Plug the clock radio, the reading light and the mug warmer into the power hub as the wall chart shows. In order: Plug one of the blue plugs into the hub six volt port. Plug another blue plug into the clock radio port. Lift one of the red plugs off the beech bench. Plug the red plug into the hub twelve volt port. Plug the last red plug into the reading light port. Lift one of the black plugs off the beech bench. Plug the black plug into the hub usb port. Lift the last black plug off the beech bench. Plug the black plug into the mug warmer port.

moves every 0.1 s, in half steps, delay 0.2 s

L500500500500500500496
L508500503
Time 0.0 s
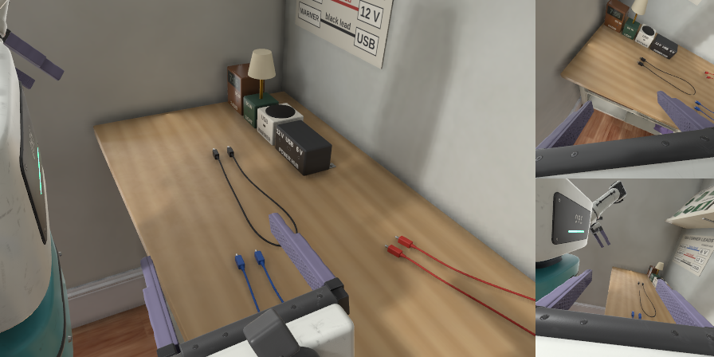C534 R489585344462507592592488539128e467634260 L386601490561573531574461445128e408512456

R500500500500500500492 L523500508503500499484
L547500517504502501500
R500500500500500500490 L571498526507502500485
L588498530510502499500
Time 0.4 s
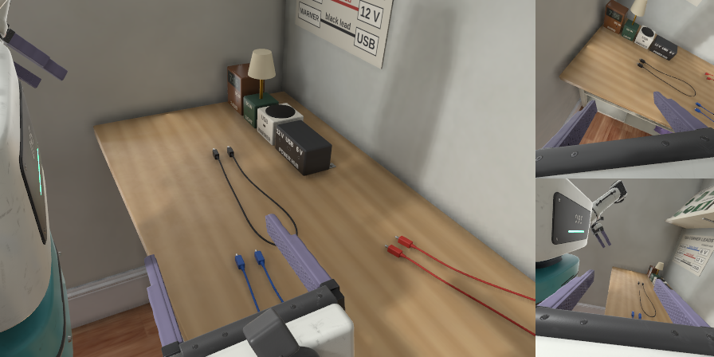C534 R489585344462507592592488538120e467634260 L390602491561573531574462444112e409512455

R500500500500500500491 L596498533510502499487
L598498534510502499500
R500500500500500500490 L599496535510502499487
L599496535510502499500
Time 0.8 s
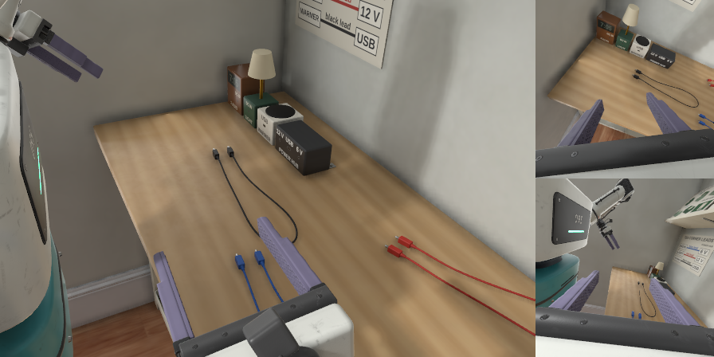C534 R489585344462507592592488538101e467634260 L412601499562570536573467440086e425511446

R500500500500500500490 L598498534512504501487
L596498536512504501500
R500500500500500500490 L598496537511502498487e542512466
L599496535511502498500e538512468
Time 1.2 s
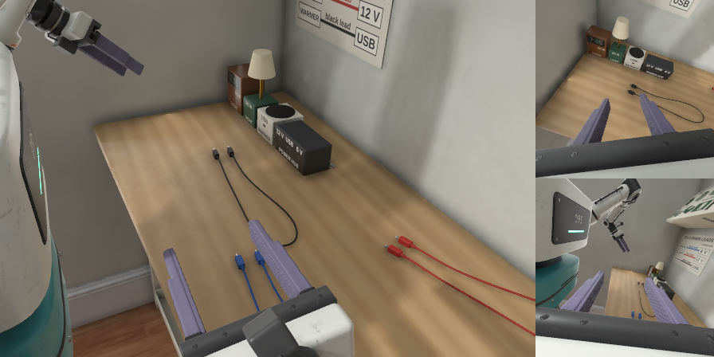C534 R489585345462507592592488538081e467634260 L432601506562568539571471436060e435513440

R500500500500500500490 L599496535510502499490e540518469
L600496538510502499500e538522472
R500500500500500500490 L598496537513502499500e534524477
L598496537513502499500e532526481
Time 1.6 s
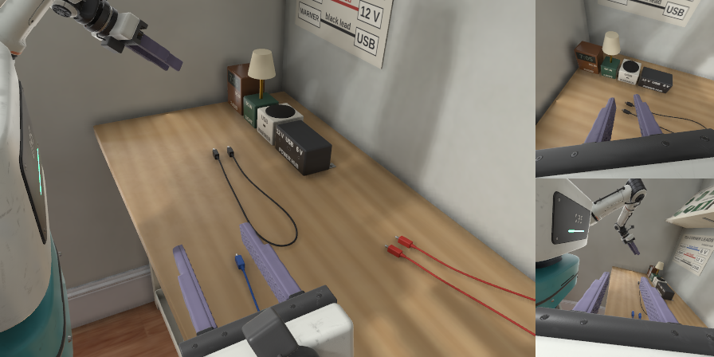C534 R489585345462507592592488538061e467634260 L456601515563565543570476433037e447518431

R500500500500500500491 L599496535510502499500e532528485
L599496535510502499500e529530488
R500500500502500501494 L598496537513502499497e526532493
L598494537513502499500e524534497
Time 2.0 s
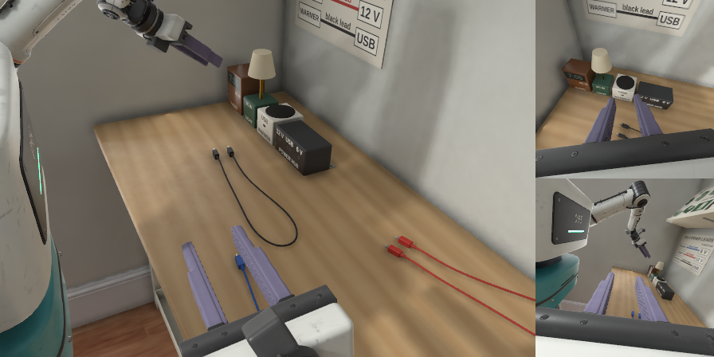C534 R489585345462507592592488538042e467634260 L476600522564562546569481430037e452522429

R500500500500500500500 L598494537510502499500e522534503
L598494537512502501500e519536508
R500500500 L600496538513502499500e517538511
L600494538511504498500
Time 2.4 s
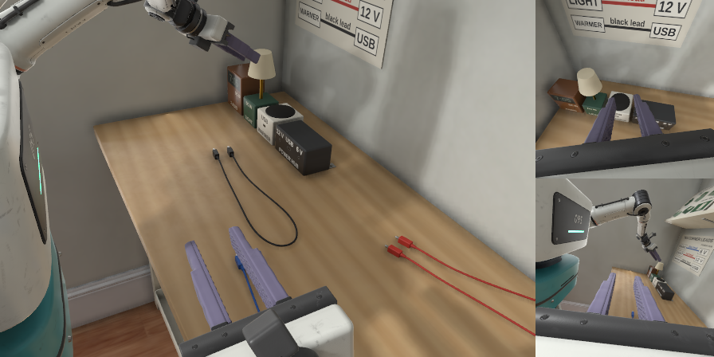C534 R489585345462507592592488538036e467634260 L500600531565558550567488427034e459531428

R500500500500500500497 L598494537511504498500
L595496537513502499500
L598494537513502499500
L594494536512502501500
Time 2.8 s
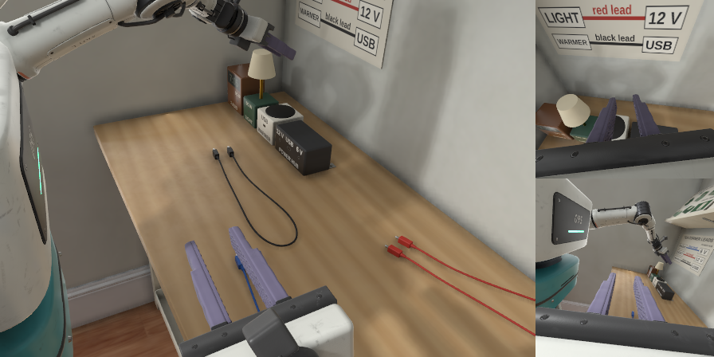C534 R489585344462507592592488538033e467634260 L522599539566553553565493425034e461542433

L588494535510502499500
L571494531510502499500
L550496522508500498500
L529494514
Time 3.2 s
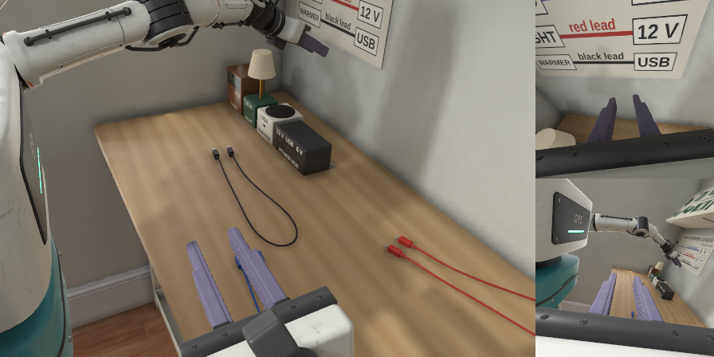C534 R489585344462507592592488538033e467634260 L541599546567550555564499423034e460556444

L512496508
L502496504503502499500
hold
hold
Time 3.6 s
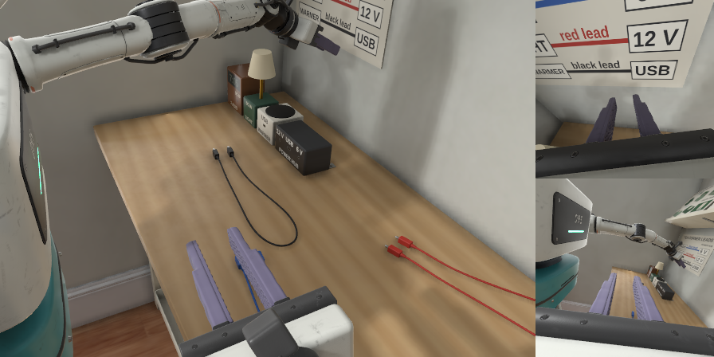C534 R489585344462507592592488538033e467634260 L545599547567548556564500423034e458560447

L499500502
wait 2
L497502505500498500500
L488504514502494501500
L478506526504488501500
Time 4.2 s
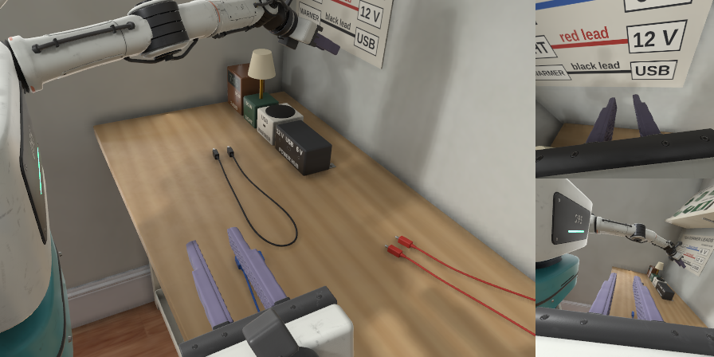C534 R489585344462507592592488538033e467634260 L545598548567548556564500423034e458560448

L467504538507484500500
L458502551511480502500
L448496559516474501500
L443488563520472499500
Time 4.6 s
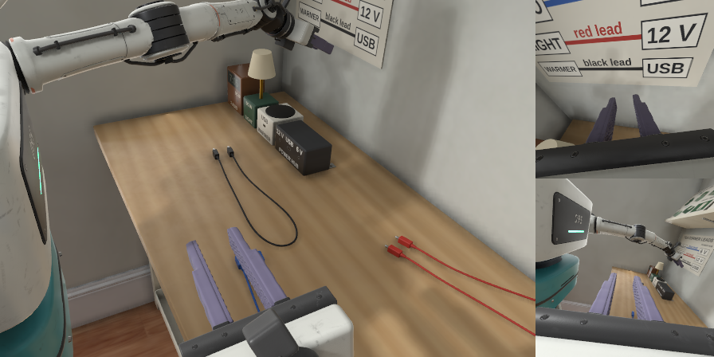C534 R489585344462507592592488538033e467634260 L539599555561546565571503430034e458562448

L442474565525472495500
Re500500500 L442460562532474492500e502538497
L448444552536478490500e503542495
Re500500500 L463426538541484486500e502542494
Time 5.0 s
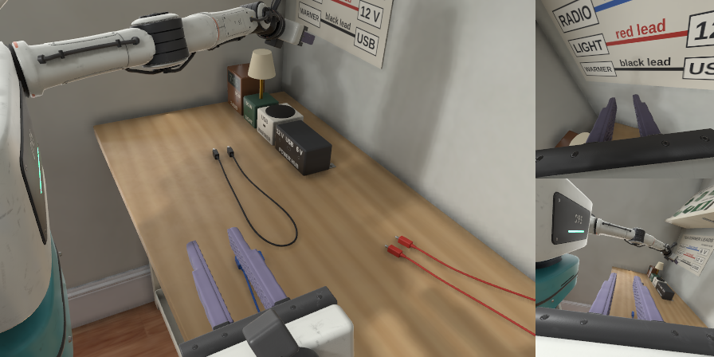C534 R489585344462507592592488538033e467634260 L527595569546533582584512448034e458568448

L482412519544492484500e499542494
Re502500501 L503406495548502482500e500546493
L529404467548516482500e499550490
L558408435547530483500e498548489
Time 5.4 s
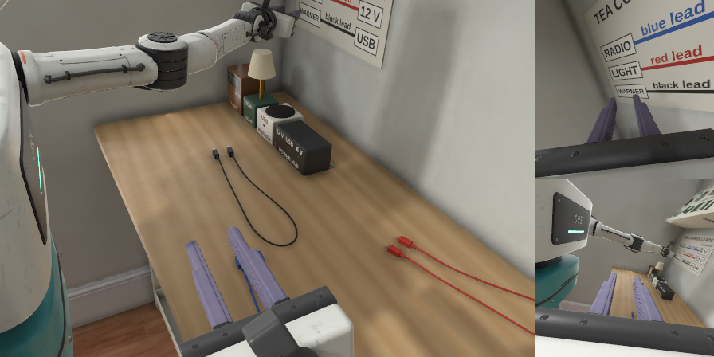C534 R489585344462507592592488538033e467635260 L520578576540501592590517461034e458578447

L582426406543540486500e495550489
L601448375537552491500
L614476348530562498500
L620508325521568504500e491548484
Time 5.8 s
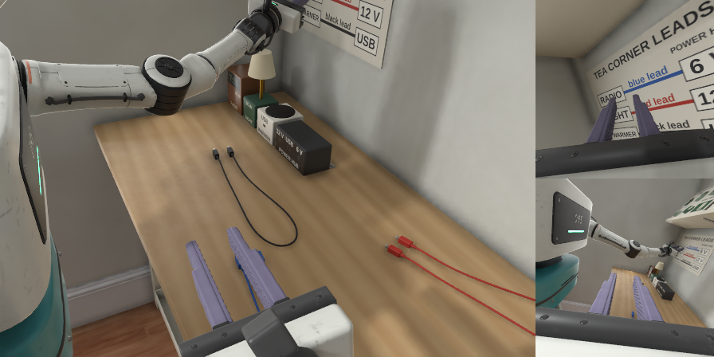C534 R489585344462507592592488538033e467634260 L535560560559467574581523446034e458588444

L617542307514572512500e486550488
L605574296505574521500e486548488
L587602291498574528500e486544486
L566622294493570536500e486540486
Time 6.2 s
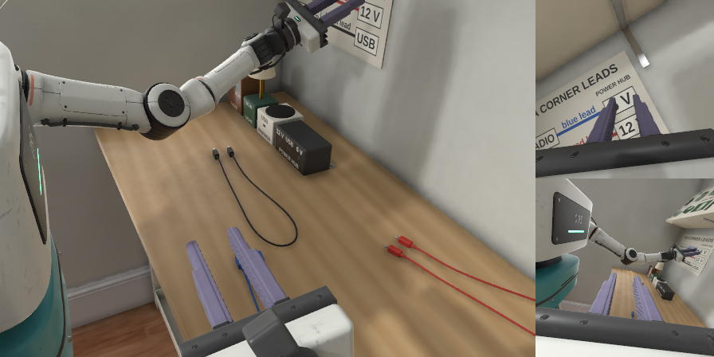C534 R489585344462507592592488538033e467634260 L561565520589465530542535416034e456599440

L543636303491564542500e484536487
L520640316490556544500e484534487
L499640333489550545500e486530488
L484634352489544545500e488526489
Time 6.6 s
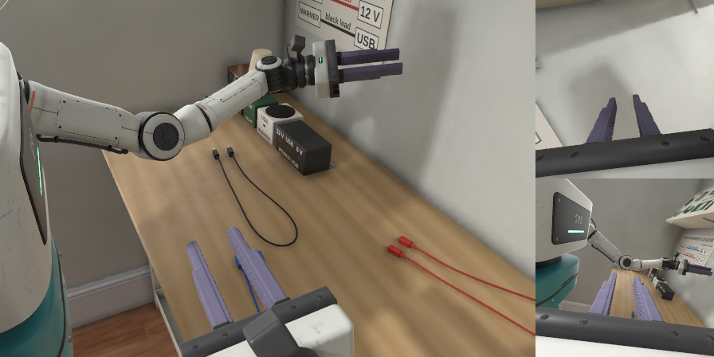C534 R489585344462507592592488538033e467634260 L574592476598492483487533407034e452608436

L472622373490536544500e488522492
L468604394490528539500e488518492
L467584416492522533500e493514493
L470566437497518527500e496510495
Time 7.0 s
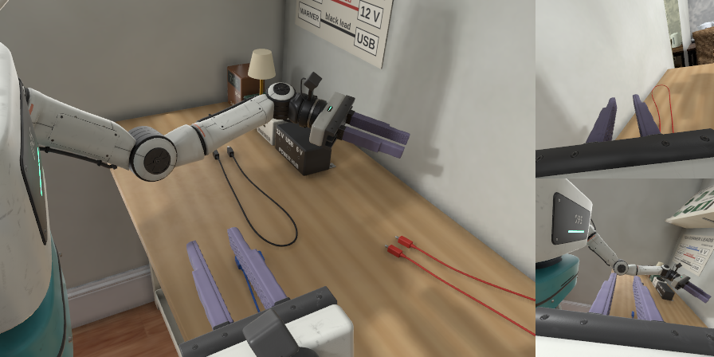C534 R489585344462507592592488538033e467634260 L571618448588518457454516413034e450613434

L477548456498514521500e497504498
L485526476498508511500
L494510491
hold
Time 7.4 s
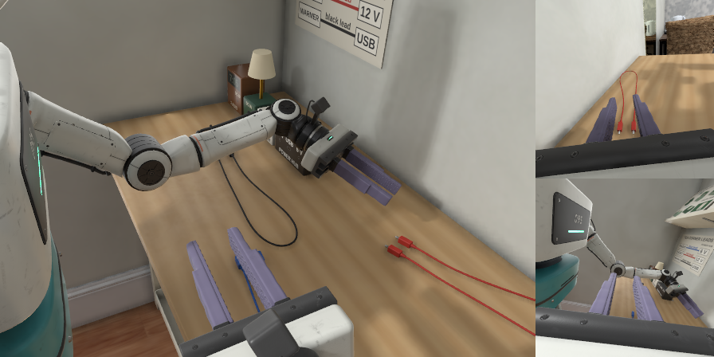C534 R489585344462507592592488538033e467634260 L565634432576534444440501420034e448616433

L500498500500500500500
hold
hold
B500500504
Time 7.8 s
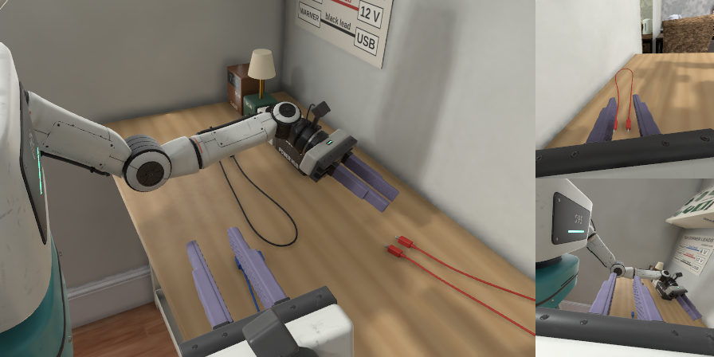C534 R489585344462507592592488538033e467634260 L564634431575534444440500420034e448616432

B500500512
B500500521
B500500529
L500500503 B500500537
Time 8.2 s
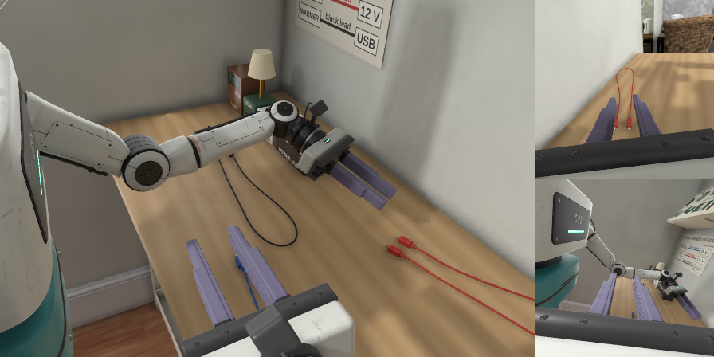C534 R489585346460507591591488541033e470634262 L562634435576534445442500419034e445616434

B500500545
L499500502 B500500552
R500500503 B500500558
L499500501 B500500564
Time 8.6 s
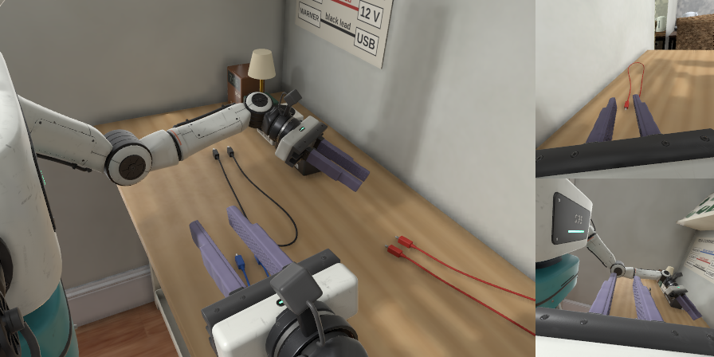C534 R488585357449507586585488552033e480634271 L550634454583534455452500412034e433616438

B500500569
B500500573
B500500576
B500500578
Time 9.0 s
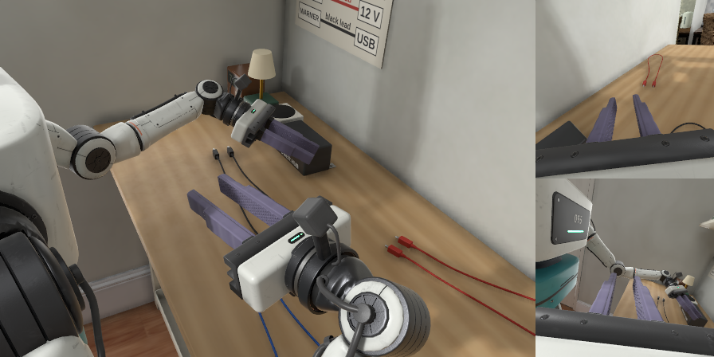C534 R484585373433507573573488568033e494634289 L524634481590534473471500404034e412616442

B500500580
B500500580
R500500500500500500500 B500500579
B500500577
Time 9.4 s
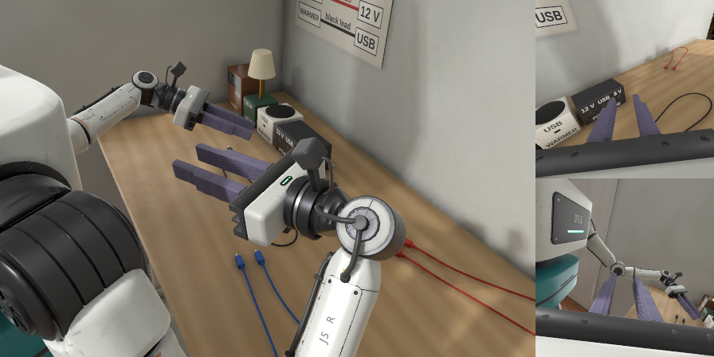C534 R474585391417507555554488583033e504634311 L487634505594534496496500400034e387616440

B500500574
B500500570
B500500566
B500500560
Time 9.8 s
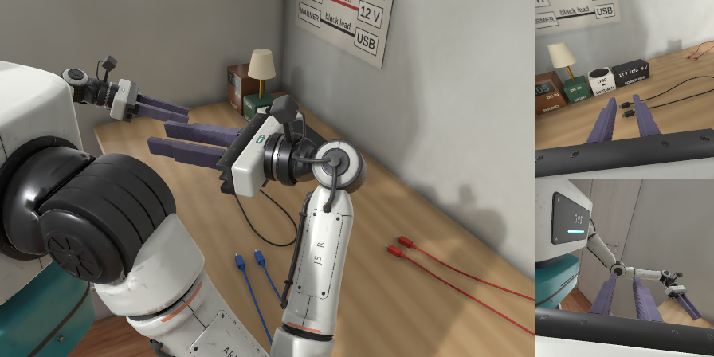C534 R461585405406507533533488594033e509634335 L446634519592534518519500402034e366616432

B500500554
B500500547
L502500500 B500500540
R502500498 B500500532
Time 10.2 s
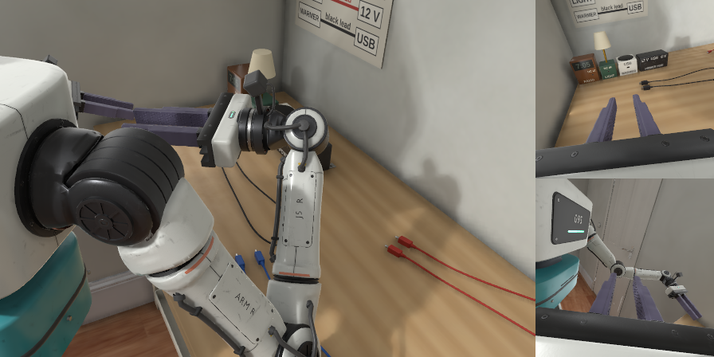C534 R449585413402507516515488598033e509634352 L414634523587534534536500407034e351616424

B500500524
L502500500 B500500515
L504500500
hold
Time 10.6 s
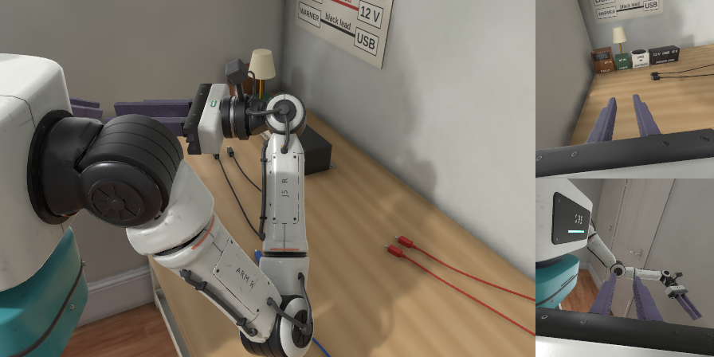C534 R443585416401507508507488599033e508634359 L399634523584534542544500410034e346616420

hold
hold
hold
hold
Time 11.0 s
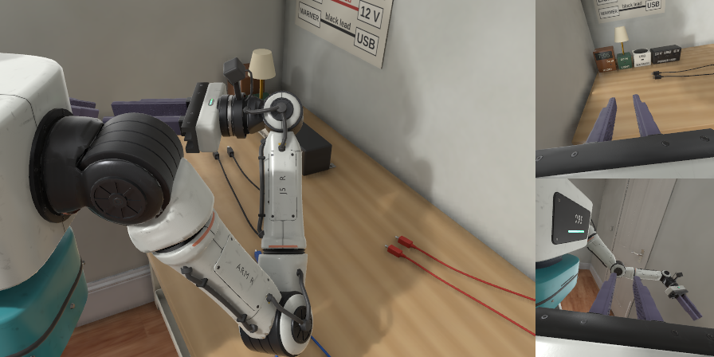C534 R442585417400507507506488599033e508634360 L397634523584534542545500411034e345616419

R497500504498500500500
R493502509496502499500e508494499
R488504517494504499500e516490498
R483508522492506499500e520488499
R480512530488508498500e527482497
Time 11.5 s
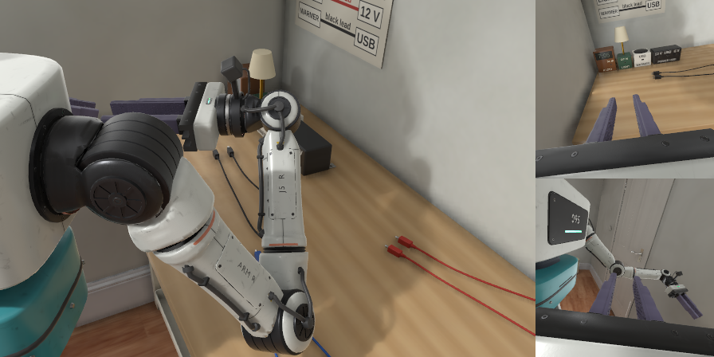C534 R440586419401508508507491599033e510633360 L397634523584534542545500411034e345616419

R477516533486508498500e533476498
R475524539484512496500e535474497
R472534543482514496500e539468495
R472544545481516493500e545462494
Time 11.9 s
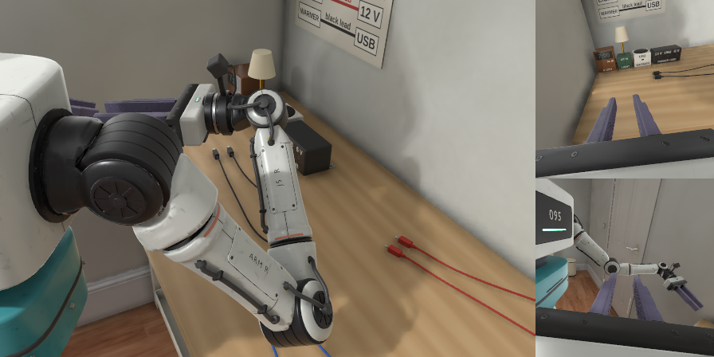C534 R435590426401511513513501599033e517628360 L397634523584534542545500411034e345616419

R474556547481520493500e545458494
R480568546481522491500e548454490
R489582541481524489500e548446490
R499592536481528489500e548438488
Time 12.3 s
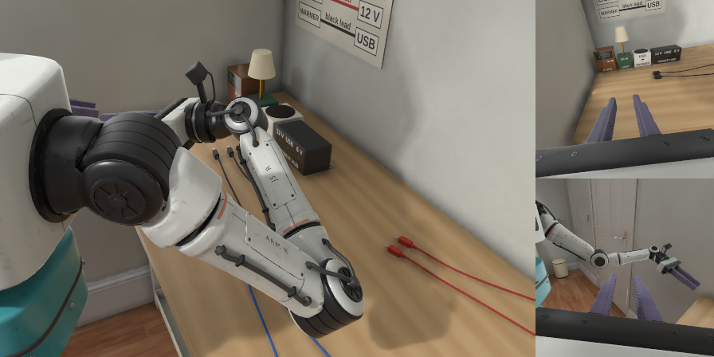C534 R429602436405519524527514595033e526619359 L397634523584534542545500411034e345616419

R512600530483530488500e546434488
R527606522486530486500e544428490
R543610512488530486500e542422489
R560608502490530485500e538418489
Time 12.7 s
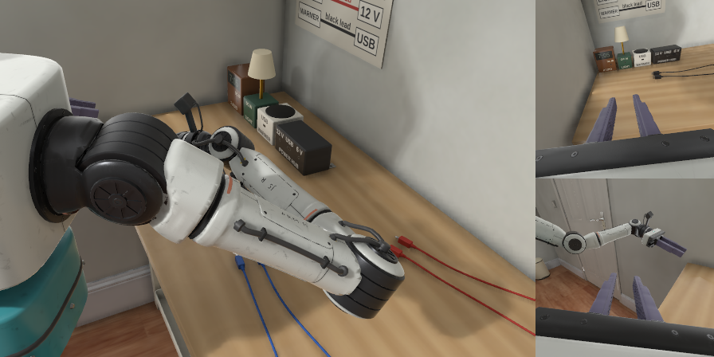C534 R431624443414531540548523585033e536605357 L397634523584534542545500411034e345616419

R576602490492528485500e532418488
R588592477496528485500e528414488
R597580467498528486500e522412487
R607564458498526486500e516414486
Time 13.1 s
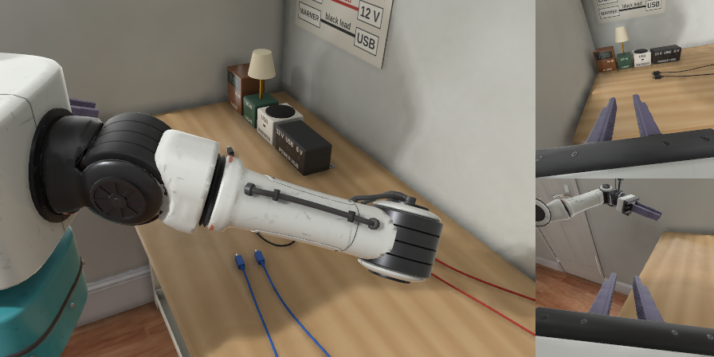C534 R447646441429542556568521571033e543588354 L397634523584534542545500411034e345616419

R612550450500524488500
R612534446502524488500
R609518442502522488500e500422486
R603504439503520490500e496430487
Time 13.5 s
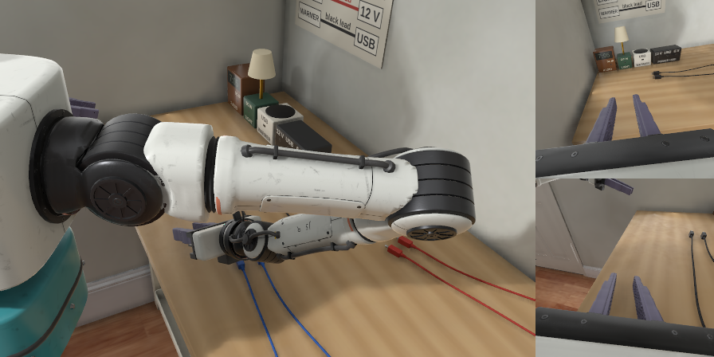C534 R471658430445548568581514556033e546569351 L397634523584534542545500411034e345616419

R595492440505518493500e493434489
R587484441505516493500e490442485
R578476446505516493500
R567472450505514495500
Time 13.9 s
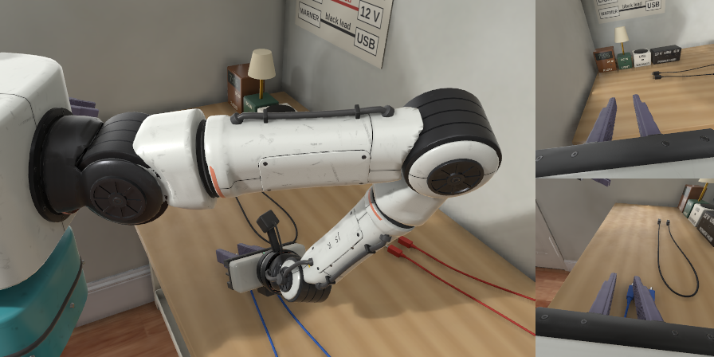C534 R492656416458549576589506545033e544554348 L397634523584534542545500411034e345616419

R554472455505512495500
R545472462504510497500e489466490
R536474469504508499500e491472491
R527480477504506499500e493480493
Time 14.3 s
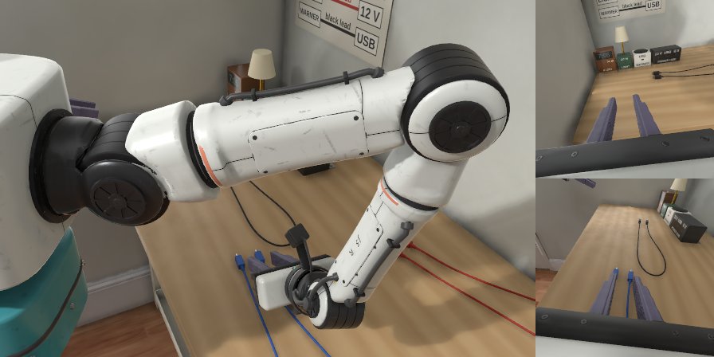C534 R505650406467548581593502536033e542543346 L397634523584534542545500411034e345616419

R516486484
R507492493
R502498498
hold
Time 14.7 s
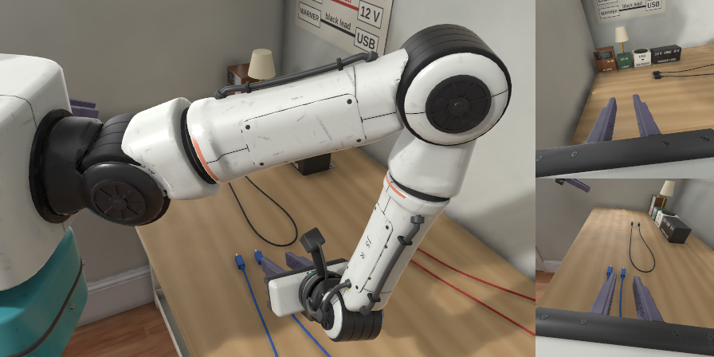C534 R510646402470547583594500534033e540540346 L397634523584534542545500411034e345616419

hold
R495506509
R491510519
R487518535
R484526544500502498500
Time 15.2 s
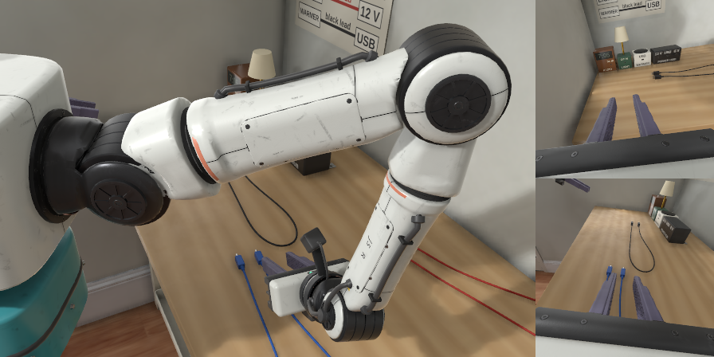C534 R509647403470547583594500534033e541541346 L397634523584534542545500411034e345616419

R481528550
R479528550
R482528544
R485526536
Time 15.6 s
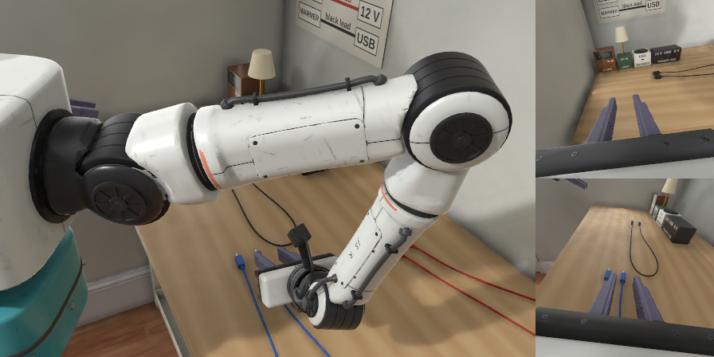C534 R505653414471547583594500533033e544550346 L397634523584534542545500411034e345616419

R490524529
R493526519
R496520512
R497512506
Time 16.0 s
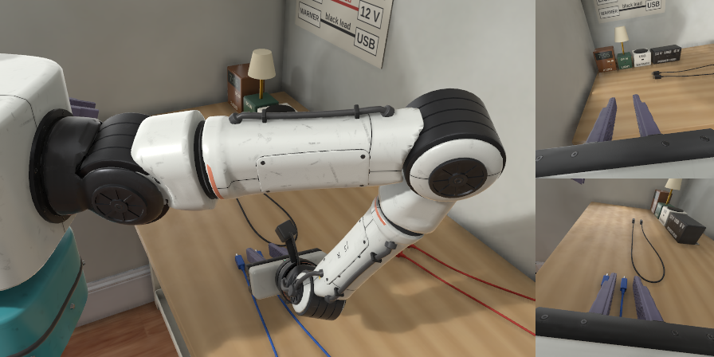C534 R502658421471547583594500533033e545557347 L397634523584534542545500411034e345616419

hold
R500502502
hold
R500500500500500500467
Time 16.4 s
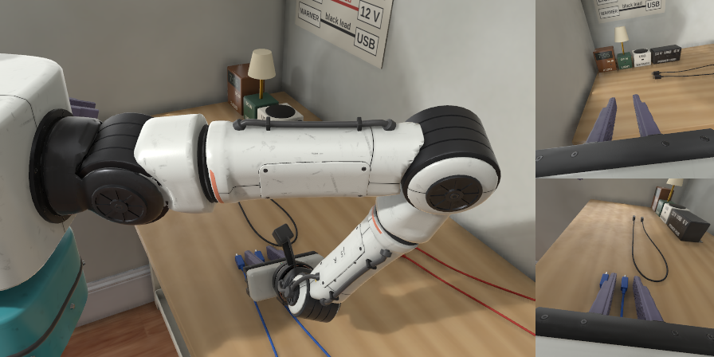C534 R502661422471547583594500533033e545561348 L397634523584534542545500411034e345616419

hold
hold
hold
hold
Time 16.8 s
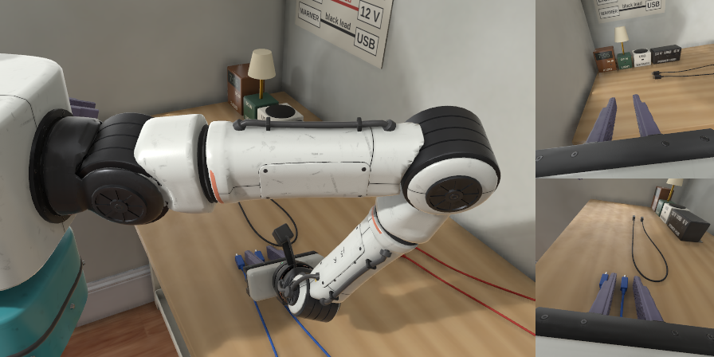C534 R502661423471547583594500533014e545561348 L397634523584534542545500411034e345616419

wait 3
R500488500
R500472500
R500452500
R499438504500502500500
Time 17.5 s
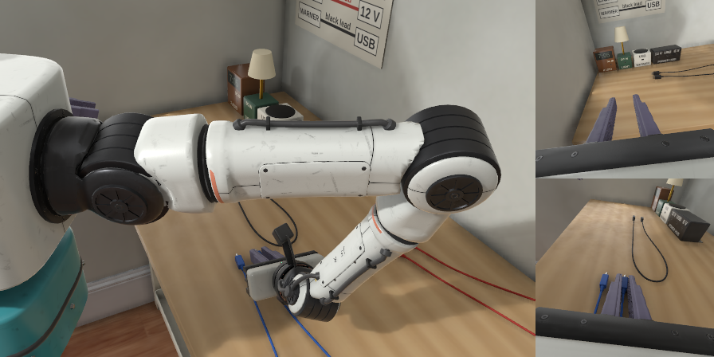C534 R502659422471547583594500533012e545558347 L397634523584534542545500411034e345616419

R502442516500508500500
R504454529502514500500
R506474545502524500500
R508490560502532500500
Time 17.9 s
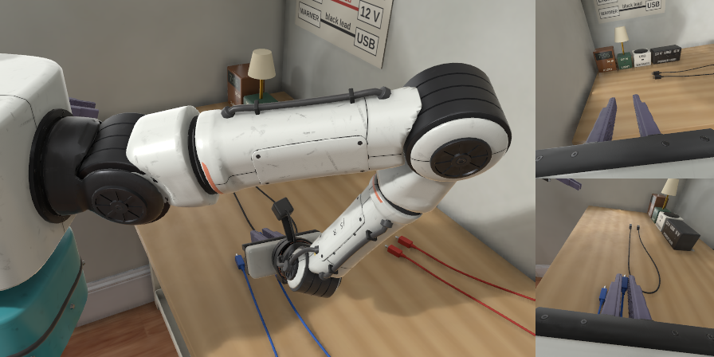C534 R502647425475547584596499529012e543547344 L397634523584534542545500411034e345616419

R508500564500536500500
R508502564500538500500
R508504564500538500500
R510504562500538500500
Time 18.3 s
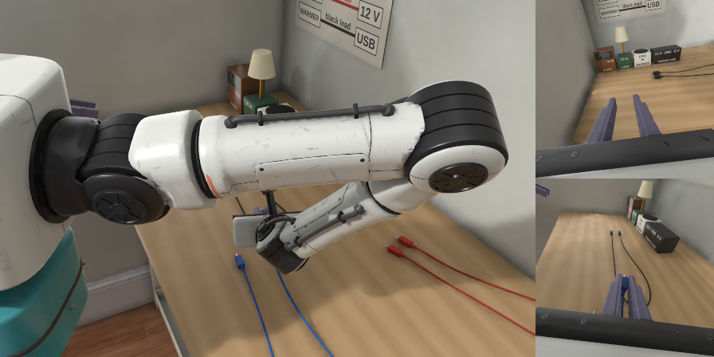C534 R503645438496546588600500505012e545560347 L397634523584534542545500411034e345616419

R510504560500538500500
R510502562500538500500
R508502562500536500500
R508502560500536500500
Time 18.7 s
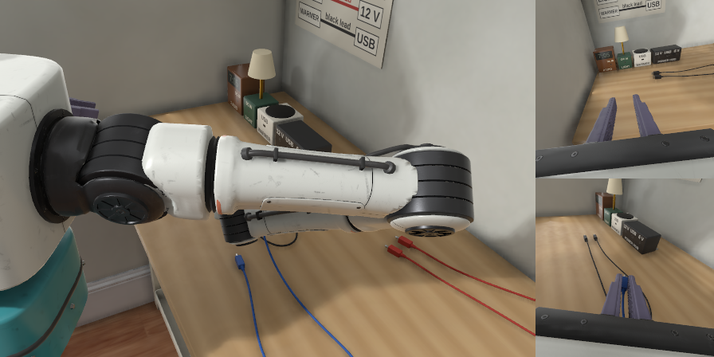C534 R505645452521546586597500476012e545582357 L397634523584534542545500411034e345616419

R508502560500538500500
R506502559500538500500e449576582
R506500559500536500500
R506500557500536500500
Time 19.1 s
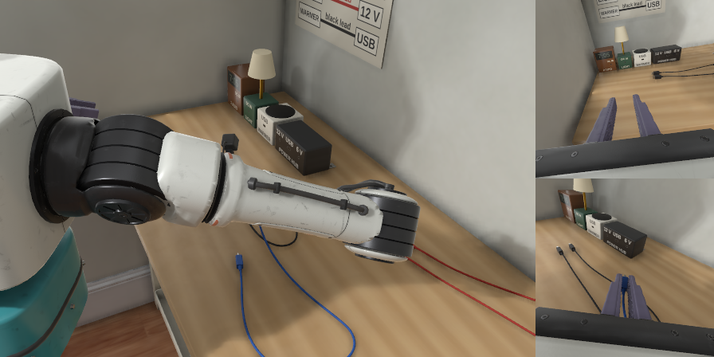C534 R507646464542547578588500453012e538598368 L397634523584534543545500411034e345616419

R505502557500538500500
R505502557500536500500
R505500557502536500500
R505502555502536500500
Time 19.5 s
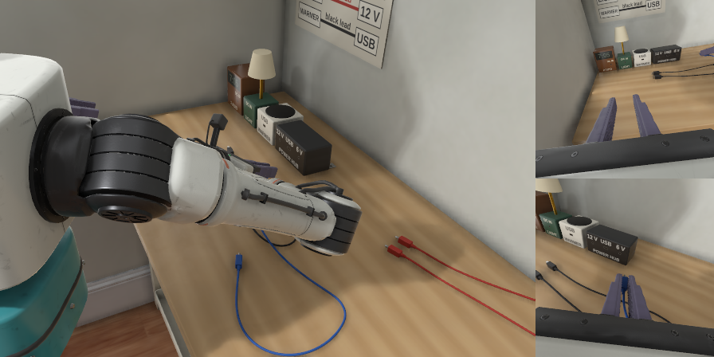C534 R508646479564547560569500427012e519612391 L397634523584534543545500411034e345616419

R508506549502530500500
R515510542502522500500
R524518533502512500500
R531522524500504500500
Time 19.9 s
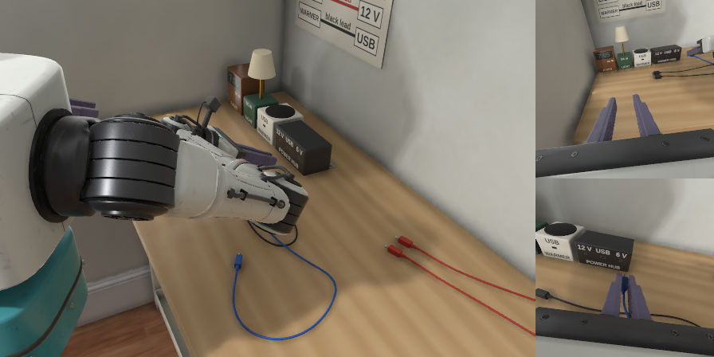C534 R509647490577547542548500412012e503614405 L397634523584534543545500411034e345616419

R526518516
R517514508
R510508503502500500500
hold
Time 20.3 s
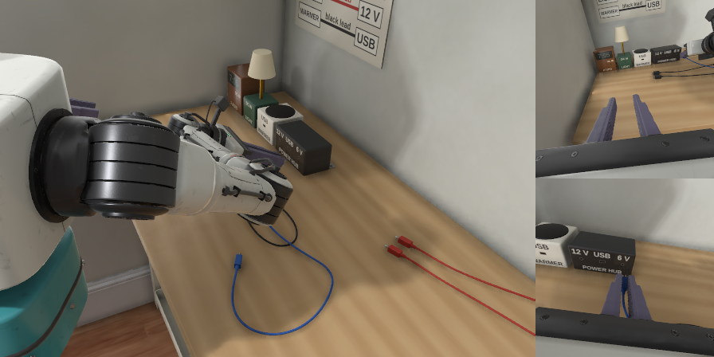C534 R514651495579547539544500410012e502613406 L397634523584534542545500411034e345616419

hold
hold
R507500507500498500500
R514500514498496500500
R518500518498496500500
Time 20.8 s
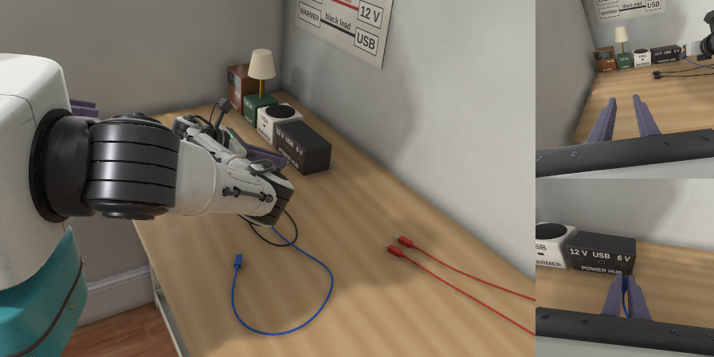C534 R515652495579547540545500410012e502613406 L397634523584534542545500411034e345616419

R519500521500496500500
R520500517
R519500511
R513498508
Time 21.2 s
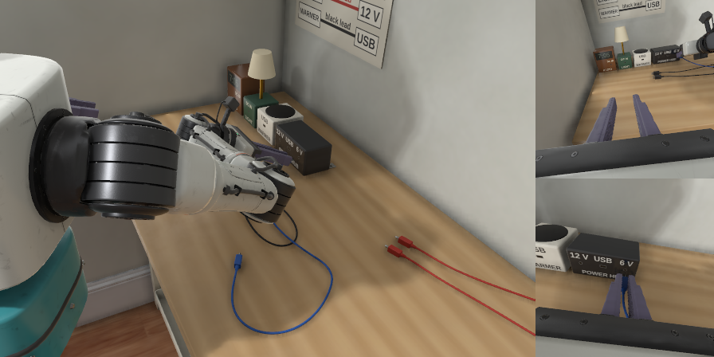C534 R519652499578547541547500412012e503612406 L397634523584534542545500411034e345616419

R511498506
R515500508
R519500511
R519500513
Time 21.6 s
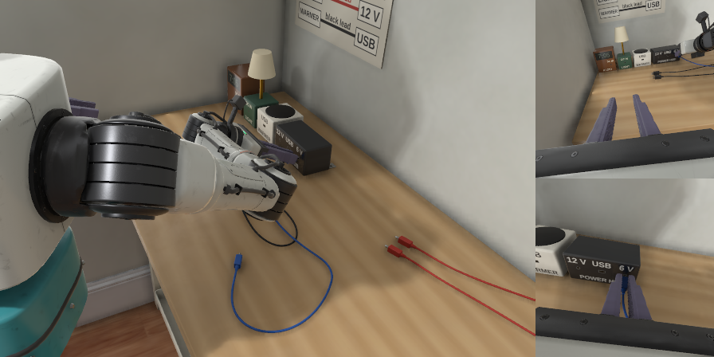C534 R522652501578547541547499412012e503611407 L397634523584534542545500411034e345616419

R520500513
R520500513
hold
hold
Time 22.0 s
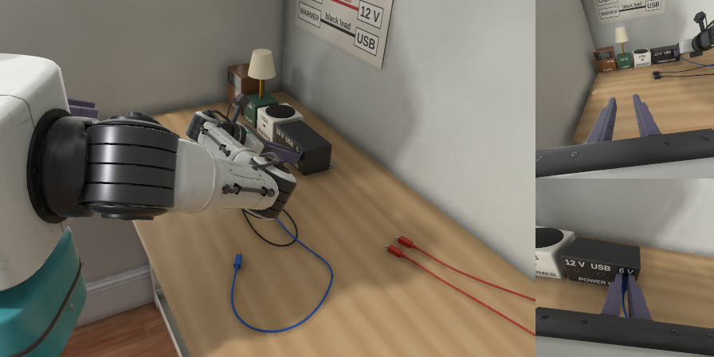C534 R524652502578548541547499412012e503611407 L397634523584534543545500411034e345616419

R509500505
R505500505
R500498502
R498498500
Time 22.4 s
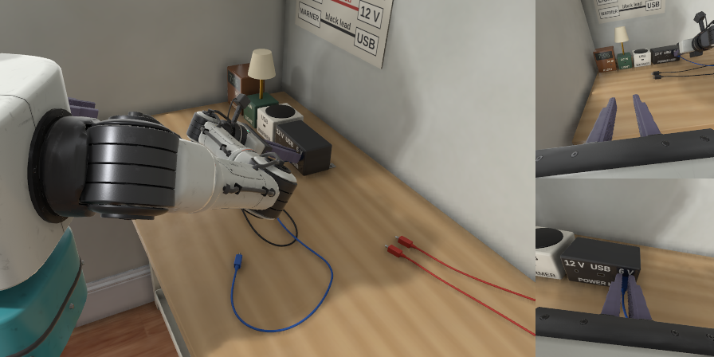C534 R524652502578548541547499412012e504611407 L397634523584534542545500411034e345616419

R496498499
hold
hold
hold
hold
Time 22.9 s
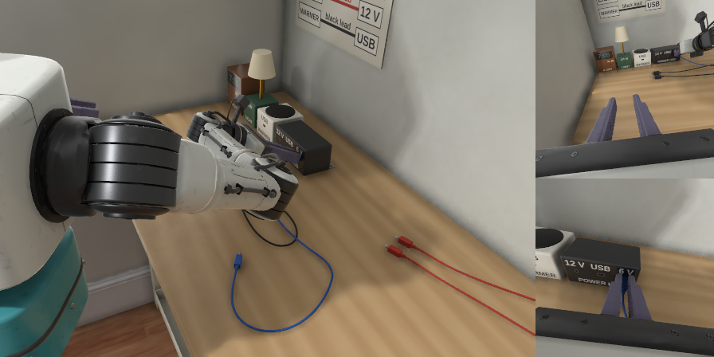C534 R524652502578547541547500412012e504611407 L397634523584534542545500411034e345616419

R496498499500500500510
R498498500500500500506
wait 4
R496498497500500500511
R491490495
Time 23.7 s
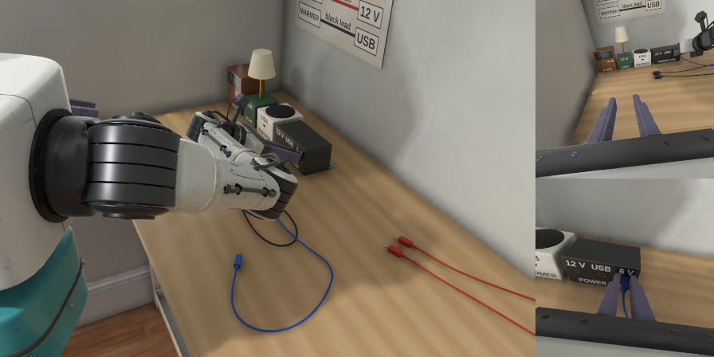C534 R523652502578547541547500412018e504611407 L397634523584534542545500411034e345616419

R481476489500500500513
R468460484
R458450480
R455446478
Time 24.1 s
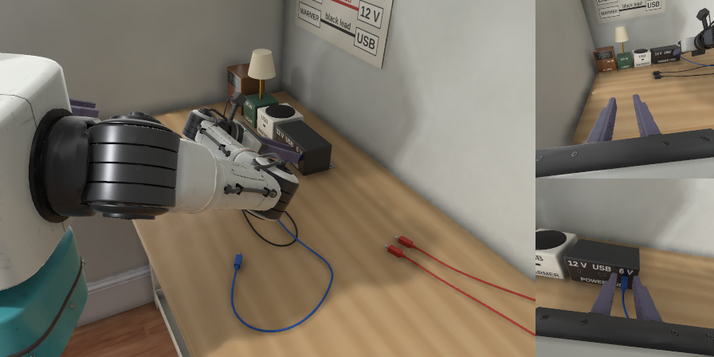C534 R521649500578547542547500412031e504611406 L397634523584534542545500411034e345616419

R460454481
R472466486
R485480492
hold
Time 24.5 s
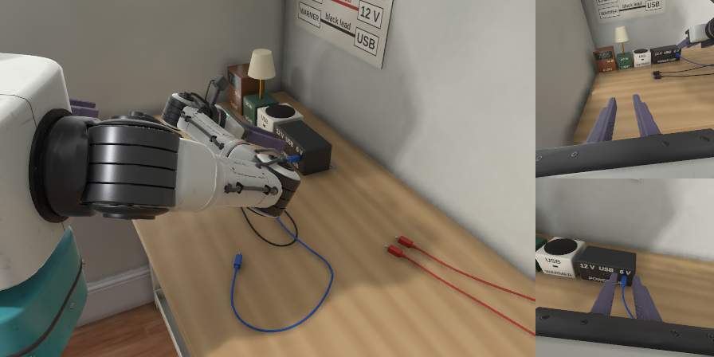C534 R512638496577547542547500412031e505609407 L397634523584534542545500411034e345616419

hold
hold
B496500496
B484500483
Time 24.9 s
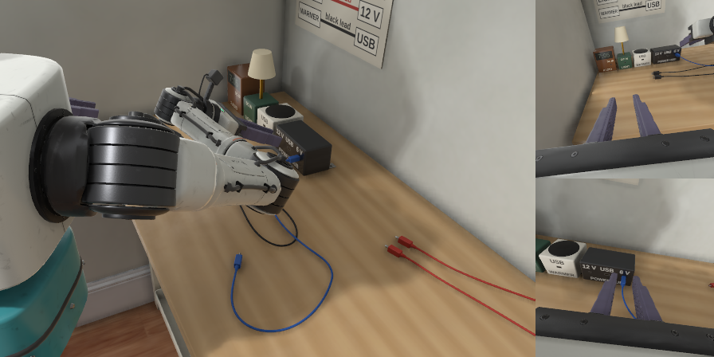C534 R510636495578547541547500412031e504609408 L397634523584534542545500411034e345616419

B468501467
R503496494 L505494494 B455502455
R502496494 B450502450
L502500500 B452502451
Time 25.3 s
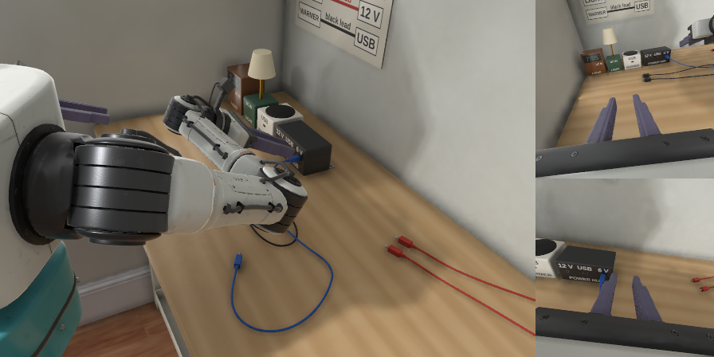C534 R522636473581547534539500408031e508609387 L413634511587534535537500407034e351616412

L500502502 B460502459
B474501474
R498502504 B491500490
R497504508 L497504506
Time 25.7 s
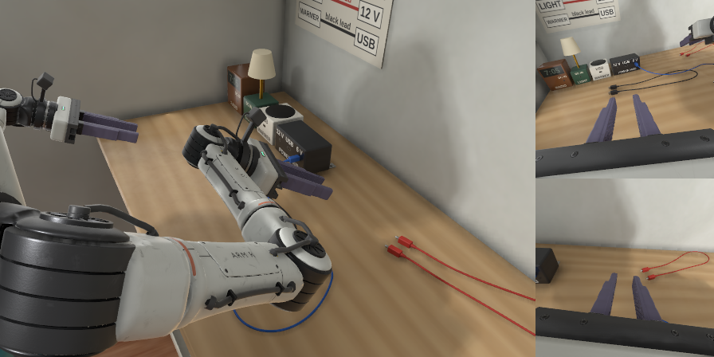C534 R535635439585547524528500404031e511609356 L432634490591534524525501403034e358616401

R499504506
hold
hold
hold
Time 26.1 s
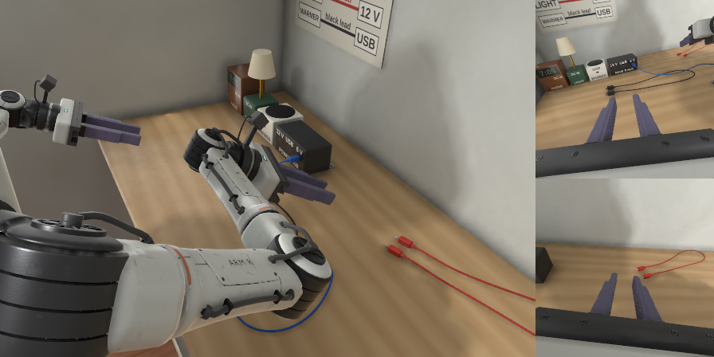C534 R535636440585547524527500404031e511609356 L431634492591534524525500403034e358616401

L500502500
hold
hold
hold
R494502497500494500500 L501500492500500502500
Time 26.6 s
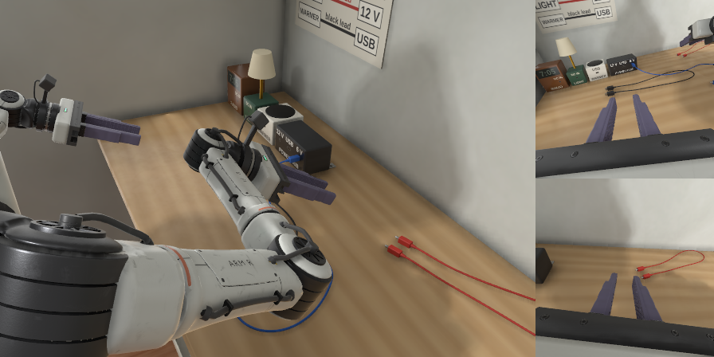C534 R535636440585547524527500404031e511609356 L432634491591534524525500403034e358616401

R485506491498488502500 L504500480498500504500
R475510484496480502500 L507500461497500506500
R466514479496472504500 L510500447497498510500
R458516473494466504500 L513500435497498512500
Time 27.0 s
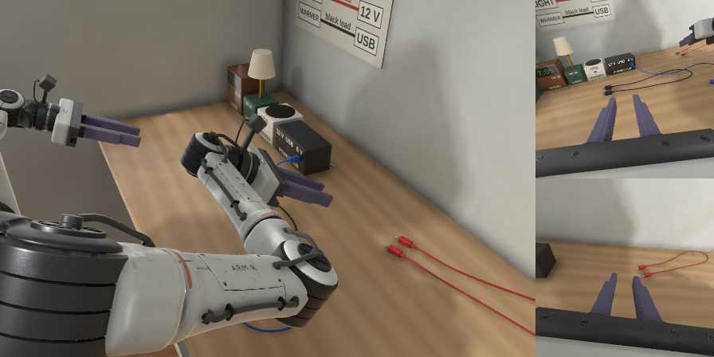C534 R532637438582548531536499407031e514610352 L432634487590537523525500403034e358620398

R456516474494464504503 L514498427497500514500
R454518474494464504500 L514500423495500514500
R454518472494464504500 L516500422495500514500
R454518472495464506500 L516498422495500514500
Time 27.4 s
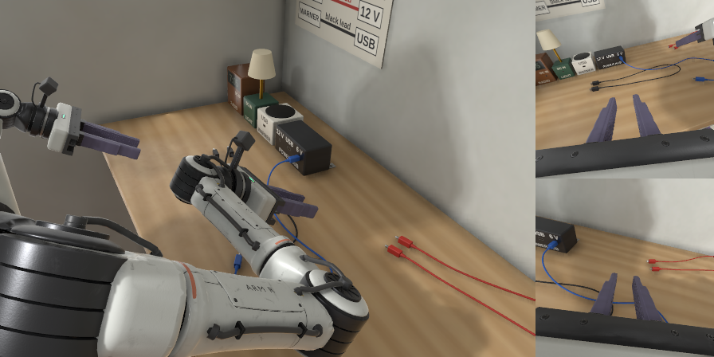C534 R522640432569552550560497420034e522611339 L435634471585547524527500404034e358629388

R455516472494466504500 L514498423495498514500
R454516472492466505500 L514500423495498514500
R454518472492464505500 L514500423495500514500
R453518470495464506500 L514498423495500514500
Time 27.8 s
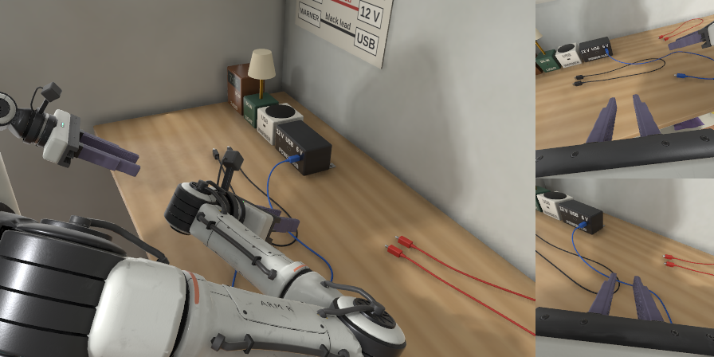C534 R512644425552557564579496439034e529607328 L438634454578557524529500404034e359635380

R451518468495464506500 L514498423495500514500
R451516470494464504500 L513498421493500515500
R453516470494464504500 L514498423493500515500
R453518470495466506500 L510500433495500514500e511502489
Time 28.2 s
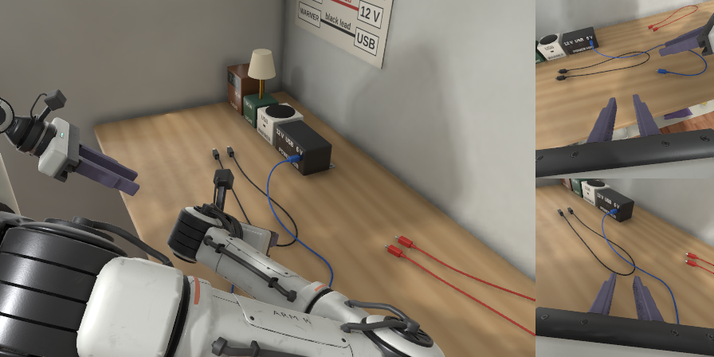C534 R502648419533561572592497461034e533602319 L441633439572565523530500405034e361637375

R455514472494468504500 L509500443497500512500e509500493
R468510479496476502500 L507500459497500508500e510500495
R479508484498484502500 L504500474496500504500
R489504493498492502500 L503500488498500502500
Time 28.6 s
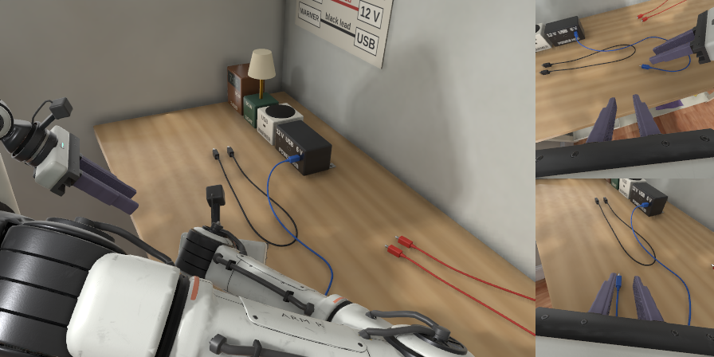C534 R492651412511565575599499486034e538594310 L444633424565573521531500405034e364638371

hold
hold
hold
R500504504
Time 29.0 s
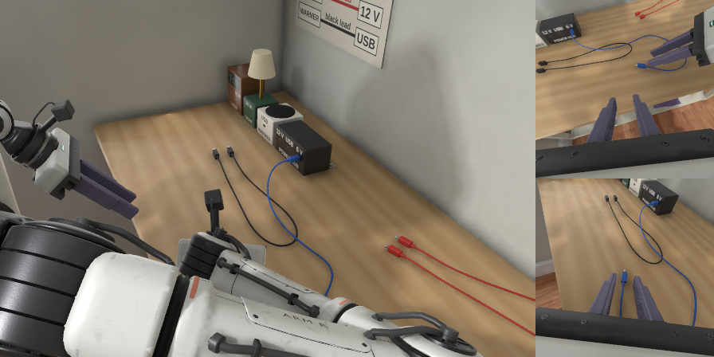C534 R491651411508566575599500490034e538593309 L444633422564574521531500405034e365638371

R501510510500498500500
R503516516
R504522520
R504524522500498502500
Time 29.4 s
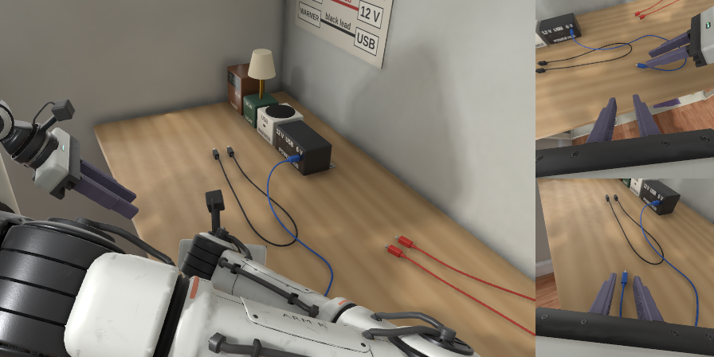C534 R491653413507566575600500490034e538594310 L444633422564574521531500405034e365638371

R502522520
R501522516
R501520512
R503514508
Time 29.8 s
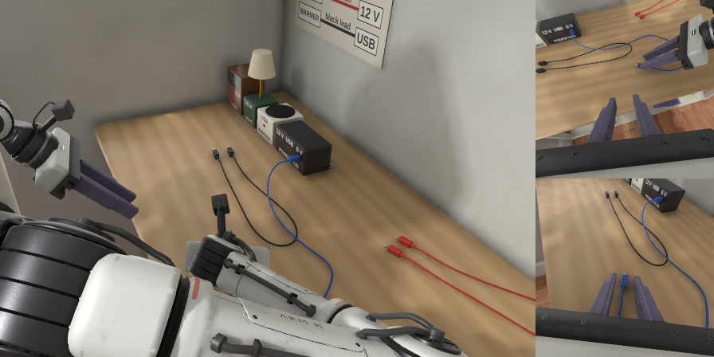C534 R492659418506566575600501491034e536598312 L444633422564574521531500405034e365638371

R500508504
R500506502
hold
hold
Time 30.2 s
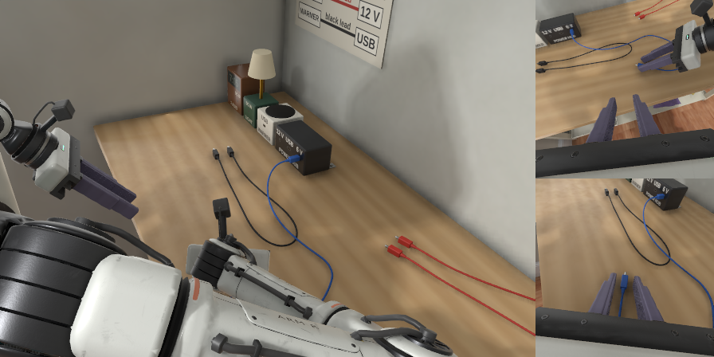C534 R492661419506566575600501491034e536599313 L444633422564574521531500405034e365638371

R500498500500500500466
hold
R500500500
hold
hold
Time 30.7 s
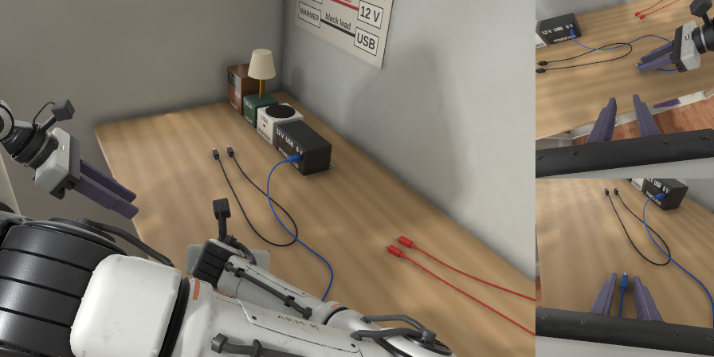C534 R492661419506566575600501491013e536599313 L444633422564574521531500405034e365638371

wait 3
R500492500
R500482500
R500464500
R500452500
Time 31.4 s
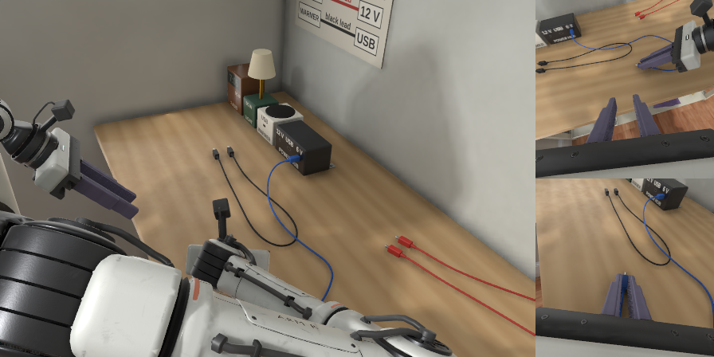C534 R492660419506566575600501491012e536599313 L444633422564574521531500405034e365638371

R500446502
R500448502
R500462500
R500476500
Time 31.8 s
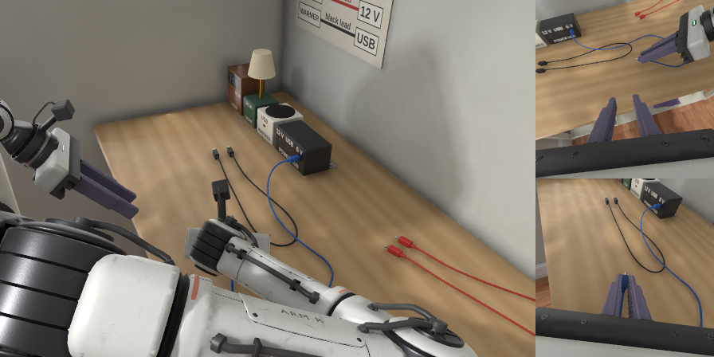C534 R492649419506566575600501491012e538594313 L444633422564574521531500405034e365638371

R500488500
hold
hold
hold
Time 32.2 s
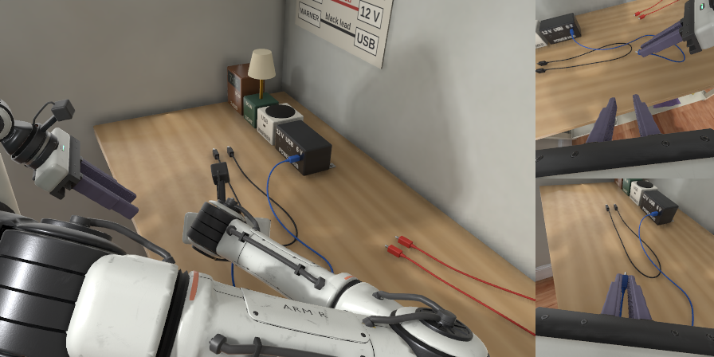C534 R492645419506566575600501491012e538592313 L444633422564574521531500405034e365638371

B500500503
B500500510
B500500521
R498500502 L498500500 B500500533
B500500544
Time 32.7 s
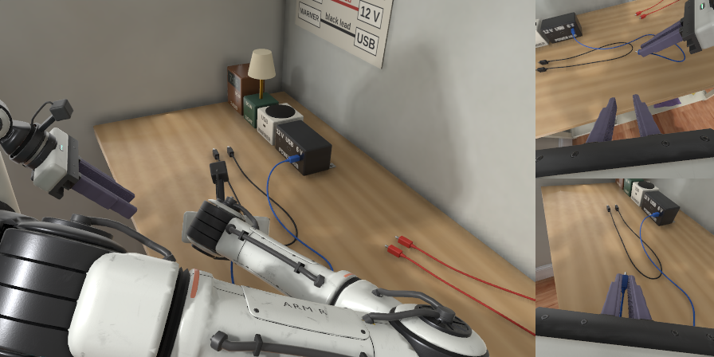C534 R490645421504566575600501494012e538592317 L442633423564574522533500406034e363638370

L498500500 B500500553
R498500500 L498500500 B500500560
B500500566
B500500571
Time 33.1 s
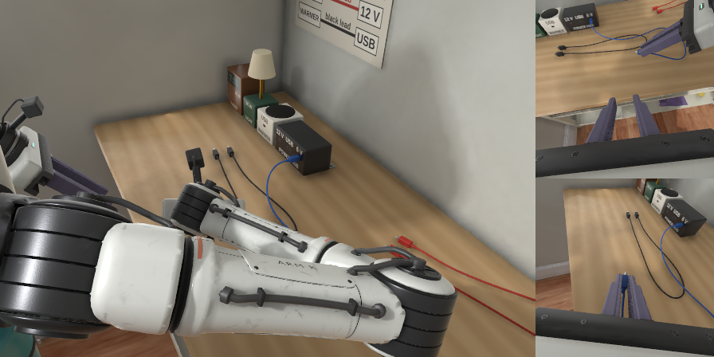C534 R476645431495566575600501506012e537592332 L428633427561574529544500410034e357638365

B500500575
B500500576
B500500576
L500500500 B500500574
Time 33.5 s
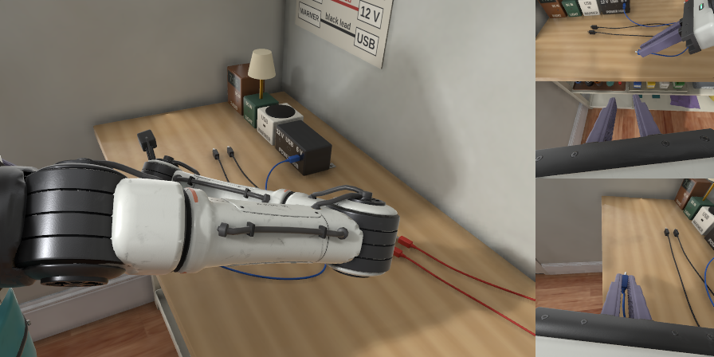C534 R444645445477566572595501530012e526593369 L399633429552574543565500424034e344638350

B500500570
B500500565
B500500558
B500500550
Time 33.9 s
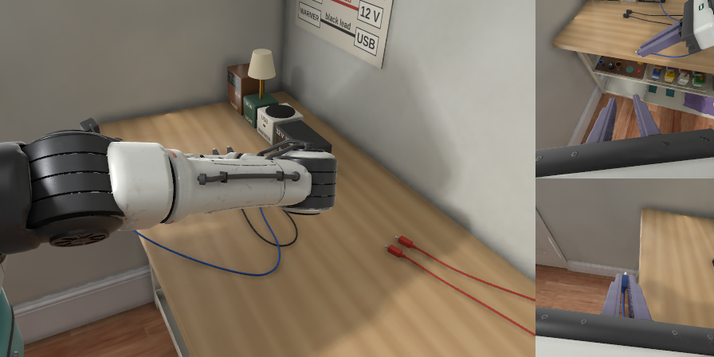C534 R417645450463566566588501548012e515593389 L376633426542574553579499438034e339638340

B500500541
B500500530
R502500501 L502500501 B500500519
R503500500
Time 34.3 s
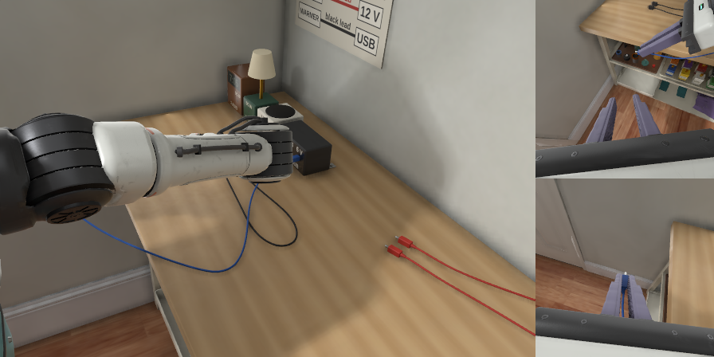C534 R394645451453566559578501563012e499593408 L357633420532574559588499453034e335638328

R503500500 B505500497
L502500501 B513500488
B523499479
R500502503500500500500 L500502503 B532499471
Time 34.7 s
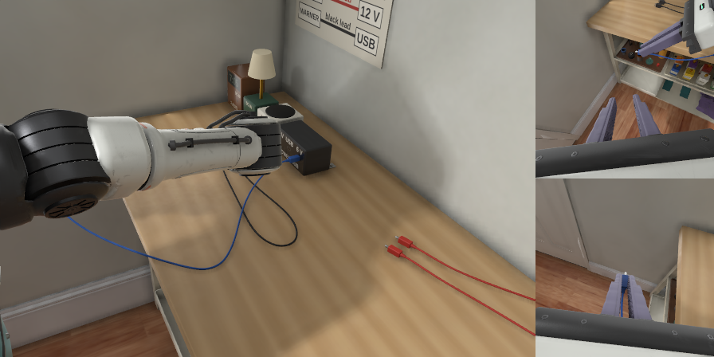C534 R392644452452565558577500564012e499592409 L355633421531574560589500454034e334638330

B541499463
B549498456
B555498450
R502502501 B560497445
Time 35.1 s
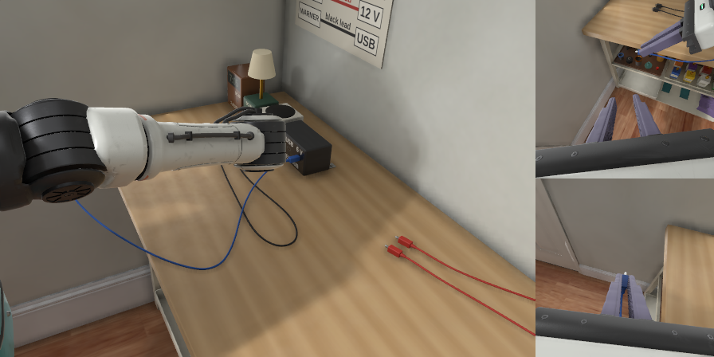C534 R397645464457565562582500557012e500592412 L359633436536574557585500447034e330638346

L502500501 B563496442
B565496440
B566496439
B566497440
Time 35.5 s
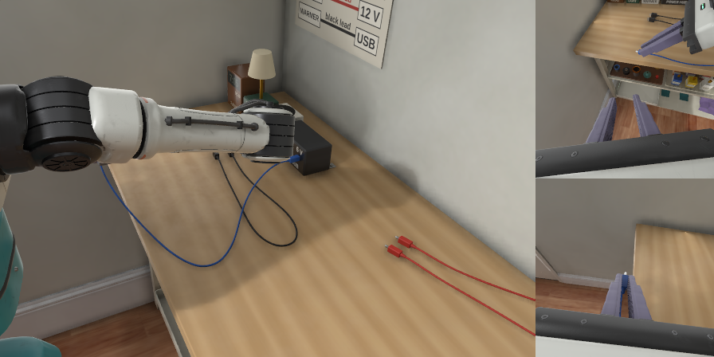C534 R411645486468565568590500543012e505592418 L368633465545574550575500433034e325638381

B564497442
B560497445
B555497449
B548497455
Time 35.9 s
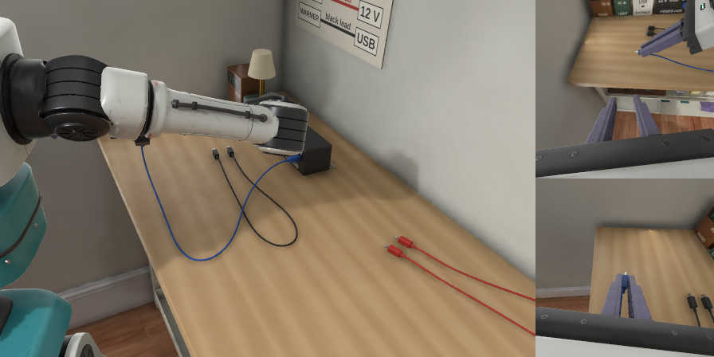C534 R433645511482566573597501523012e511592425 L387633499554574539559499419034e329637430

B541498462
B533499470
L498498498 B524500478
R498498500 B514500486
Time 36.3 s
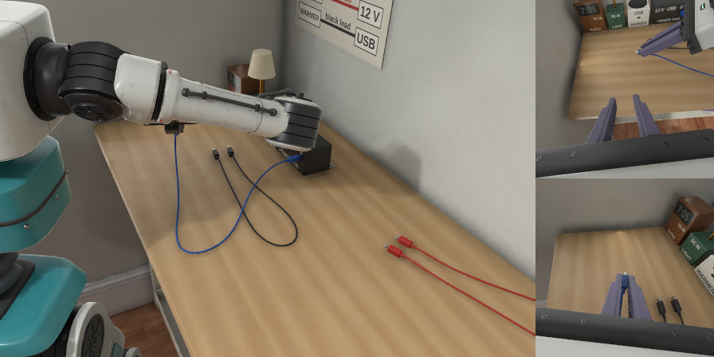C534 R451645524492566575599501510012e516592428 L403633518559574532548499412034e335637456

L496498498 B505500495
hold
hold
hold
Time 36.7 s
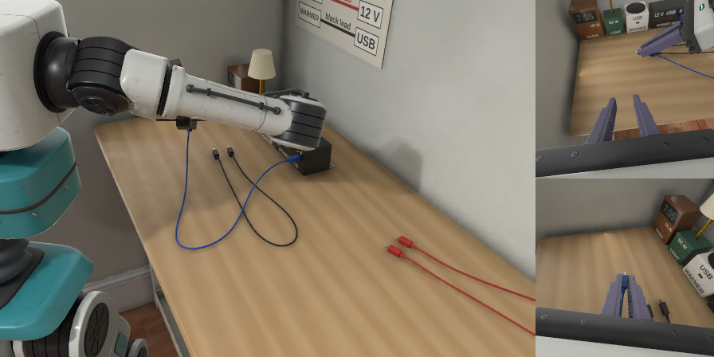C534 R455645527495566575600501507012e517592429 L407633523560574530545500411034e336638460

L502502502
hold
hold
L500500500
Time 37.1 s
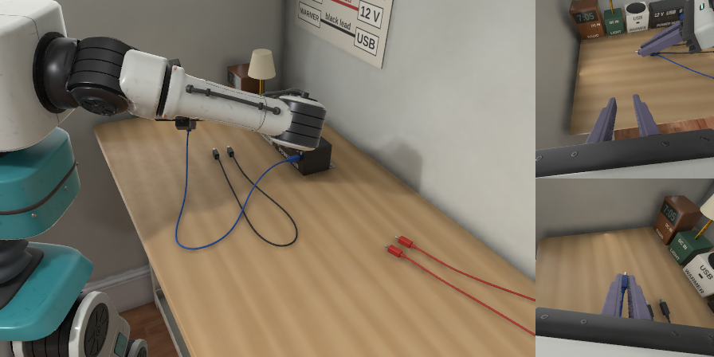C534 R455645527495565575600500507012e517592429 L407633522560574530545500411034e336638460

R501500508500504500500
R505500516500512500500
R508500531500520500500
R511502541500526500500
R513502549500532500500
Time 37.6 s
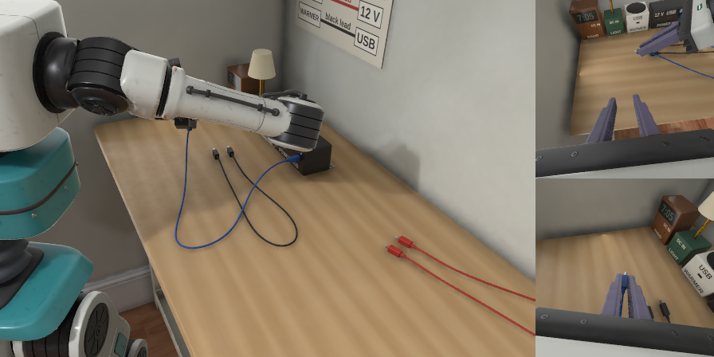C534 R455645529499566576600501500012e514596433 L407633523560574530545500411034e336638460

R512502551500534498500
R512502551500536498500
R512500551500536500500
R513500549500534500500
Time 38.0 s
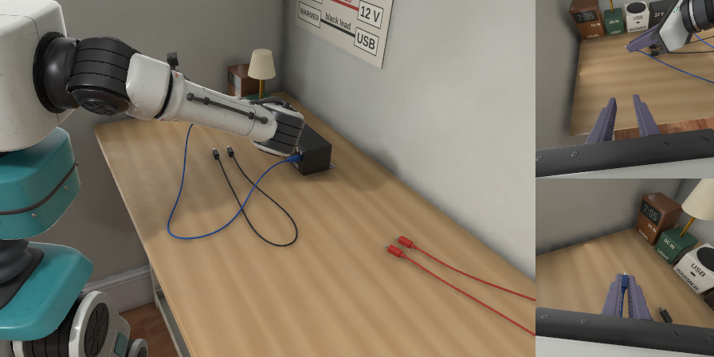C534 R458645540518566573597500476012e504605447 L407633523560574530545500411034e336638460

R513500549502534500500
R513502549502534500500
R513502549500534498500
R511500547500534498500
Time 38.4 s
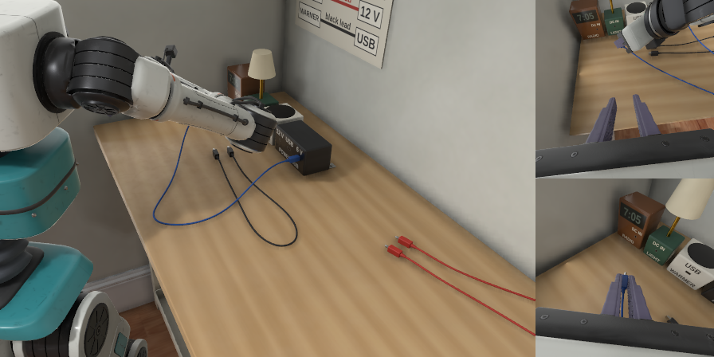C534 R461646551536566566587501451012e491610460 L407633523560574530545500411034e336638460

R509502547500534500500
R511502547500534500500
R511500547500534500500
R511500547502532500500
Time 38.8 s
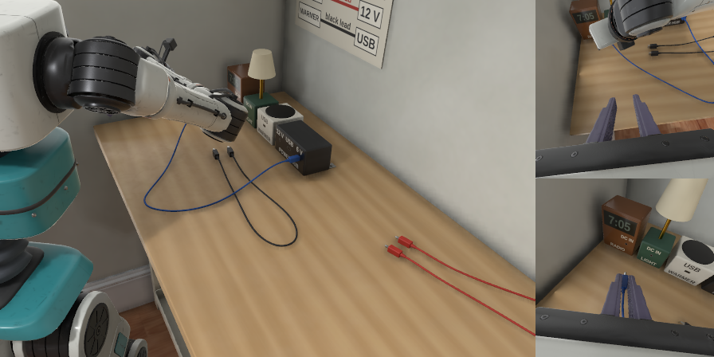C534 R463646561551566555573500432012e480610469 L407633523560574530545500411034e336638460

R511502545502530500500
R515508541502526500500
R520512535502518500500
R524518526502508500500
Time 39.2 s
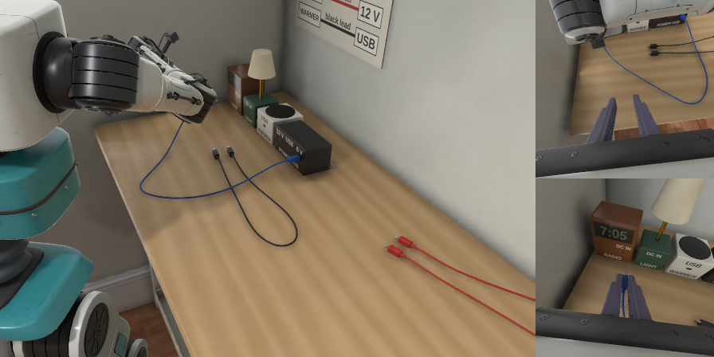C534 R466647572565566538551500414012e458603483 L407633523560574530545500411034e336638460

R529522520502502500500
R523520514
R515512509
hold
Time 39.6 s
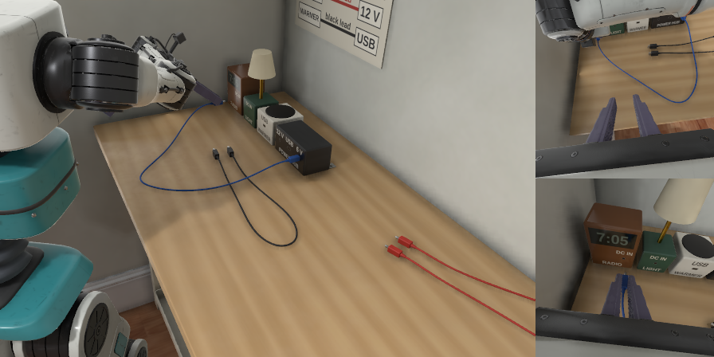C534 R471650577567566534545500411012e453600485 L407633523560574530545500411034e336638460

hold
hold
hold
R508502507
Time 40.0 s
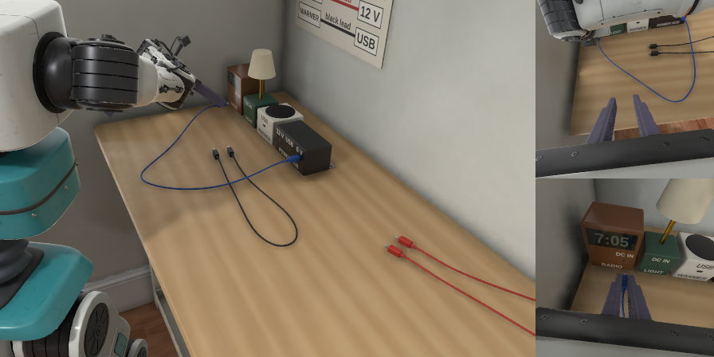C534 R472652578567566534545500411012e453600485 L407633523560574530545500411034e336638460

R515502515498500500500
R517500519
R519500517500498500500
R519500513
R517500509
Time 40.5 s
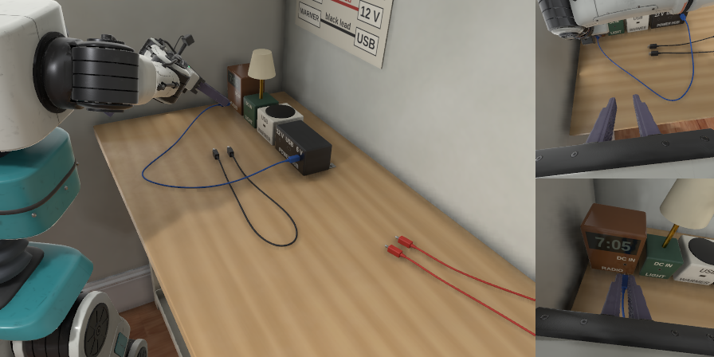C534 R476652581567566534545499411012e449596487 L407633523560574530545500411034e336638460

R513498509
R514498507
R515500509
R519502511
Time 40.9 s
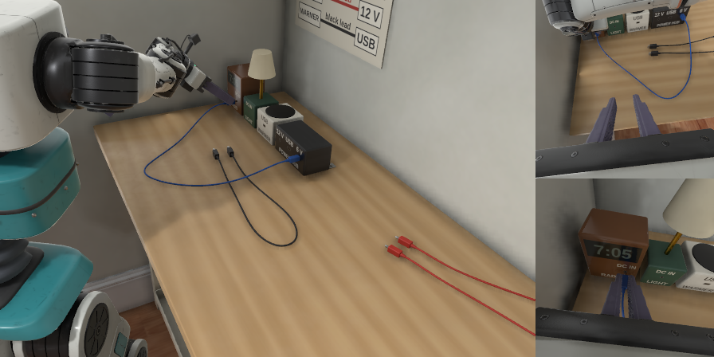C534 R479652583567566534546500411012e448594488 L407633523560574530545500411034e336638460

R521502512e463470509
R523500510e459470509
Re472480506
hold
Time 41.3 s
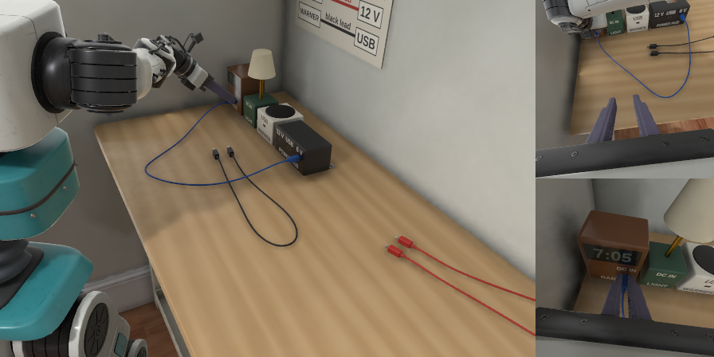C534 R480652584567567533545499411012e442589489 L407633522560574530545500411034e336637460

hold
hold
R512500507e532520496
R506500504e553534494
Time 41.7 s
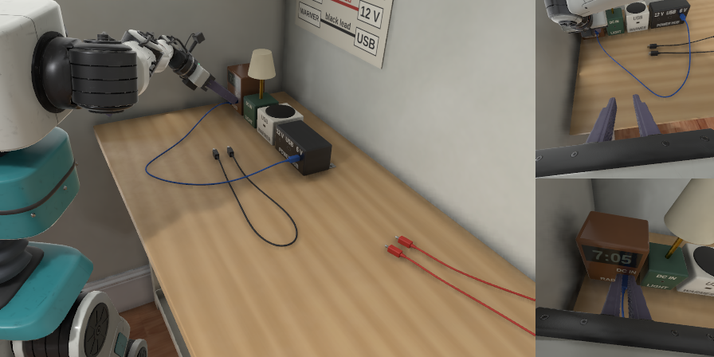C534 R481652584566567534546499411012e437586490 L407633522560574530545500411034e336638460

R502500502e543530493
R498500500
R498500498
hold
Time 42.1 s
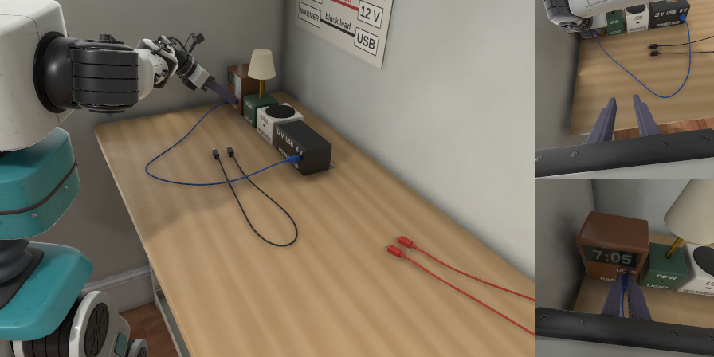C534 R481652584567566534546499411012e445591489 L407633523560574530545500411034e336638460

hold
hold
R498500500
R498500500500500500510
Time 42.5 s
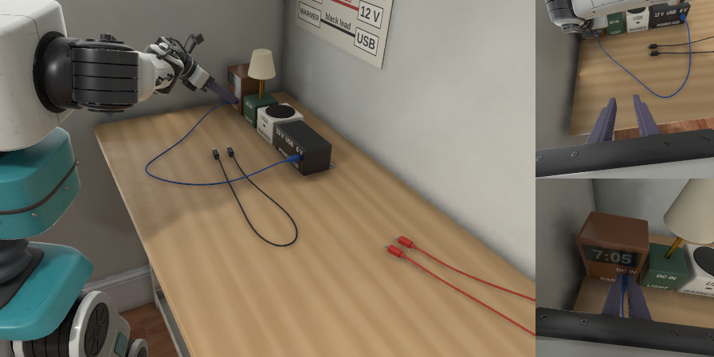C534 R481652584567566535546500411012e447593488 L407633523560574530545500411034e336638460

R498500500500500500506
hold
hold
hold
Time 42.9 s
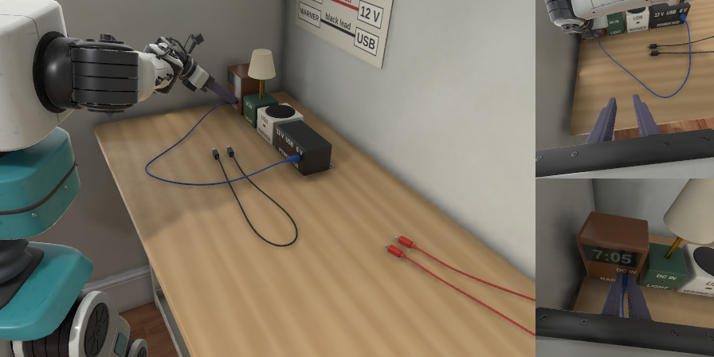C534 R481652584567565535546500411012e447593488 L407633523560574530545500411034e336638460

hold
R500498500500500500511
R496492498
R488484493500500500513
R475470486
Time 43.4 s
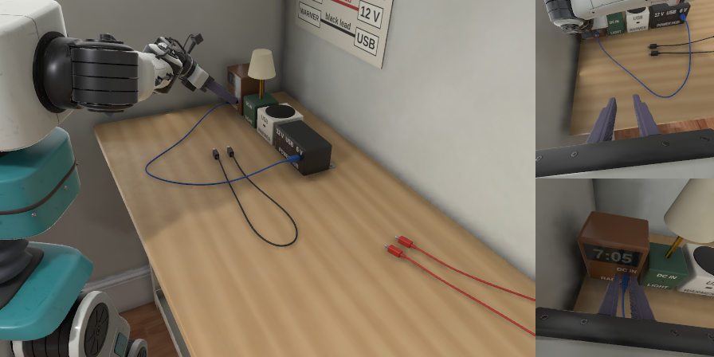C534 R480652584567566535546500411018e447593488 L407633523560574530545500411034e336638460

R461454479
R455446477
R457448477
R467460484498502500500
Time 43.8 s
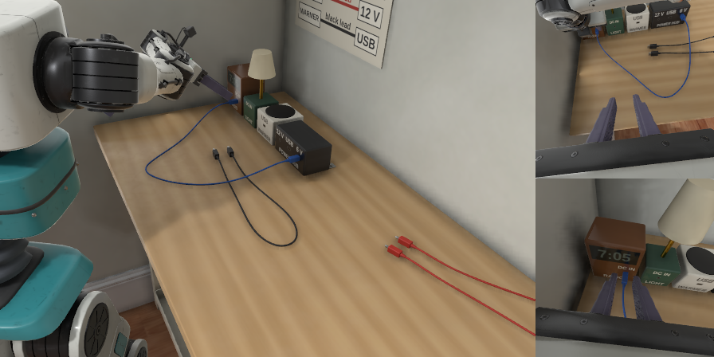C534 R474644581567565535547500411031e455596486 L407633523560574530545500411034e336638460

R479474490
R488488495
hold
hold
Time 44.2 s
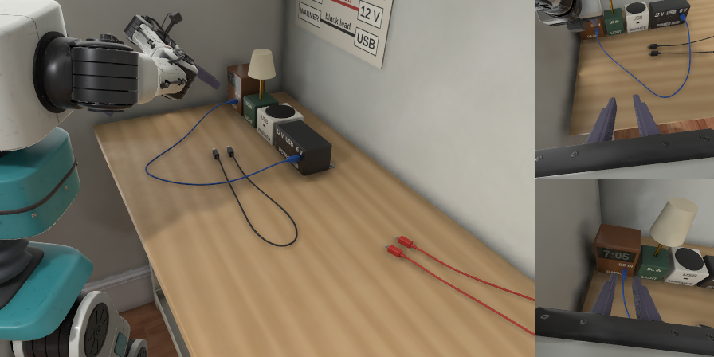C534 R467636578567566535546500411031e455595487 L407633523560574530545500411034e336638460

hold
B496500500
B487500500
B473500500
B460500500
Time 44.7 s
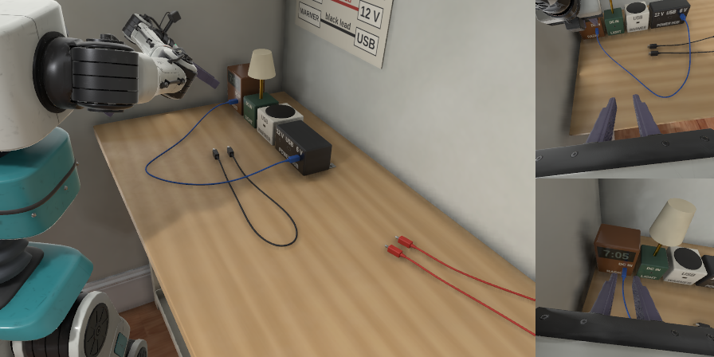C534 R467636576567566534546499411031e454595484 L407633522560574530545499411034e336638458

B450500500
B444500500
B441500499
B441500499
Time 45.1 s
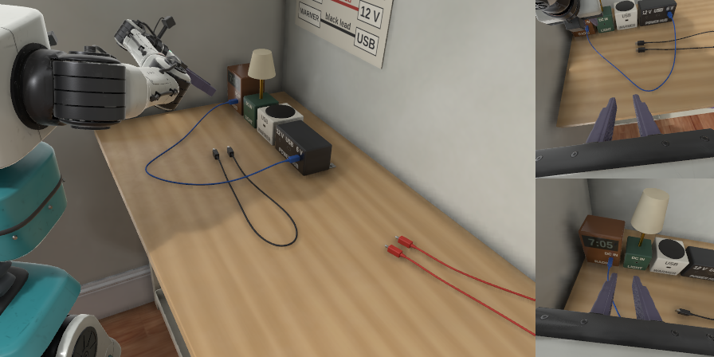C534 R465636561567566534546499411031e452595470 L405633506560574530545499411034e335637443

B445500500
B452500500
B463500500
B476500500
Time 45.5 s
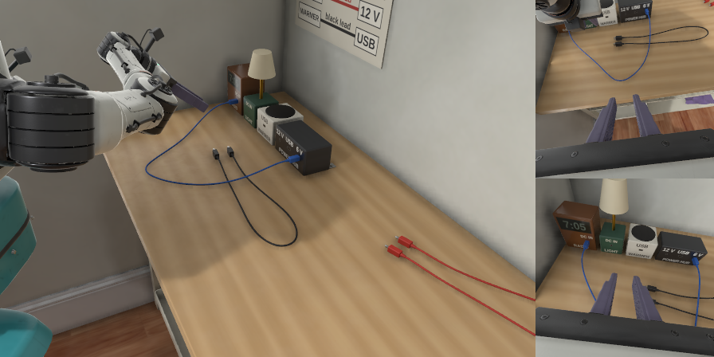C534 R463636535567566534546500411031e450595444 L403633480560574530545500411034e332638418

B490500500
B502500494
B511500482
R502502500 B518500467
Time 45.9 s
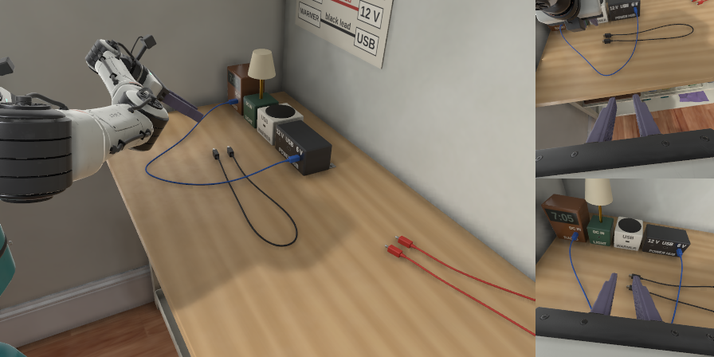C534 R461636523567566534546500411031e449595432 L401633468560574530545500411034e330638406

B524499454
R504502500 L504500500 B529498443
R504502500 B533498435
B535498431
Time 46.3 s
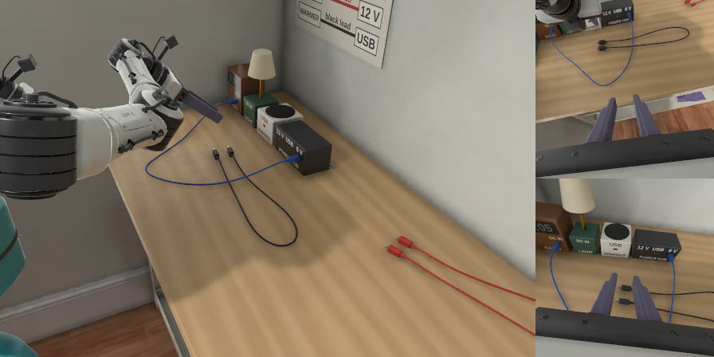C534 R482636521571566526535500406031e461595432 L416633474563574523534500406034e340637423

B536497430
B536497432
B533498437
B528499445
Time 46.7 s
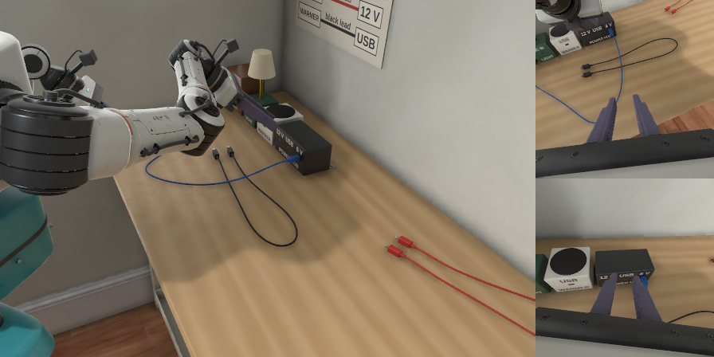C534 R519636510575566511514499401031e480595428 L444633478567574509513500401034e359637445

B522499456
R497498499 B516499469
R498498501 L498500501 B509500484
R496498502 L496500502
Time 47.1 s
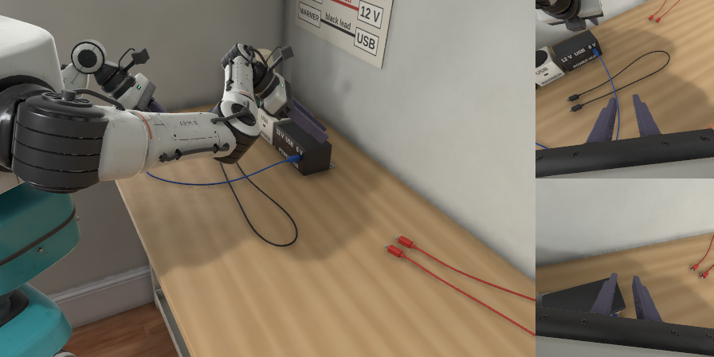C534 R544636498575566499499499400031e491595423 L465633478567574498498500400034e374637457

hold
R498498501
hold
hold
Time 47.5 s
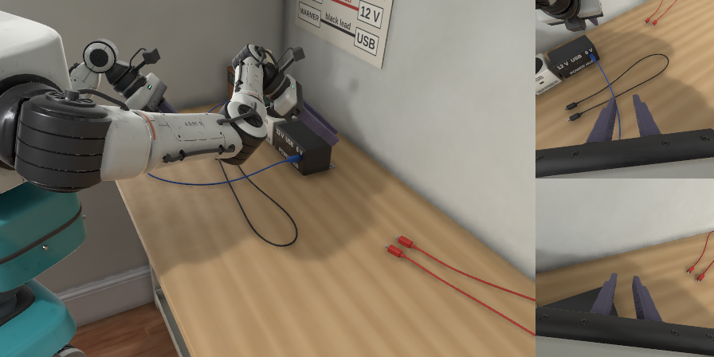C534 R545636497575566497497499400031e491595423 L466633478567574497496500400034e374638457

hold
hold
R504502498
R510504493501502502500
R517508485501502506500e519492489
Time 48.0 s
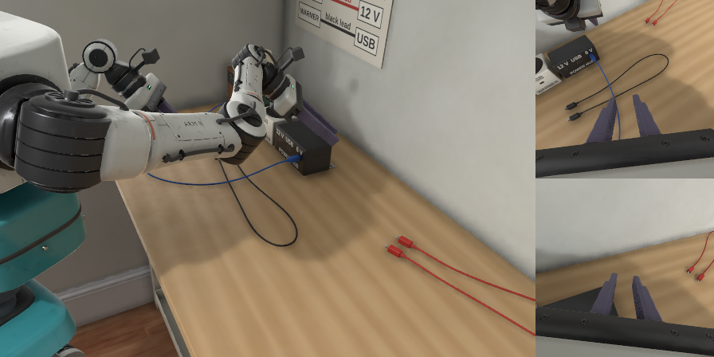C534 R546636497575566497497499400031e491595423 L467633478567574497496500400034e374638457

R527512478502504510500e531484481
R537514470503506512500e537480476
R540520459502506514500e543480469
R544522448504510518500e548476460
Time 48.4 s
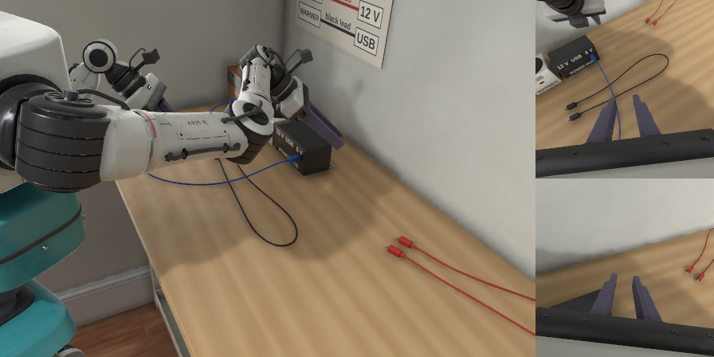C534 R551638493572569496494500400031e497592420 L467633478567574497496500400034e374638457

R548524438506514522500e550474455
R548526427507516525500e552472447
R543528418508520527500e551468439
R537528410509524529500e548464438
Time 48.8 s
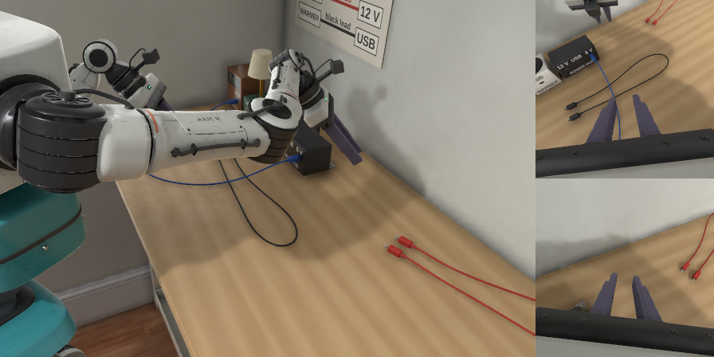C534 R561643481561579493485502401031e508586410 L467633478567574497496500400034e374638457

R530526404511526533500e545466431
R521524402511528533500e539468427
R512522404513532532500e532468428
R505518412513532532500e525472431
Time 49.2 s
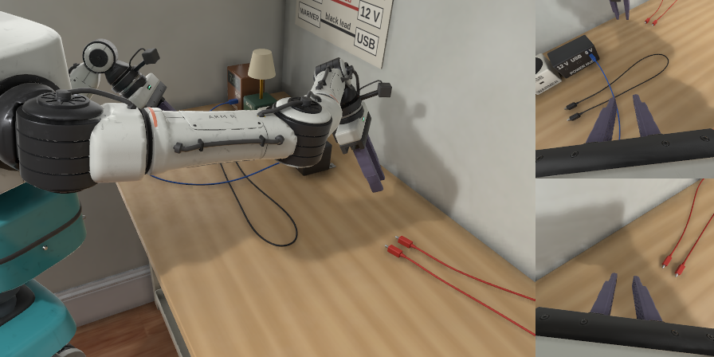C534 R569649460540591490467504406031e518579394 L467633478567574497496500400034e374638457

R498514419514532531500e521476435
R496510429513532527500e513480443
R494506439513528523500e512480450
R491506451511524519500e508486456
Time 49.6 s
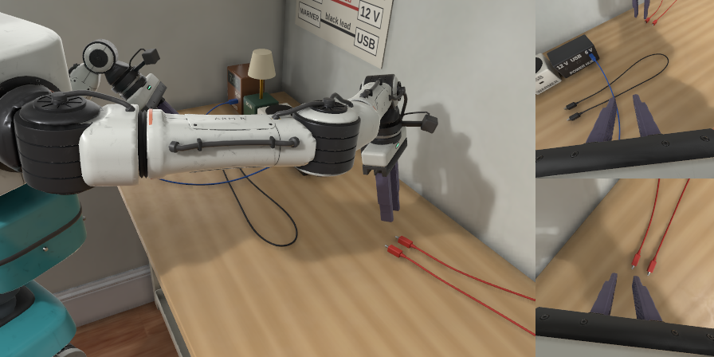C534 R570653443519598492446503416031e522575383 L467633478567574497496499400034e375638457

R492504464509518515500e504494465 Le503504501
R493502477506514513500e501494478
R497502488503508507500
R500500496
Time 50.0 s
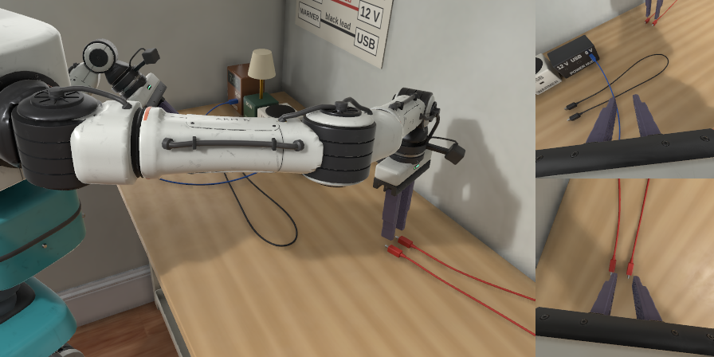C534 R569654431502600499430501428031e524571372 L467633478567574497496500400034e374637457

hold
hold
R497504504
R494512505499498498503
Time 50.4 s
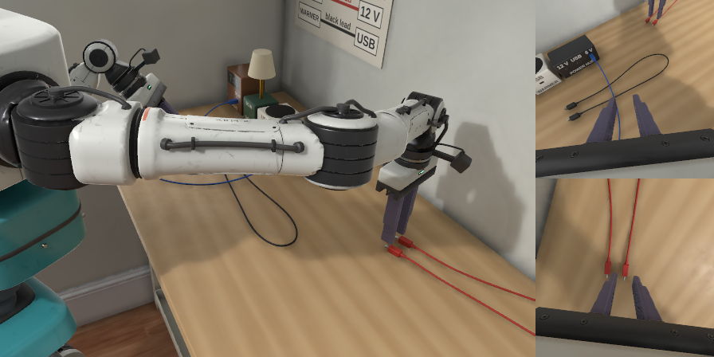C534 R568654430500600500429500430031e524571371 L467633478567574497496500400034e374637457

R492520506
R493526508500498500500
R495528504500498500500
R496528502
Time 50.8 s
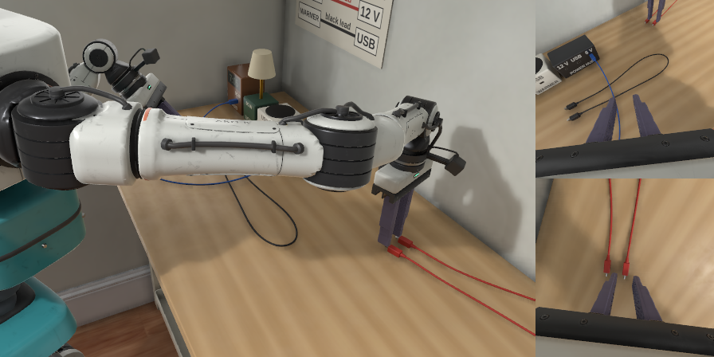C534 R567657431500600500429500429033e524572372 L467633478567574497496500400034e374637457

R498522501
R500514500
R501506502
hold
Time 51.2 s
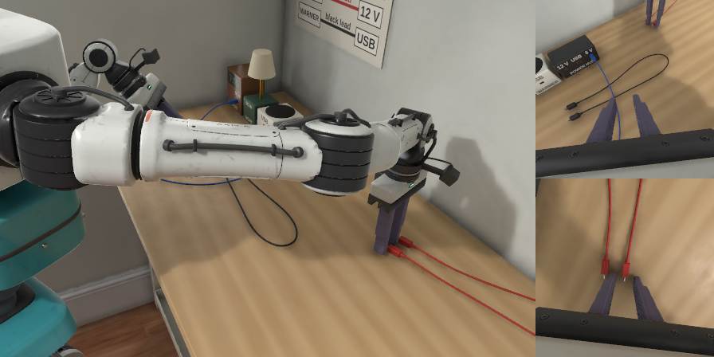C534 R566663432500600500430500429034e524575373 L467633478567574497496500400034e374637457

hold
R502500499500500500466
hold
hold
hold
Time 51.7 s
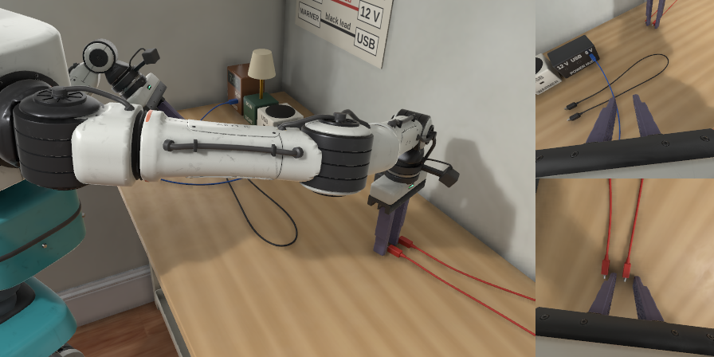C534 R567663432500600500430500429034e524575373 L467633478567574497496500400034e374637457

hold
hold
hold
hold
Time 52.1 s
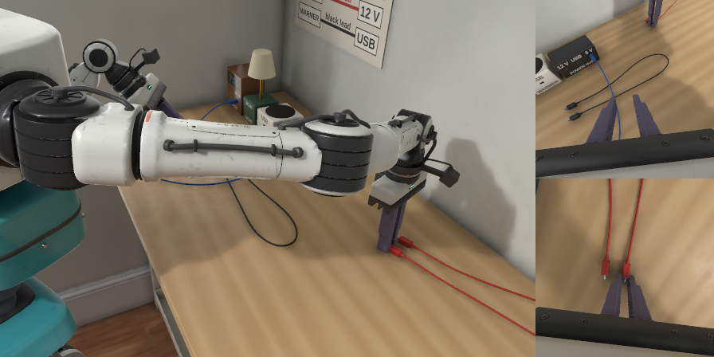C534 R567663432500600500430500429012e524575373 L467633478567574497496500400034e374637457

hold
L502498499504502500500
L505494497508508498500
L508488498514514498500e509500514
L512486497523518498500e510498517
L514480493530522497500e507494521
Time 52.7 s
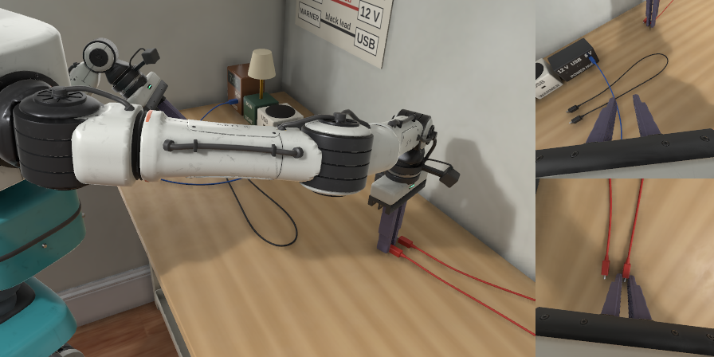C534 R567663432500600500430500429012e524575373 L467632477568574498492504400034e374637458

Re501492502 L516476492534528497500e507488523
L518476492540534497500e507486525
R498500501 L519474489546538499500e508484527
L521472488552542498500e508480532
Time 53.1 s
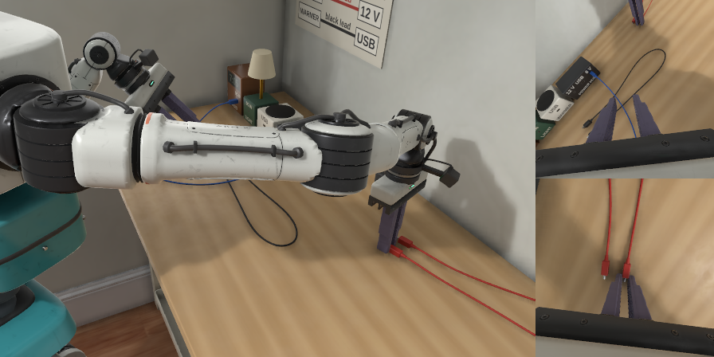C534 R567663432500600500430500429012e524575373 L471627476569572503470532410034e376635464

L522470485557546500500e508478536
L521472484563548502500e509476538
L521474484567552502500e508474540
L518476483571556505500e508470540
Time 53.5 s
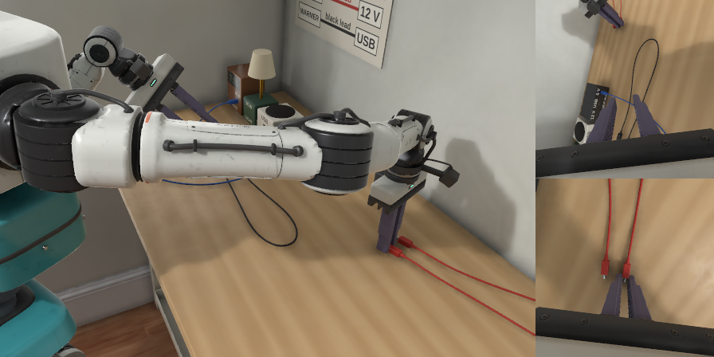C534 R566663432500600500430500429012e524575373 L475621473571570509447561441034e378631469

L516476482576556507500e508466540
L516480482579558508500e506464541
L514486482580558511500e505462544
L509492487584558514500e505458544
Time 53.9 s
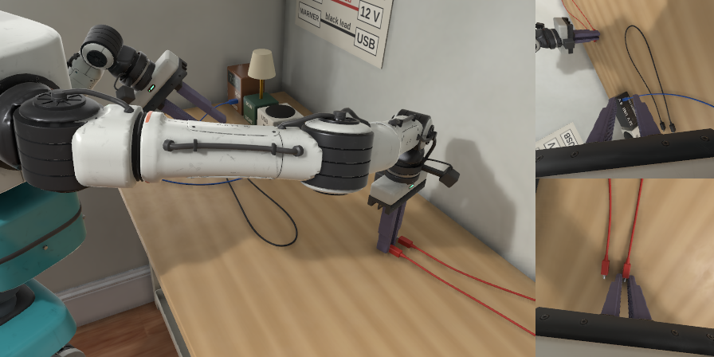C534 R566663432500600500430500429012e524575373 L480616469574565519432572517034e380622480

L508496489587558517500e502456543
L506500493588558518500e501452539
L503502496587558521500e498452538
L498508501586556524500
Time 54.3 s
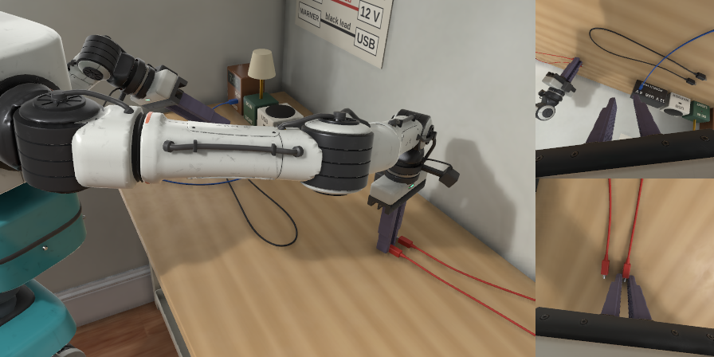C534 R566663432500600500430500429012e524575373 L482614466576559527449528581034e381612490

L496512506587552526500e497448537
L495512513586550528500e496450533
L491514519585548531500e495446531
L489516523582546530500e492450526
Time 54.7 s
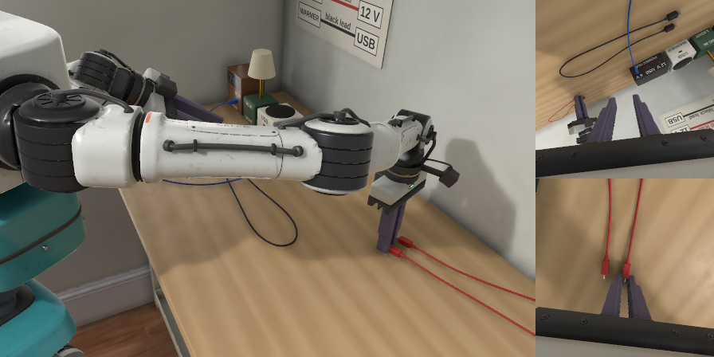C534 R566663432500600500430500429012e524575373 L481617468577554534487460591034e380600498

L488518526579544532500e489450525
L486518531575540533500e490450522
L485516534572536532500e490452520
L484516536568534532500e490456516
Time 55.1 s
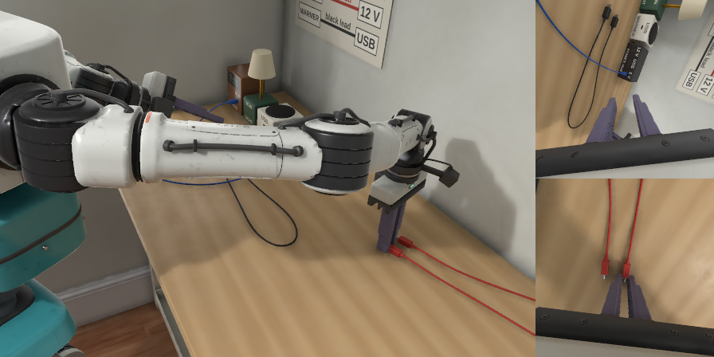C534 R566663432500600500430500429012e524575373 L479620474577550541528417548034e378589503

L482514537561530531500
L480512538556528529500
L482510537553524528500
L483510534548520526500e492472506
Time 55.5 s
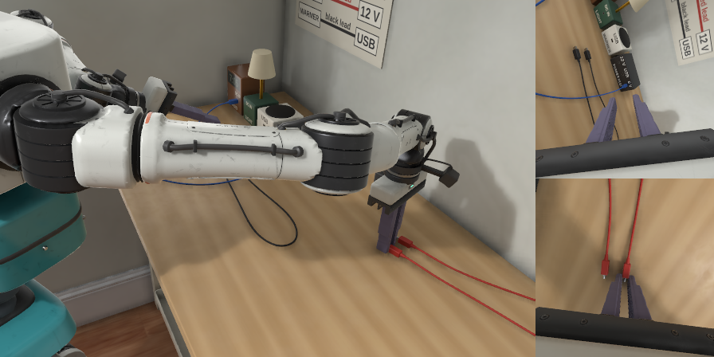C534 R566663432500600500430500429012e524575373 L474624482576547546554416496034e375579507

L484508532542518524500e488474508
L483506530534516522500e489474505
L486504526528512518500e491478504
L490502520525510515500e493486503
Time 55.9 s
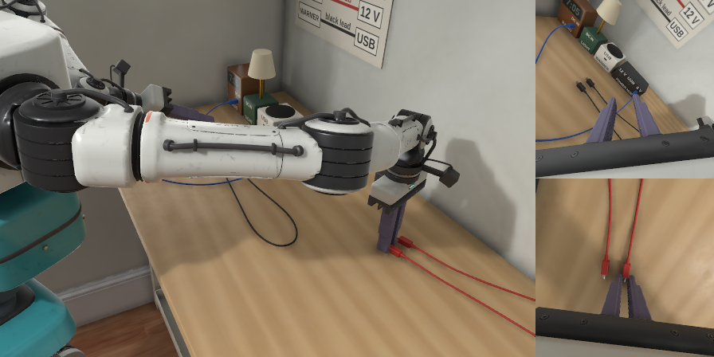C534 R566663432500600500430500429012e524575373 L471625489574545550565435462034e373572508

L492502515518508511500e495486503
L494502511512504507500e500490500
L496500506507502506500
hold
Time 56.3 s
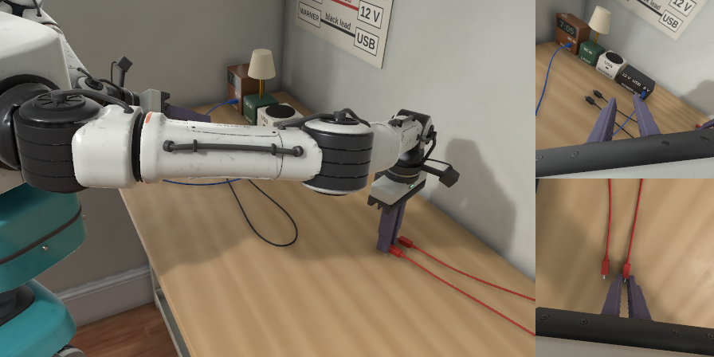C534 R566663432500600500430500429012e524575373 L469626493573544552568448449034e372569509

hold
R500498500
R500490500
R500476500
R500456500
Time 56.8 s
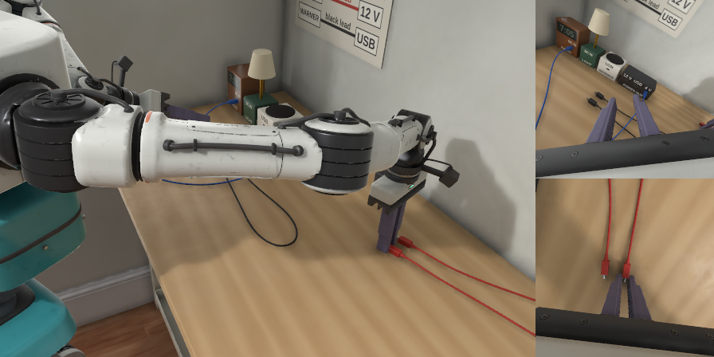C534 R566663432500600500430500429012e524574373 L468626493573544552569449448034e372569509

R497440499
R483442492498504505500
R466454485498510510500
R447472476499518516500
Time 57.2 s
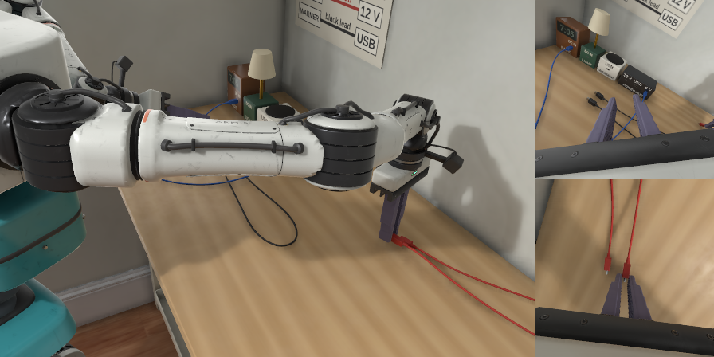C534 R566652431500600500430500429012e524570370 L468626493573544552569449448034e372569509

R428488469499524521500 L500500500
R420496471498526523500
R420498480498526525500
R425496504498526525500e500496485
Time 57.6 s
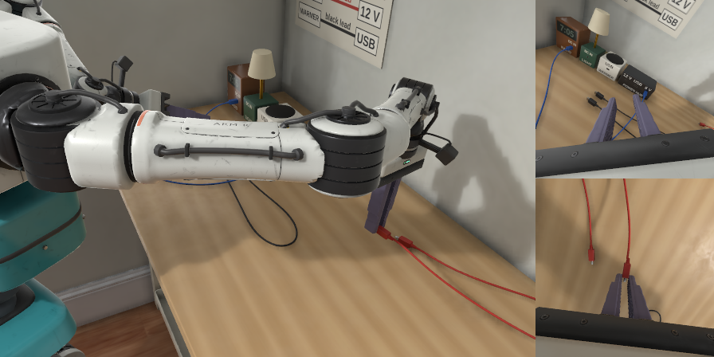C534 R555647427490600500422492438012e524569362 L469626493573544552569449448034e372569509

R428494531498526525500
R434490553498526525500
R437490565498528525500
R439490568498528523500
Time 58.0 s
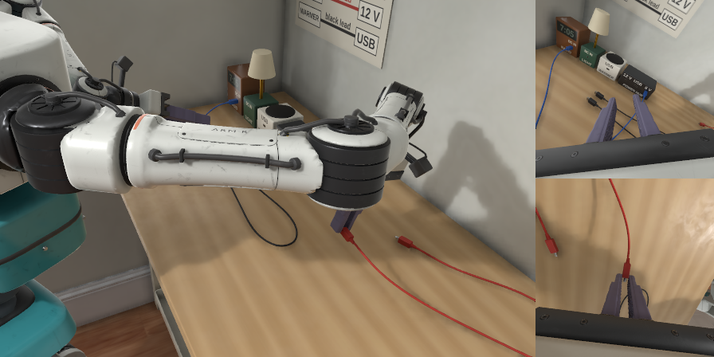C534 R537646429471596503413475457012e524569361 L468626493573544552569449448034e372569509

R440490570499526522500
R440490570499526522500e498506538
R440488570499528522500e497504532
R440488570499528522500e497510532
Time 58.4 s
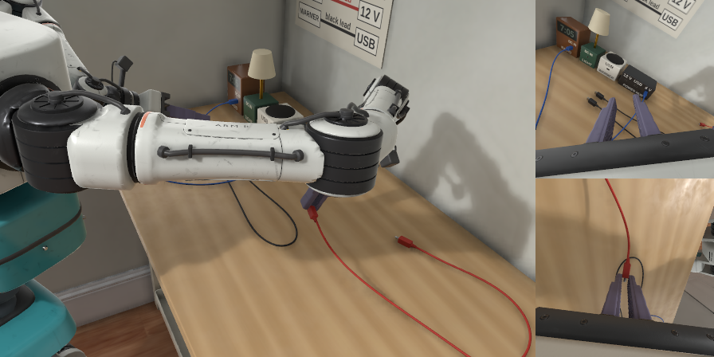C534 R524644442457590508412460474012e524571368 L468626493573544552569449448034e372569509

R443488571500526524500e496514533 L500500500500500500503
R443488571500526524500
R443488571499528522500
R441488572499528522500 L500502500
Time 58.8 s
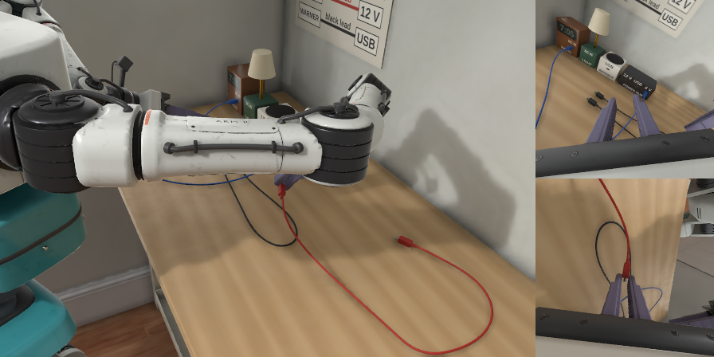C534 R511641457444581517417445493012e523573376 L469626493573544552569449448034e372569509

R443488571499526522500
R443486571499526522500e493510523
R444486570499528522500e494510520
R444486570499528522500e492516517
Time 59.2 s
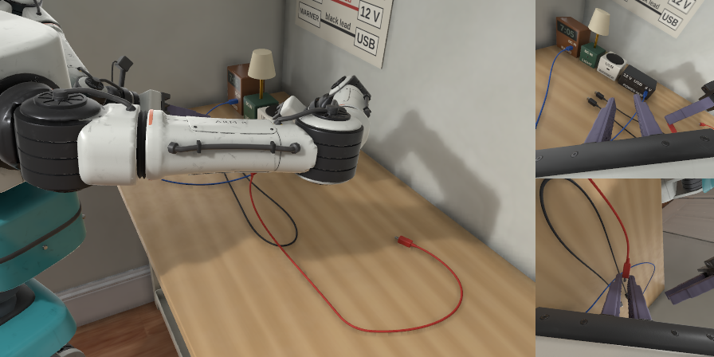C534 R498638473436571528428431510012e522577383 L469626493573544553569449448037e372569509

R444488570500528524500e491518519
R448488568501526522500e491516524
R452490562500524520500e491516519
R465490547500518515500
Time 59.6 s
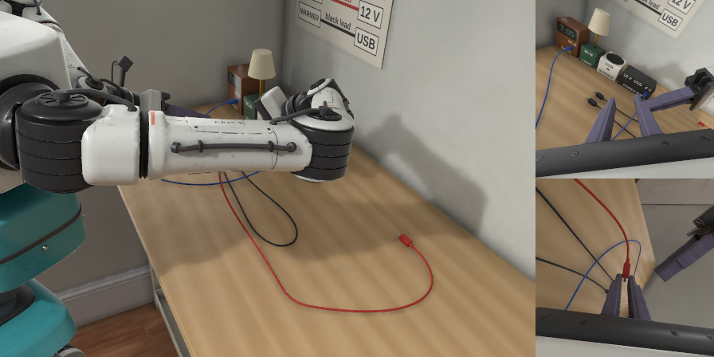C534 R484635491431558543448419526012e519581389 L469626493573544553569449448037e372569509

R480494529500512509500
R491498513
hold
hold
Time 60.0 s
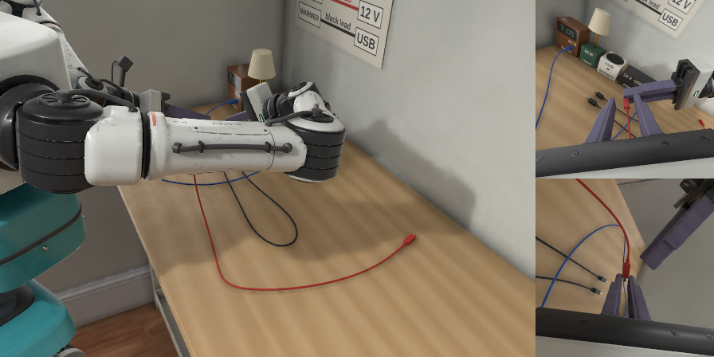C534 R477634500432552551459414532012e518583392 L469626493573544552569449448037e372569509

hold
L503504501
L506510504
L510516507497498499500
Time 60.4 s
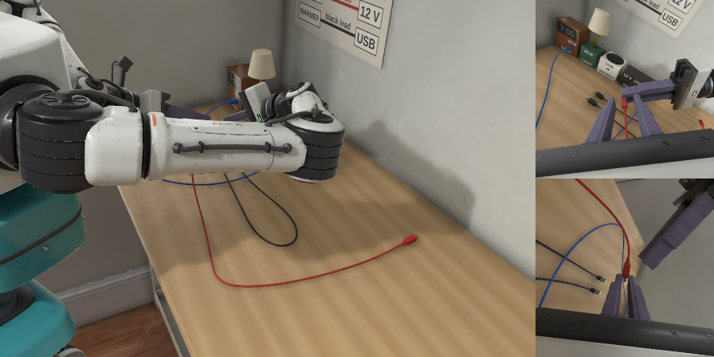C534 R476634500432552551459414531012e518583392 L469626493573544553569449448037e372569509

L515520508
L517520508
L514516507
L511512504
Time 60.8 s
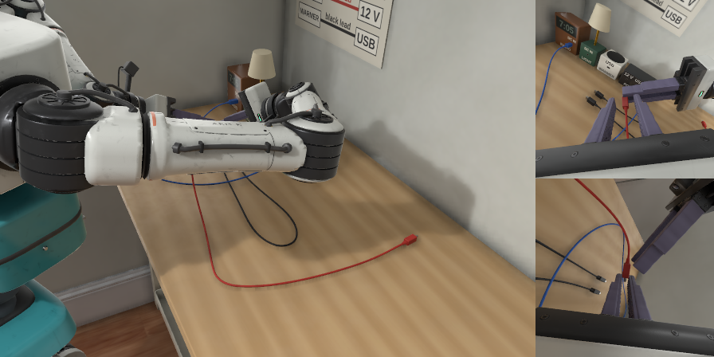C534 R477634500432552551459414531012e518583392 L472630495572545553569448449037e373572508

L508508503
hold
hold
L500500500500500500464
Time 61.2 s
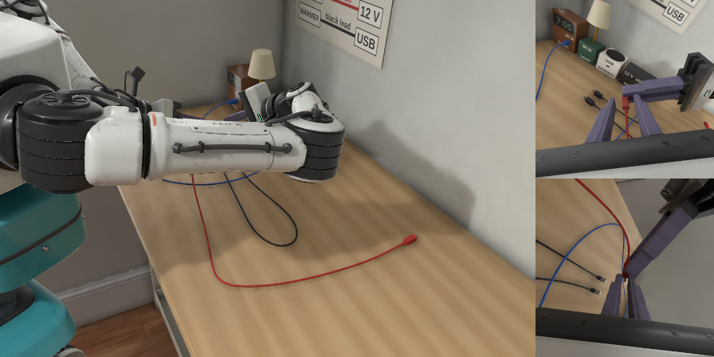C534 R477634500432552551459414531012e518583392 L473632496572545553569448449037e374573508

hold
hold
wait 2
L498500501
hold
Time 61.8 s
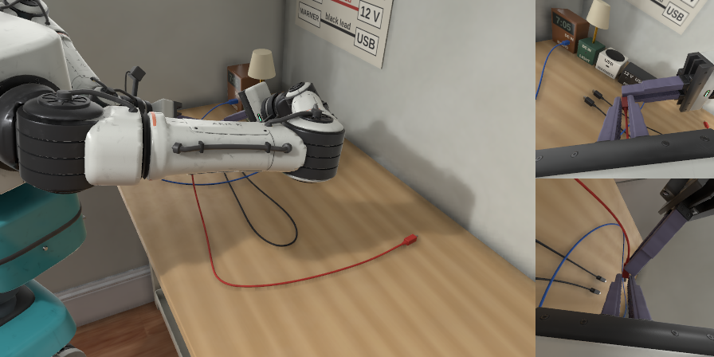C534 R476634500432552551459414531012e518583392 L474632496572545553569448449012e374573508

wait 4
R500500500500500500510
R500500500500500500503
R502500499500500500515
R504498498
R506494495500500500517
R517482485
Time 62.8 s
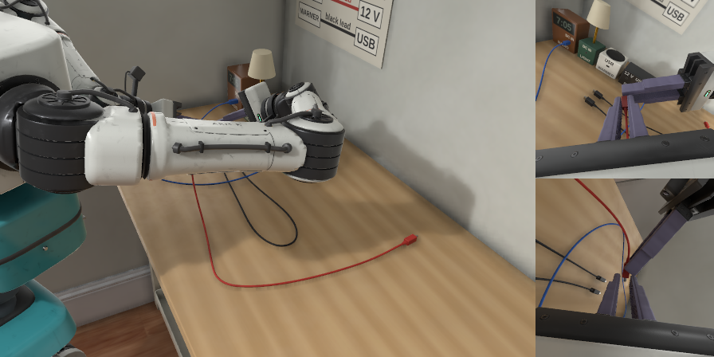C534 R477634500432552551459414531015e518583392 L473632496572545553569448450012e374573508

R530468475 L503500501
R546456465 L510504507504504503500
R554450459 L516510515510510507500
R553448458 L524516524514516511500
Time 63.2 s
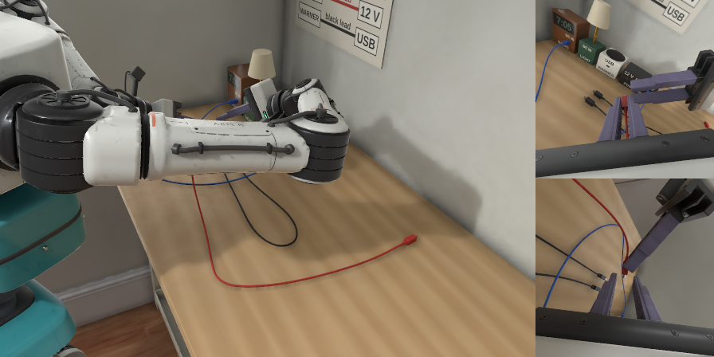C534 R481630497432552552459414531032e520581388 L474632496572545553569448450012e374573508

R547452463 L533522529518520516500
R536464472 L537524531521522517500
R523480483 L538524533521524517500
R512492492 L538526535522524518500e519478493
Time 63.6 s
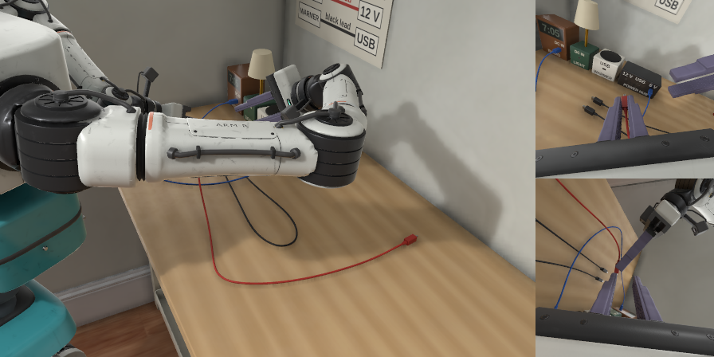C534 R493617487432552552459414531032e523576379 L480636502574546549566462435012e376570507

L537526536522524518500e526480490
R500500500 L538524533521522517500e529484486
L536526534519522518500e529492486
L537526531517518517500e520508491
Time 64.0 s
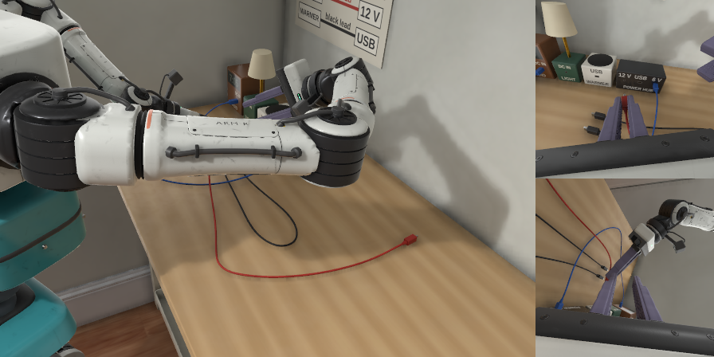C534 R496616486432552552459414531032e523575378 L488641509576548544558481421012e380567506

L537524527514514511500e522520490
Re500508500 L534528522507508506500e523526487
L531526519504504503500
L524520513
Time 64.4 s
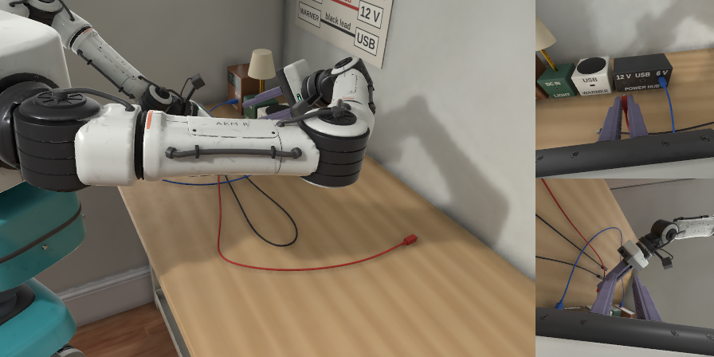C534 R495616486432552551459414532032e523575378 L496647516576551540547498412012e385568503

L514514507
L506504504
hold
L500500500
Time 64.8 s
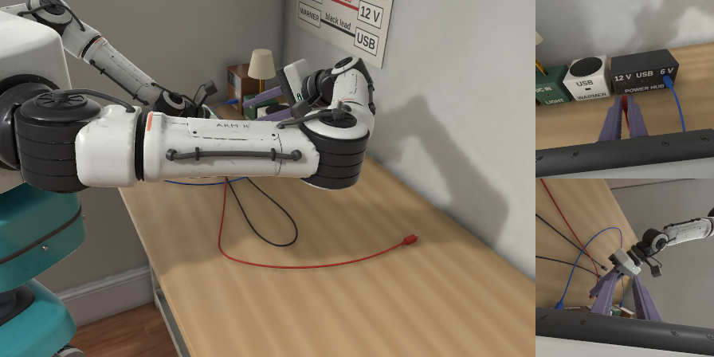C534 R495616486432552552459414531032e523576378 L501652519576551539545500411012e390573500

hold
L503502501
L508500503
L516500506
L524500509
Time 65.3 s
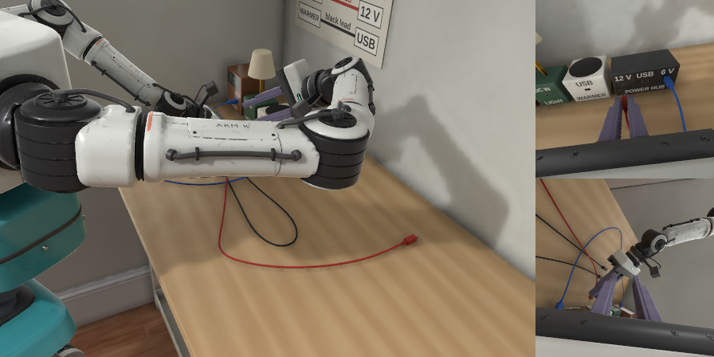C534 R495616486432552551459414531032e523576378 L502652519576551539545500411012e390573500

L527500511
L523498511e509516491
L518498509e505520496
Re500496500 L514500507499500498500e508512494
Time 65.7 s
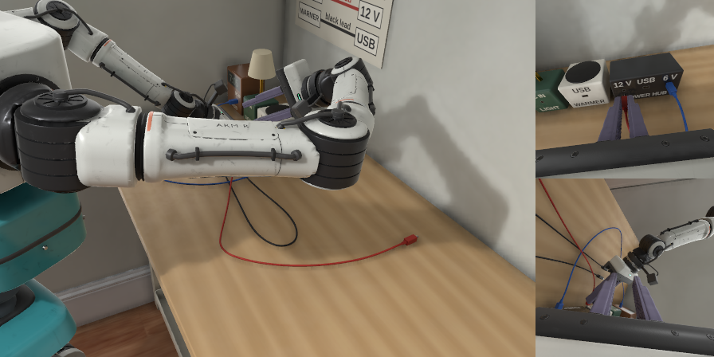C534 R495616486432552551459414531032e523576378 L507652521576552539545500411012e394574498

L513500505e512506492
L514498507e511502490
L518498509e515506489
L520498510e516508488
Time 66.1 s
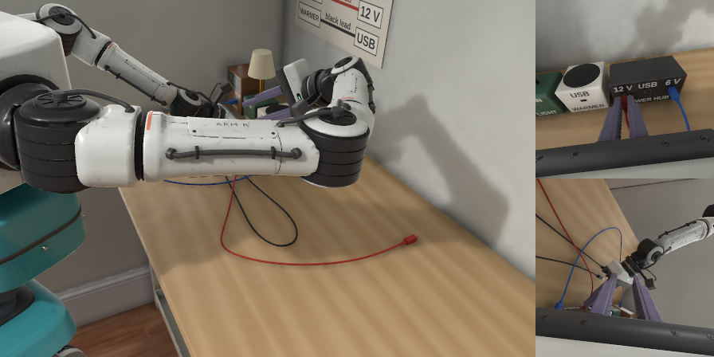C534 R495615486432552551459414531032e523575378 L510652523576552539545499411012e396576496

L520498510e512504488
L515498508e507506492
Le506510495
hold
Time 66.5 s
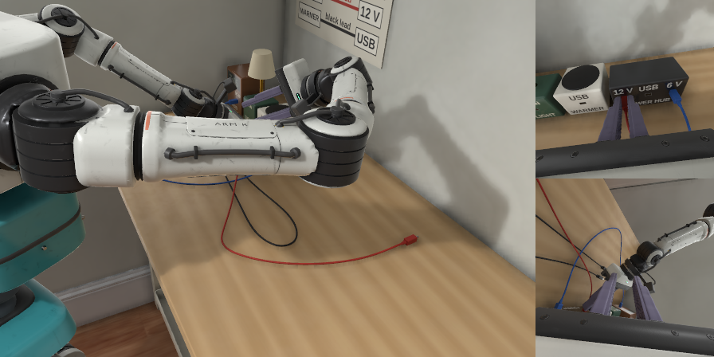C534 R495615486432552552459414531032e523575378 L511652523576552538545499411012e397576495

hold
L510498507
L506498504
L503498501
L499500498
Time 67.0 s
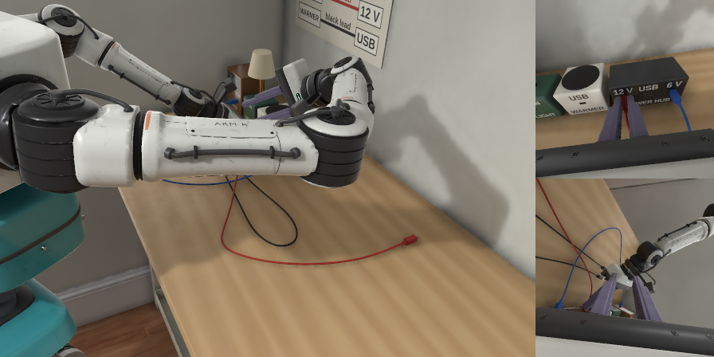C534 R495616486432552552459414531032e523575378 L511652523576552538545499411012e397576495

hold
hold
hold
hold
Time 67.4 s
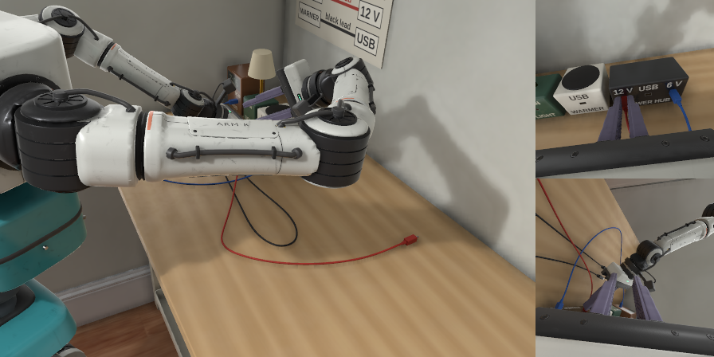C534 R495616486432552551459414531032e523575378 L511652523577551539546499411012e396577495

L497500499
L496500497
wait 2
L496500497498500501504
hold
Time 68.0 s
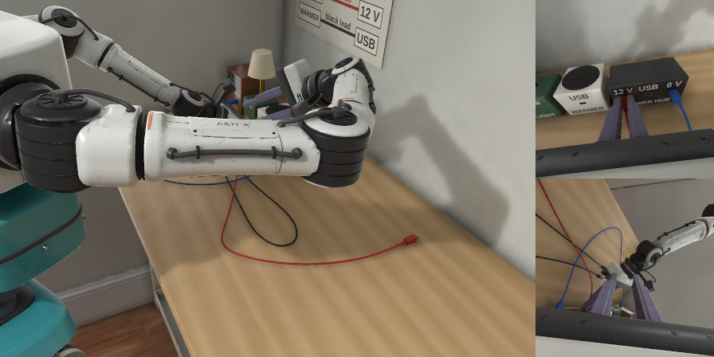C534 R496616486432552551459414531032e523575378 L511652523577551539545499411012e396577495

L496500497500500500510
L497500499500500500507
hold
hold
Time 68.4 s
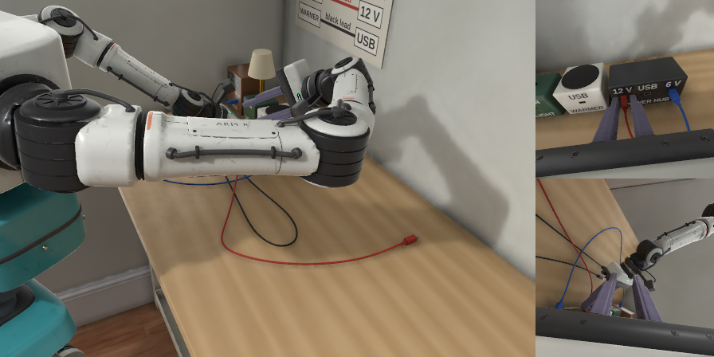C534 R495616486432552551459414531032e523575378 L511652523577551539546499411022e396577495

L496494497501500502510
L489484494
L474470488500500500512
L460454481
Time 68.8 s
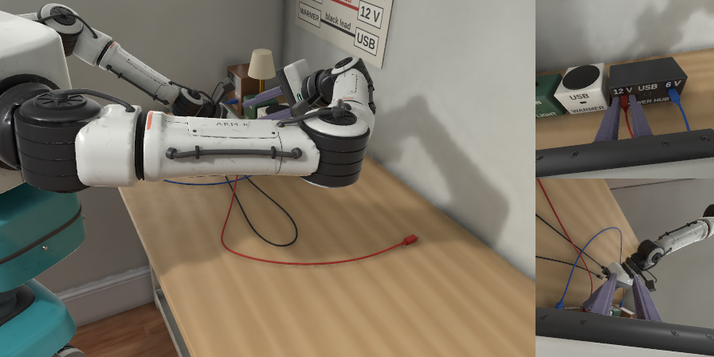C534 R495616486432552551459414531032e523575378 L510651523576552539545500411019e396576496

L449444475500502500500
L444444469500504500500
L439456460500508500500
L434472449499514503500
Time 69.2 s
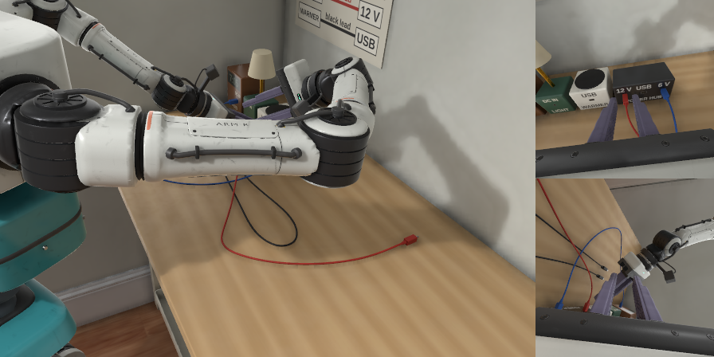C534 R495616486432552551459414531032e523575378 L499639517577551538544500410031e385564503

L441486450499516503500
L456494463499514503500
L475500479499510503500
L491502491
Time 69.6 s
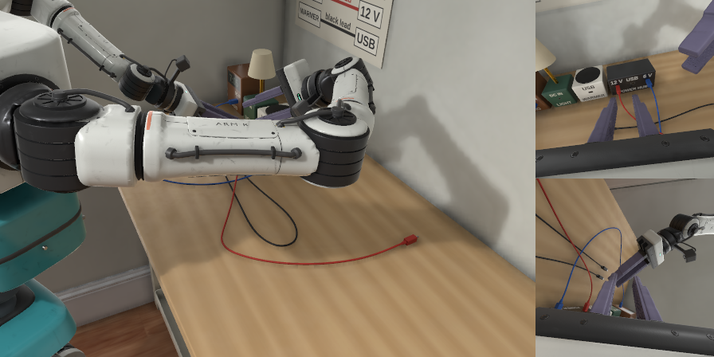C534 R495616486432552551459414531032e523575378 L487635507580553530535500406031e374558508

hold
L499500498500500500500
L500500500
hold
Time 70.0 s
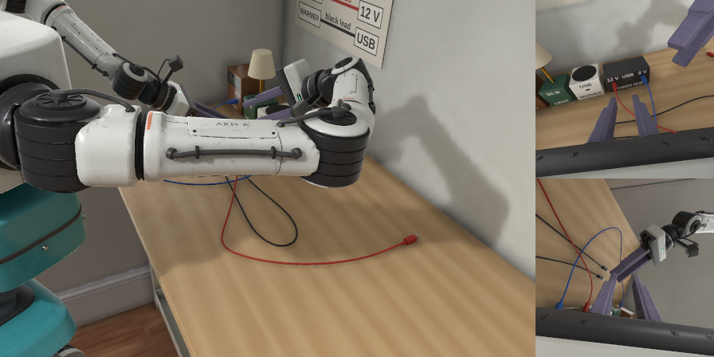C534 R495616486432552551459414531032e523575378 L486635506580553528533500406031e373558508

R498506501503498496500
R497514499507494492500
R495524498511490486500
R494534496514484478500e497522499
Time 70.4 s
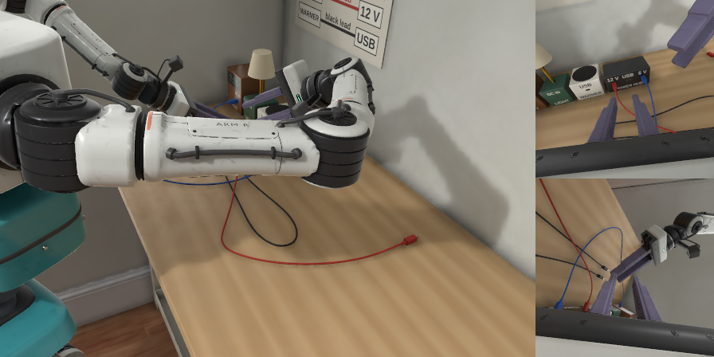C534 R495617486432552551456415528032e523576378 L486635506580553528533500406031e373558508

R494544496518480472500e496532500
R495550498522476468500e495532498
R496554497527474463500e495536498
R501558497529470458500e491542491
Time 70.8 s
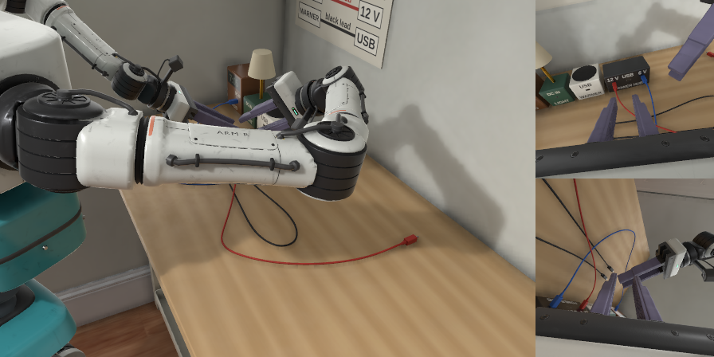C534 R494625485435558550439422512032e522580378 L486635506580553528533500406031e373558508

R506560499533466452500e489548494
R511562499536464446500e488550488
R520562500536464441500e485552483
R530558499537462437500e482554480
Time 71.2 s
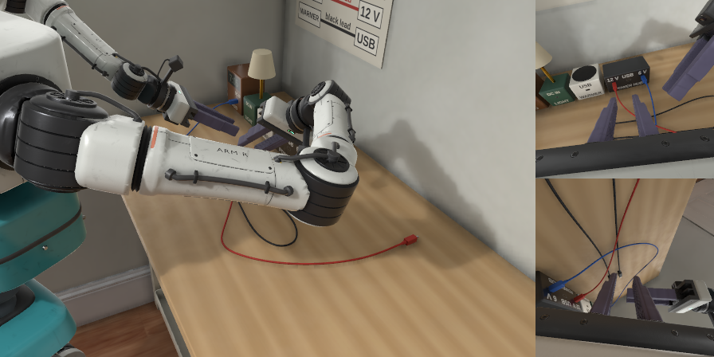C534 R495640485446568550416454473032e520592376 L486635506580553528533500406031e373558508

R541556498537460432500e480554476
R554552497533462429500e477554473
R565546492530462427500e473554471
R576538487525464422500e471552465
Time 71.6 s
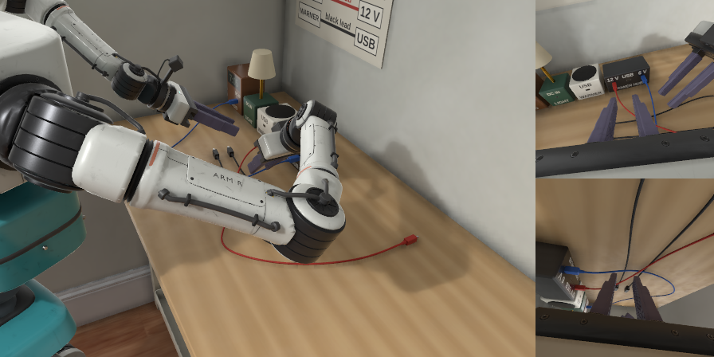C534 R502651484464574556417502444032e517601373 L486635506580553528533500406031e373558508

R586532480521466417500e469550462
R594524469514468416500e467546458
R601518457505472416500e466542456
R609514445496476416500e465536454
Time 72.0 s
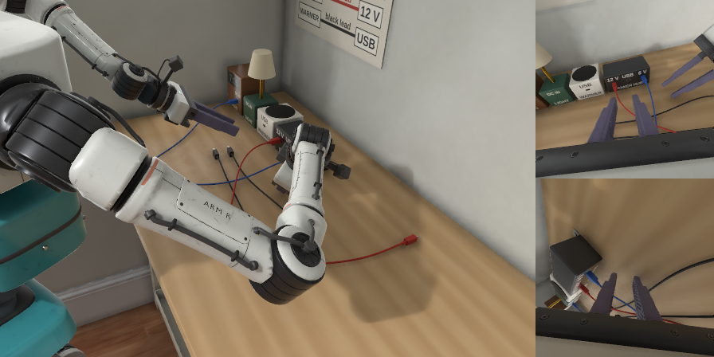C534 R520659481493576565454555430032e510612365 L486635506580553528533500406031e373558508

R614514432488480417500e464532455
R614508423483482420500e464528455
R612504413475486423500e465526457
R602498411471490428500e466522461
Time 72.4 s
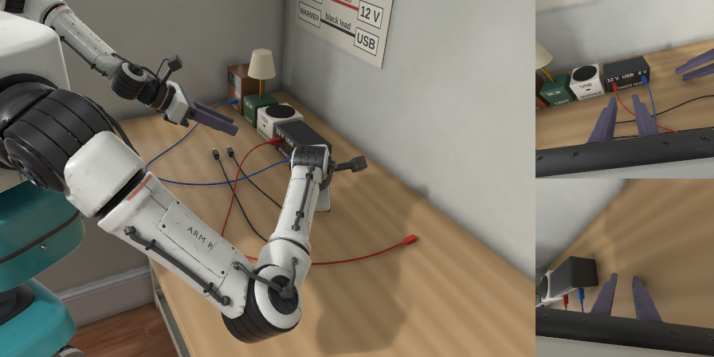C534 R544659467530570565514564425030e501622352 L485635506580553528533500406031e373558508

R588488415468492436500e467518467
R571478420469494444500e470514470
R560478426470496450500e474510472
R549478435472496460500e477508475
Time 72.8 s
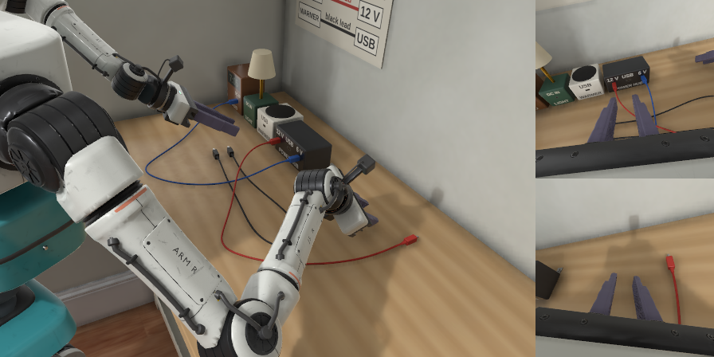C534 R564656448558561554544532416032e495625343 L486635506580553528533500406031e373558508

R538480445477498469500e483506482
R527484459482500475500e485506487
R518488472488500484500e489504492
R509494487494500492500
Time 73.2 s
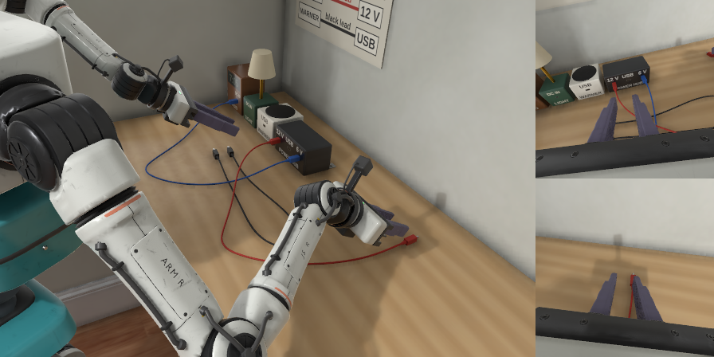C534 R573652435572553545551504414032e491626338 L486635506580553528533500406031e373558508

R503498496
hold
hold
R504504503
R507510506
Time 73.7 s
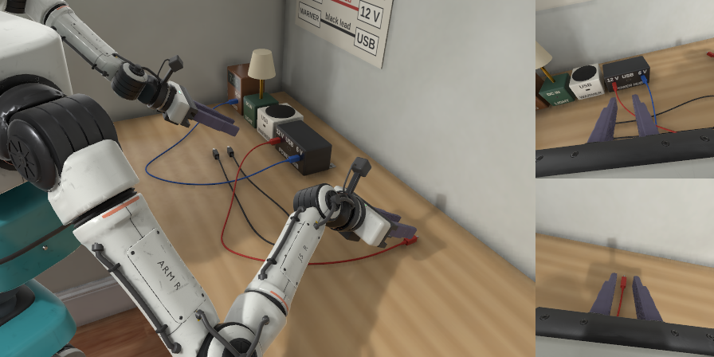C534 R574651433574551544551500414032e490626338 L486635506580553528533500406031e373558508

R512518507500502500500
R518522509
R518524509501502502500
R517524508
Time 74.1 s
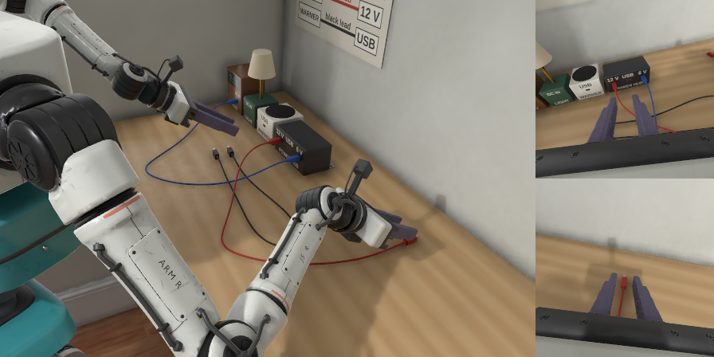C534 R576654435574551543551500414032e490627341 L486635506580553528533500406031e373558508

R514522507
R510520507
R507516506
R506508504
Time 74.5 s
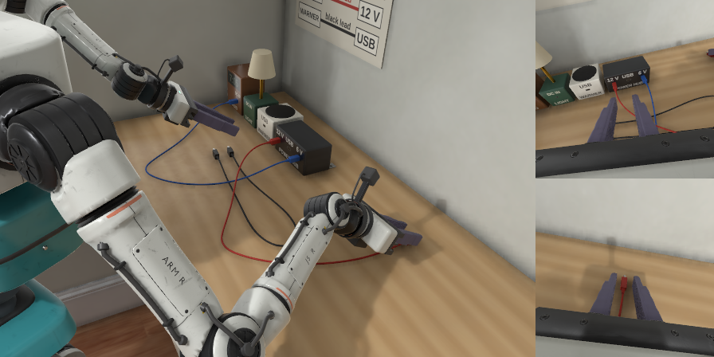C534 R580659437574552543550501413032e491628344 L486635506580553528533500406031e373558508

R503504501
hold
hold
R500500500500500500468
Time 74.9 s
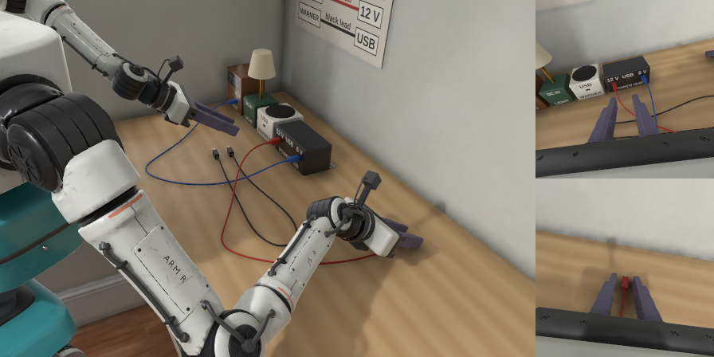C534 R581661437574552543550501414032e491628344 L486635506580553528533500406031e373558508

hold
hold
hold
hold
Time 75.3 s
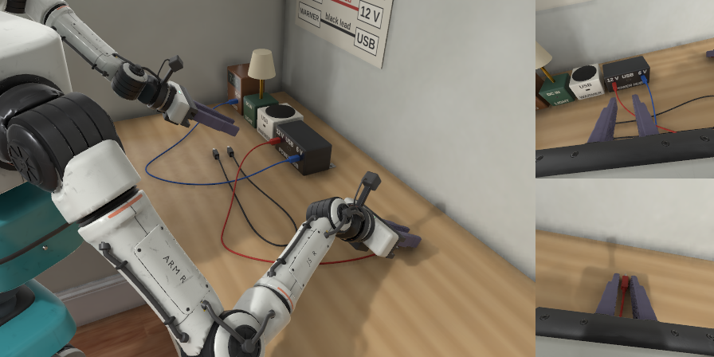C534 R581661437574552543550501414013e491628344 L486635506580553528533500406031e373558508

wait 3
R500488500
R500474500
R500452500e510492498
R496438502
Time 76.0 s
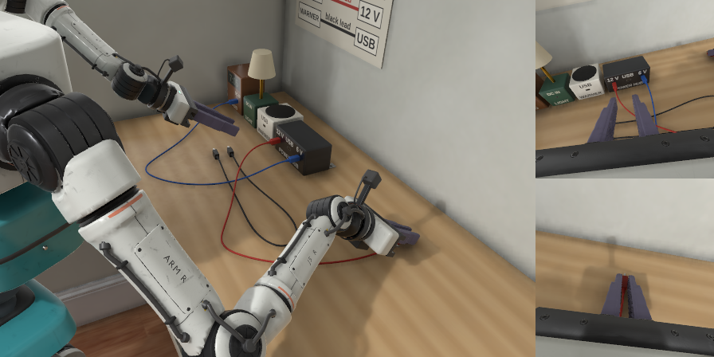C534 R581659437574552543550501413012e491628344 L486635506580553528533500406031e373558508

R479442507
R461454516
R437472525
R417488534499502498500e471530522
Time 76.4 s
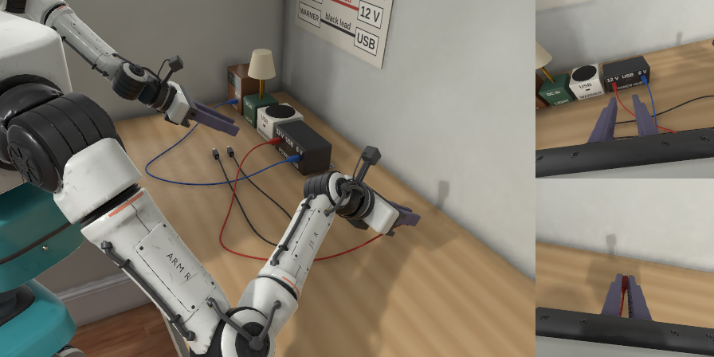C534 R576646439574552543550501414012e494626344 L486635506580553528533500406031e373558508

R407496537e462538531
R403498539e461534534
R401502539e461530536
R401502539e460530538
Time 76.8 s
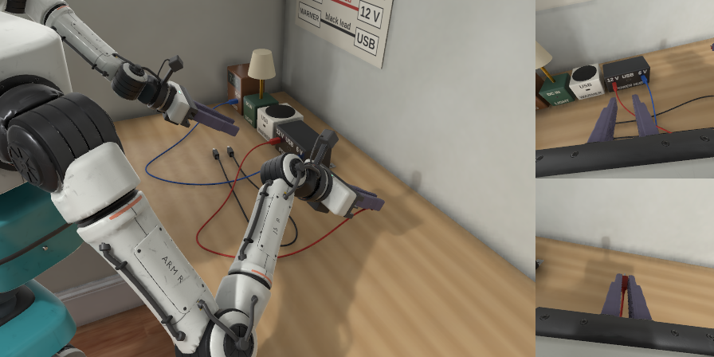C534 R559644445575551542549500413012e488631347 L486635506580553528533500406031e373558508

R403500539500502500500e458528542
R403500539e455526545
R407500537
R414500533
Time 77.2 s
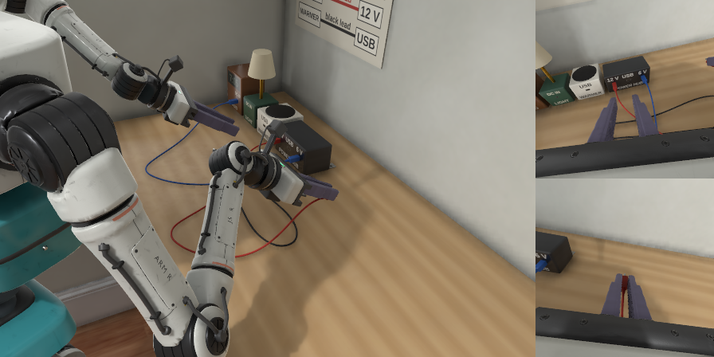C534 R537644454575551542549500413012e479638355 L486635506580553528533500406031e373558508

R437500525500502500500
R459500517
R482500508
hold
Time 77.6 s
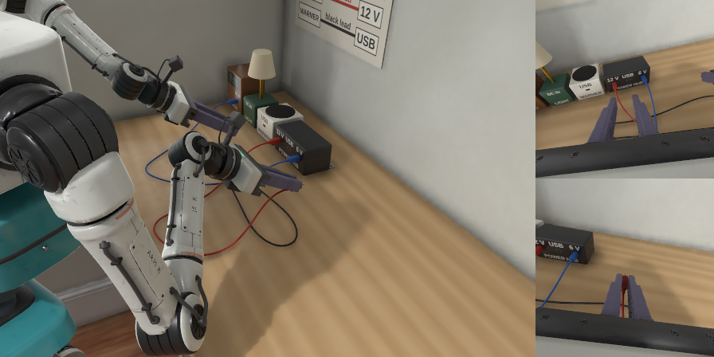C534 R519644460576551541547499412012e470642365 L486635506580553528533500406031e373558508

R500502500
hold
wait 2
B500500503
B500500511
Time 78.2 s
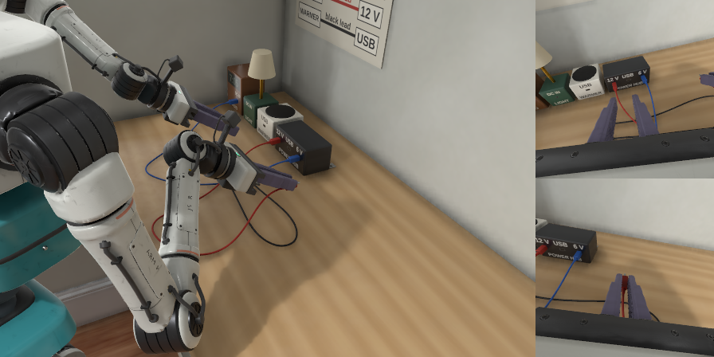C534 R519644461576551541548500412012e469642365 L486635506580553528533500406031e373558508

B500500523
R499500503 L498500501 B500500536
B500500547
L498500501 B500500556
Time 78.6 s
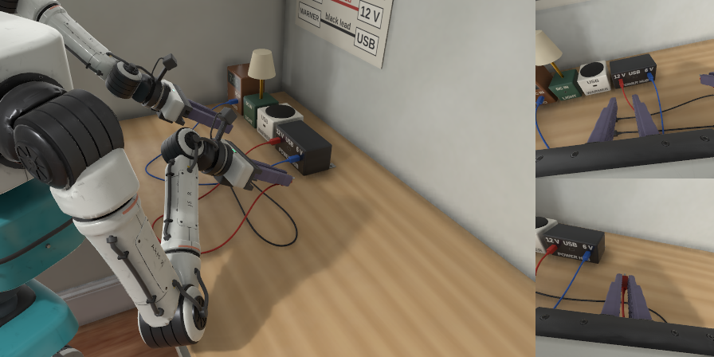C534 R514644469573551546553500415012e471642371 L478635512578553533539500408031e365558506

R498500501 L498500501 B500500563
R498500501500498500500 B500500569
B500500573
B500500575
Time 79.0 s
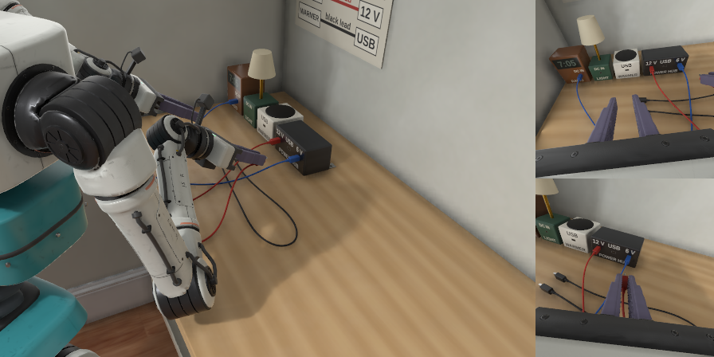C534 R496644492562551559569500428012e473642387 L452635526570553548556500417031e343558499

B500500574
R498498500 B500500572
L500500500 B500500568
R500500500 B500500561
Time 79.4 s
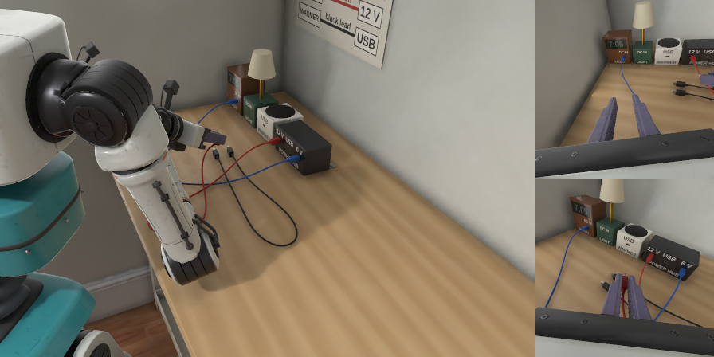C534 R473644511549551570582499443012e472642401 L424635536559553561572500430031e324558489

B500500553
R502500500500500502500 B500500543
L502500500 B500500532
R502500498 B500500521
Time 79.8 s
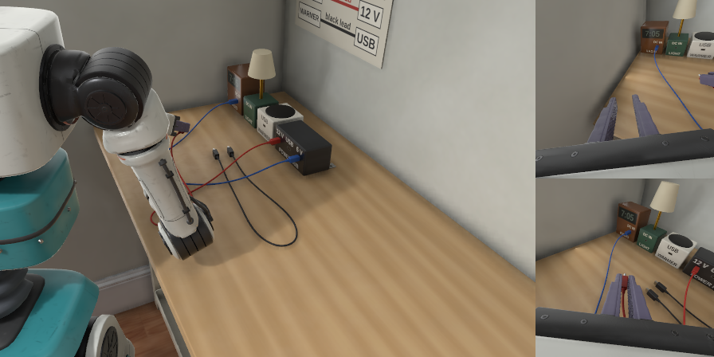C534 R448644525534551579592500460012e468642419 L394635540546553571584500445031e303558472

hold
R502500499 L502500499
hold
L502500501
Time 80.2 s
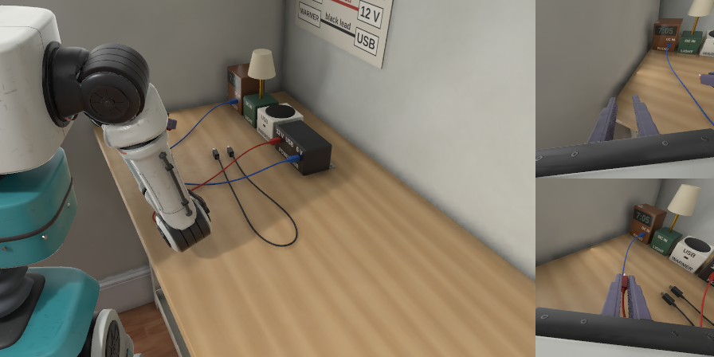C534 R443644526531552580593500464012e467642422 L389635540544553573586500449031e301558469

hold
hold
R507500506500504500500
R516500517500510500500
R529502530500520500500
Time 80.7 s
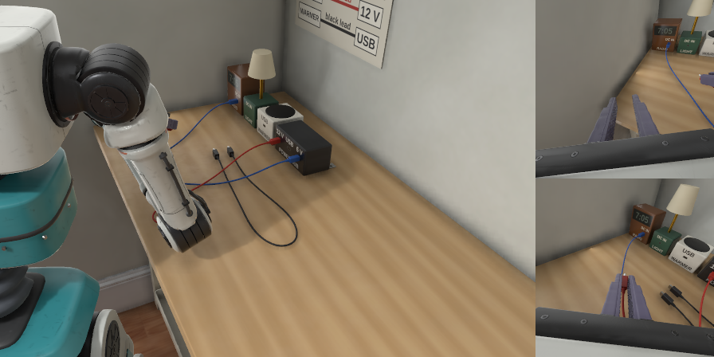C534 R444644526531552580593500464012e467642422 L389635540543553573586500449031e301558469

R541504540500526500500
R546504545500530500500
R549502548500532500500
R551502551500534500500
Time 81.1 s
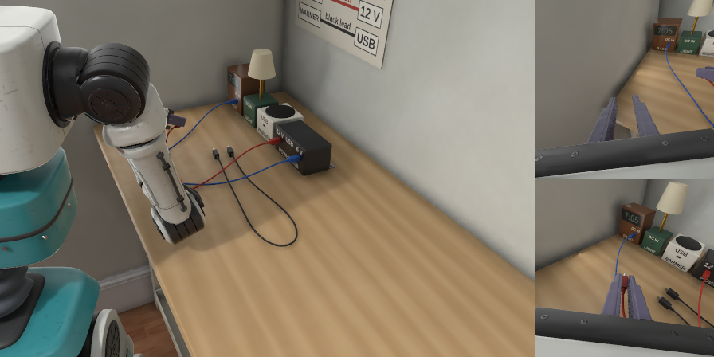C534 R451645534544552573586500449012e461641431 L389635540543553573586500449031e301558469

R549504548500534500500
R549504548500532500500
R549502548500532500500
R549502548502532501500
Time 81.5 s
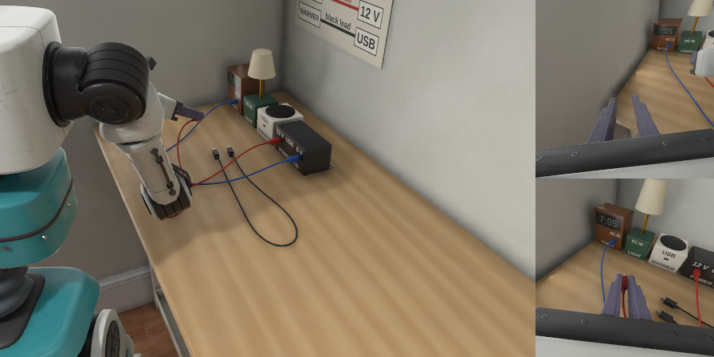C534 R461646544560552561572500430012e455637441 L389635540543553573586500449031e301558469

R548504546502530501500
R545510541500524500500
R541516534500516500500
R535520526502508501500
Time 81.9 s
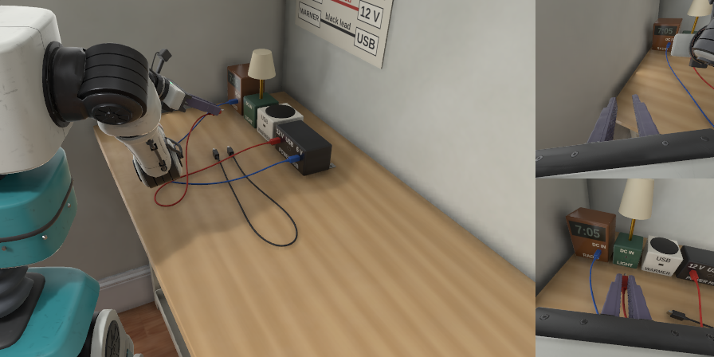C534 R473647556574551543550500413012e448625459 L389635540543553573586500449031e301558469

R530522518
R524518512
R515510506
R508504502
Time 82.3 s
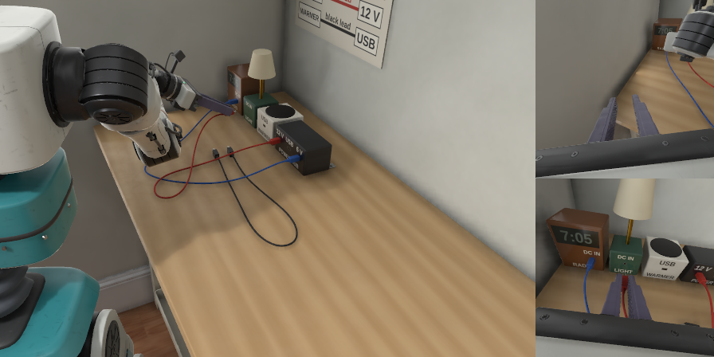C534 R481651561577551538544500410012e449622463 L389635540543553573586500449031e301558469

R502502501
hold
hold
R507500506
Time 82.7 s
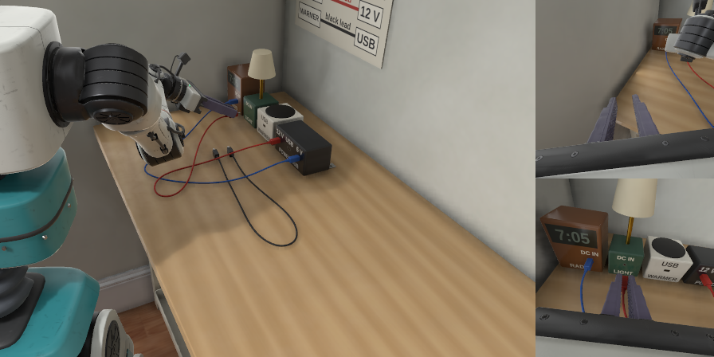C534 R482652561577551539545500411012e450622463 L389635540543553573586500449031e301558469

R513500512
R519500513
R522500512498500501500
R518498511
R514498508
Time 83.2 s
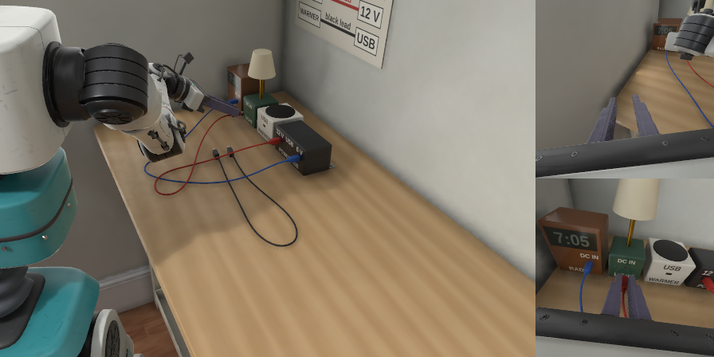C534 R485652563577551538545500411012e450620464 L389635540543553573586500449031e301558469

R513502506
R513502506
R514498508
R518500509
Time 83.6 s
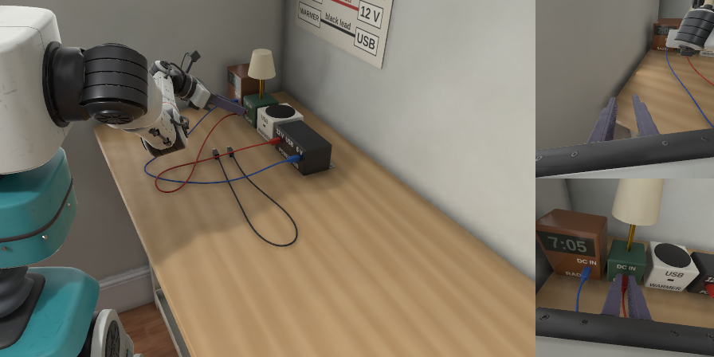C534 R488652565576552538545499411012e452618466 L389635540543553573586500449031e301558469

R520500511
R522500512
hold
hold
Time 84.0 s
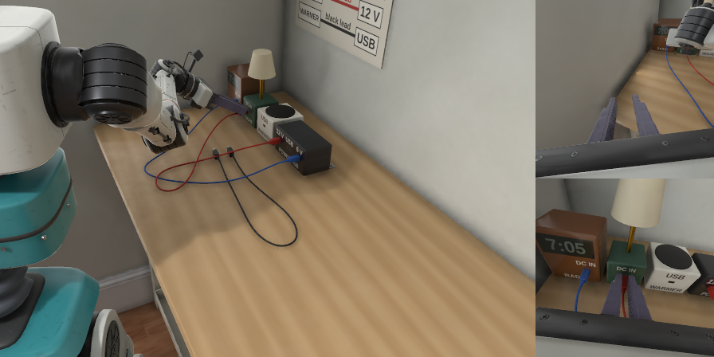C534 R490652566576553537544499410012e452617468 L389635540543553573586500449031e301558469

R509500504503498497500
R505500503
R499500502
R498500499
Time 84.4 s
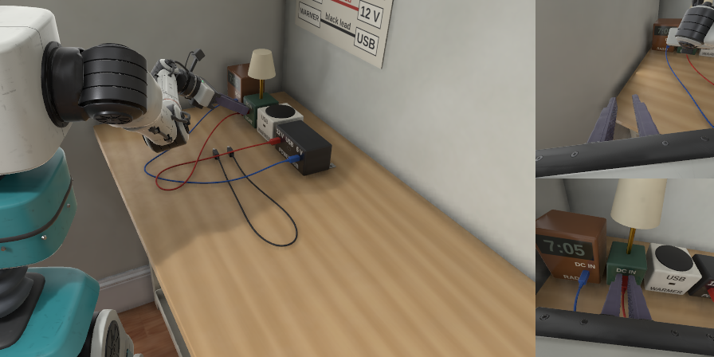C534 R490652566576553538545499411012e453617467 L389635540543553573586500449031e301558469

R496498499
hold
hold
hold
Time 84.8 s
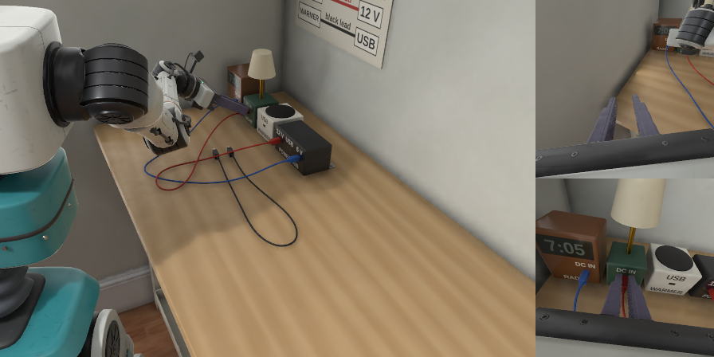C534 R490652566576552538545500411012e453618467 L390635540543553573586500449031e301558469

hold
R498498501500500500510
R498498501500500500506
hold
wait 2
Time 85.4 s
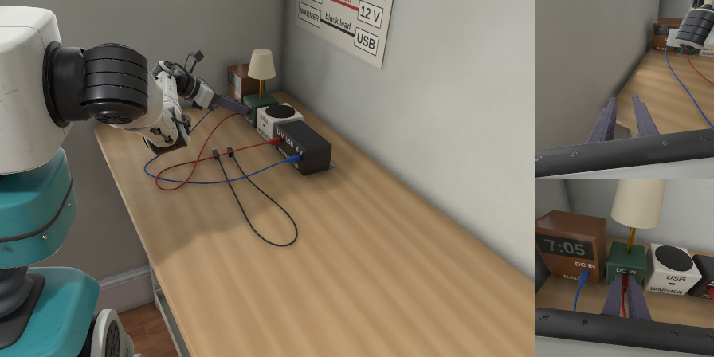C534 R490652567576552539545500411022e452617467 L389635540543553573586500449031e301558469

hold
R497498497500500500511
R491490494
R480476489500500500513
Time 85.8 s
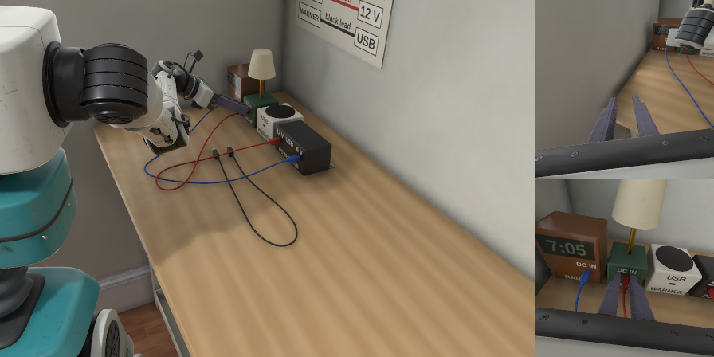C534 R489651566576552539545500411018e452618467 L389635540543553573586500449031e301558469

R467460485
R458450480
R454446478
R462454480
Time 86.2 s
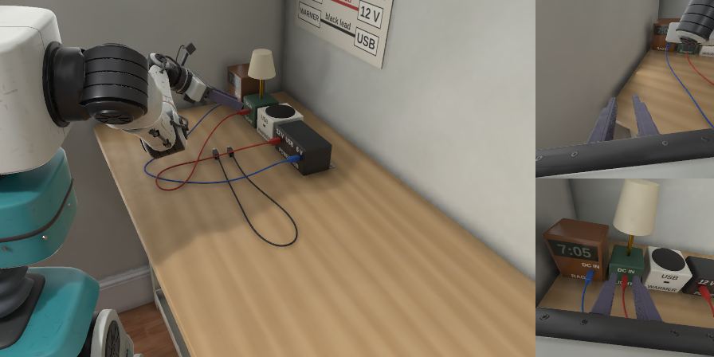C534 R484645564576552539546500411031e451619465 L389635540543553573586500449031e301558469

R474468487
R486482492
hold
hold
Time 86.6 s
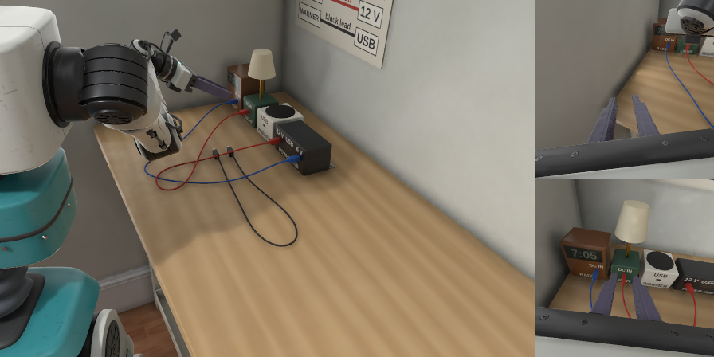C534 R476636560576552539545500411031e448620465 L389635540543553573586500449031e301558469

hold
B500500495
B500500482
R502500501 L502500501 B500500465
R504500499 L504500499 B500500450
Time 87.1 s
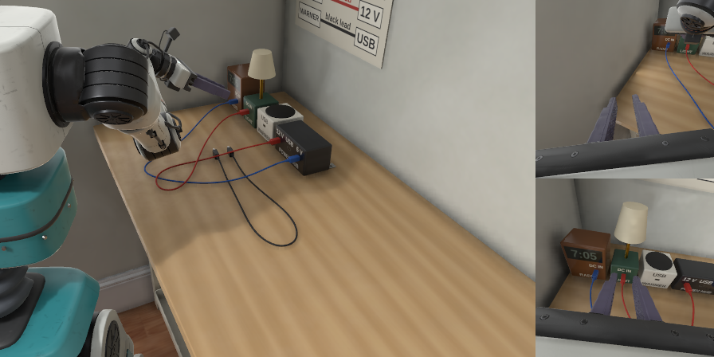C534 R478636559577552538544500410031e450620463 L391635540544553572585500448031e303558471

L504500499 B500500442
R502500498 B500500441
B500500446
R500500500500502500500 B500500457
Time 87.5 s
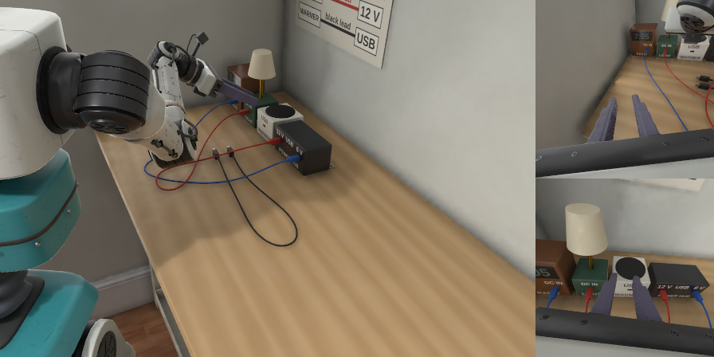C534 R500636545581552527532500405031e459620456 L412635538554553566577500437031e314558481

B500500473
R496498502500500500500
R494500502 L496500502
R496500502
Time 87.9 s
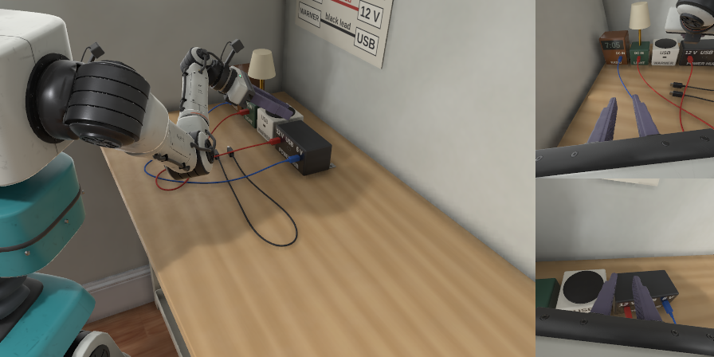C534 R521636529584552515518500402031e467620446 L432635534562553558568500427031e327558491

hold
hold
hold
hold
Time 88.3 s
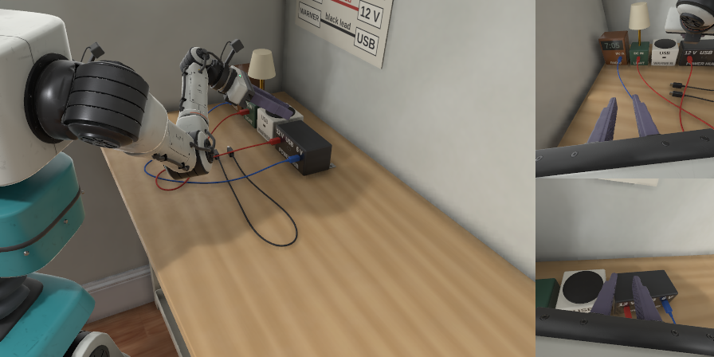C534 R520636530584552516519500402031e467620446 L431635534562553558568500427031e327558491

R498500502
R494500508502498502500
R488498516506498504500e506494502
R482498524510496506500e510490506
R475498533514494510500e510488508
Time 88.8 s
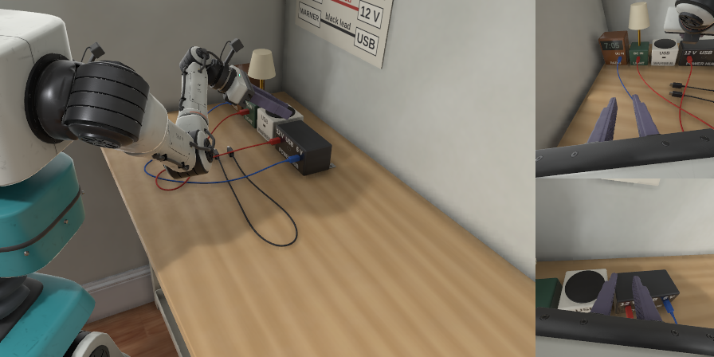C534 R518635531583553518519502402031e467619447 L431635534562553558568500427031e327558491

R467498541516494514500e512484510
R459500545516492516500e516480512
R451502547518492518500e518478512
R447504547520494522500e520474514
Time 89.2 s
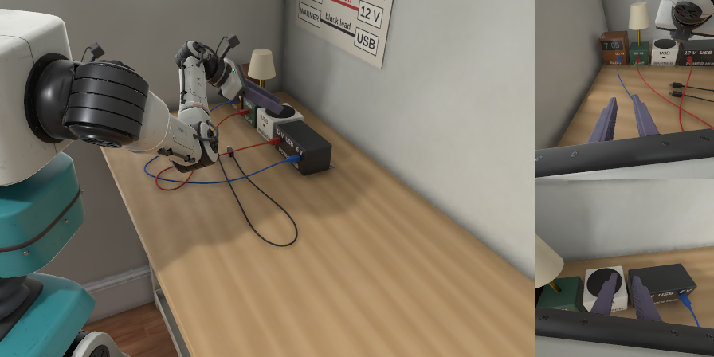C534 R511635540577557528523515404031e469615449 L431635534562553558568500427031e327558491

R443506545519494526500e522472514
R439510539517494530500e526468515
R439516533515498532500e526466513
R440520523511502534500e524462514
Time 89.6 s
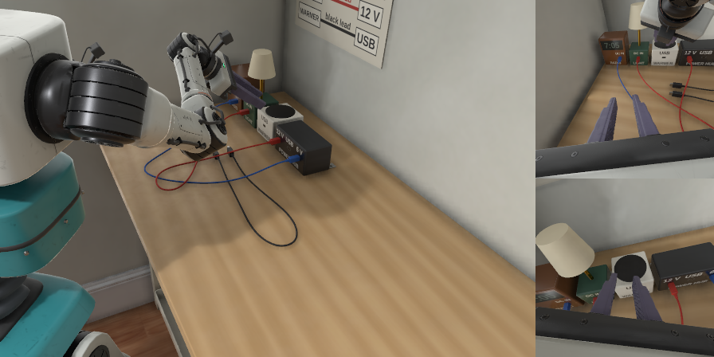C534 R498637550564566539522533408031e474609452 L431635534562553558568500427031e327558491

R444524513509506534500e526460511
R450528503505510536500e528458509
R458532491501516538500e530458507
R466532481499522538500e530458507
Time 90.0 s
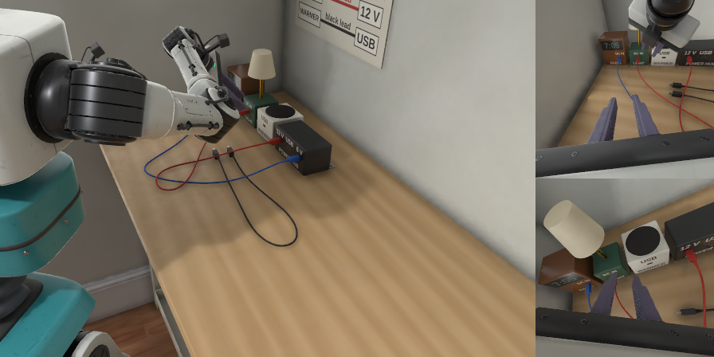C534 R486642553548577541508543410031e479600455 L431635534562553558568500427031e327558491

R473532473497526536500e528456507
R483530466495532536500e528456503
R491528460493536534500e526456503
R495524458491538532500e524458500
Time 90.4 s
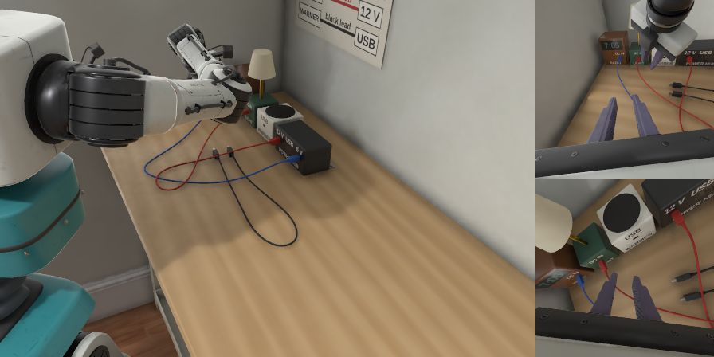C534 R480649547533589532478540411031e486591456 L431635534562553558568500427031e327558491

R501518456489542530500e522458498
R503514456489544528500e522462494
R505510458491544526500e522468494
R509506460490544522500e520468494
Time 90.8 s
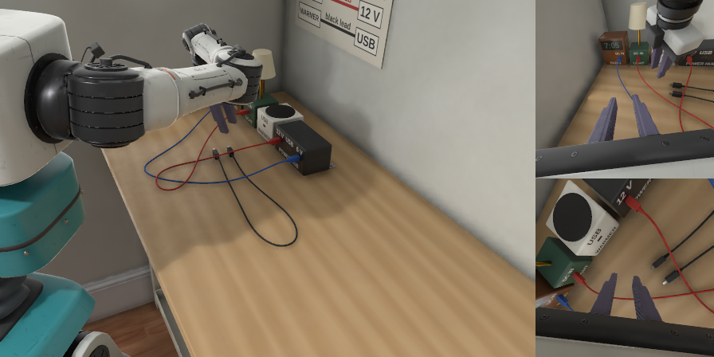C534 R480653538520597516443525422031e491582456 L431635534562553558568500427031e327558491

R509504464490542520500e518470492
R507500470490538518500e512476494
R505498474492534516500e510476498
R508496478494530512500e512478496
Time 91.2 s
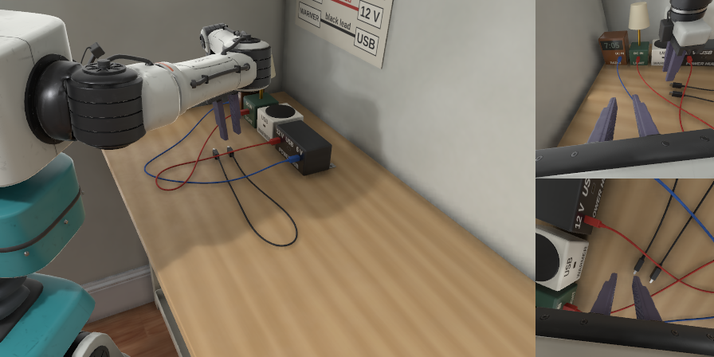C534 R482654530508600505418510443031e495576454 L431635534562553558568500427031e327558491

R508496484494524510500e508488496
R504496488496518508500e506492498
R502498492498512504500e504490498
hold
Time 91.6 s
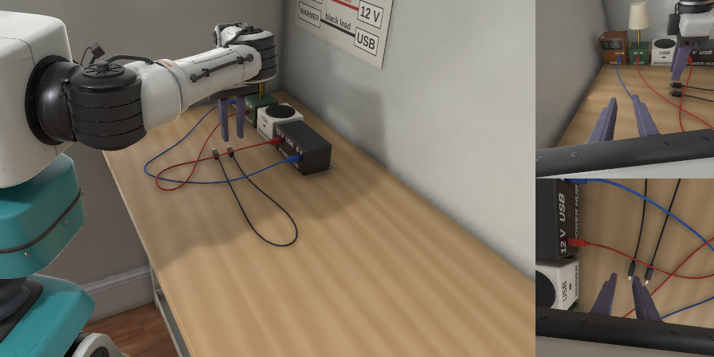C534 R483653526501600501408501460031e497572453 L431635534562553558568500427031e327558491

hold
R500502500500500500500
hold
hold
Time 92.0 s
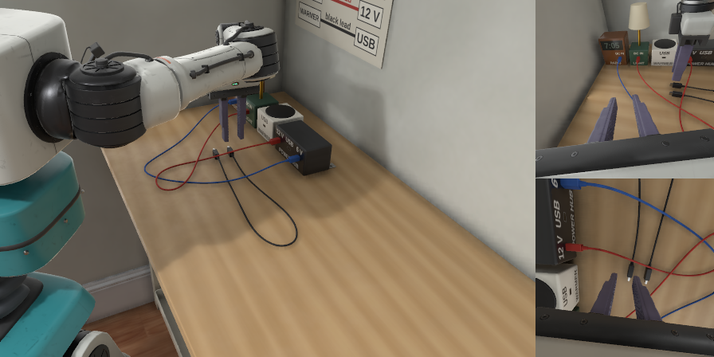C534 R483654525500600500407500462031e497571453 L431635534562553558568500427031e327558491

R496504502
R492510504500502500503
R486518506
R482524506498502500500
R486528504
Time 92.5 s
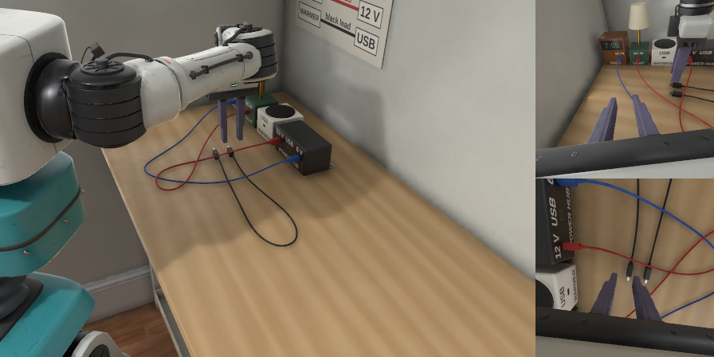C534 R482656526500600500407500463034e496573454 L431635534562553558568500427031e327558491

R494528502
R498522500
R500516498
hold
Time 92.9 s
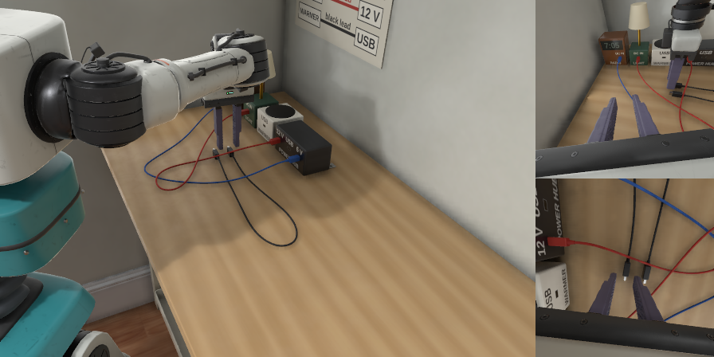C534 R480661527500600499407500464034e493575455 L431635534562553558568500427031e327558491

hold
R500500502502500500466
hold
R500500500500500500500
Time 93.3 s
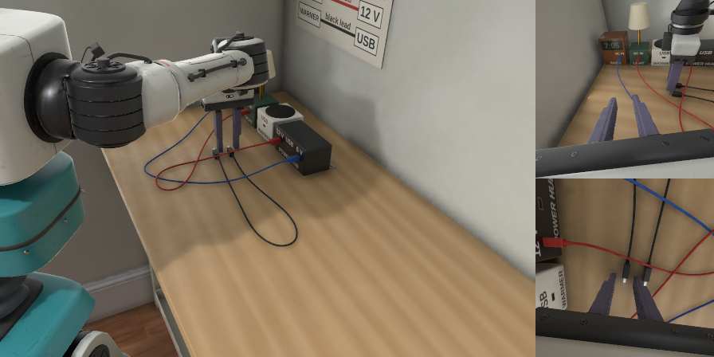C534 R480662527500600499407500464034e493577455 L431635534562553558568500427031e327558491

hold
hold
hold
hold
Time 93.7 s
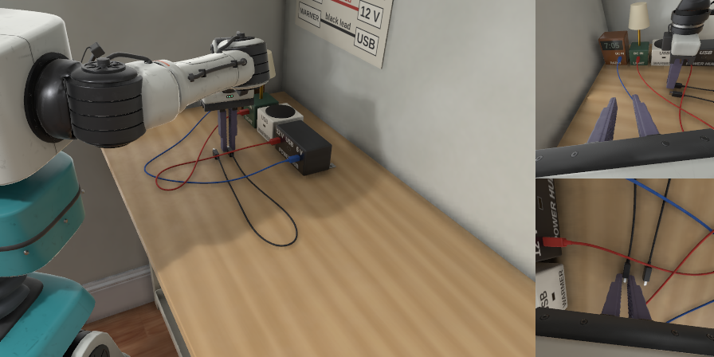C534 R480662527500600500407500464011e493577455 L431635534562553558568500427031e327558491

hold
R498496506
R494490514
R491482528
R487476536
R483466538500502500500
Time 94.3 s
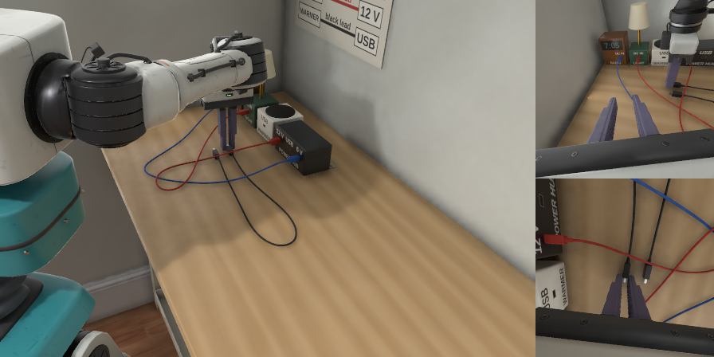C534 R479661529500600500407500464011e489576458 L431635534562553558568500427031e327558491

R481460536500506500500
R476464524500514498500
R472474513500524498500
R468482505502532498500
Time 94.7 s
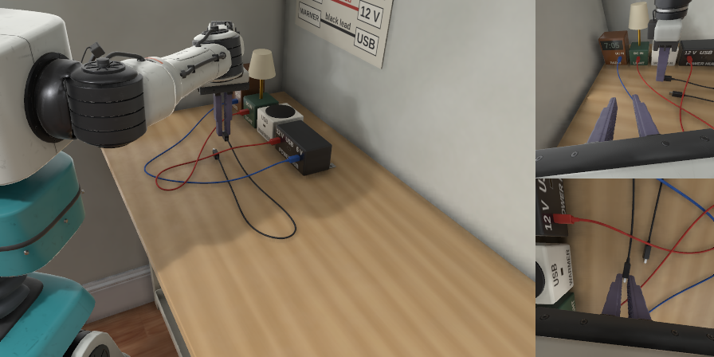C534 R475653537499600499406499467011e477575463 L431635534562553558568500427031e327558491

R466488499500534500500
R466492495500536502500
R464494495500536502500
R466492495500536500500e498490504
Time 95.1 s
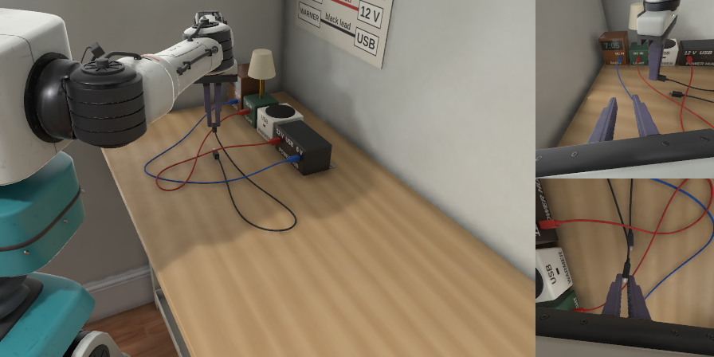C534 R469650538501600500401501487011e477573464 L431635534562553558568500427031e327558491

R466492495498536500500e492488502
R466492495500536500500e496488502
R468492495500532502500
R478494498500524502500
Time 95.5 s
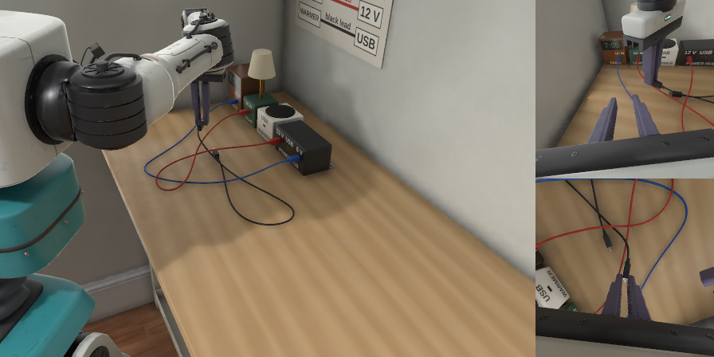C534 R460648536500600500402500519011e476570464 L431635534562553558568500427031e327558491

R486498498500516500500
hold
hold
R500500500
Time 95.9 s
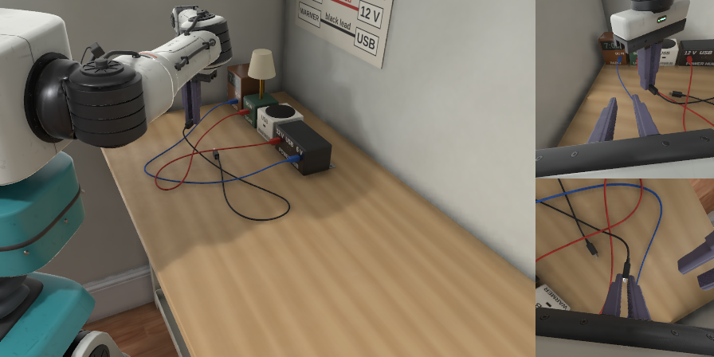C534 R456647536500600500406500534011e476570464 L431635534562553558568500427031e327558491

hold
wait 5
B500500499
B500500491
B500500476
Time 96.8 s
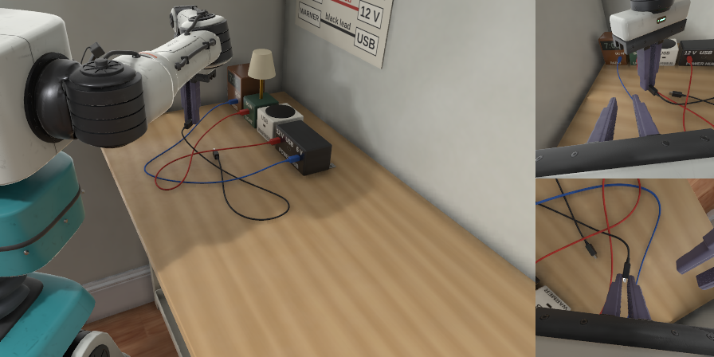C534 R456647536500600500406500535011e476570464 L431635534562553558568500427031e327558491

L502500500 B500500460
R504500498 L504500498 B500500447
R504498498 B500500438
R502498500500502500500 L502500500 B500500433
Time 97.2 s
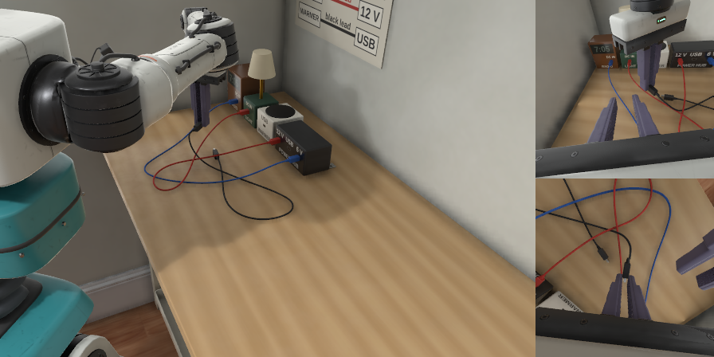C534 R468647529500600500410500543011e484570454 L444635530567553552561500421031e339558497

R500500500 B500500432
B500500435
B500500443
B500500454
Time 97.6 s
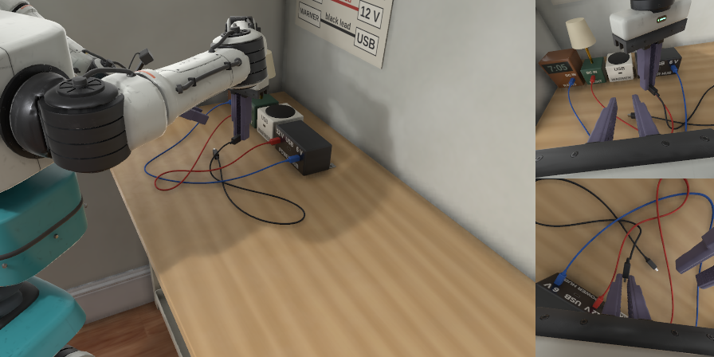C534 R496647510500600500421500561011e496570433 L472635516576553537544500410031e362558506

B500500468
R498500501 B500500484
R497500504 L496500502
hold
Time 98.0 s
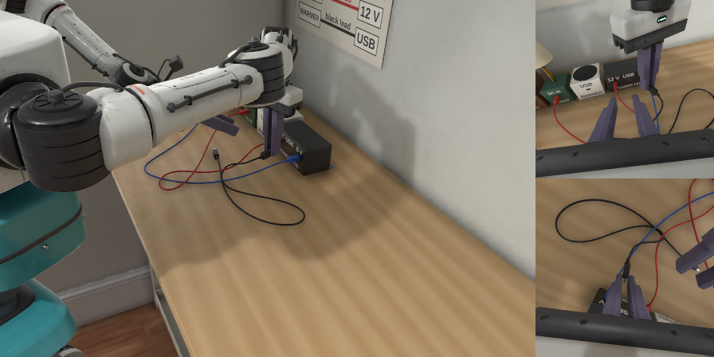C534 R510647496500600500429500570011e499570422 L487635505580553528533500406031e374558508

hold
L500500500
hold
hold
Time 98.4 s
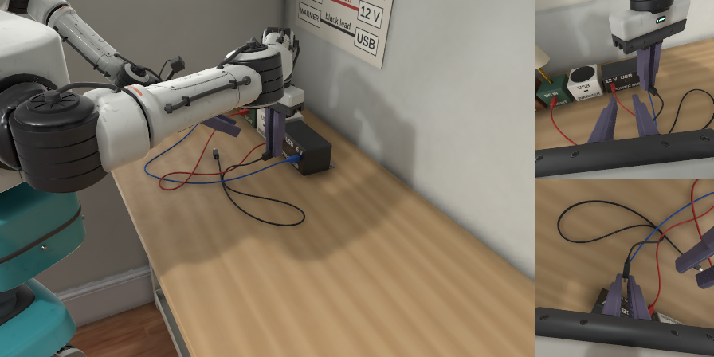C534 R510647496500600500429500571011e499570422 L487635505580553527532500405031e374558508

hold
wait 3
R497500499504500503500 L499500498
R492500497508500507500 L497500495497498499500
R488500497513502514500 L497500490494496496500
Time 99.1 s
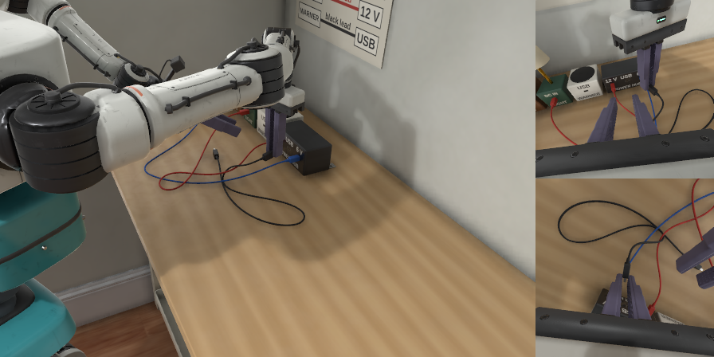C534 R510647496500600500429500571011e499570422 L487635505580553527532500405031e374558508

R482498495519502517500 L497500488494494496503
R477498493523502520500 L495498485491492495500
R474496492525502524500 L495498480490490494500
R475496494525502526500 L492498479488488493500
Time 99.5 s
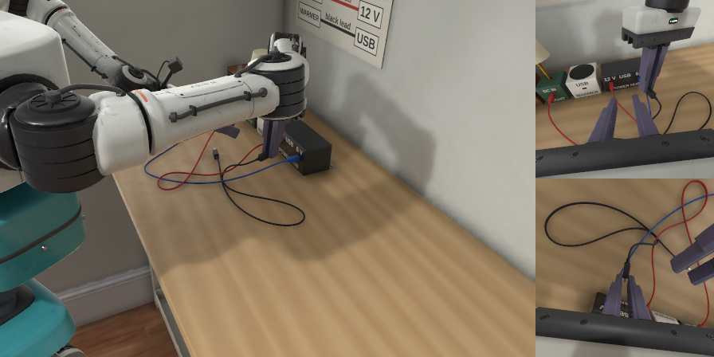C534 R507647495490599512431484571011e506570414 L486635503580552528536495407031e373560508

R477496493525502524500 L491498477487488491500
R477496493525502524500 L493498477487490491500
R477494493525502524500e523524440 L493498477488488493500
R477494493525502524500e518524440 L493498477488488493500
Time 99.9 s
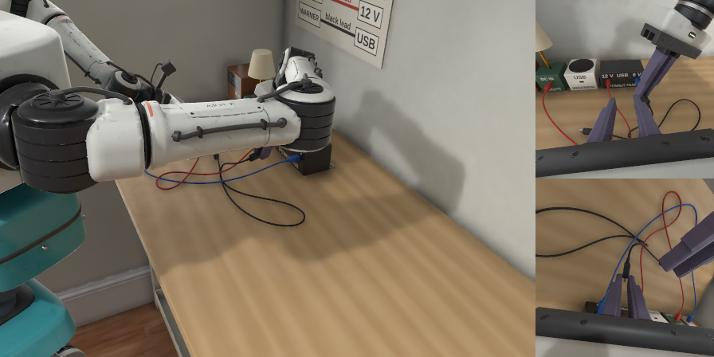C534 R501646493471590533439456566011e517577396 L484635497581550530544483412034e372565509

R476494492525502524500 L492500475487488491503
R476494492525502524500 L491500476487488491500
R477492493525502524500 L491498477488490493500
R479492492526502523500 L493498477488490493500
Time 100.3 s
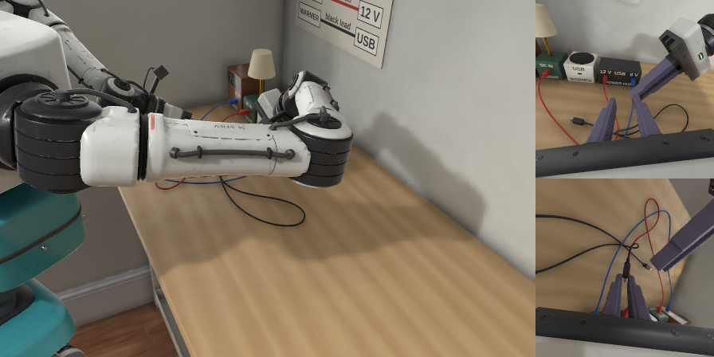C534 R495644492457575550450434556011e520583384 L482634492581548533550471419037e372571509

R478492491526502521500 L493500477487488491500
R480490490523502520500 L494498478488488493500
R483490493520502519500 L493498481488490494500
R488494494516500515500 L494500483490492494500
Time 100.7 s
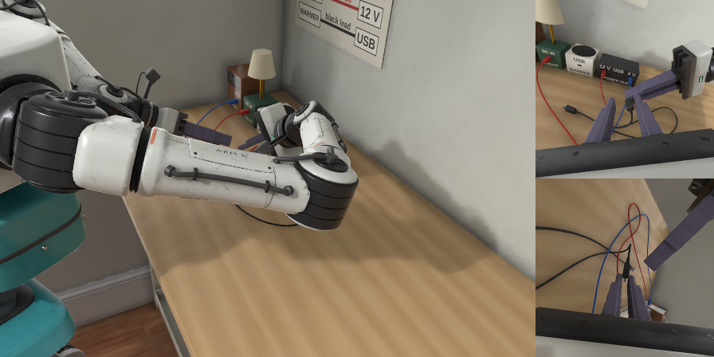C534 R491642490447557563463418543011e520591373 L481634487581546535555460427037e373576509

R492498497511500510500 L496500487493494495500
L496500491496496497500
R499500498 L497500495497498499500
L499500498497498499500
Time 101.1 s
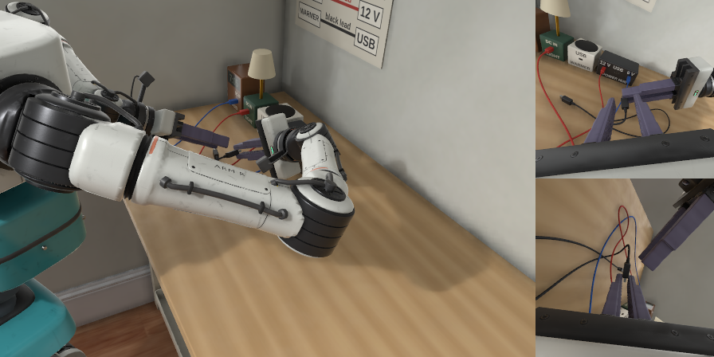C534 R489642489443547568470412536011e519596370 L480634484581546537557454432037e373578508

hold
hold
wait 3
L503500501
hold
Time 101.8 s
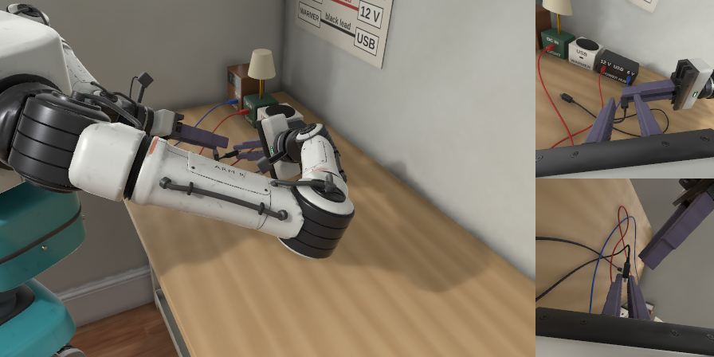C534 R489641489443547568470412536011e519596370 L480634484581546537557453433037e374579508

hold
hold
L503504501
L507508501502502499500
L511516504
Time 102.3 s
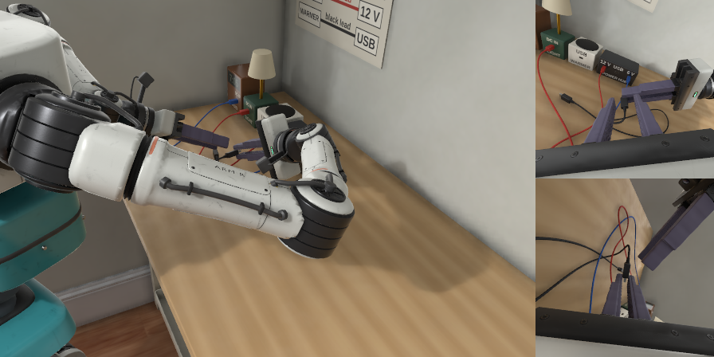C534 R489641489443547568470412536011e519596370 L480634484581546537557453433037e374579508

L514520507502502499500
L515520504
L515516504
L512512503
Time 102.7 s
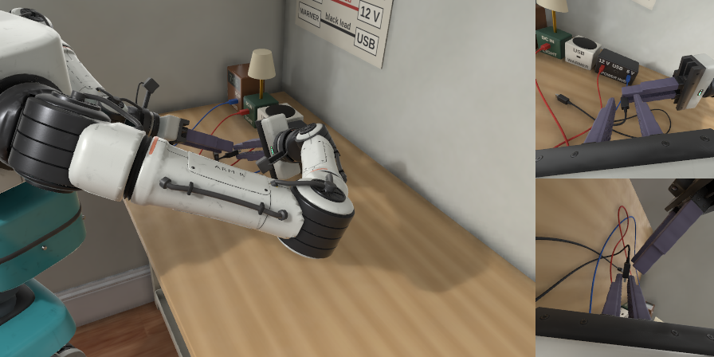C534 R489641489443547568470412536011e519596370 L483638485582545536556454431037e375582507

L507508501
hold
L500500500
L500500500499500498463
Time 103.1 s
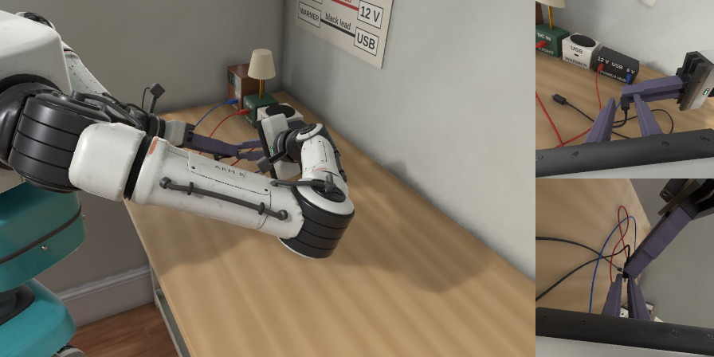C534 R489641489443547568470412536011e519596370 L485640485582545536556454431037e376583506

hold
L500500500500500500500
hold
hold
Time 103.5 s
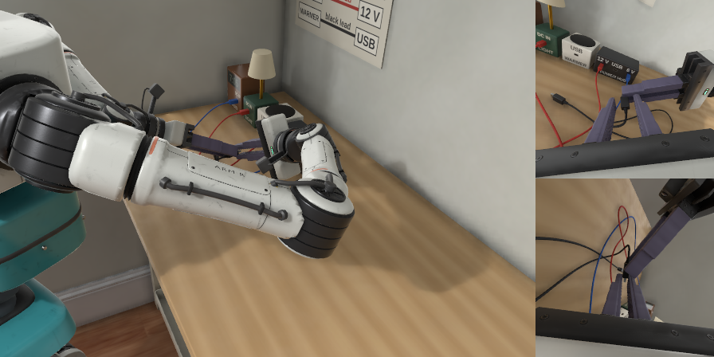C534 R489641489443547568470412536011e519596370 L485640485582544536556453431017e376583506

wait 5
R500500500500500500510
R500500500500500500504
hold
hold
hold
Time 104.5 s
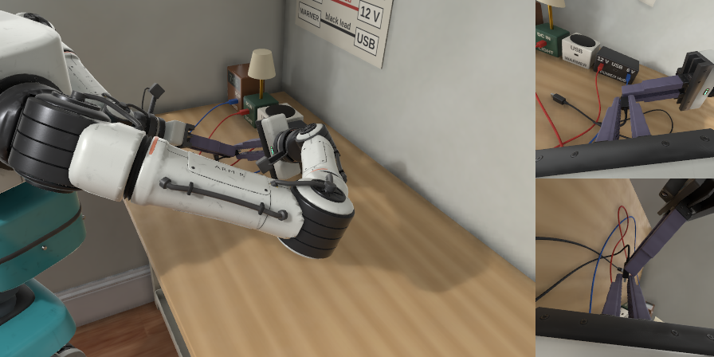C534 R489641489443547568470412536015e519596369 L485640485582544536556453431016e376583506

hold
R500498500500500500512
R503496496
R510490489500500500517
R519478475
R530466461e510474464 L504500505503502501500
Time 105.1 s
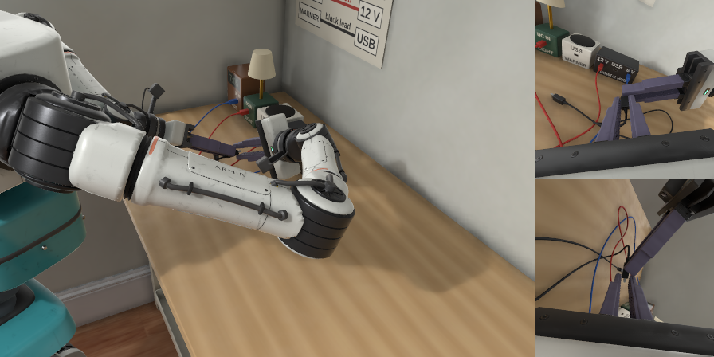C534 R489641488443547568470412536029e519595368 L485640485582544536556453431016e376583506

R542456449e511464453 L508502512506504504500
R547452444 L516506519511506510500
R543452446 L525512530518510514500
R535460457 L532514540524512517500
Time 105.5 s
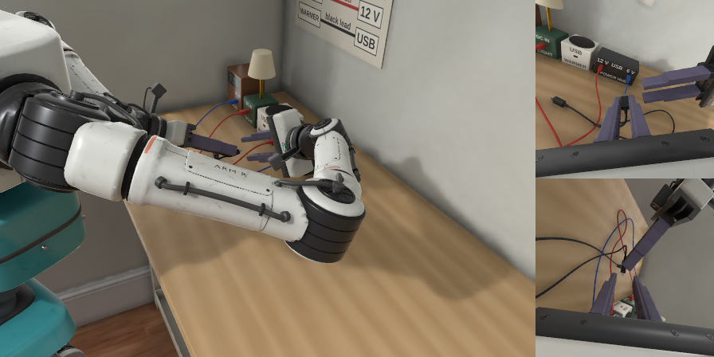C534 R497633479444547568470412536032e521589359 L486640487582545536555457429016e377581506

R524474471 L533514542527512518500e533460491
R513486485 L534514544527512518500
L534514544527514518500
L535516541523512516500
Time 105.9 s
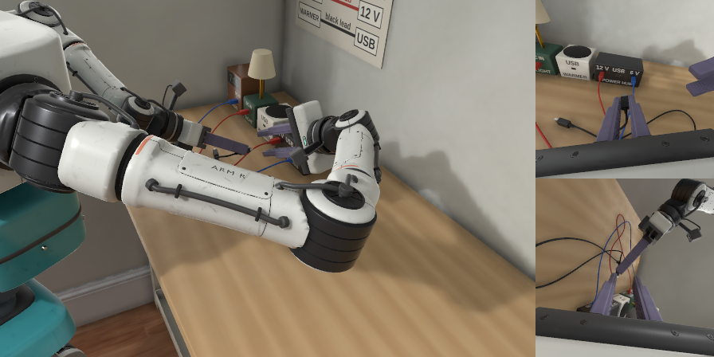C534 R504625470443547568470412536032e521586353 L493643496579549537552478418016e385574504

R500500500 L535518536518510514500
L533522528513506509500
L533522522
L527522514
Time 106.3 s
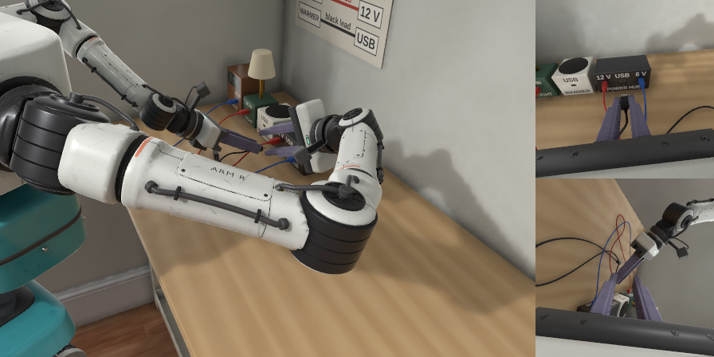C534 R504625470443547568470412536032e521586353 L502647504576551539546498411016e392572500

L518516509500500500500
L509508505
L504504503
hold
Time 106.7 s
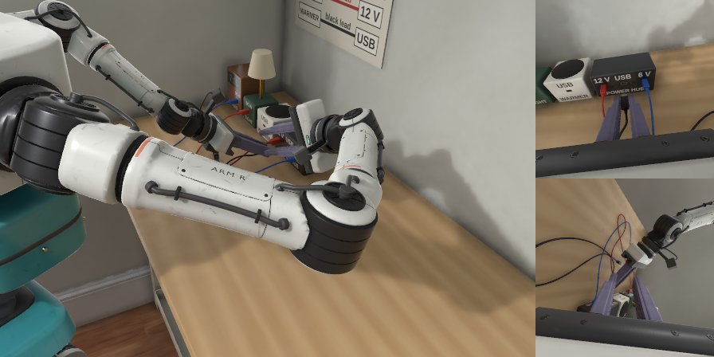C534 R504625470443547568470412536032e521586353 L506651507576551539546500411016e395575498

hold
hold
L508498503500502500500
L519498507
L524500508500502500500
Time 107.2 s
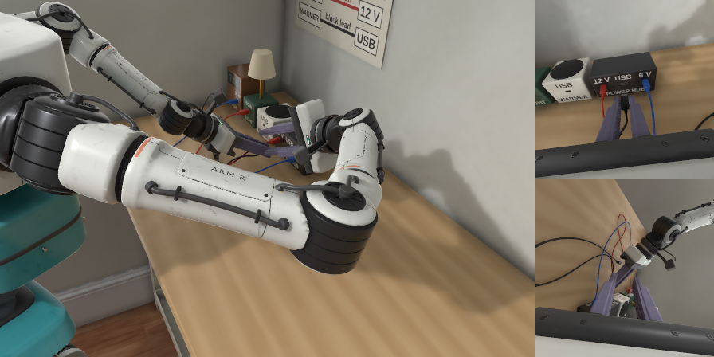C534 R504625470443547568470412536032e521586353 L507652508576552539546500411016e395576497

L527500509500504500500
L522500509
L520500508
L515498508
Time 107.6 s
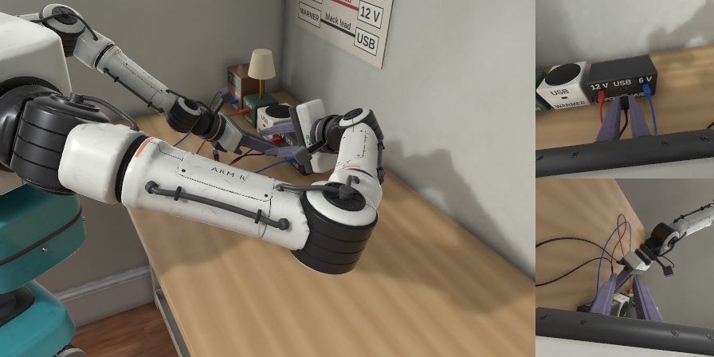C534 R504625470443547568470412536032e521586353 L513651510577552537544500410016e398577494

L512498506
L512500507
L515498508
L517498507
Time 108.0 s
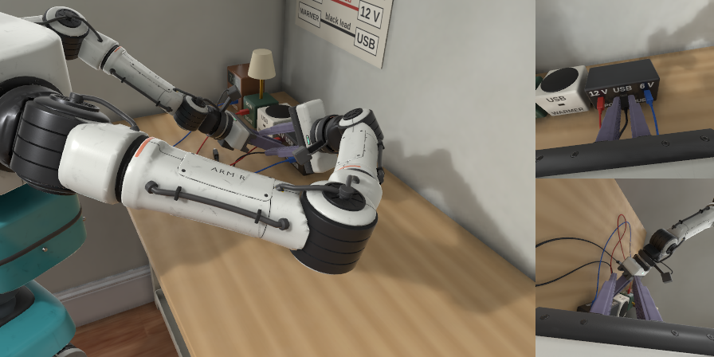C534 R504625470443547568470412536032e521586353 L515652511577552537544500410016e400577493

L520498508
hold
hold
hold
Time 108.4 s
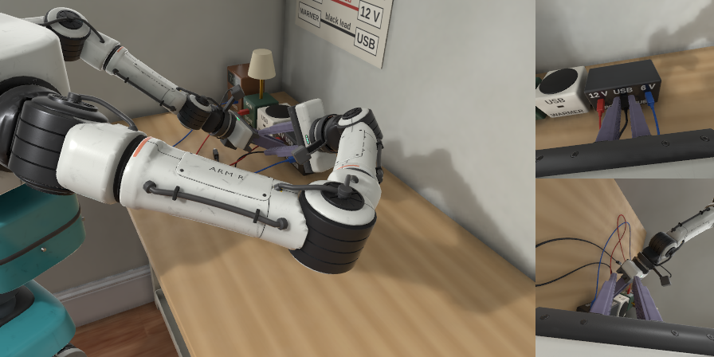C534 R504624470443547568470412536032e521586353 L517652512576553537544500410016e402577491

L508496503
L504498500
L500498500
L496498497
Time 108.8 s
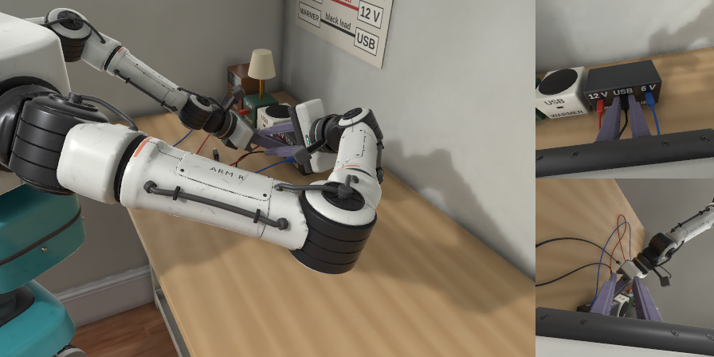C534 R504625470443547568470412536032e521586353 L517652512576552537544500410016e402577491

hold
hold
hold
hold
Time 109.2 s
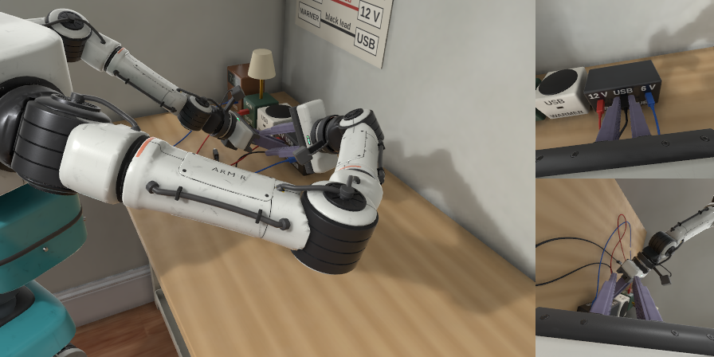C534 R505625470443547568470412536032e521586353 L517652512577552538544500410016e401578492

L496498497500500500510
hold
L496496497500500500513
L494490496
L488484494
L473468486
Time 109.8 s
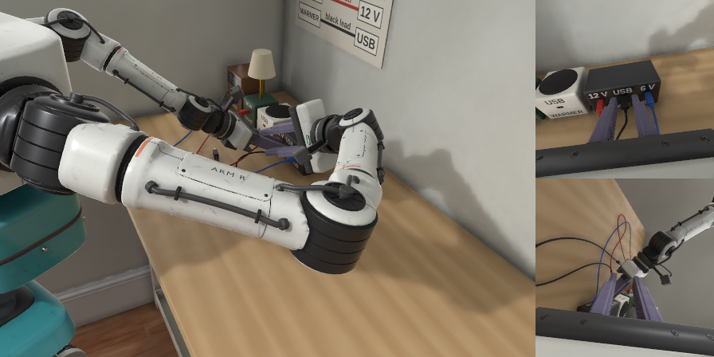C534 R504625470443547568470412536032e521586353 L516651512577552538544500410029e400577492

L460454481
L455446479
L455448479500500500503e468444522
Re500496500 L465460483e478456515
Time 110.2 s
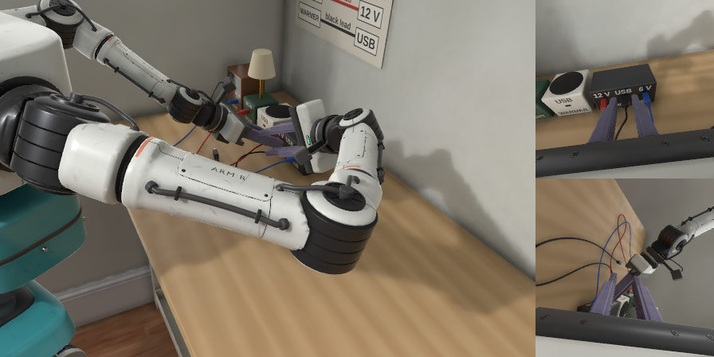C534 R504625470443547568470412536032e521586353 L510643508577551538544500410029e394568498

L480476490
L491488495
hold
hold
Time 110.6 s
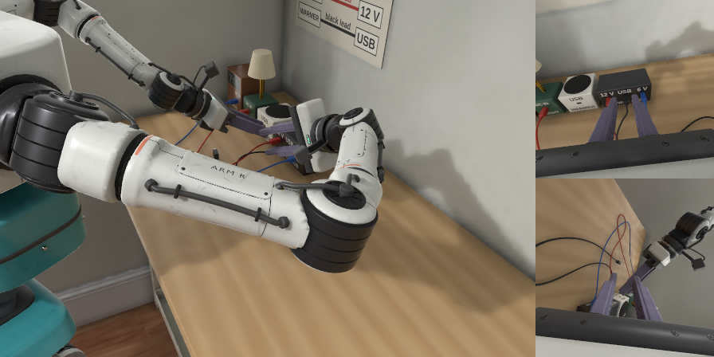C534 R504624470443547568470412536032e521585353 L504635505577551538544500410032e391562500

R500500500
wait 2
B500500505
B500500518
L499500503 B500500535
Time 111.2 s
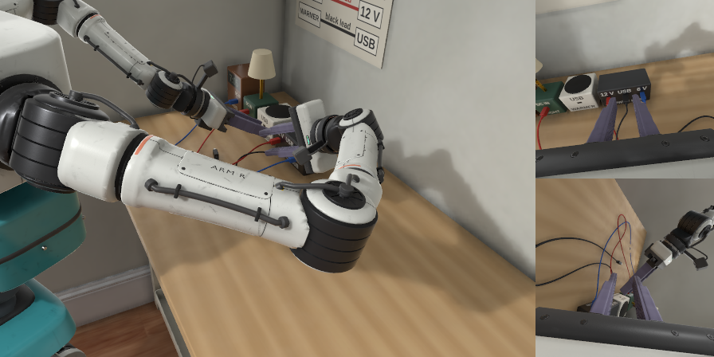C534 R504625470443547568470412536032e521585354 L503635505577551538544500410032e390561500

R497500503 L497500503 B500500550
L497500503 B500500559
B500500560
B500500553
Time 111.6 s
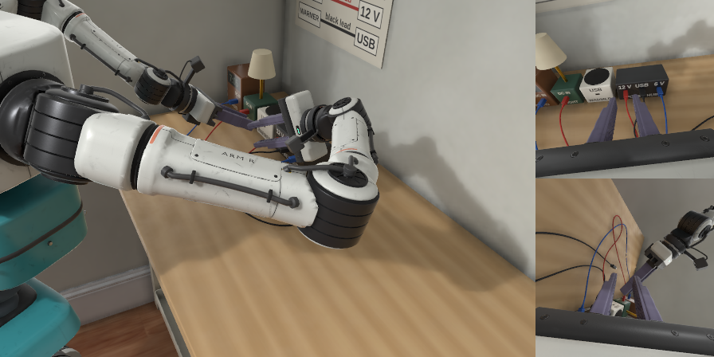C534 R494625484435547560466412532032e525586373 L488635518572551547555500416032e374561499

B500500541
B500500525
L502500498
R504500497 L504500497
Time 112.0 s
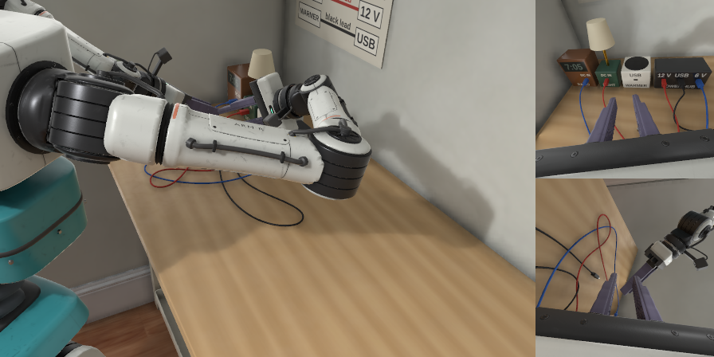C534 R478625498427547550461412526032e526586390 L468635531564551557566500425032e360561496

hold
hold
hold
R498504502499496496500 L494500501
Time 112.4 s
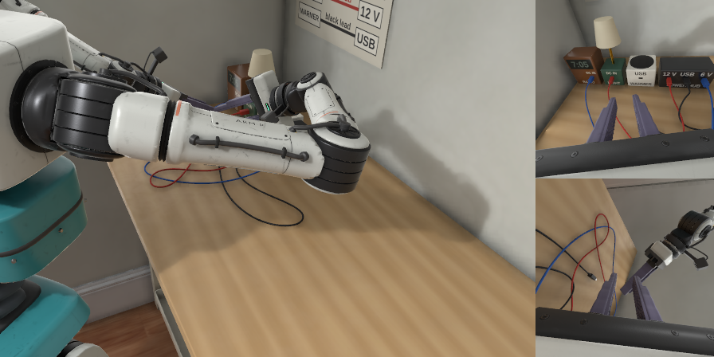C534 R478625498427547550461412526032e526585390 L468635531564551557567500425032e360561496

R497510507498492490500 L487500504500498500500
R494516513499488484500 L477498508500496500500
R491520518498484478500 L467498510502494500500
R491524520498480474500 L454498514502494500500
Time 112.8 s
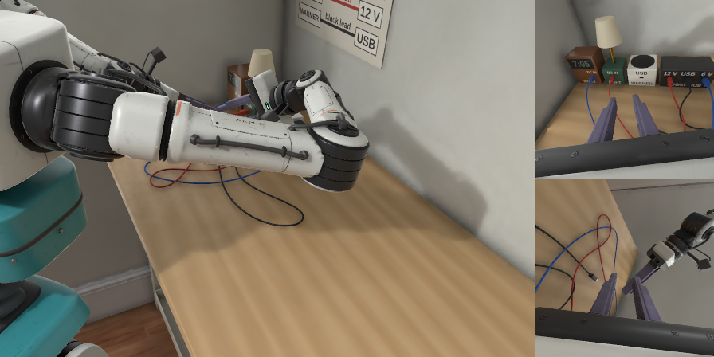C534 R478626499427550547457413525032e526586392 L466635532564551558567500426032e359561497

R491526520497478472500 L444500518500492498500
R489526520495478472500 L441498520500490498500
R491526520495478472500 L440498518502490500500
R491526520497478472500 L438498519502492500500
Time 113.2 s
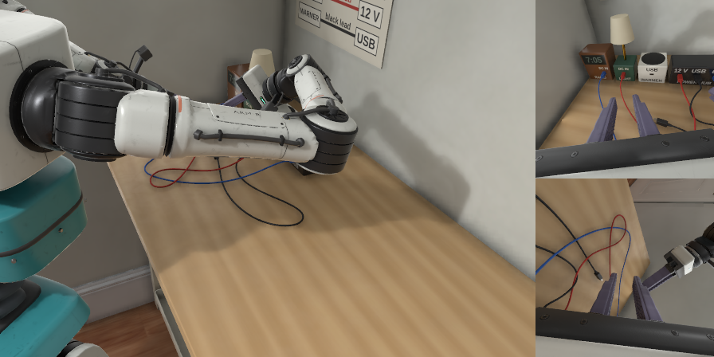C534 R476632503432565534436425518032e522585407 L455635535561550562572500430032e349561499

R491526520497480472503 L438498519502492500500
R492526522497480472500 L436498519502490500500
R494524521497478472500 L438498519502490500500
R494526521497478472500 L440498518500490500500
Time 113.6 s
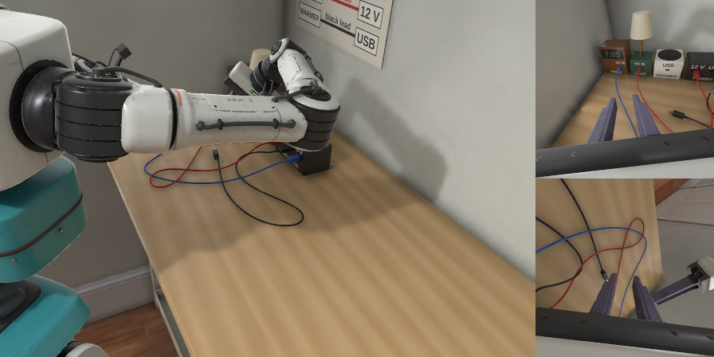C534 R474638508443579522420440507034e517582420 L441634539556549566576500435032e338560499

R494524521497478470500 L444498518500492500500e459490497
R495524521497478470500e462480551 L452498514502492500500
R496524523497478472500e460480549 L462498513502494498500e469510499
R496524523497478472500 L475500508500496500500e467518497
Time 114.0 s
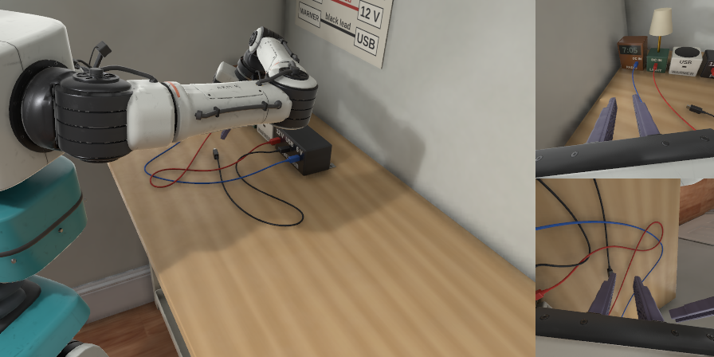C534 R472643513459590511409459493035e509579432 L428634543552549570580501440032e329559499

R496522523497480472500 L483500505e477516498
R496522523499480472500 L492500501500498500500
R496522523499478472500
R496522523498478474500
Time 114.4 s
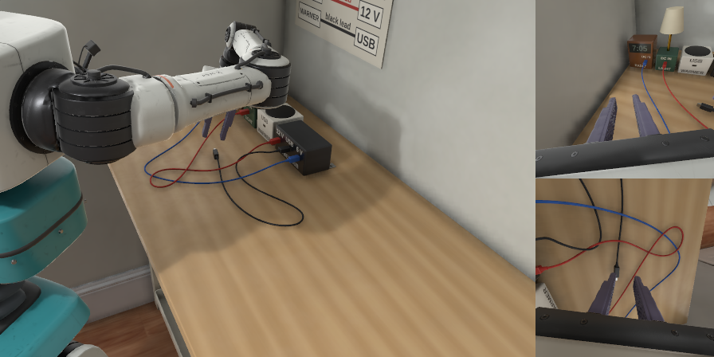C534 R471648518477597504405479478035e498576442 L422633545550548572582501443032e324562498

R495518521498482476500
R496512515499486482500
R500506510500492488500
R501502506501496494500
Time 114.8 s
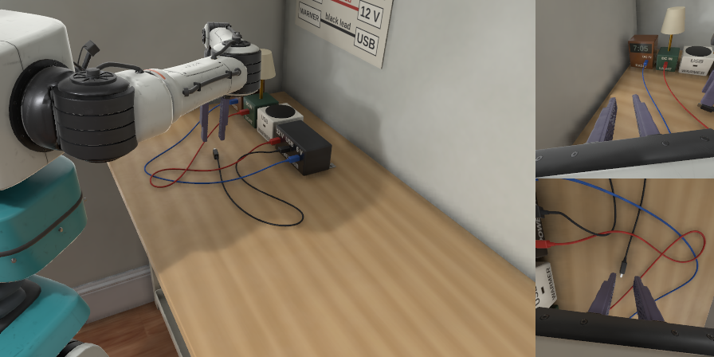C534 R470653522496600500407496464035e487576450 L422633544550548572582500443032e324562498

R498502502500498498500
hold
hold
R502506500500506500500
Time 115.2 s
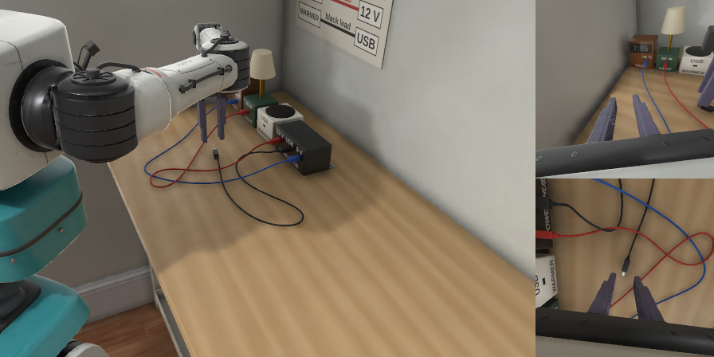C534 R470653523500600500408500461035e485576451 L423633544550548572582500443032e325562498

R504514499500510500500
R504522499500514500500
R502528502500518500500
R502530502502514500500
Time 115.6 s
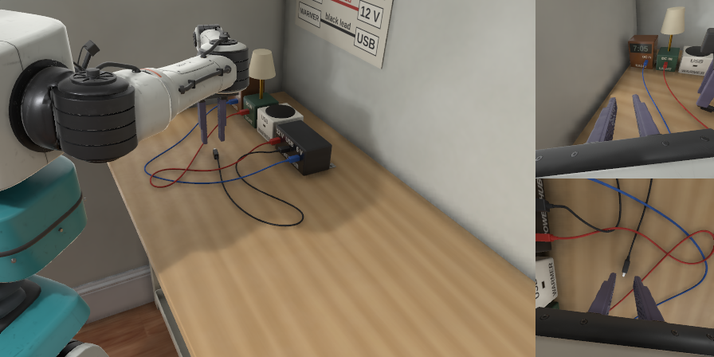C534 R471655523500600500406500466035e485578450 L423633544550548572582500443032e325562498

R500528500502506500500
R500522498
R500516500
R500508502500500500500
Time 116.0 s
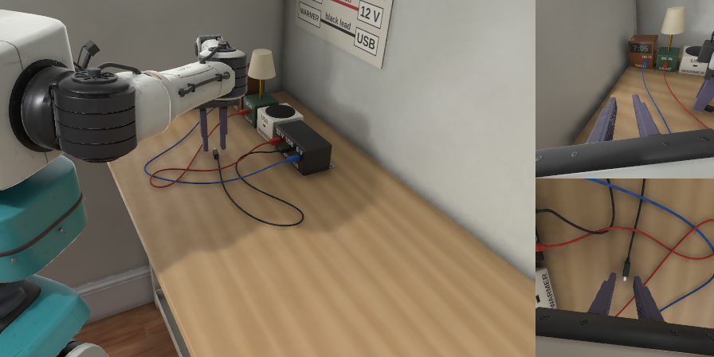C534 R471662523500600500404500474035e484581450 L423633544550548572582500443032e325562498

hold
hold
R502500500500500500465
hold
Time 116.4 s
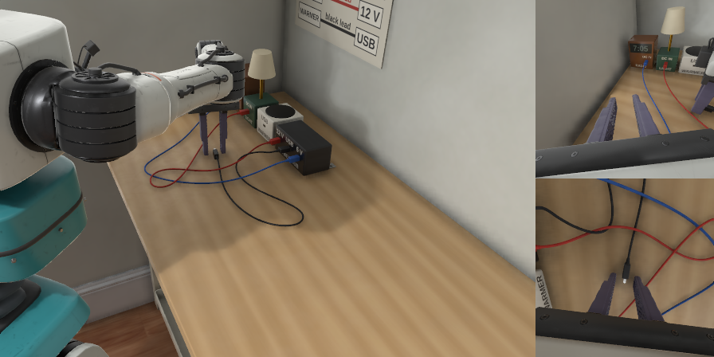C534 R471663523500600500404500474035e483581451 L422633544550548572582500443032e325562498

R500500500
hold
hold
hold
hold
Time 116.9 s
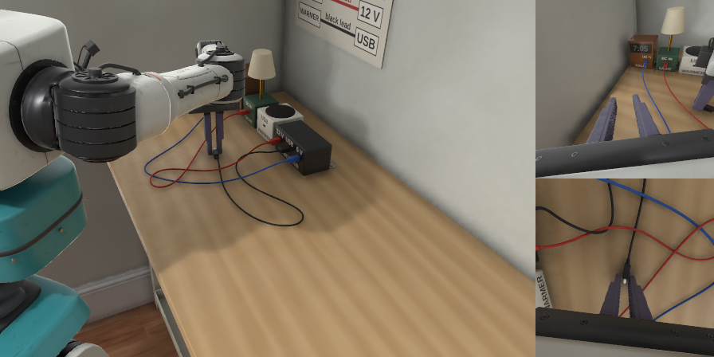C534 R471663523500600500404500474011e483581451 L422633544550548572582500443032e324562498

hold
R500488500
R500474500
R500454500
R498442498500502500500
R490442500500506500500e508466501
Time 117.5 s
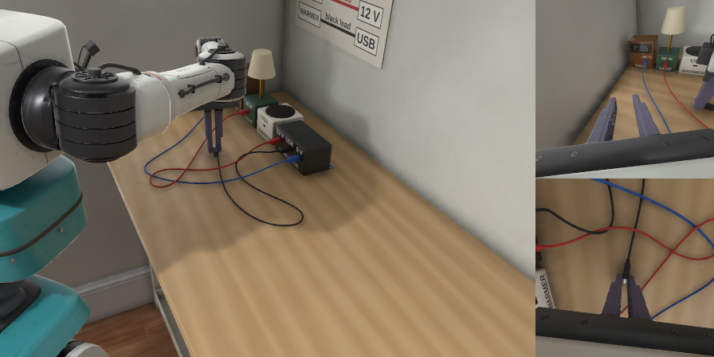C534 R471659523500600500404500474011e485579450 L423633544550548572582500443032e324562498

R480452499498512500500e497468505
R465470500498522500500
R455488500498530500500
R453496500500532500500
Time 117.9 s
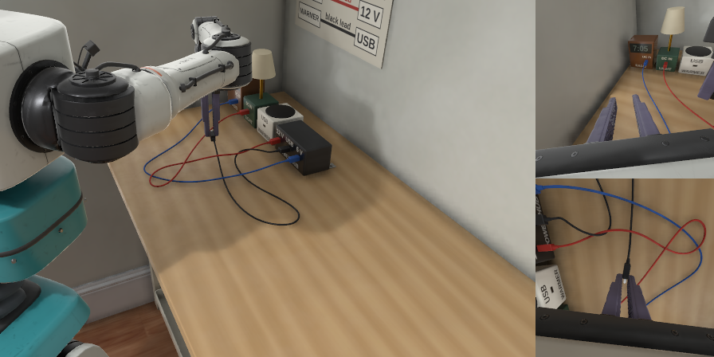C534 R468648523500600500402500481011e485573451 L423633544550548572582500443032e324562498

R454500502500534500500
R460500503500536500500
R464500502500534500500
R468500501500532502500
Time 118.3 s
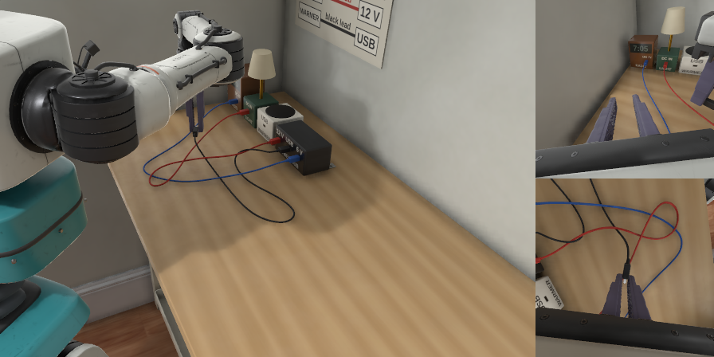C534 R458647524500600500400500507011e480573453 L423633544550548572582500443032e324562498

R470502501500530502500 L500500500
R478500500500524500500
R486500500500514500500
R494500501500506500500
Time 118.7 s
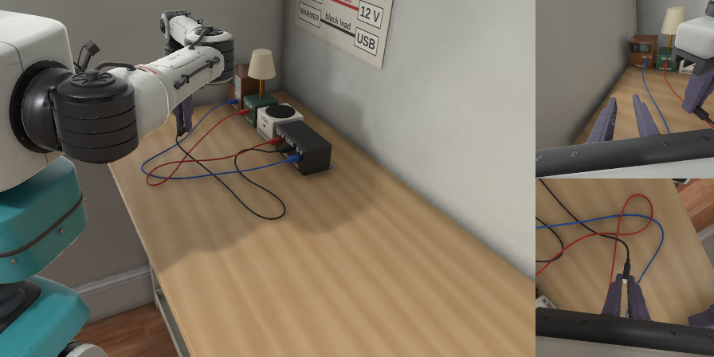C534 R451647524500600500405500530011e477573454 L423633544550548572582500443032e324562498

R498500500
hold
hold
hold
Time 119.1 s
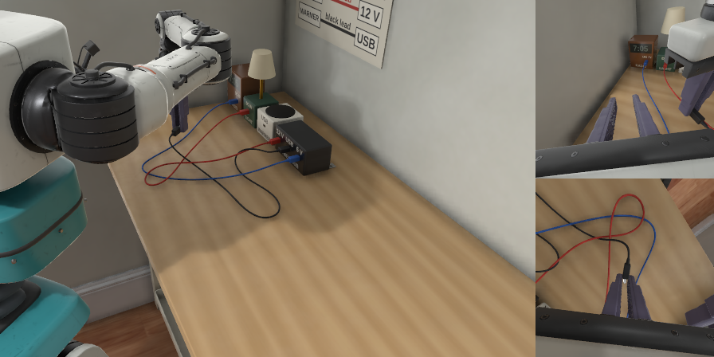C534 R449647524500600500406500535011e477573454 L422633544550548572582500443032e324562498

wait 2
B500500495
B500500482
R502500500 L502500500 B500500464
R504500499 L504500499 B500500449
R503500497 L504500499 B500500441
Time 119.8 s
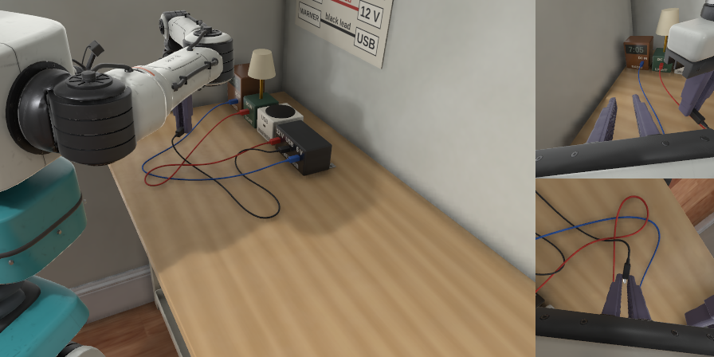C534 R454647522500600500408500538011e478573452 L428633543553548570580500440032e327562500

R501500498 B500500441
B500500447
B500500459
B500500477
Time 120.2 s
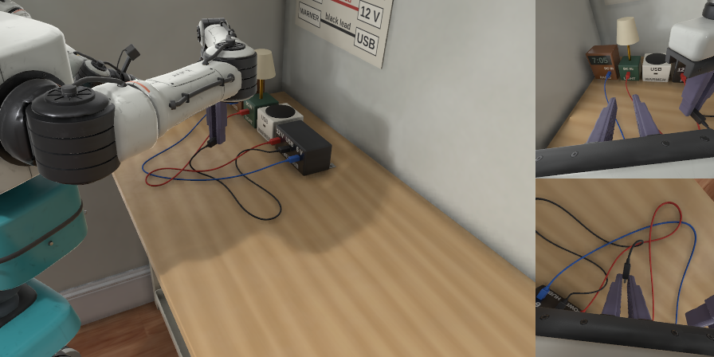C534 R479647506500600500417500555011e490573432 L458633533565548559567500426032e352562511

R498500501 L498500501
R496500502 L496500502
hold
hold
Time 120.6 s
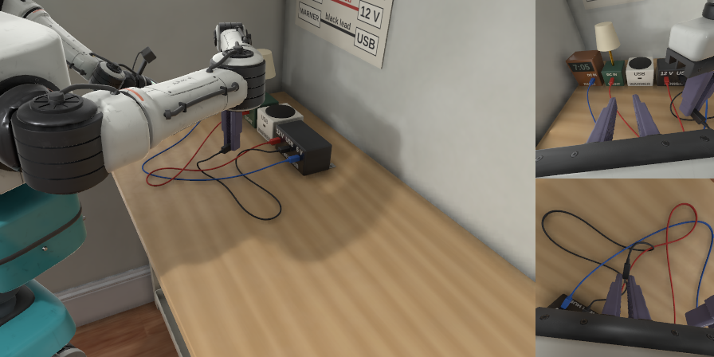C534 R483647503500600500419500559011e491573428 L463633530567548556564500423032e356562512

hold
R500500500
hold
hold
hold
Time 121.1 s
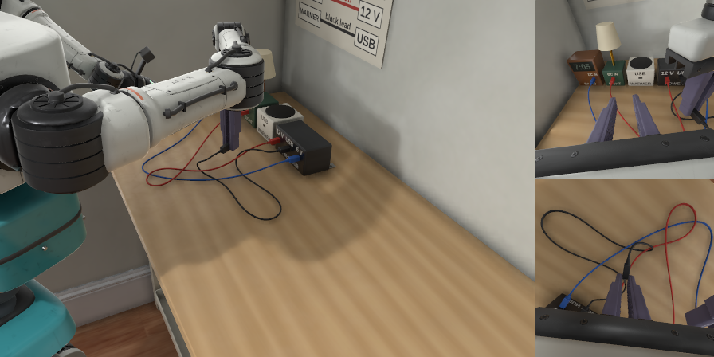C534 R483647503500600500419500559011e491573428 L463633530568548556564500423032e356562512

hold
R497498504504500503500
R494498510508502507500 L500498500
R488496517512502516500 L499498498
R486494522517502523500 L497496499497498499500
R483492526523504525500 L497496499
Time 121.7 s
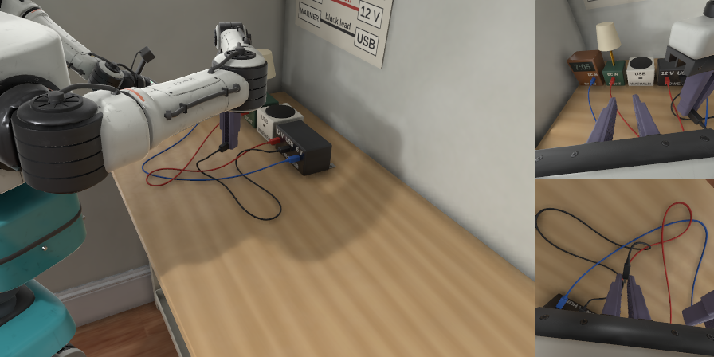C534 R482646505494600505420492559011e493574427 L463633530568548556564500423032e356562512

R482492528524504526500 L496496497497500499500
R481490529524504526500 L496494497497500499500
R481490529524504526500 L495492498497498499500
R481488529524502526500 L495492498496498497500
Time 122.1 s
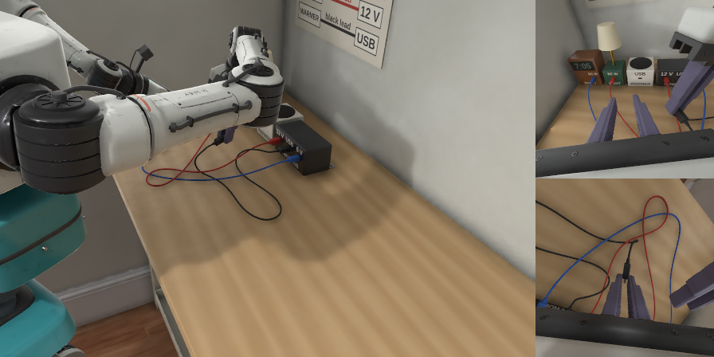C534 R479645510477595520425469558011e498578422 L462632529568549555564498423032e355562512

R482488528524504526500 L496492497495498498503
R482488528524504526500 L496490495495498498500
R484488527524504526500e509530478 L494488496495498498500
R484488527524504526500 L492490497495496498500
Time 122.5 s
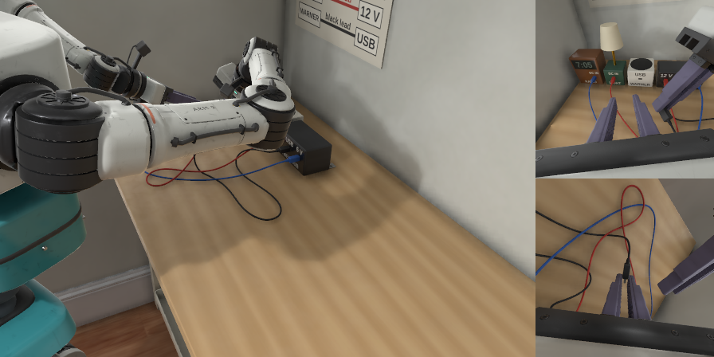C534 R474642517457582539436442551011e503586416 L461630529567550555565494425032e353560512

R482486528524504526500 L493490494495498498500
R484486527524504526500 L493490494495498498500
R486484527524504526500 L494488496495498498500
R486484527524504526500 L494490496495498498500
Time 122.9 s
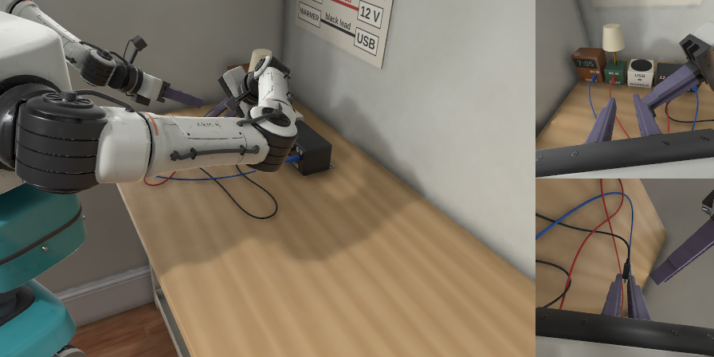C534 R470639523444563553452423541011e502594412 L459628528567551554567490426035e351559512

R484484527524504526500 L494492496495498498500
R484484527524504526500 L495492498496498497500
R487484524524504526500 L496492497497498499500
R486484522523504525500 L496494497497498499500
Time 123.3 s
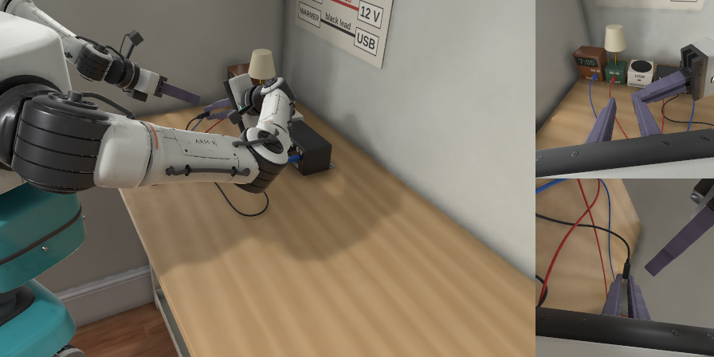C534 R467636528436543563468410529011e499601412 L458626527567552553568487427035e349558512

R488486521519504522500 L496494497497498499500
R492490517515504517500
R496494511510502511500 L498496501497500499500
R497498504504502505500
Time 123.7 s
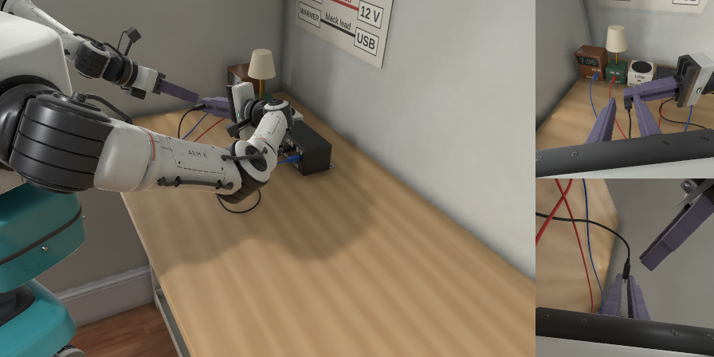C534 R465632534432519570487402514011e491608414 L457624526567552553569485429035e348557512

L499498498
R500500500500500500500
L500500500
hold
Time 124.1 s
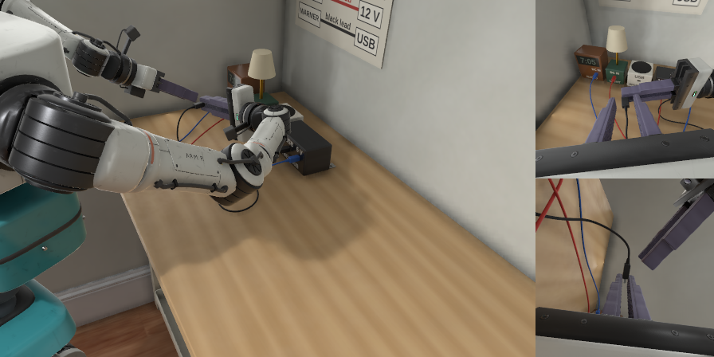C534 R464632534432516571489401512011e490609414 L457624526567552553568484429035e347557512

hold
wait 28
L503504501
L506510504
L511516508
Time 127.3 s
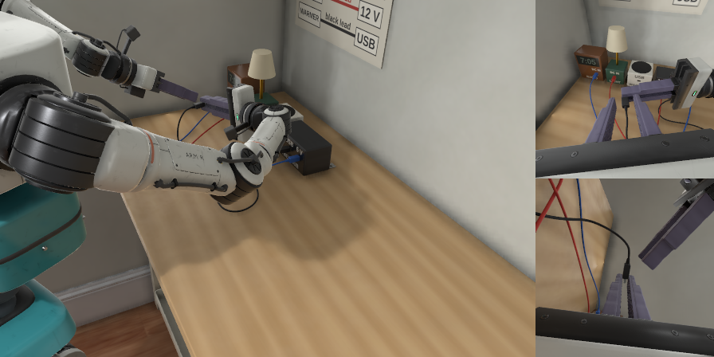C534 R464632534432516571489401512011e490609415 L457624526567552553568484429035e348557512

L513520509
L513520509
L512516507
L509512505
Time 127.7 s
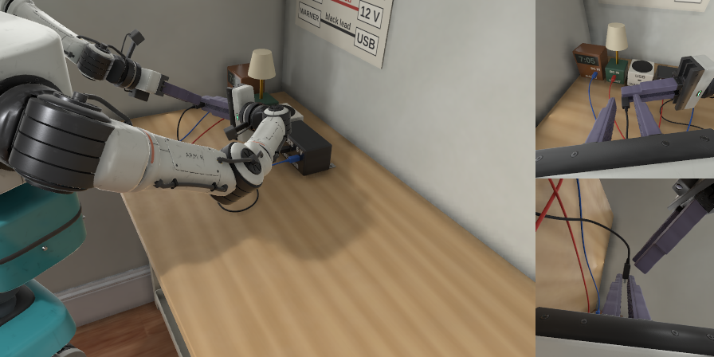C534 R464632534432516571489401512011e490609415 L460628528567553552568484429035e350560512

L504508503
hold
L500500500
L502500499500500500465
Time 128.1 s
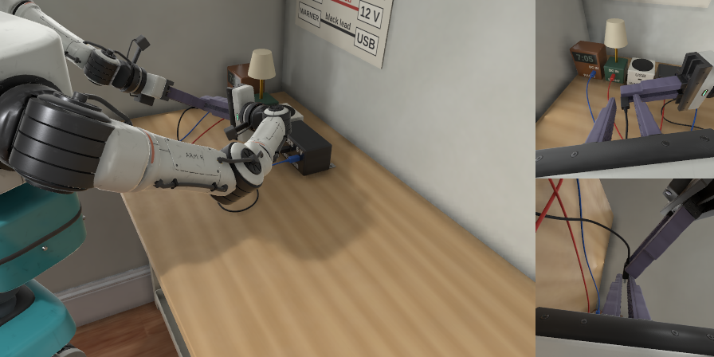C534 R464632534432516571489401512011e490609415 L461630529567553553568484429035e352561512

hold
L500500500
hold
hold
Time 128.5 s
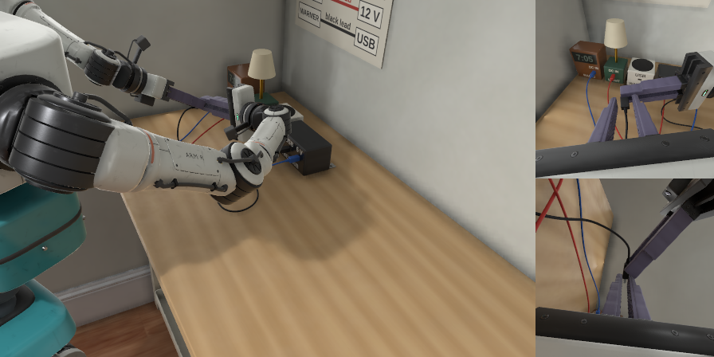C534 R464632534432516571489401512011e490609415 L462630529567552553568484429019e352561512

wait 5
R500500500500500500510
R500500500500500500505
hold
hold
hold
hold
R502500499500500500511
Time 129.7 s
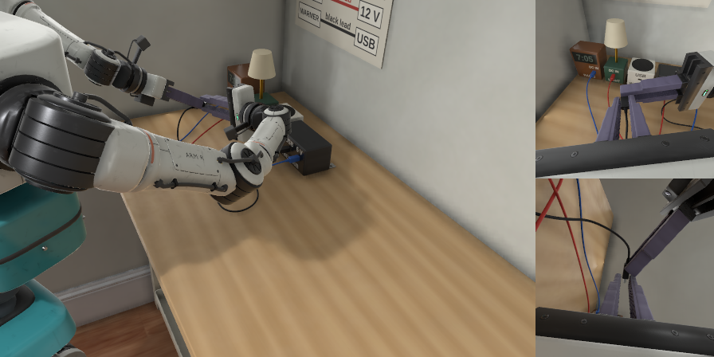C534 R464632534432516571489401512016e490609415 L461630529567552553568484429016e352561512

R505498496
R516492483500500500516
R531486468
R546482452e544502453 L505504502502502499500
R554478441 L515510504503504501500
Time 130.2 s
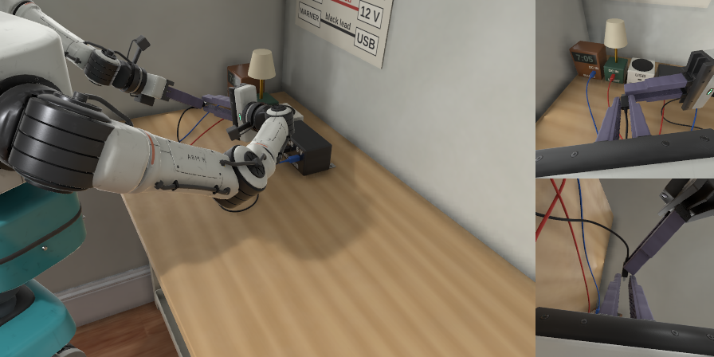C534 R468630530432516571489401512031e493610411 L461630529567552552568484429016e352561512

R560474434499500503500 L530522508504510505500
R560472430498500505500 L550534512509518505500
R558474426494502510500 L567542515512526506500
R554476422488506517500e538496422 L575550518512528507500
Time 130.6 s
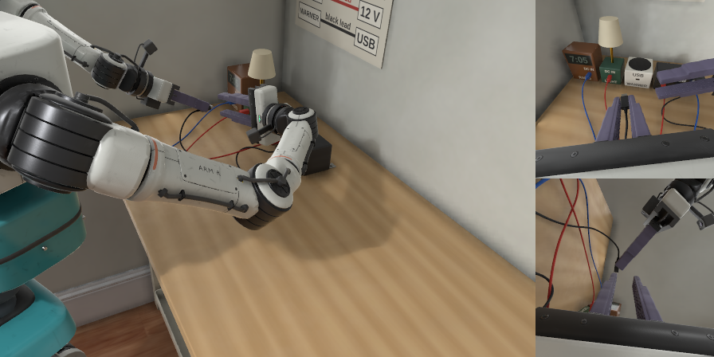C534 R481625516432516572490401513032e503610396 L468635531570552549563488423016e357564512

R549478421485508520500e535494419 L573548519511526508500
R544480424484508523500e526494424 L564544518510520506500
R534482437487506519500e517492439 L552538517506512504500
R524488458491504513500e510494460 L540532514503506501500
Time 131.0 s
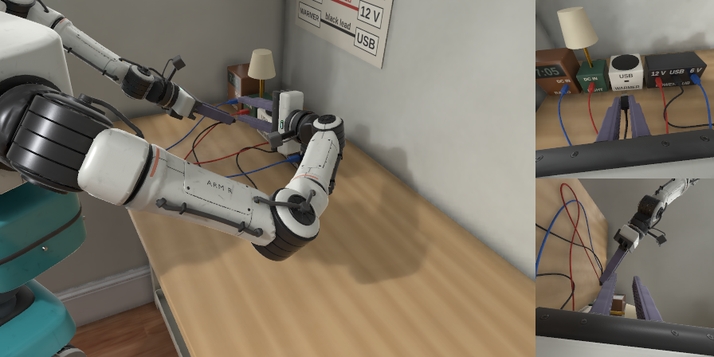C534 R492620499435515574506403524032e511609378 L484646535575552540547498412016e370569510

R513494476e506496480 L528524513
R505498491499500503500 L518514509
L512506506
hold
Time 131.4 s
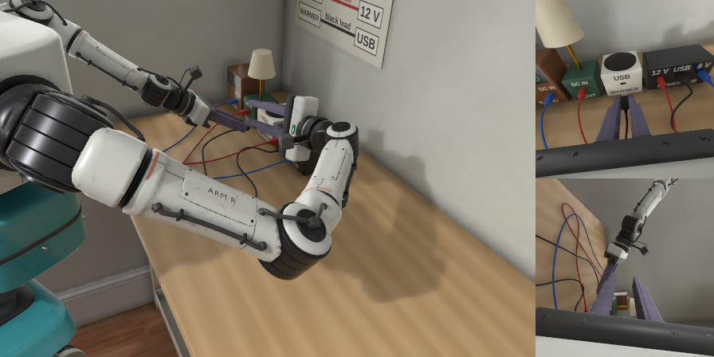C534 R496618493435514575512405528032e513608372 L491651538576552538545500411016e377575507

hold
hold
L506500504
L515502508
L523502511501500502500
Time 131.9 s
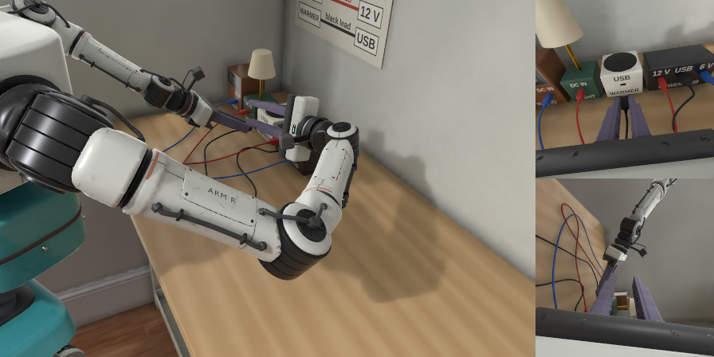C534 R496618493435514575512405528032e513608372 L492651538576552538545500411016e378575507

L526500512
L523498511
L518500509
L512500507
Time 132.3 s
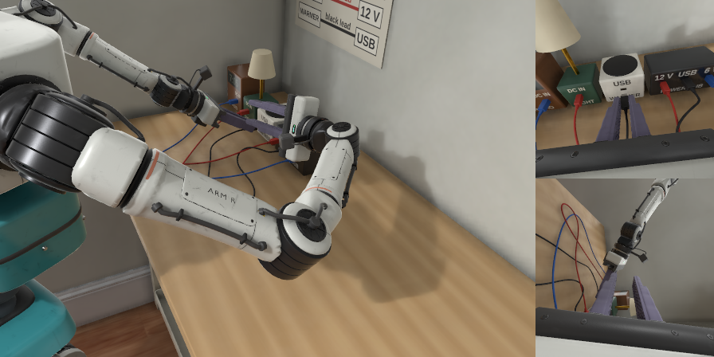C534 R496618493435514575512405528032e513608372 L497652541576553538545500411016e384575504

L512500506
L512500507
L515498508500500500500
L518498509
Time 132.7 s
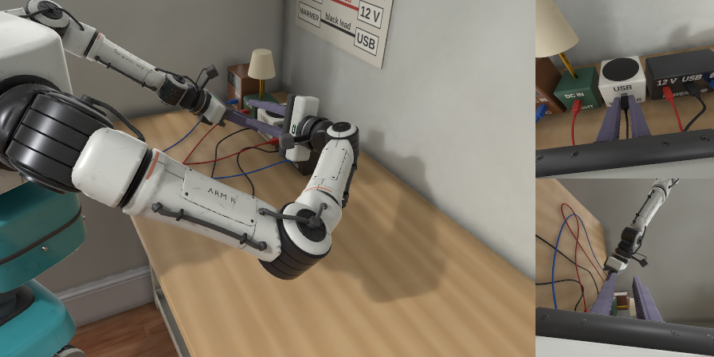C534 R496618493435514575512405528032e513608372 L499652543576553538545500411016e387576502

L518498509
L517498508
hold
hold
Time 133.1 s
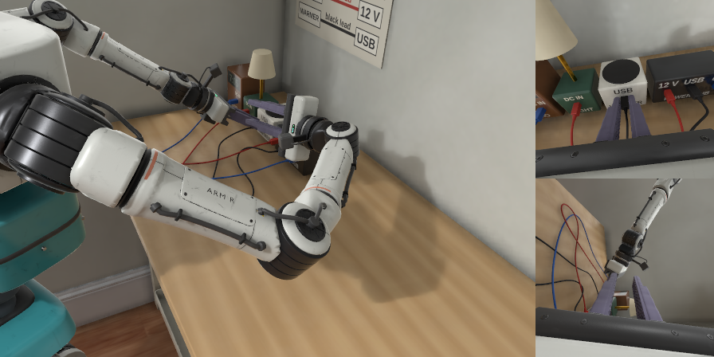C534 R496618493435514575512405528032e513608372 L501652543575554538545500411016e390575501

hold
L508498503
L504498503
L500498500
L496498497
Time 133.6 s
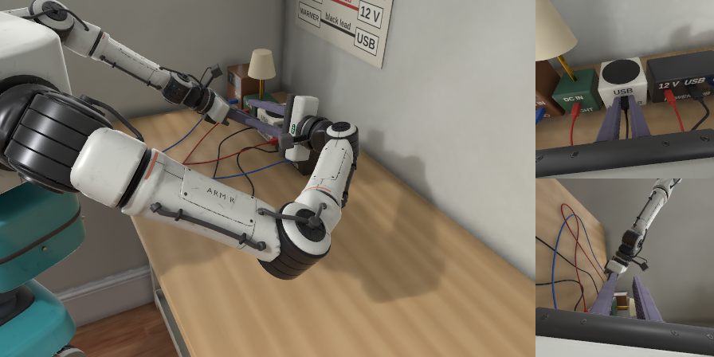C534 R496618493435514575512405528032e513608372 L501652543575554538545500411016e389575501

hold
hold
R495496498 L495498498
R490492498 L495500498500500500510
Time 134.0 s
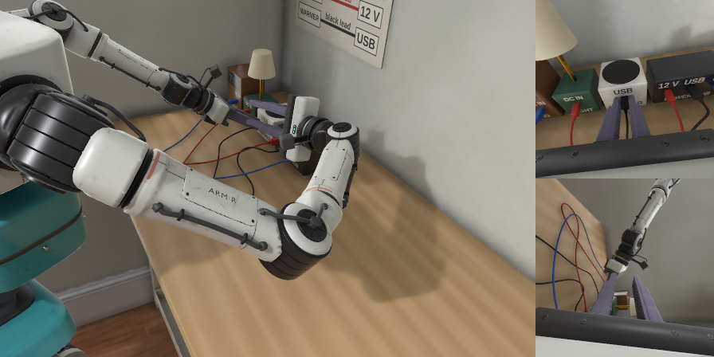C534 R496618493435514575512405528032e513608372 L501652543576553538545500411016e388576502

R488484493 L496500497
R481478489 L496498497500500500512
R475472485 L494494496
R470466483 L488484493500502500514
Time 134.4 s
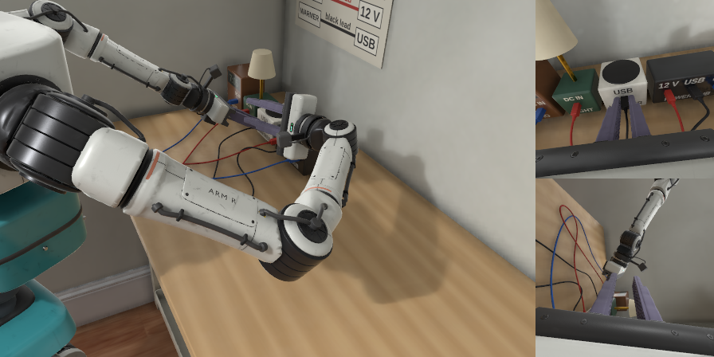C534 R494616492435514575512405528032e513608371 L501652543576553538545500411016e388576501

R468462484 L475470490
R468464484 L464460484498500501503
R472470487 L455448479
R477476489 L450442475500500500530
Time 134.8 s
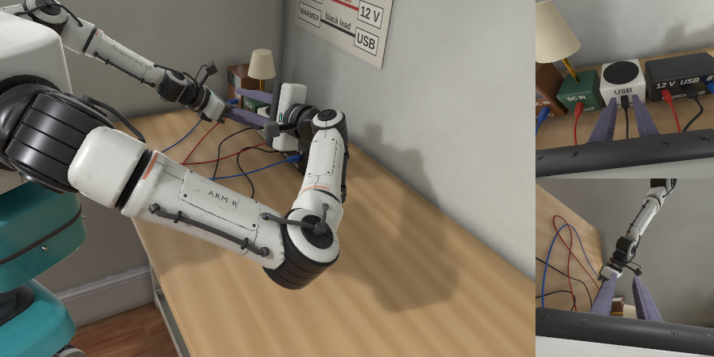C534 R487608488435514575512405528032e515605364 L497647541576553538545500410034e382569505

R486484493 L445442473
R491490495 L440440471500500500540
R496494497 L440442471499500503540
L445448473499500503540
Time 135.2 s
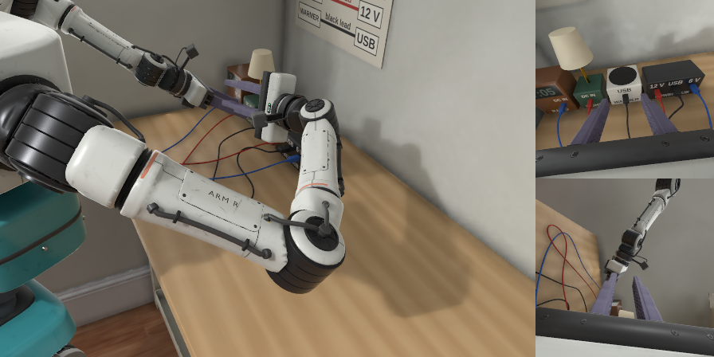C534 R483604486435514575512405528032e516604362 L485634535576552538545500411074e369557509

R500500500 L457462480500500500524
L472478487
L487490495
hold
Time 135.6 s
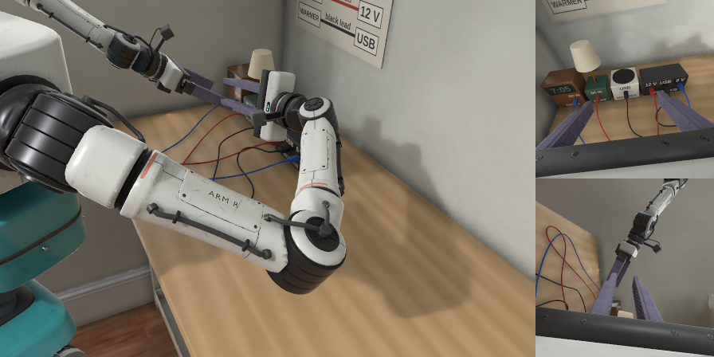C534 R483603486435514575512405528032e516604362 L475624530576553538545500411128e359548509

hold
hold
hold
hold
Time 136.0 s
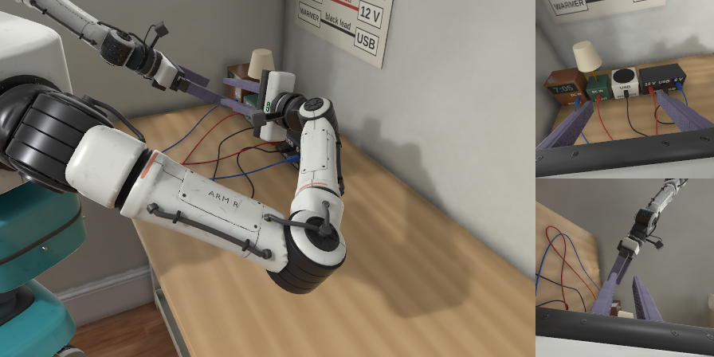C534 R483603486435514575512405528032e516604362 L474623530576553538545500411128e359548509

hold
hold
hold
hold
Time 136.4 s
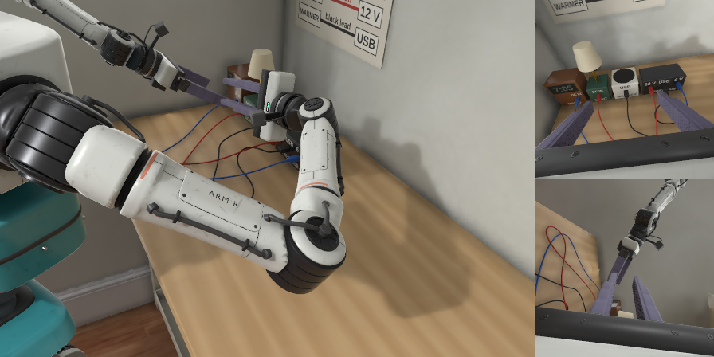C534 R483603486435514575512405528032e516604362 L474623530576553538545500411128e359548509

hold
hold
hold
hold
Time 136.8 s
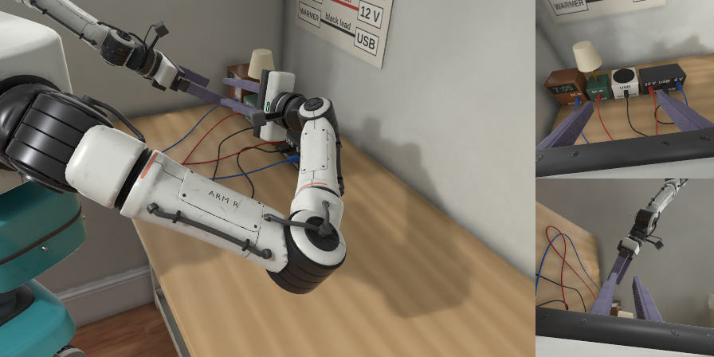C534 R483603486435514575512405528032e516604362 L474623530576553538545500411128e359548509

done
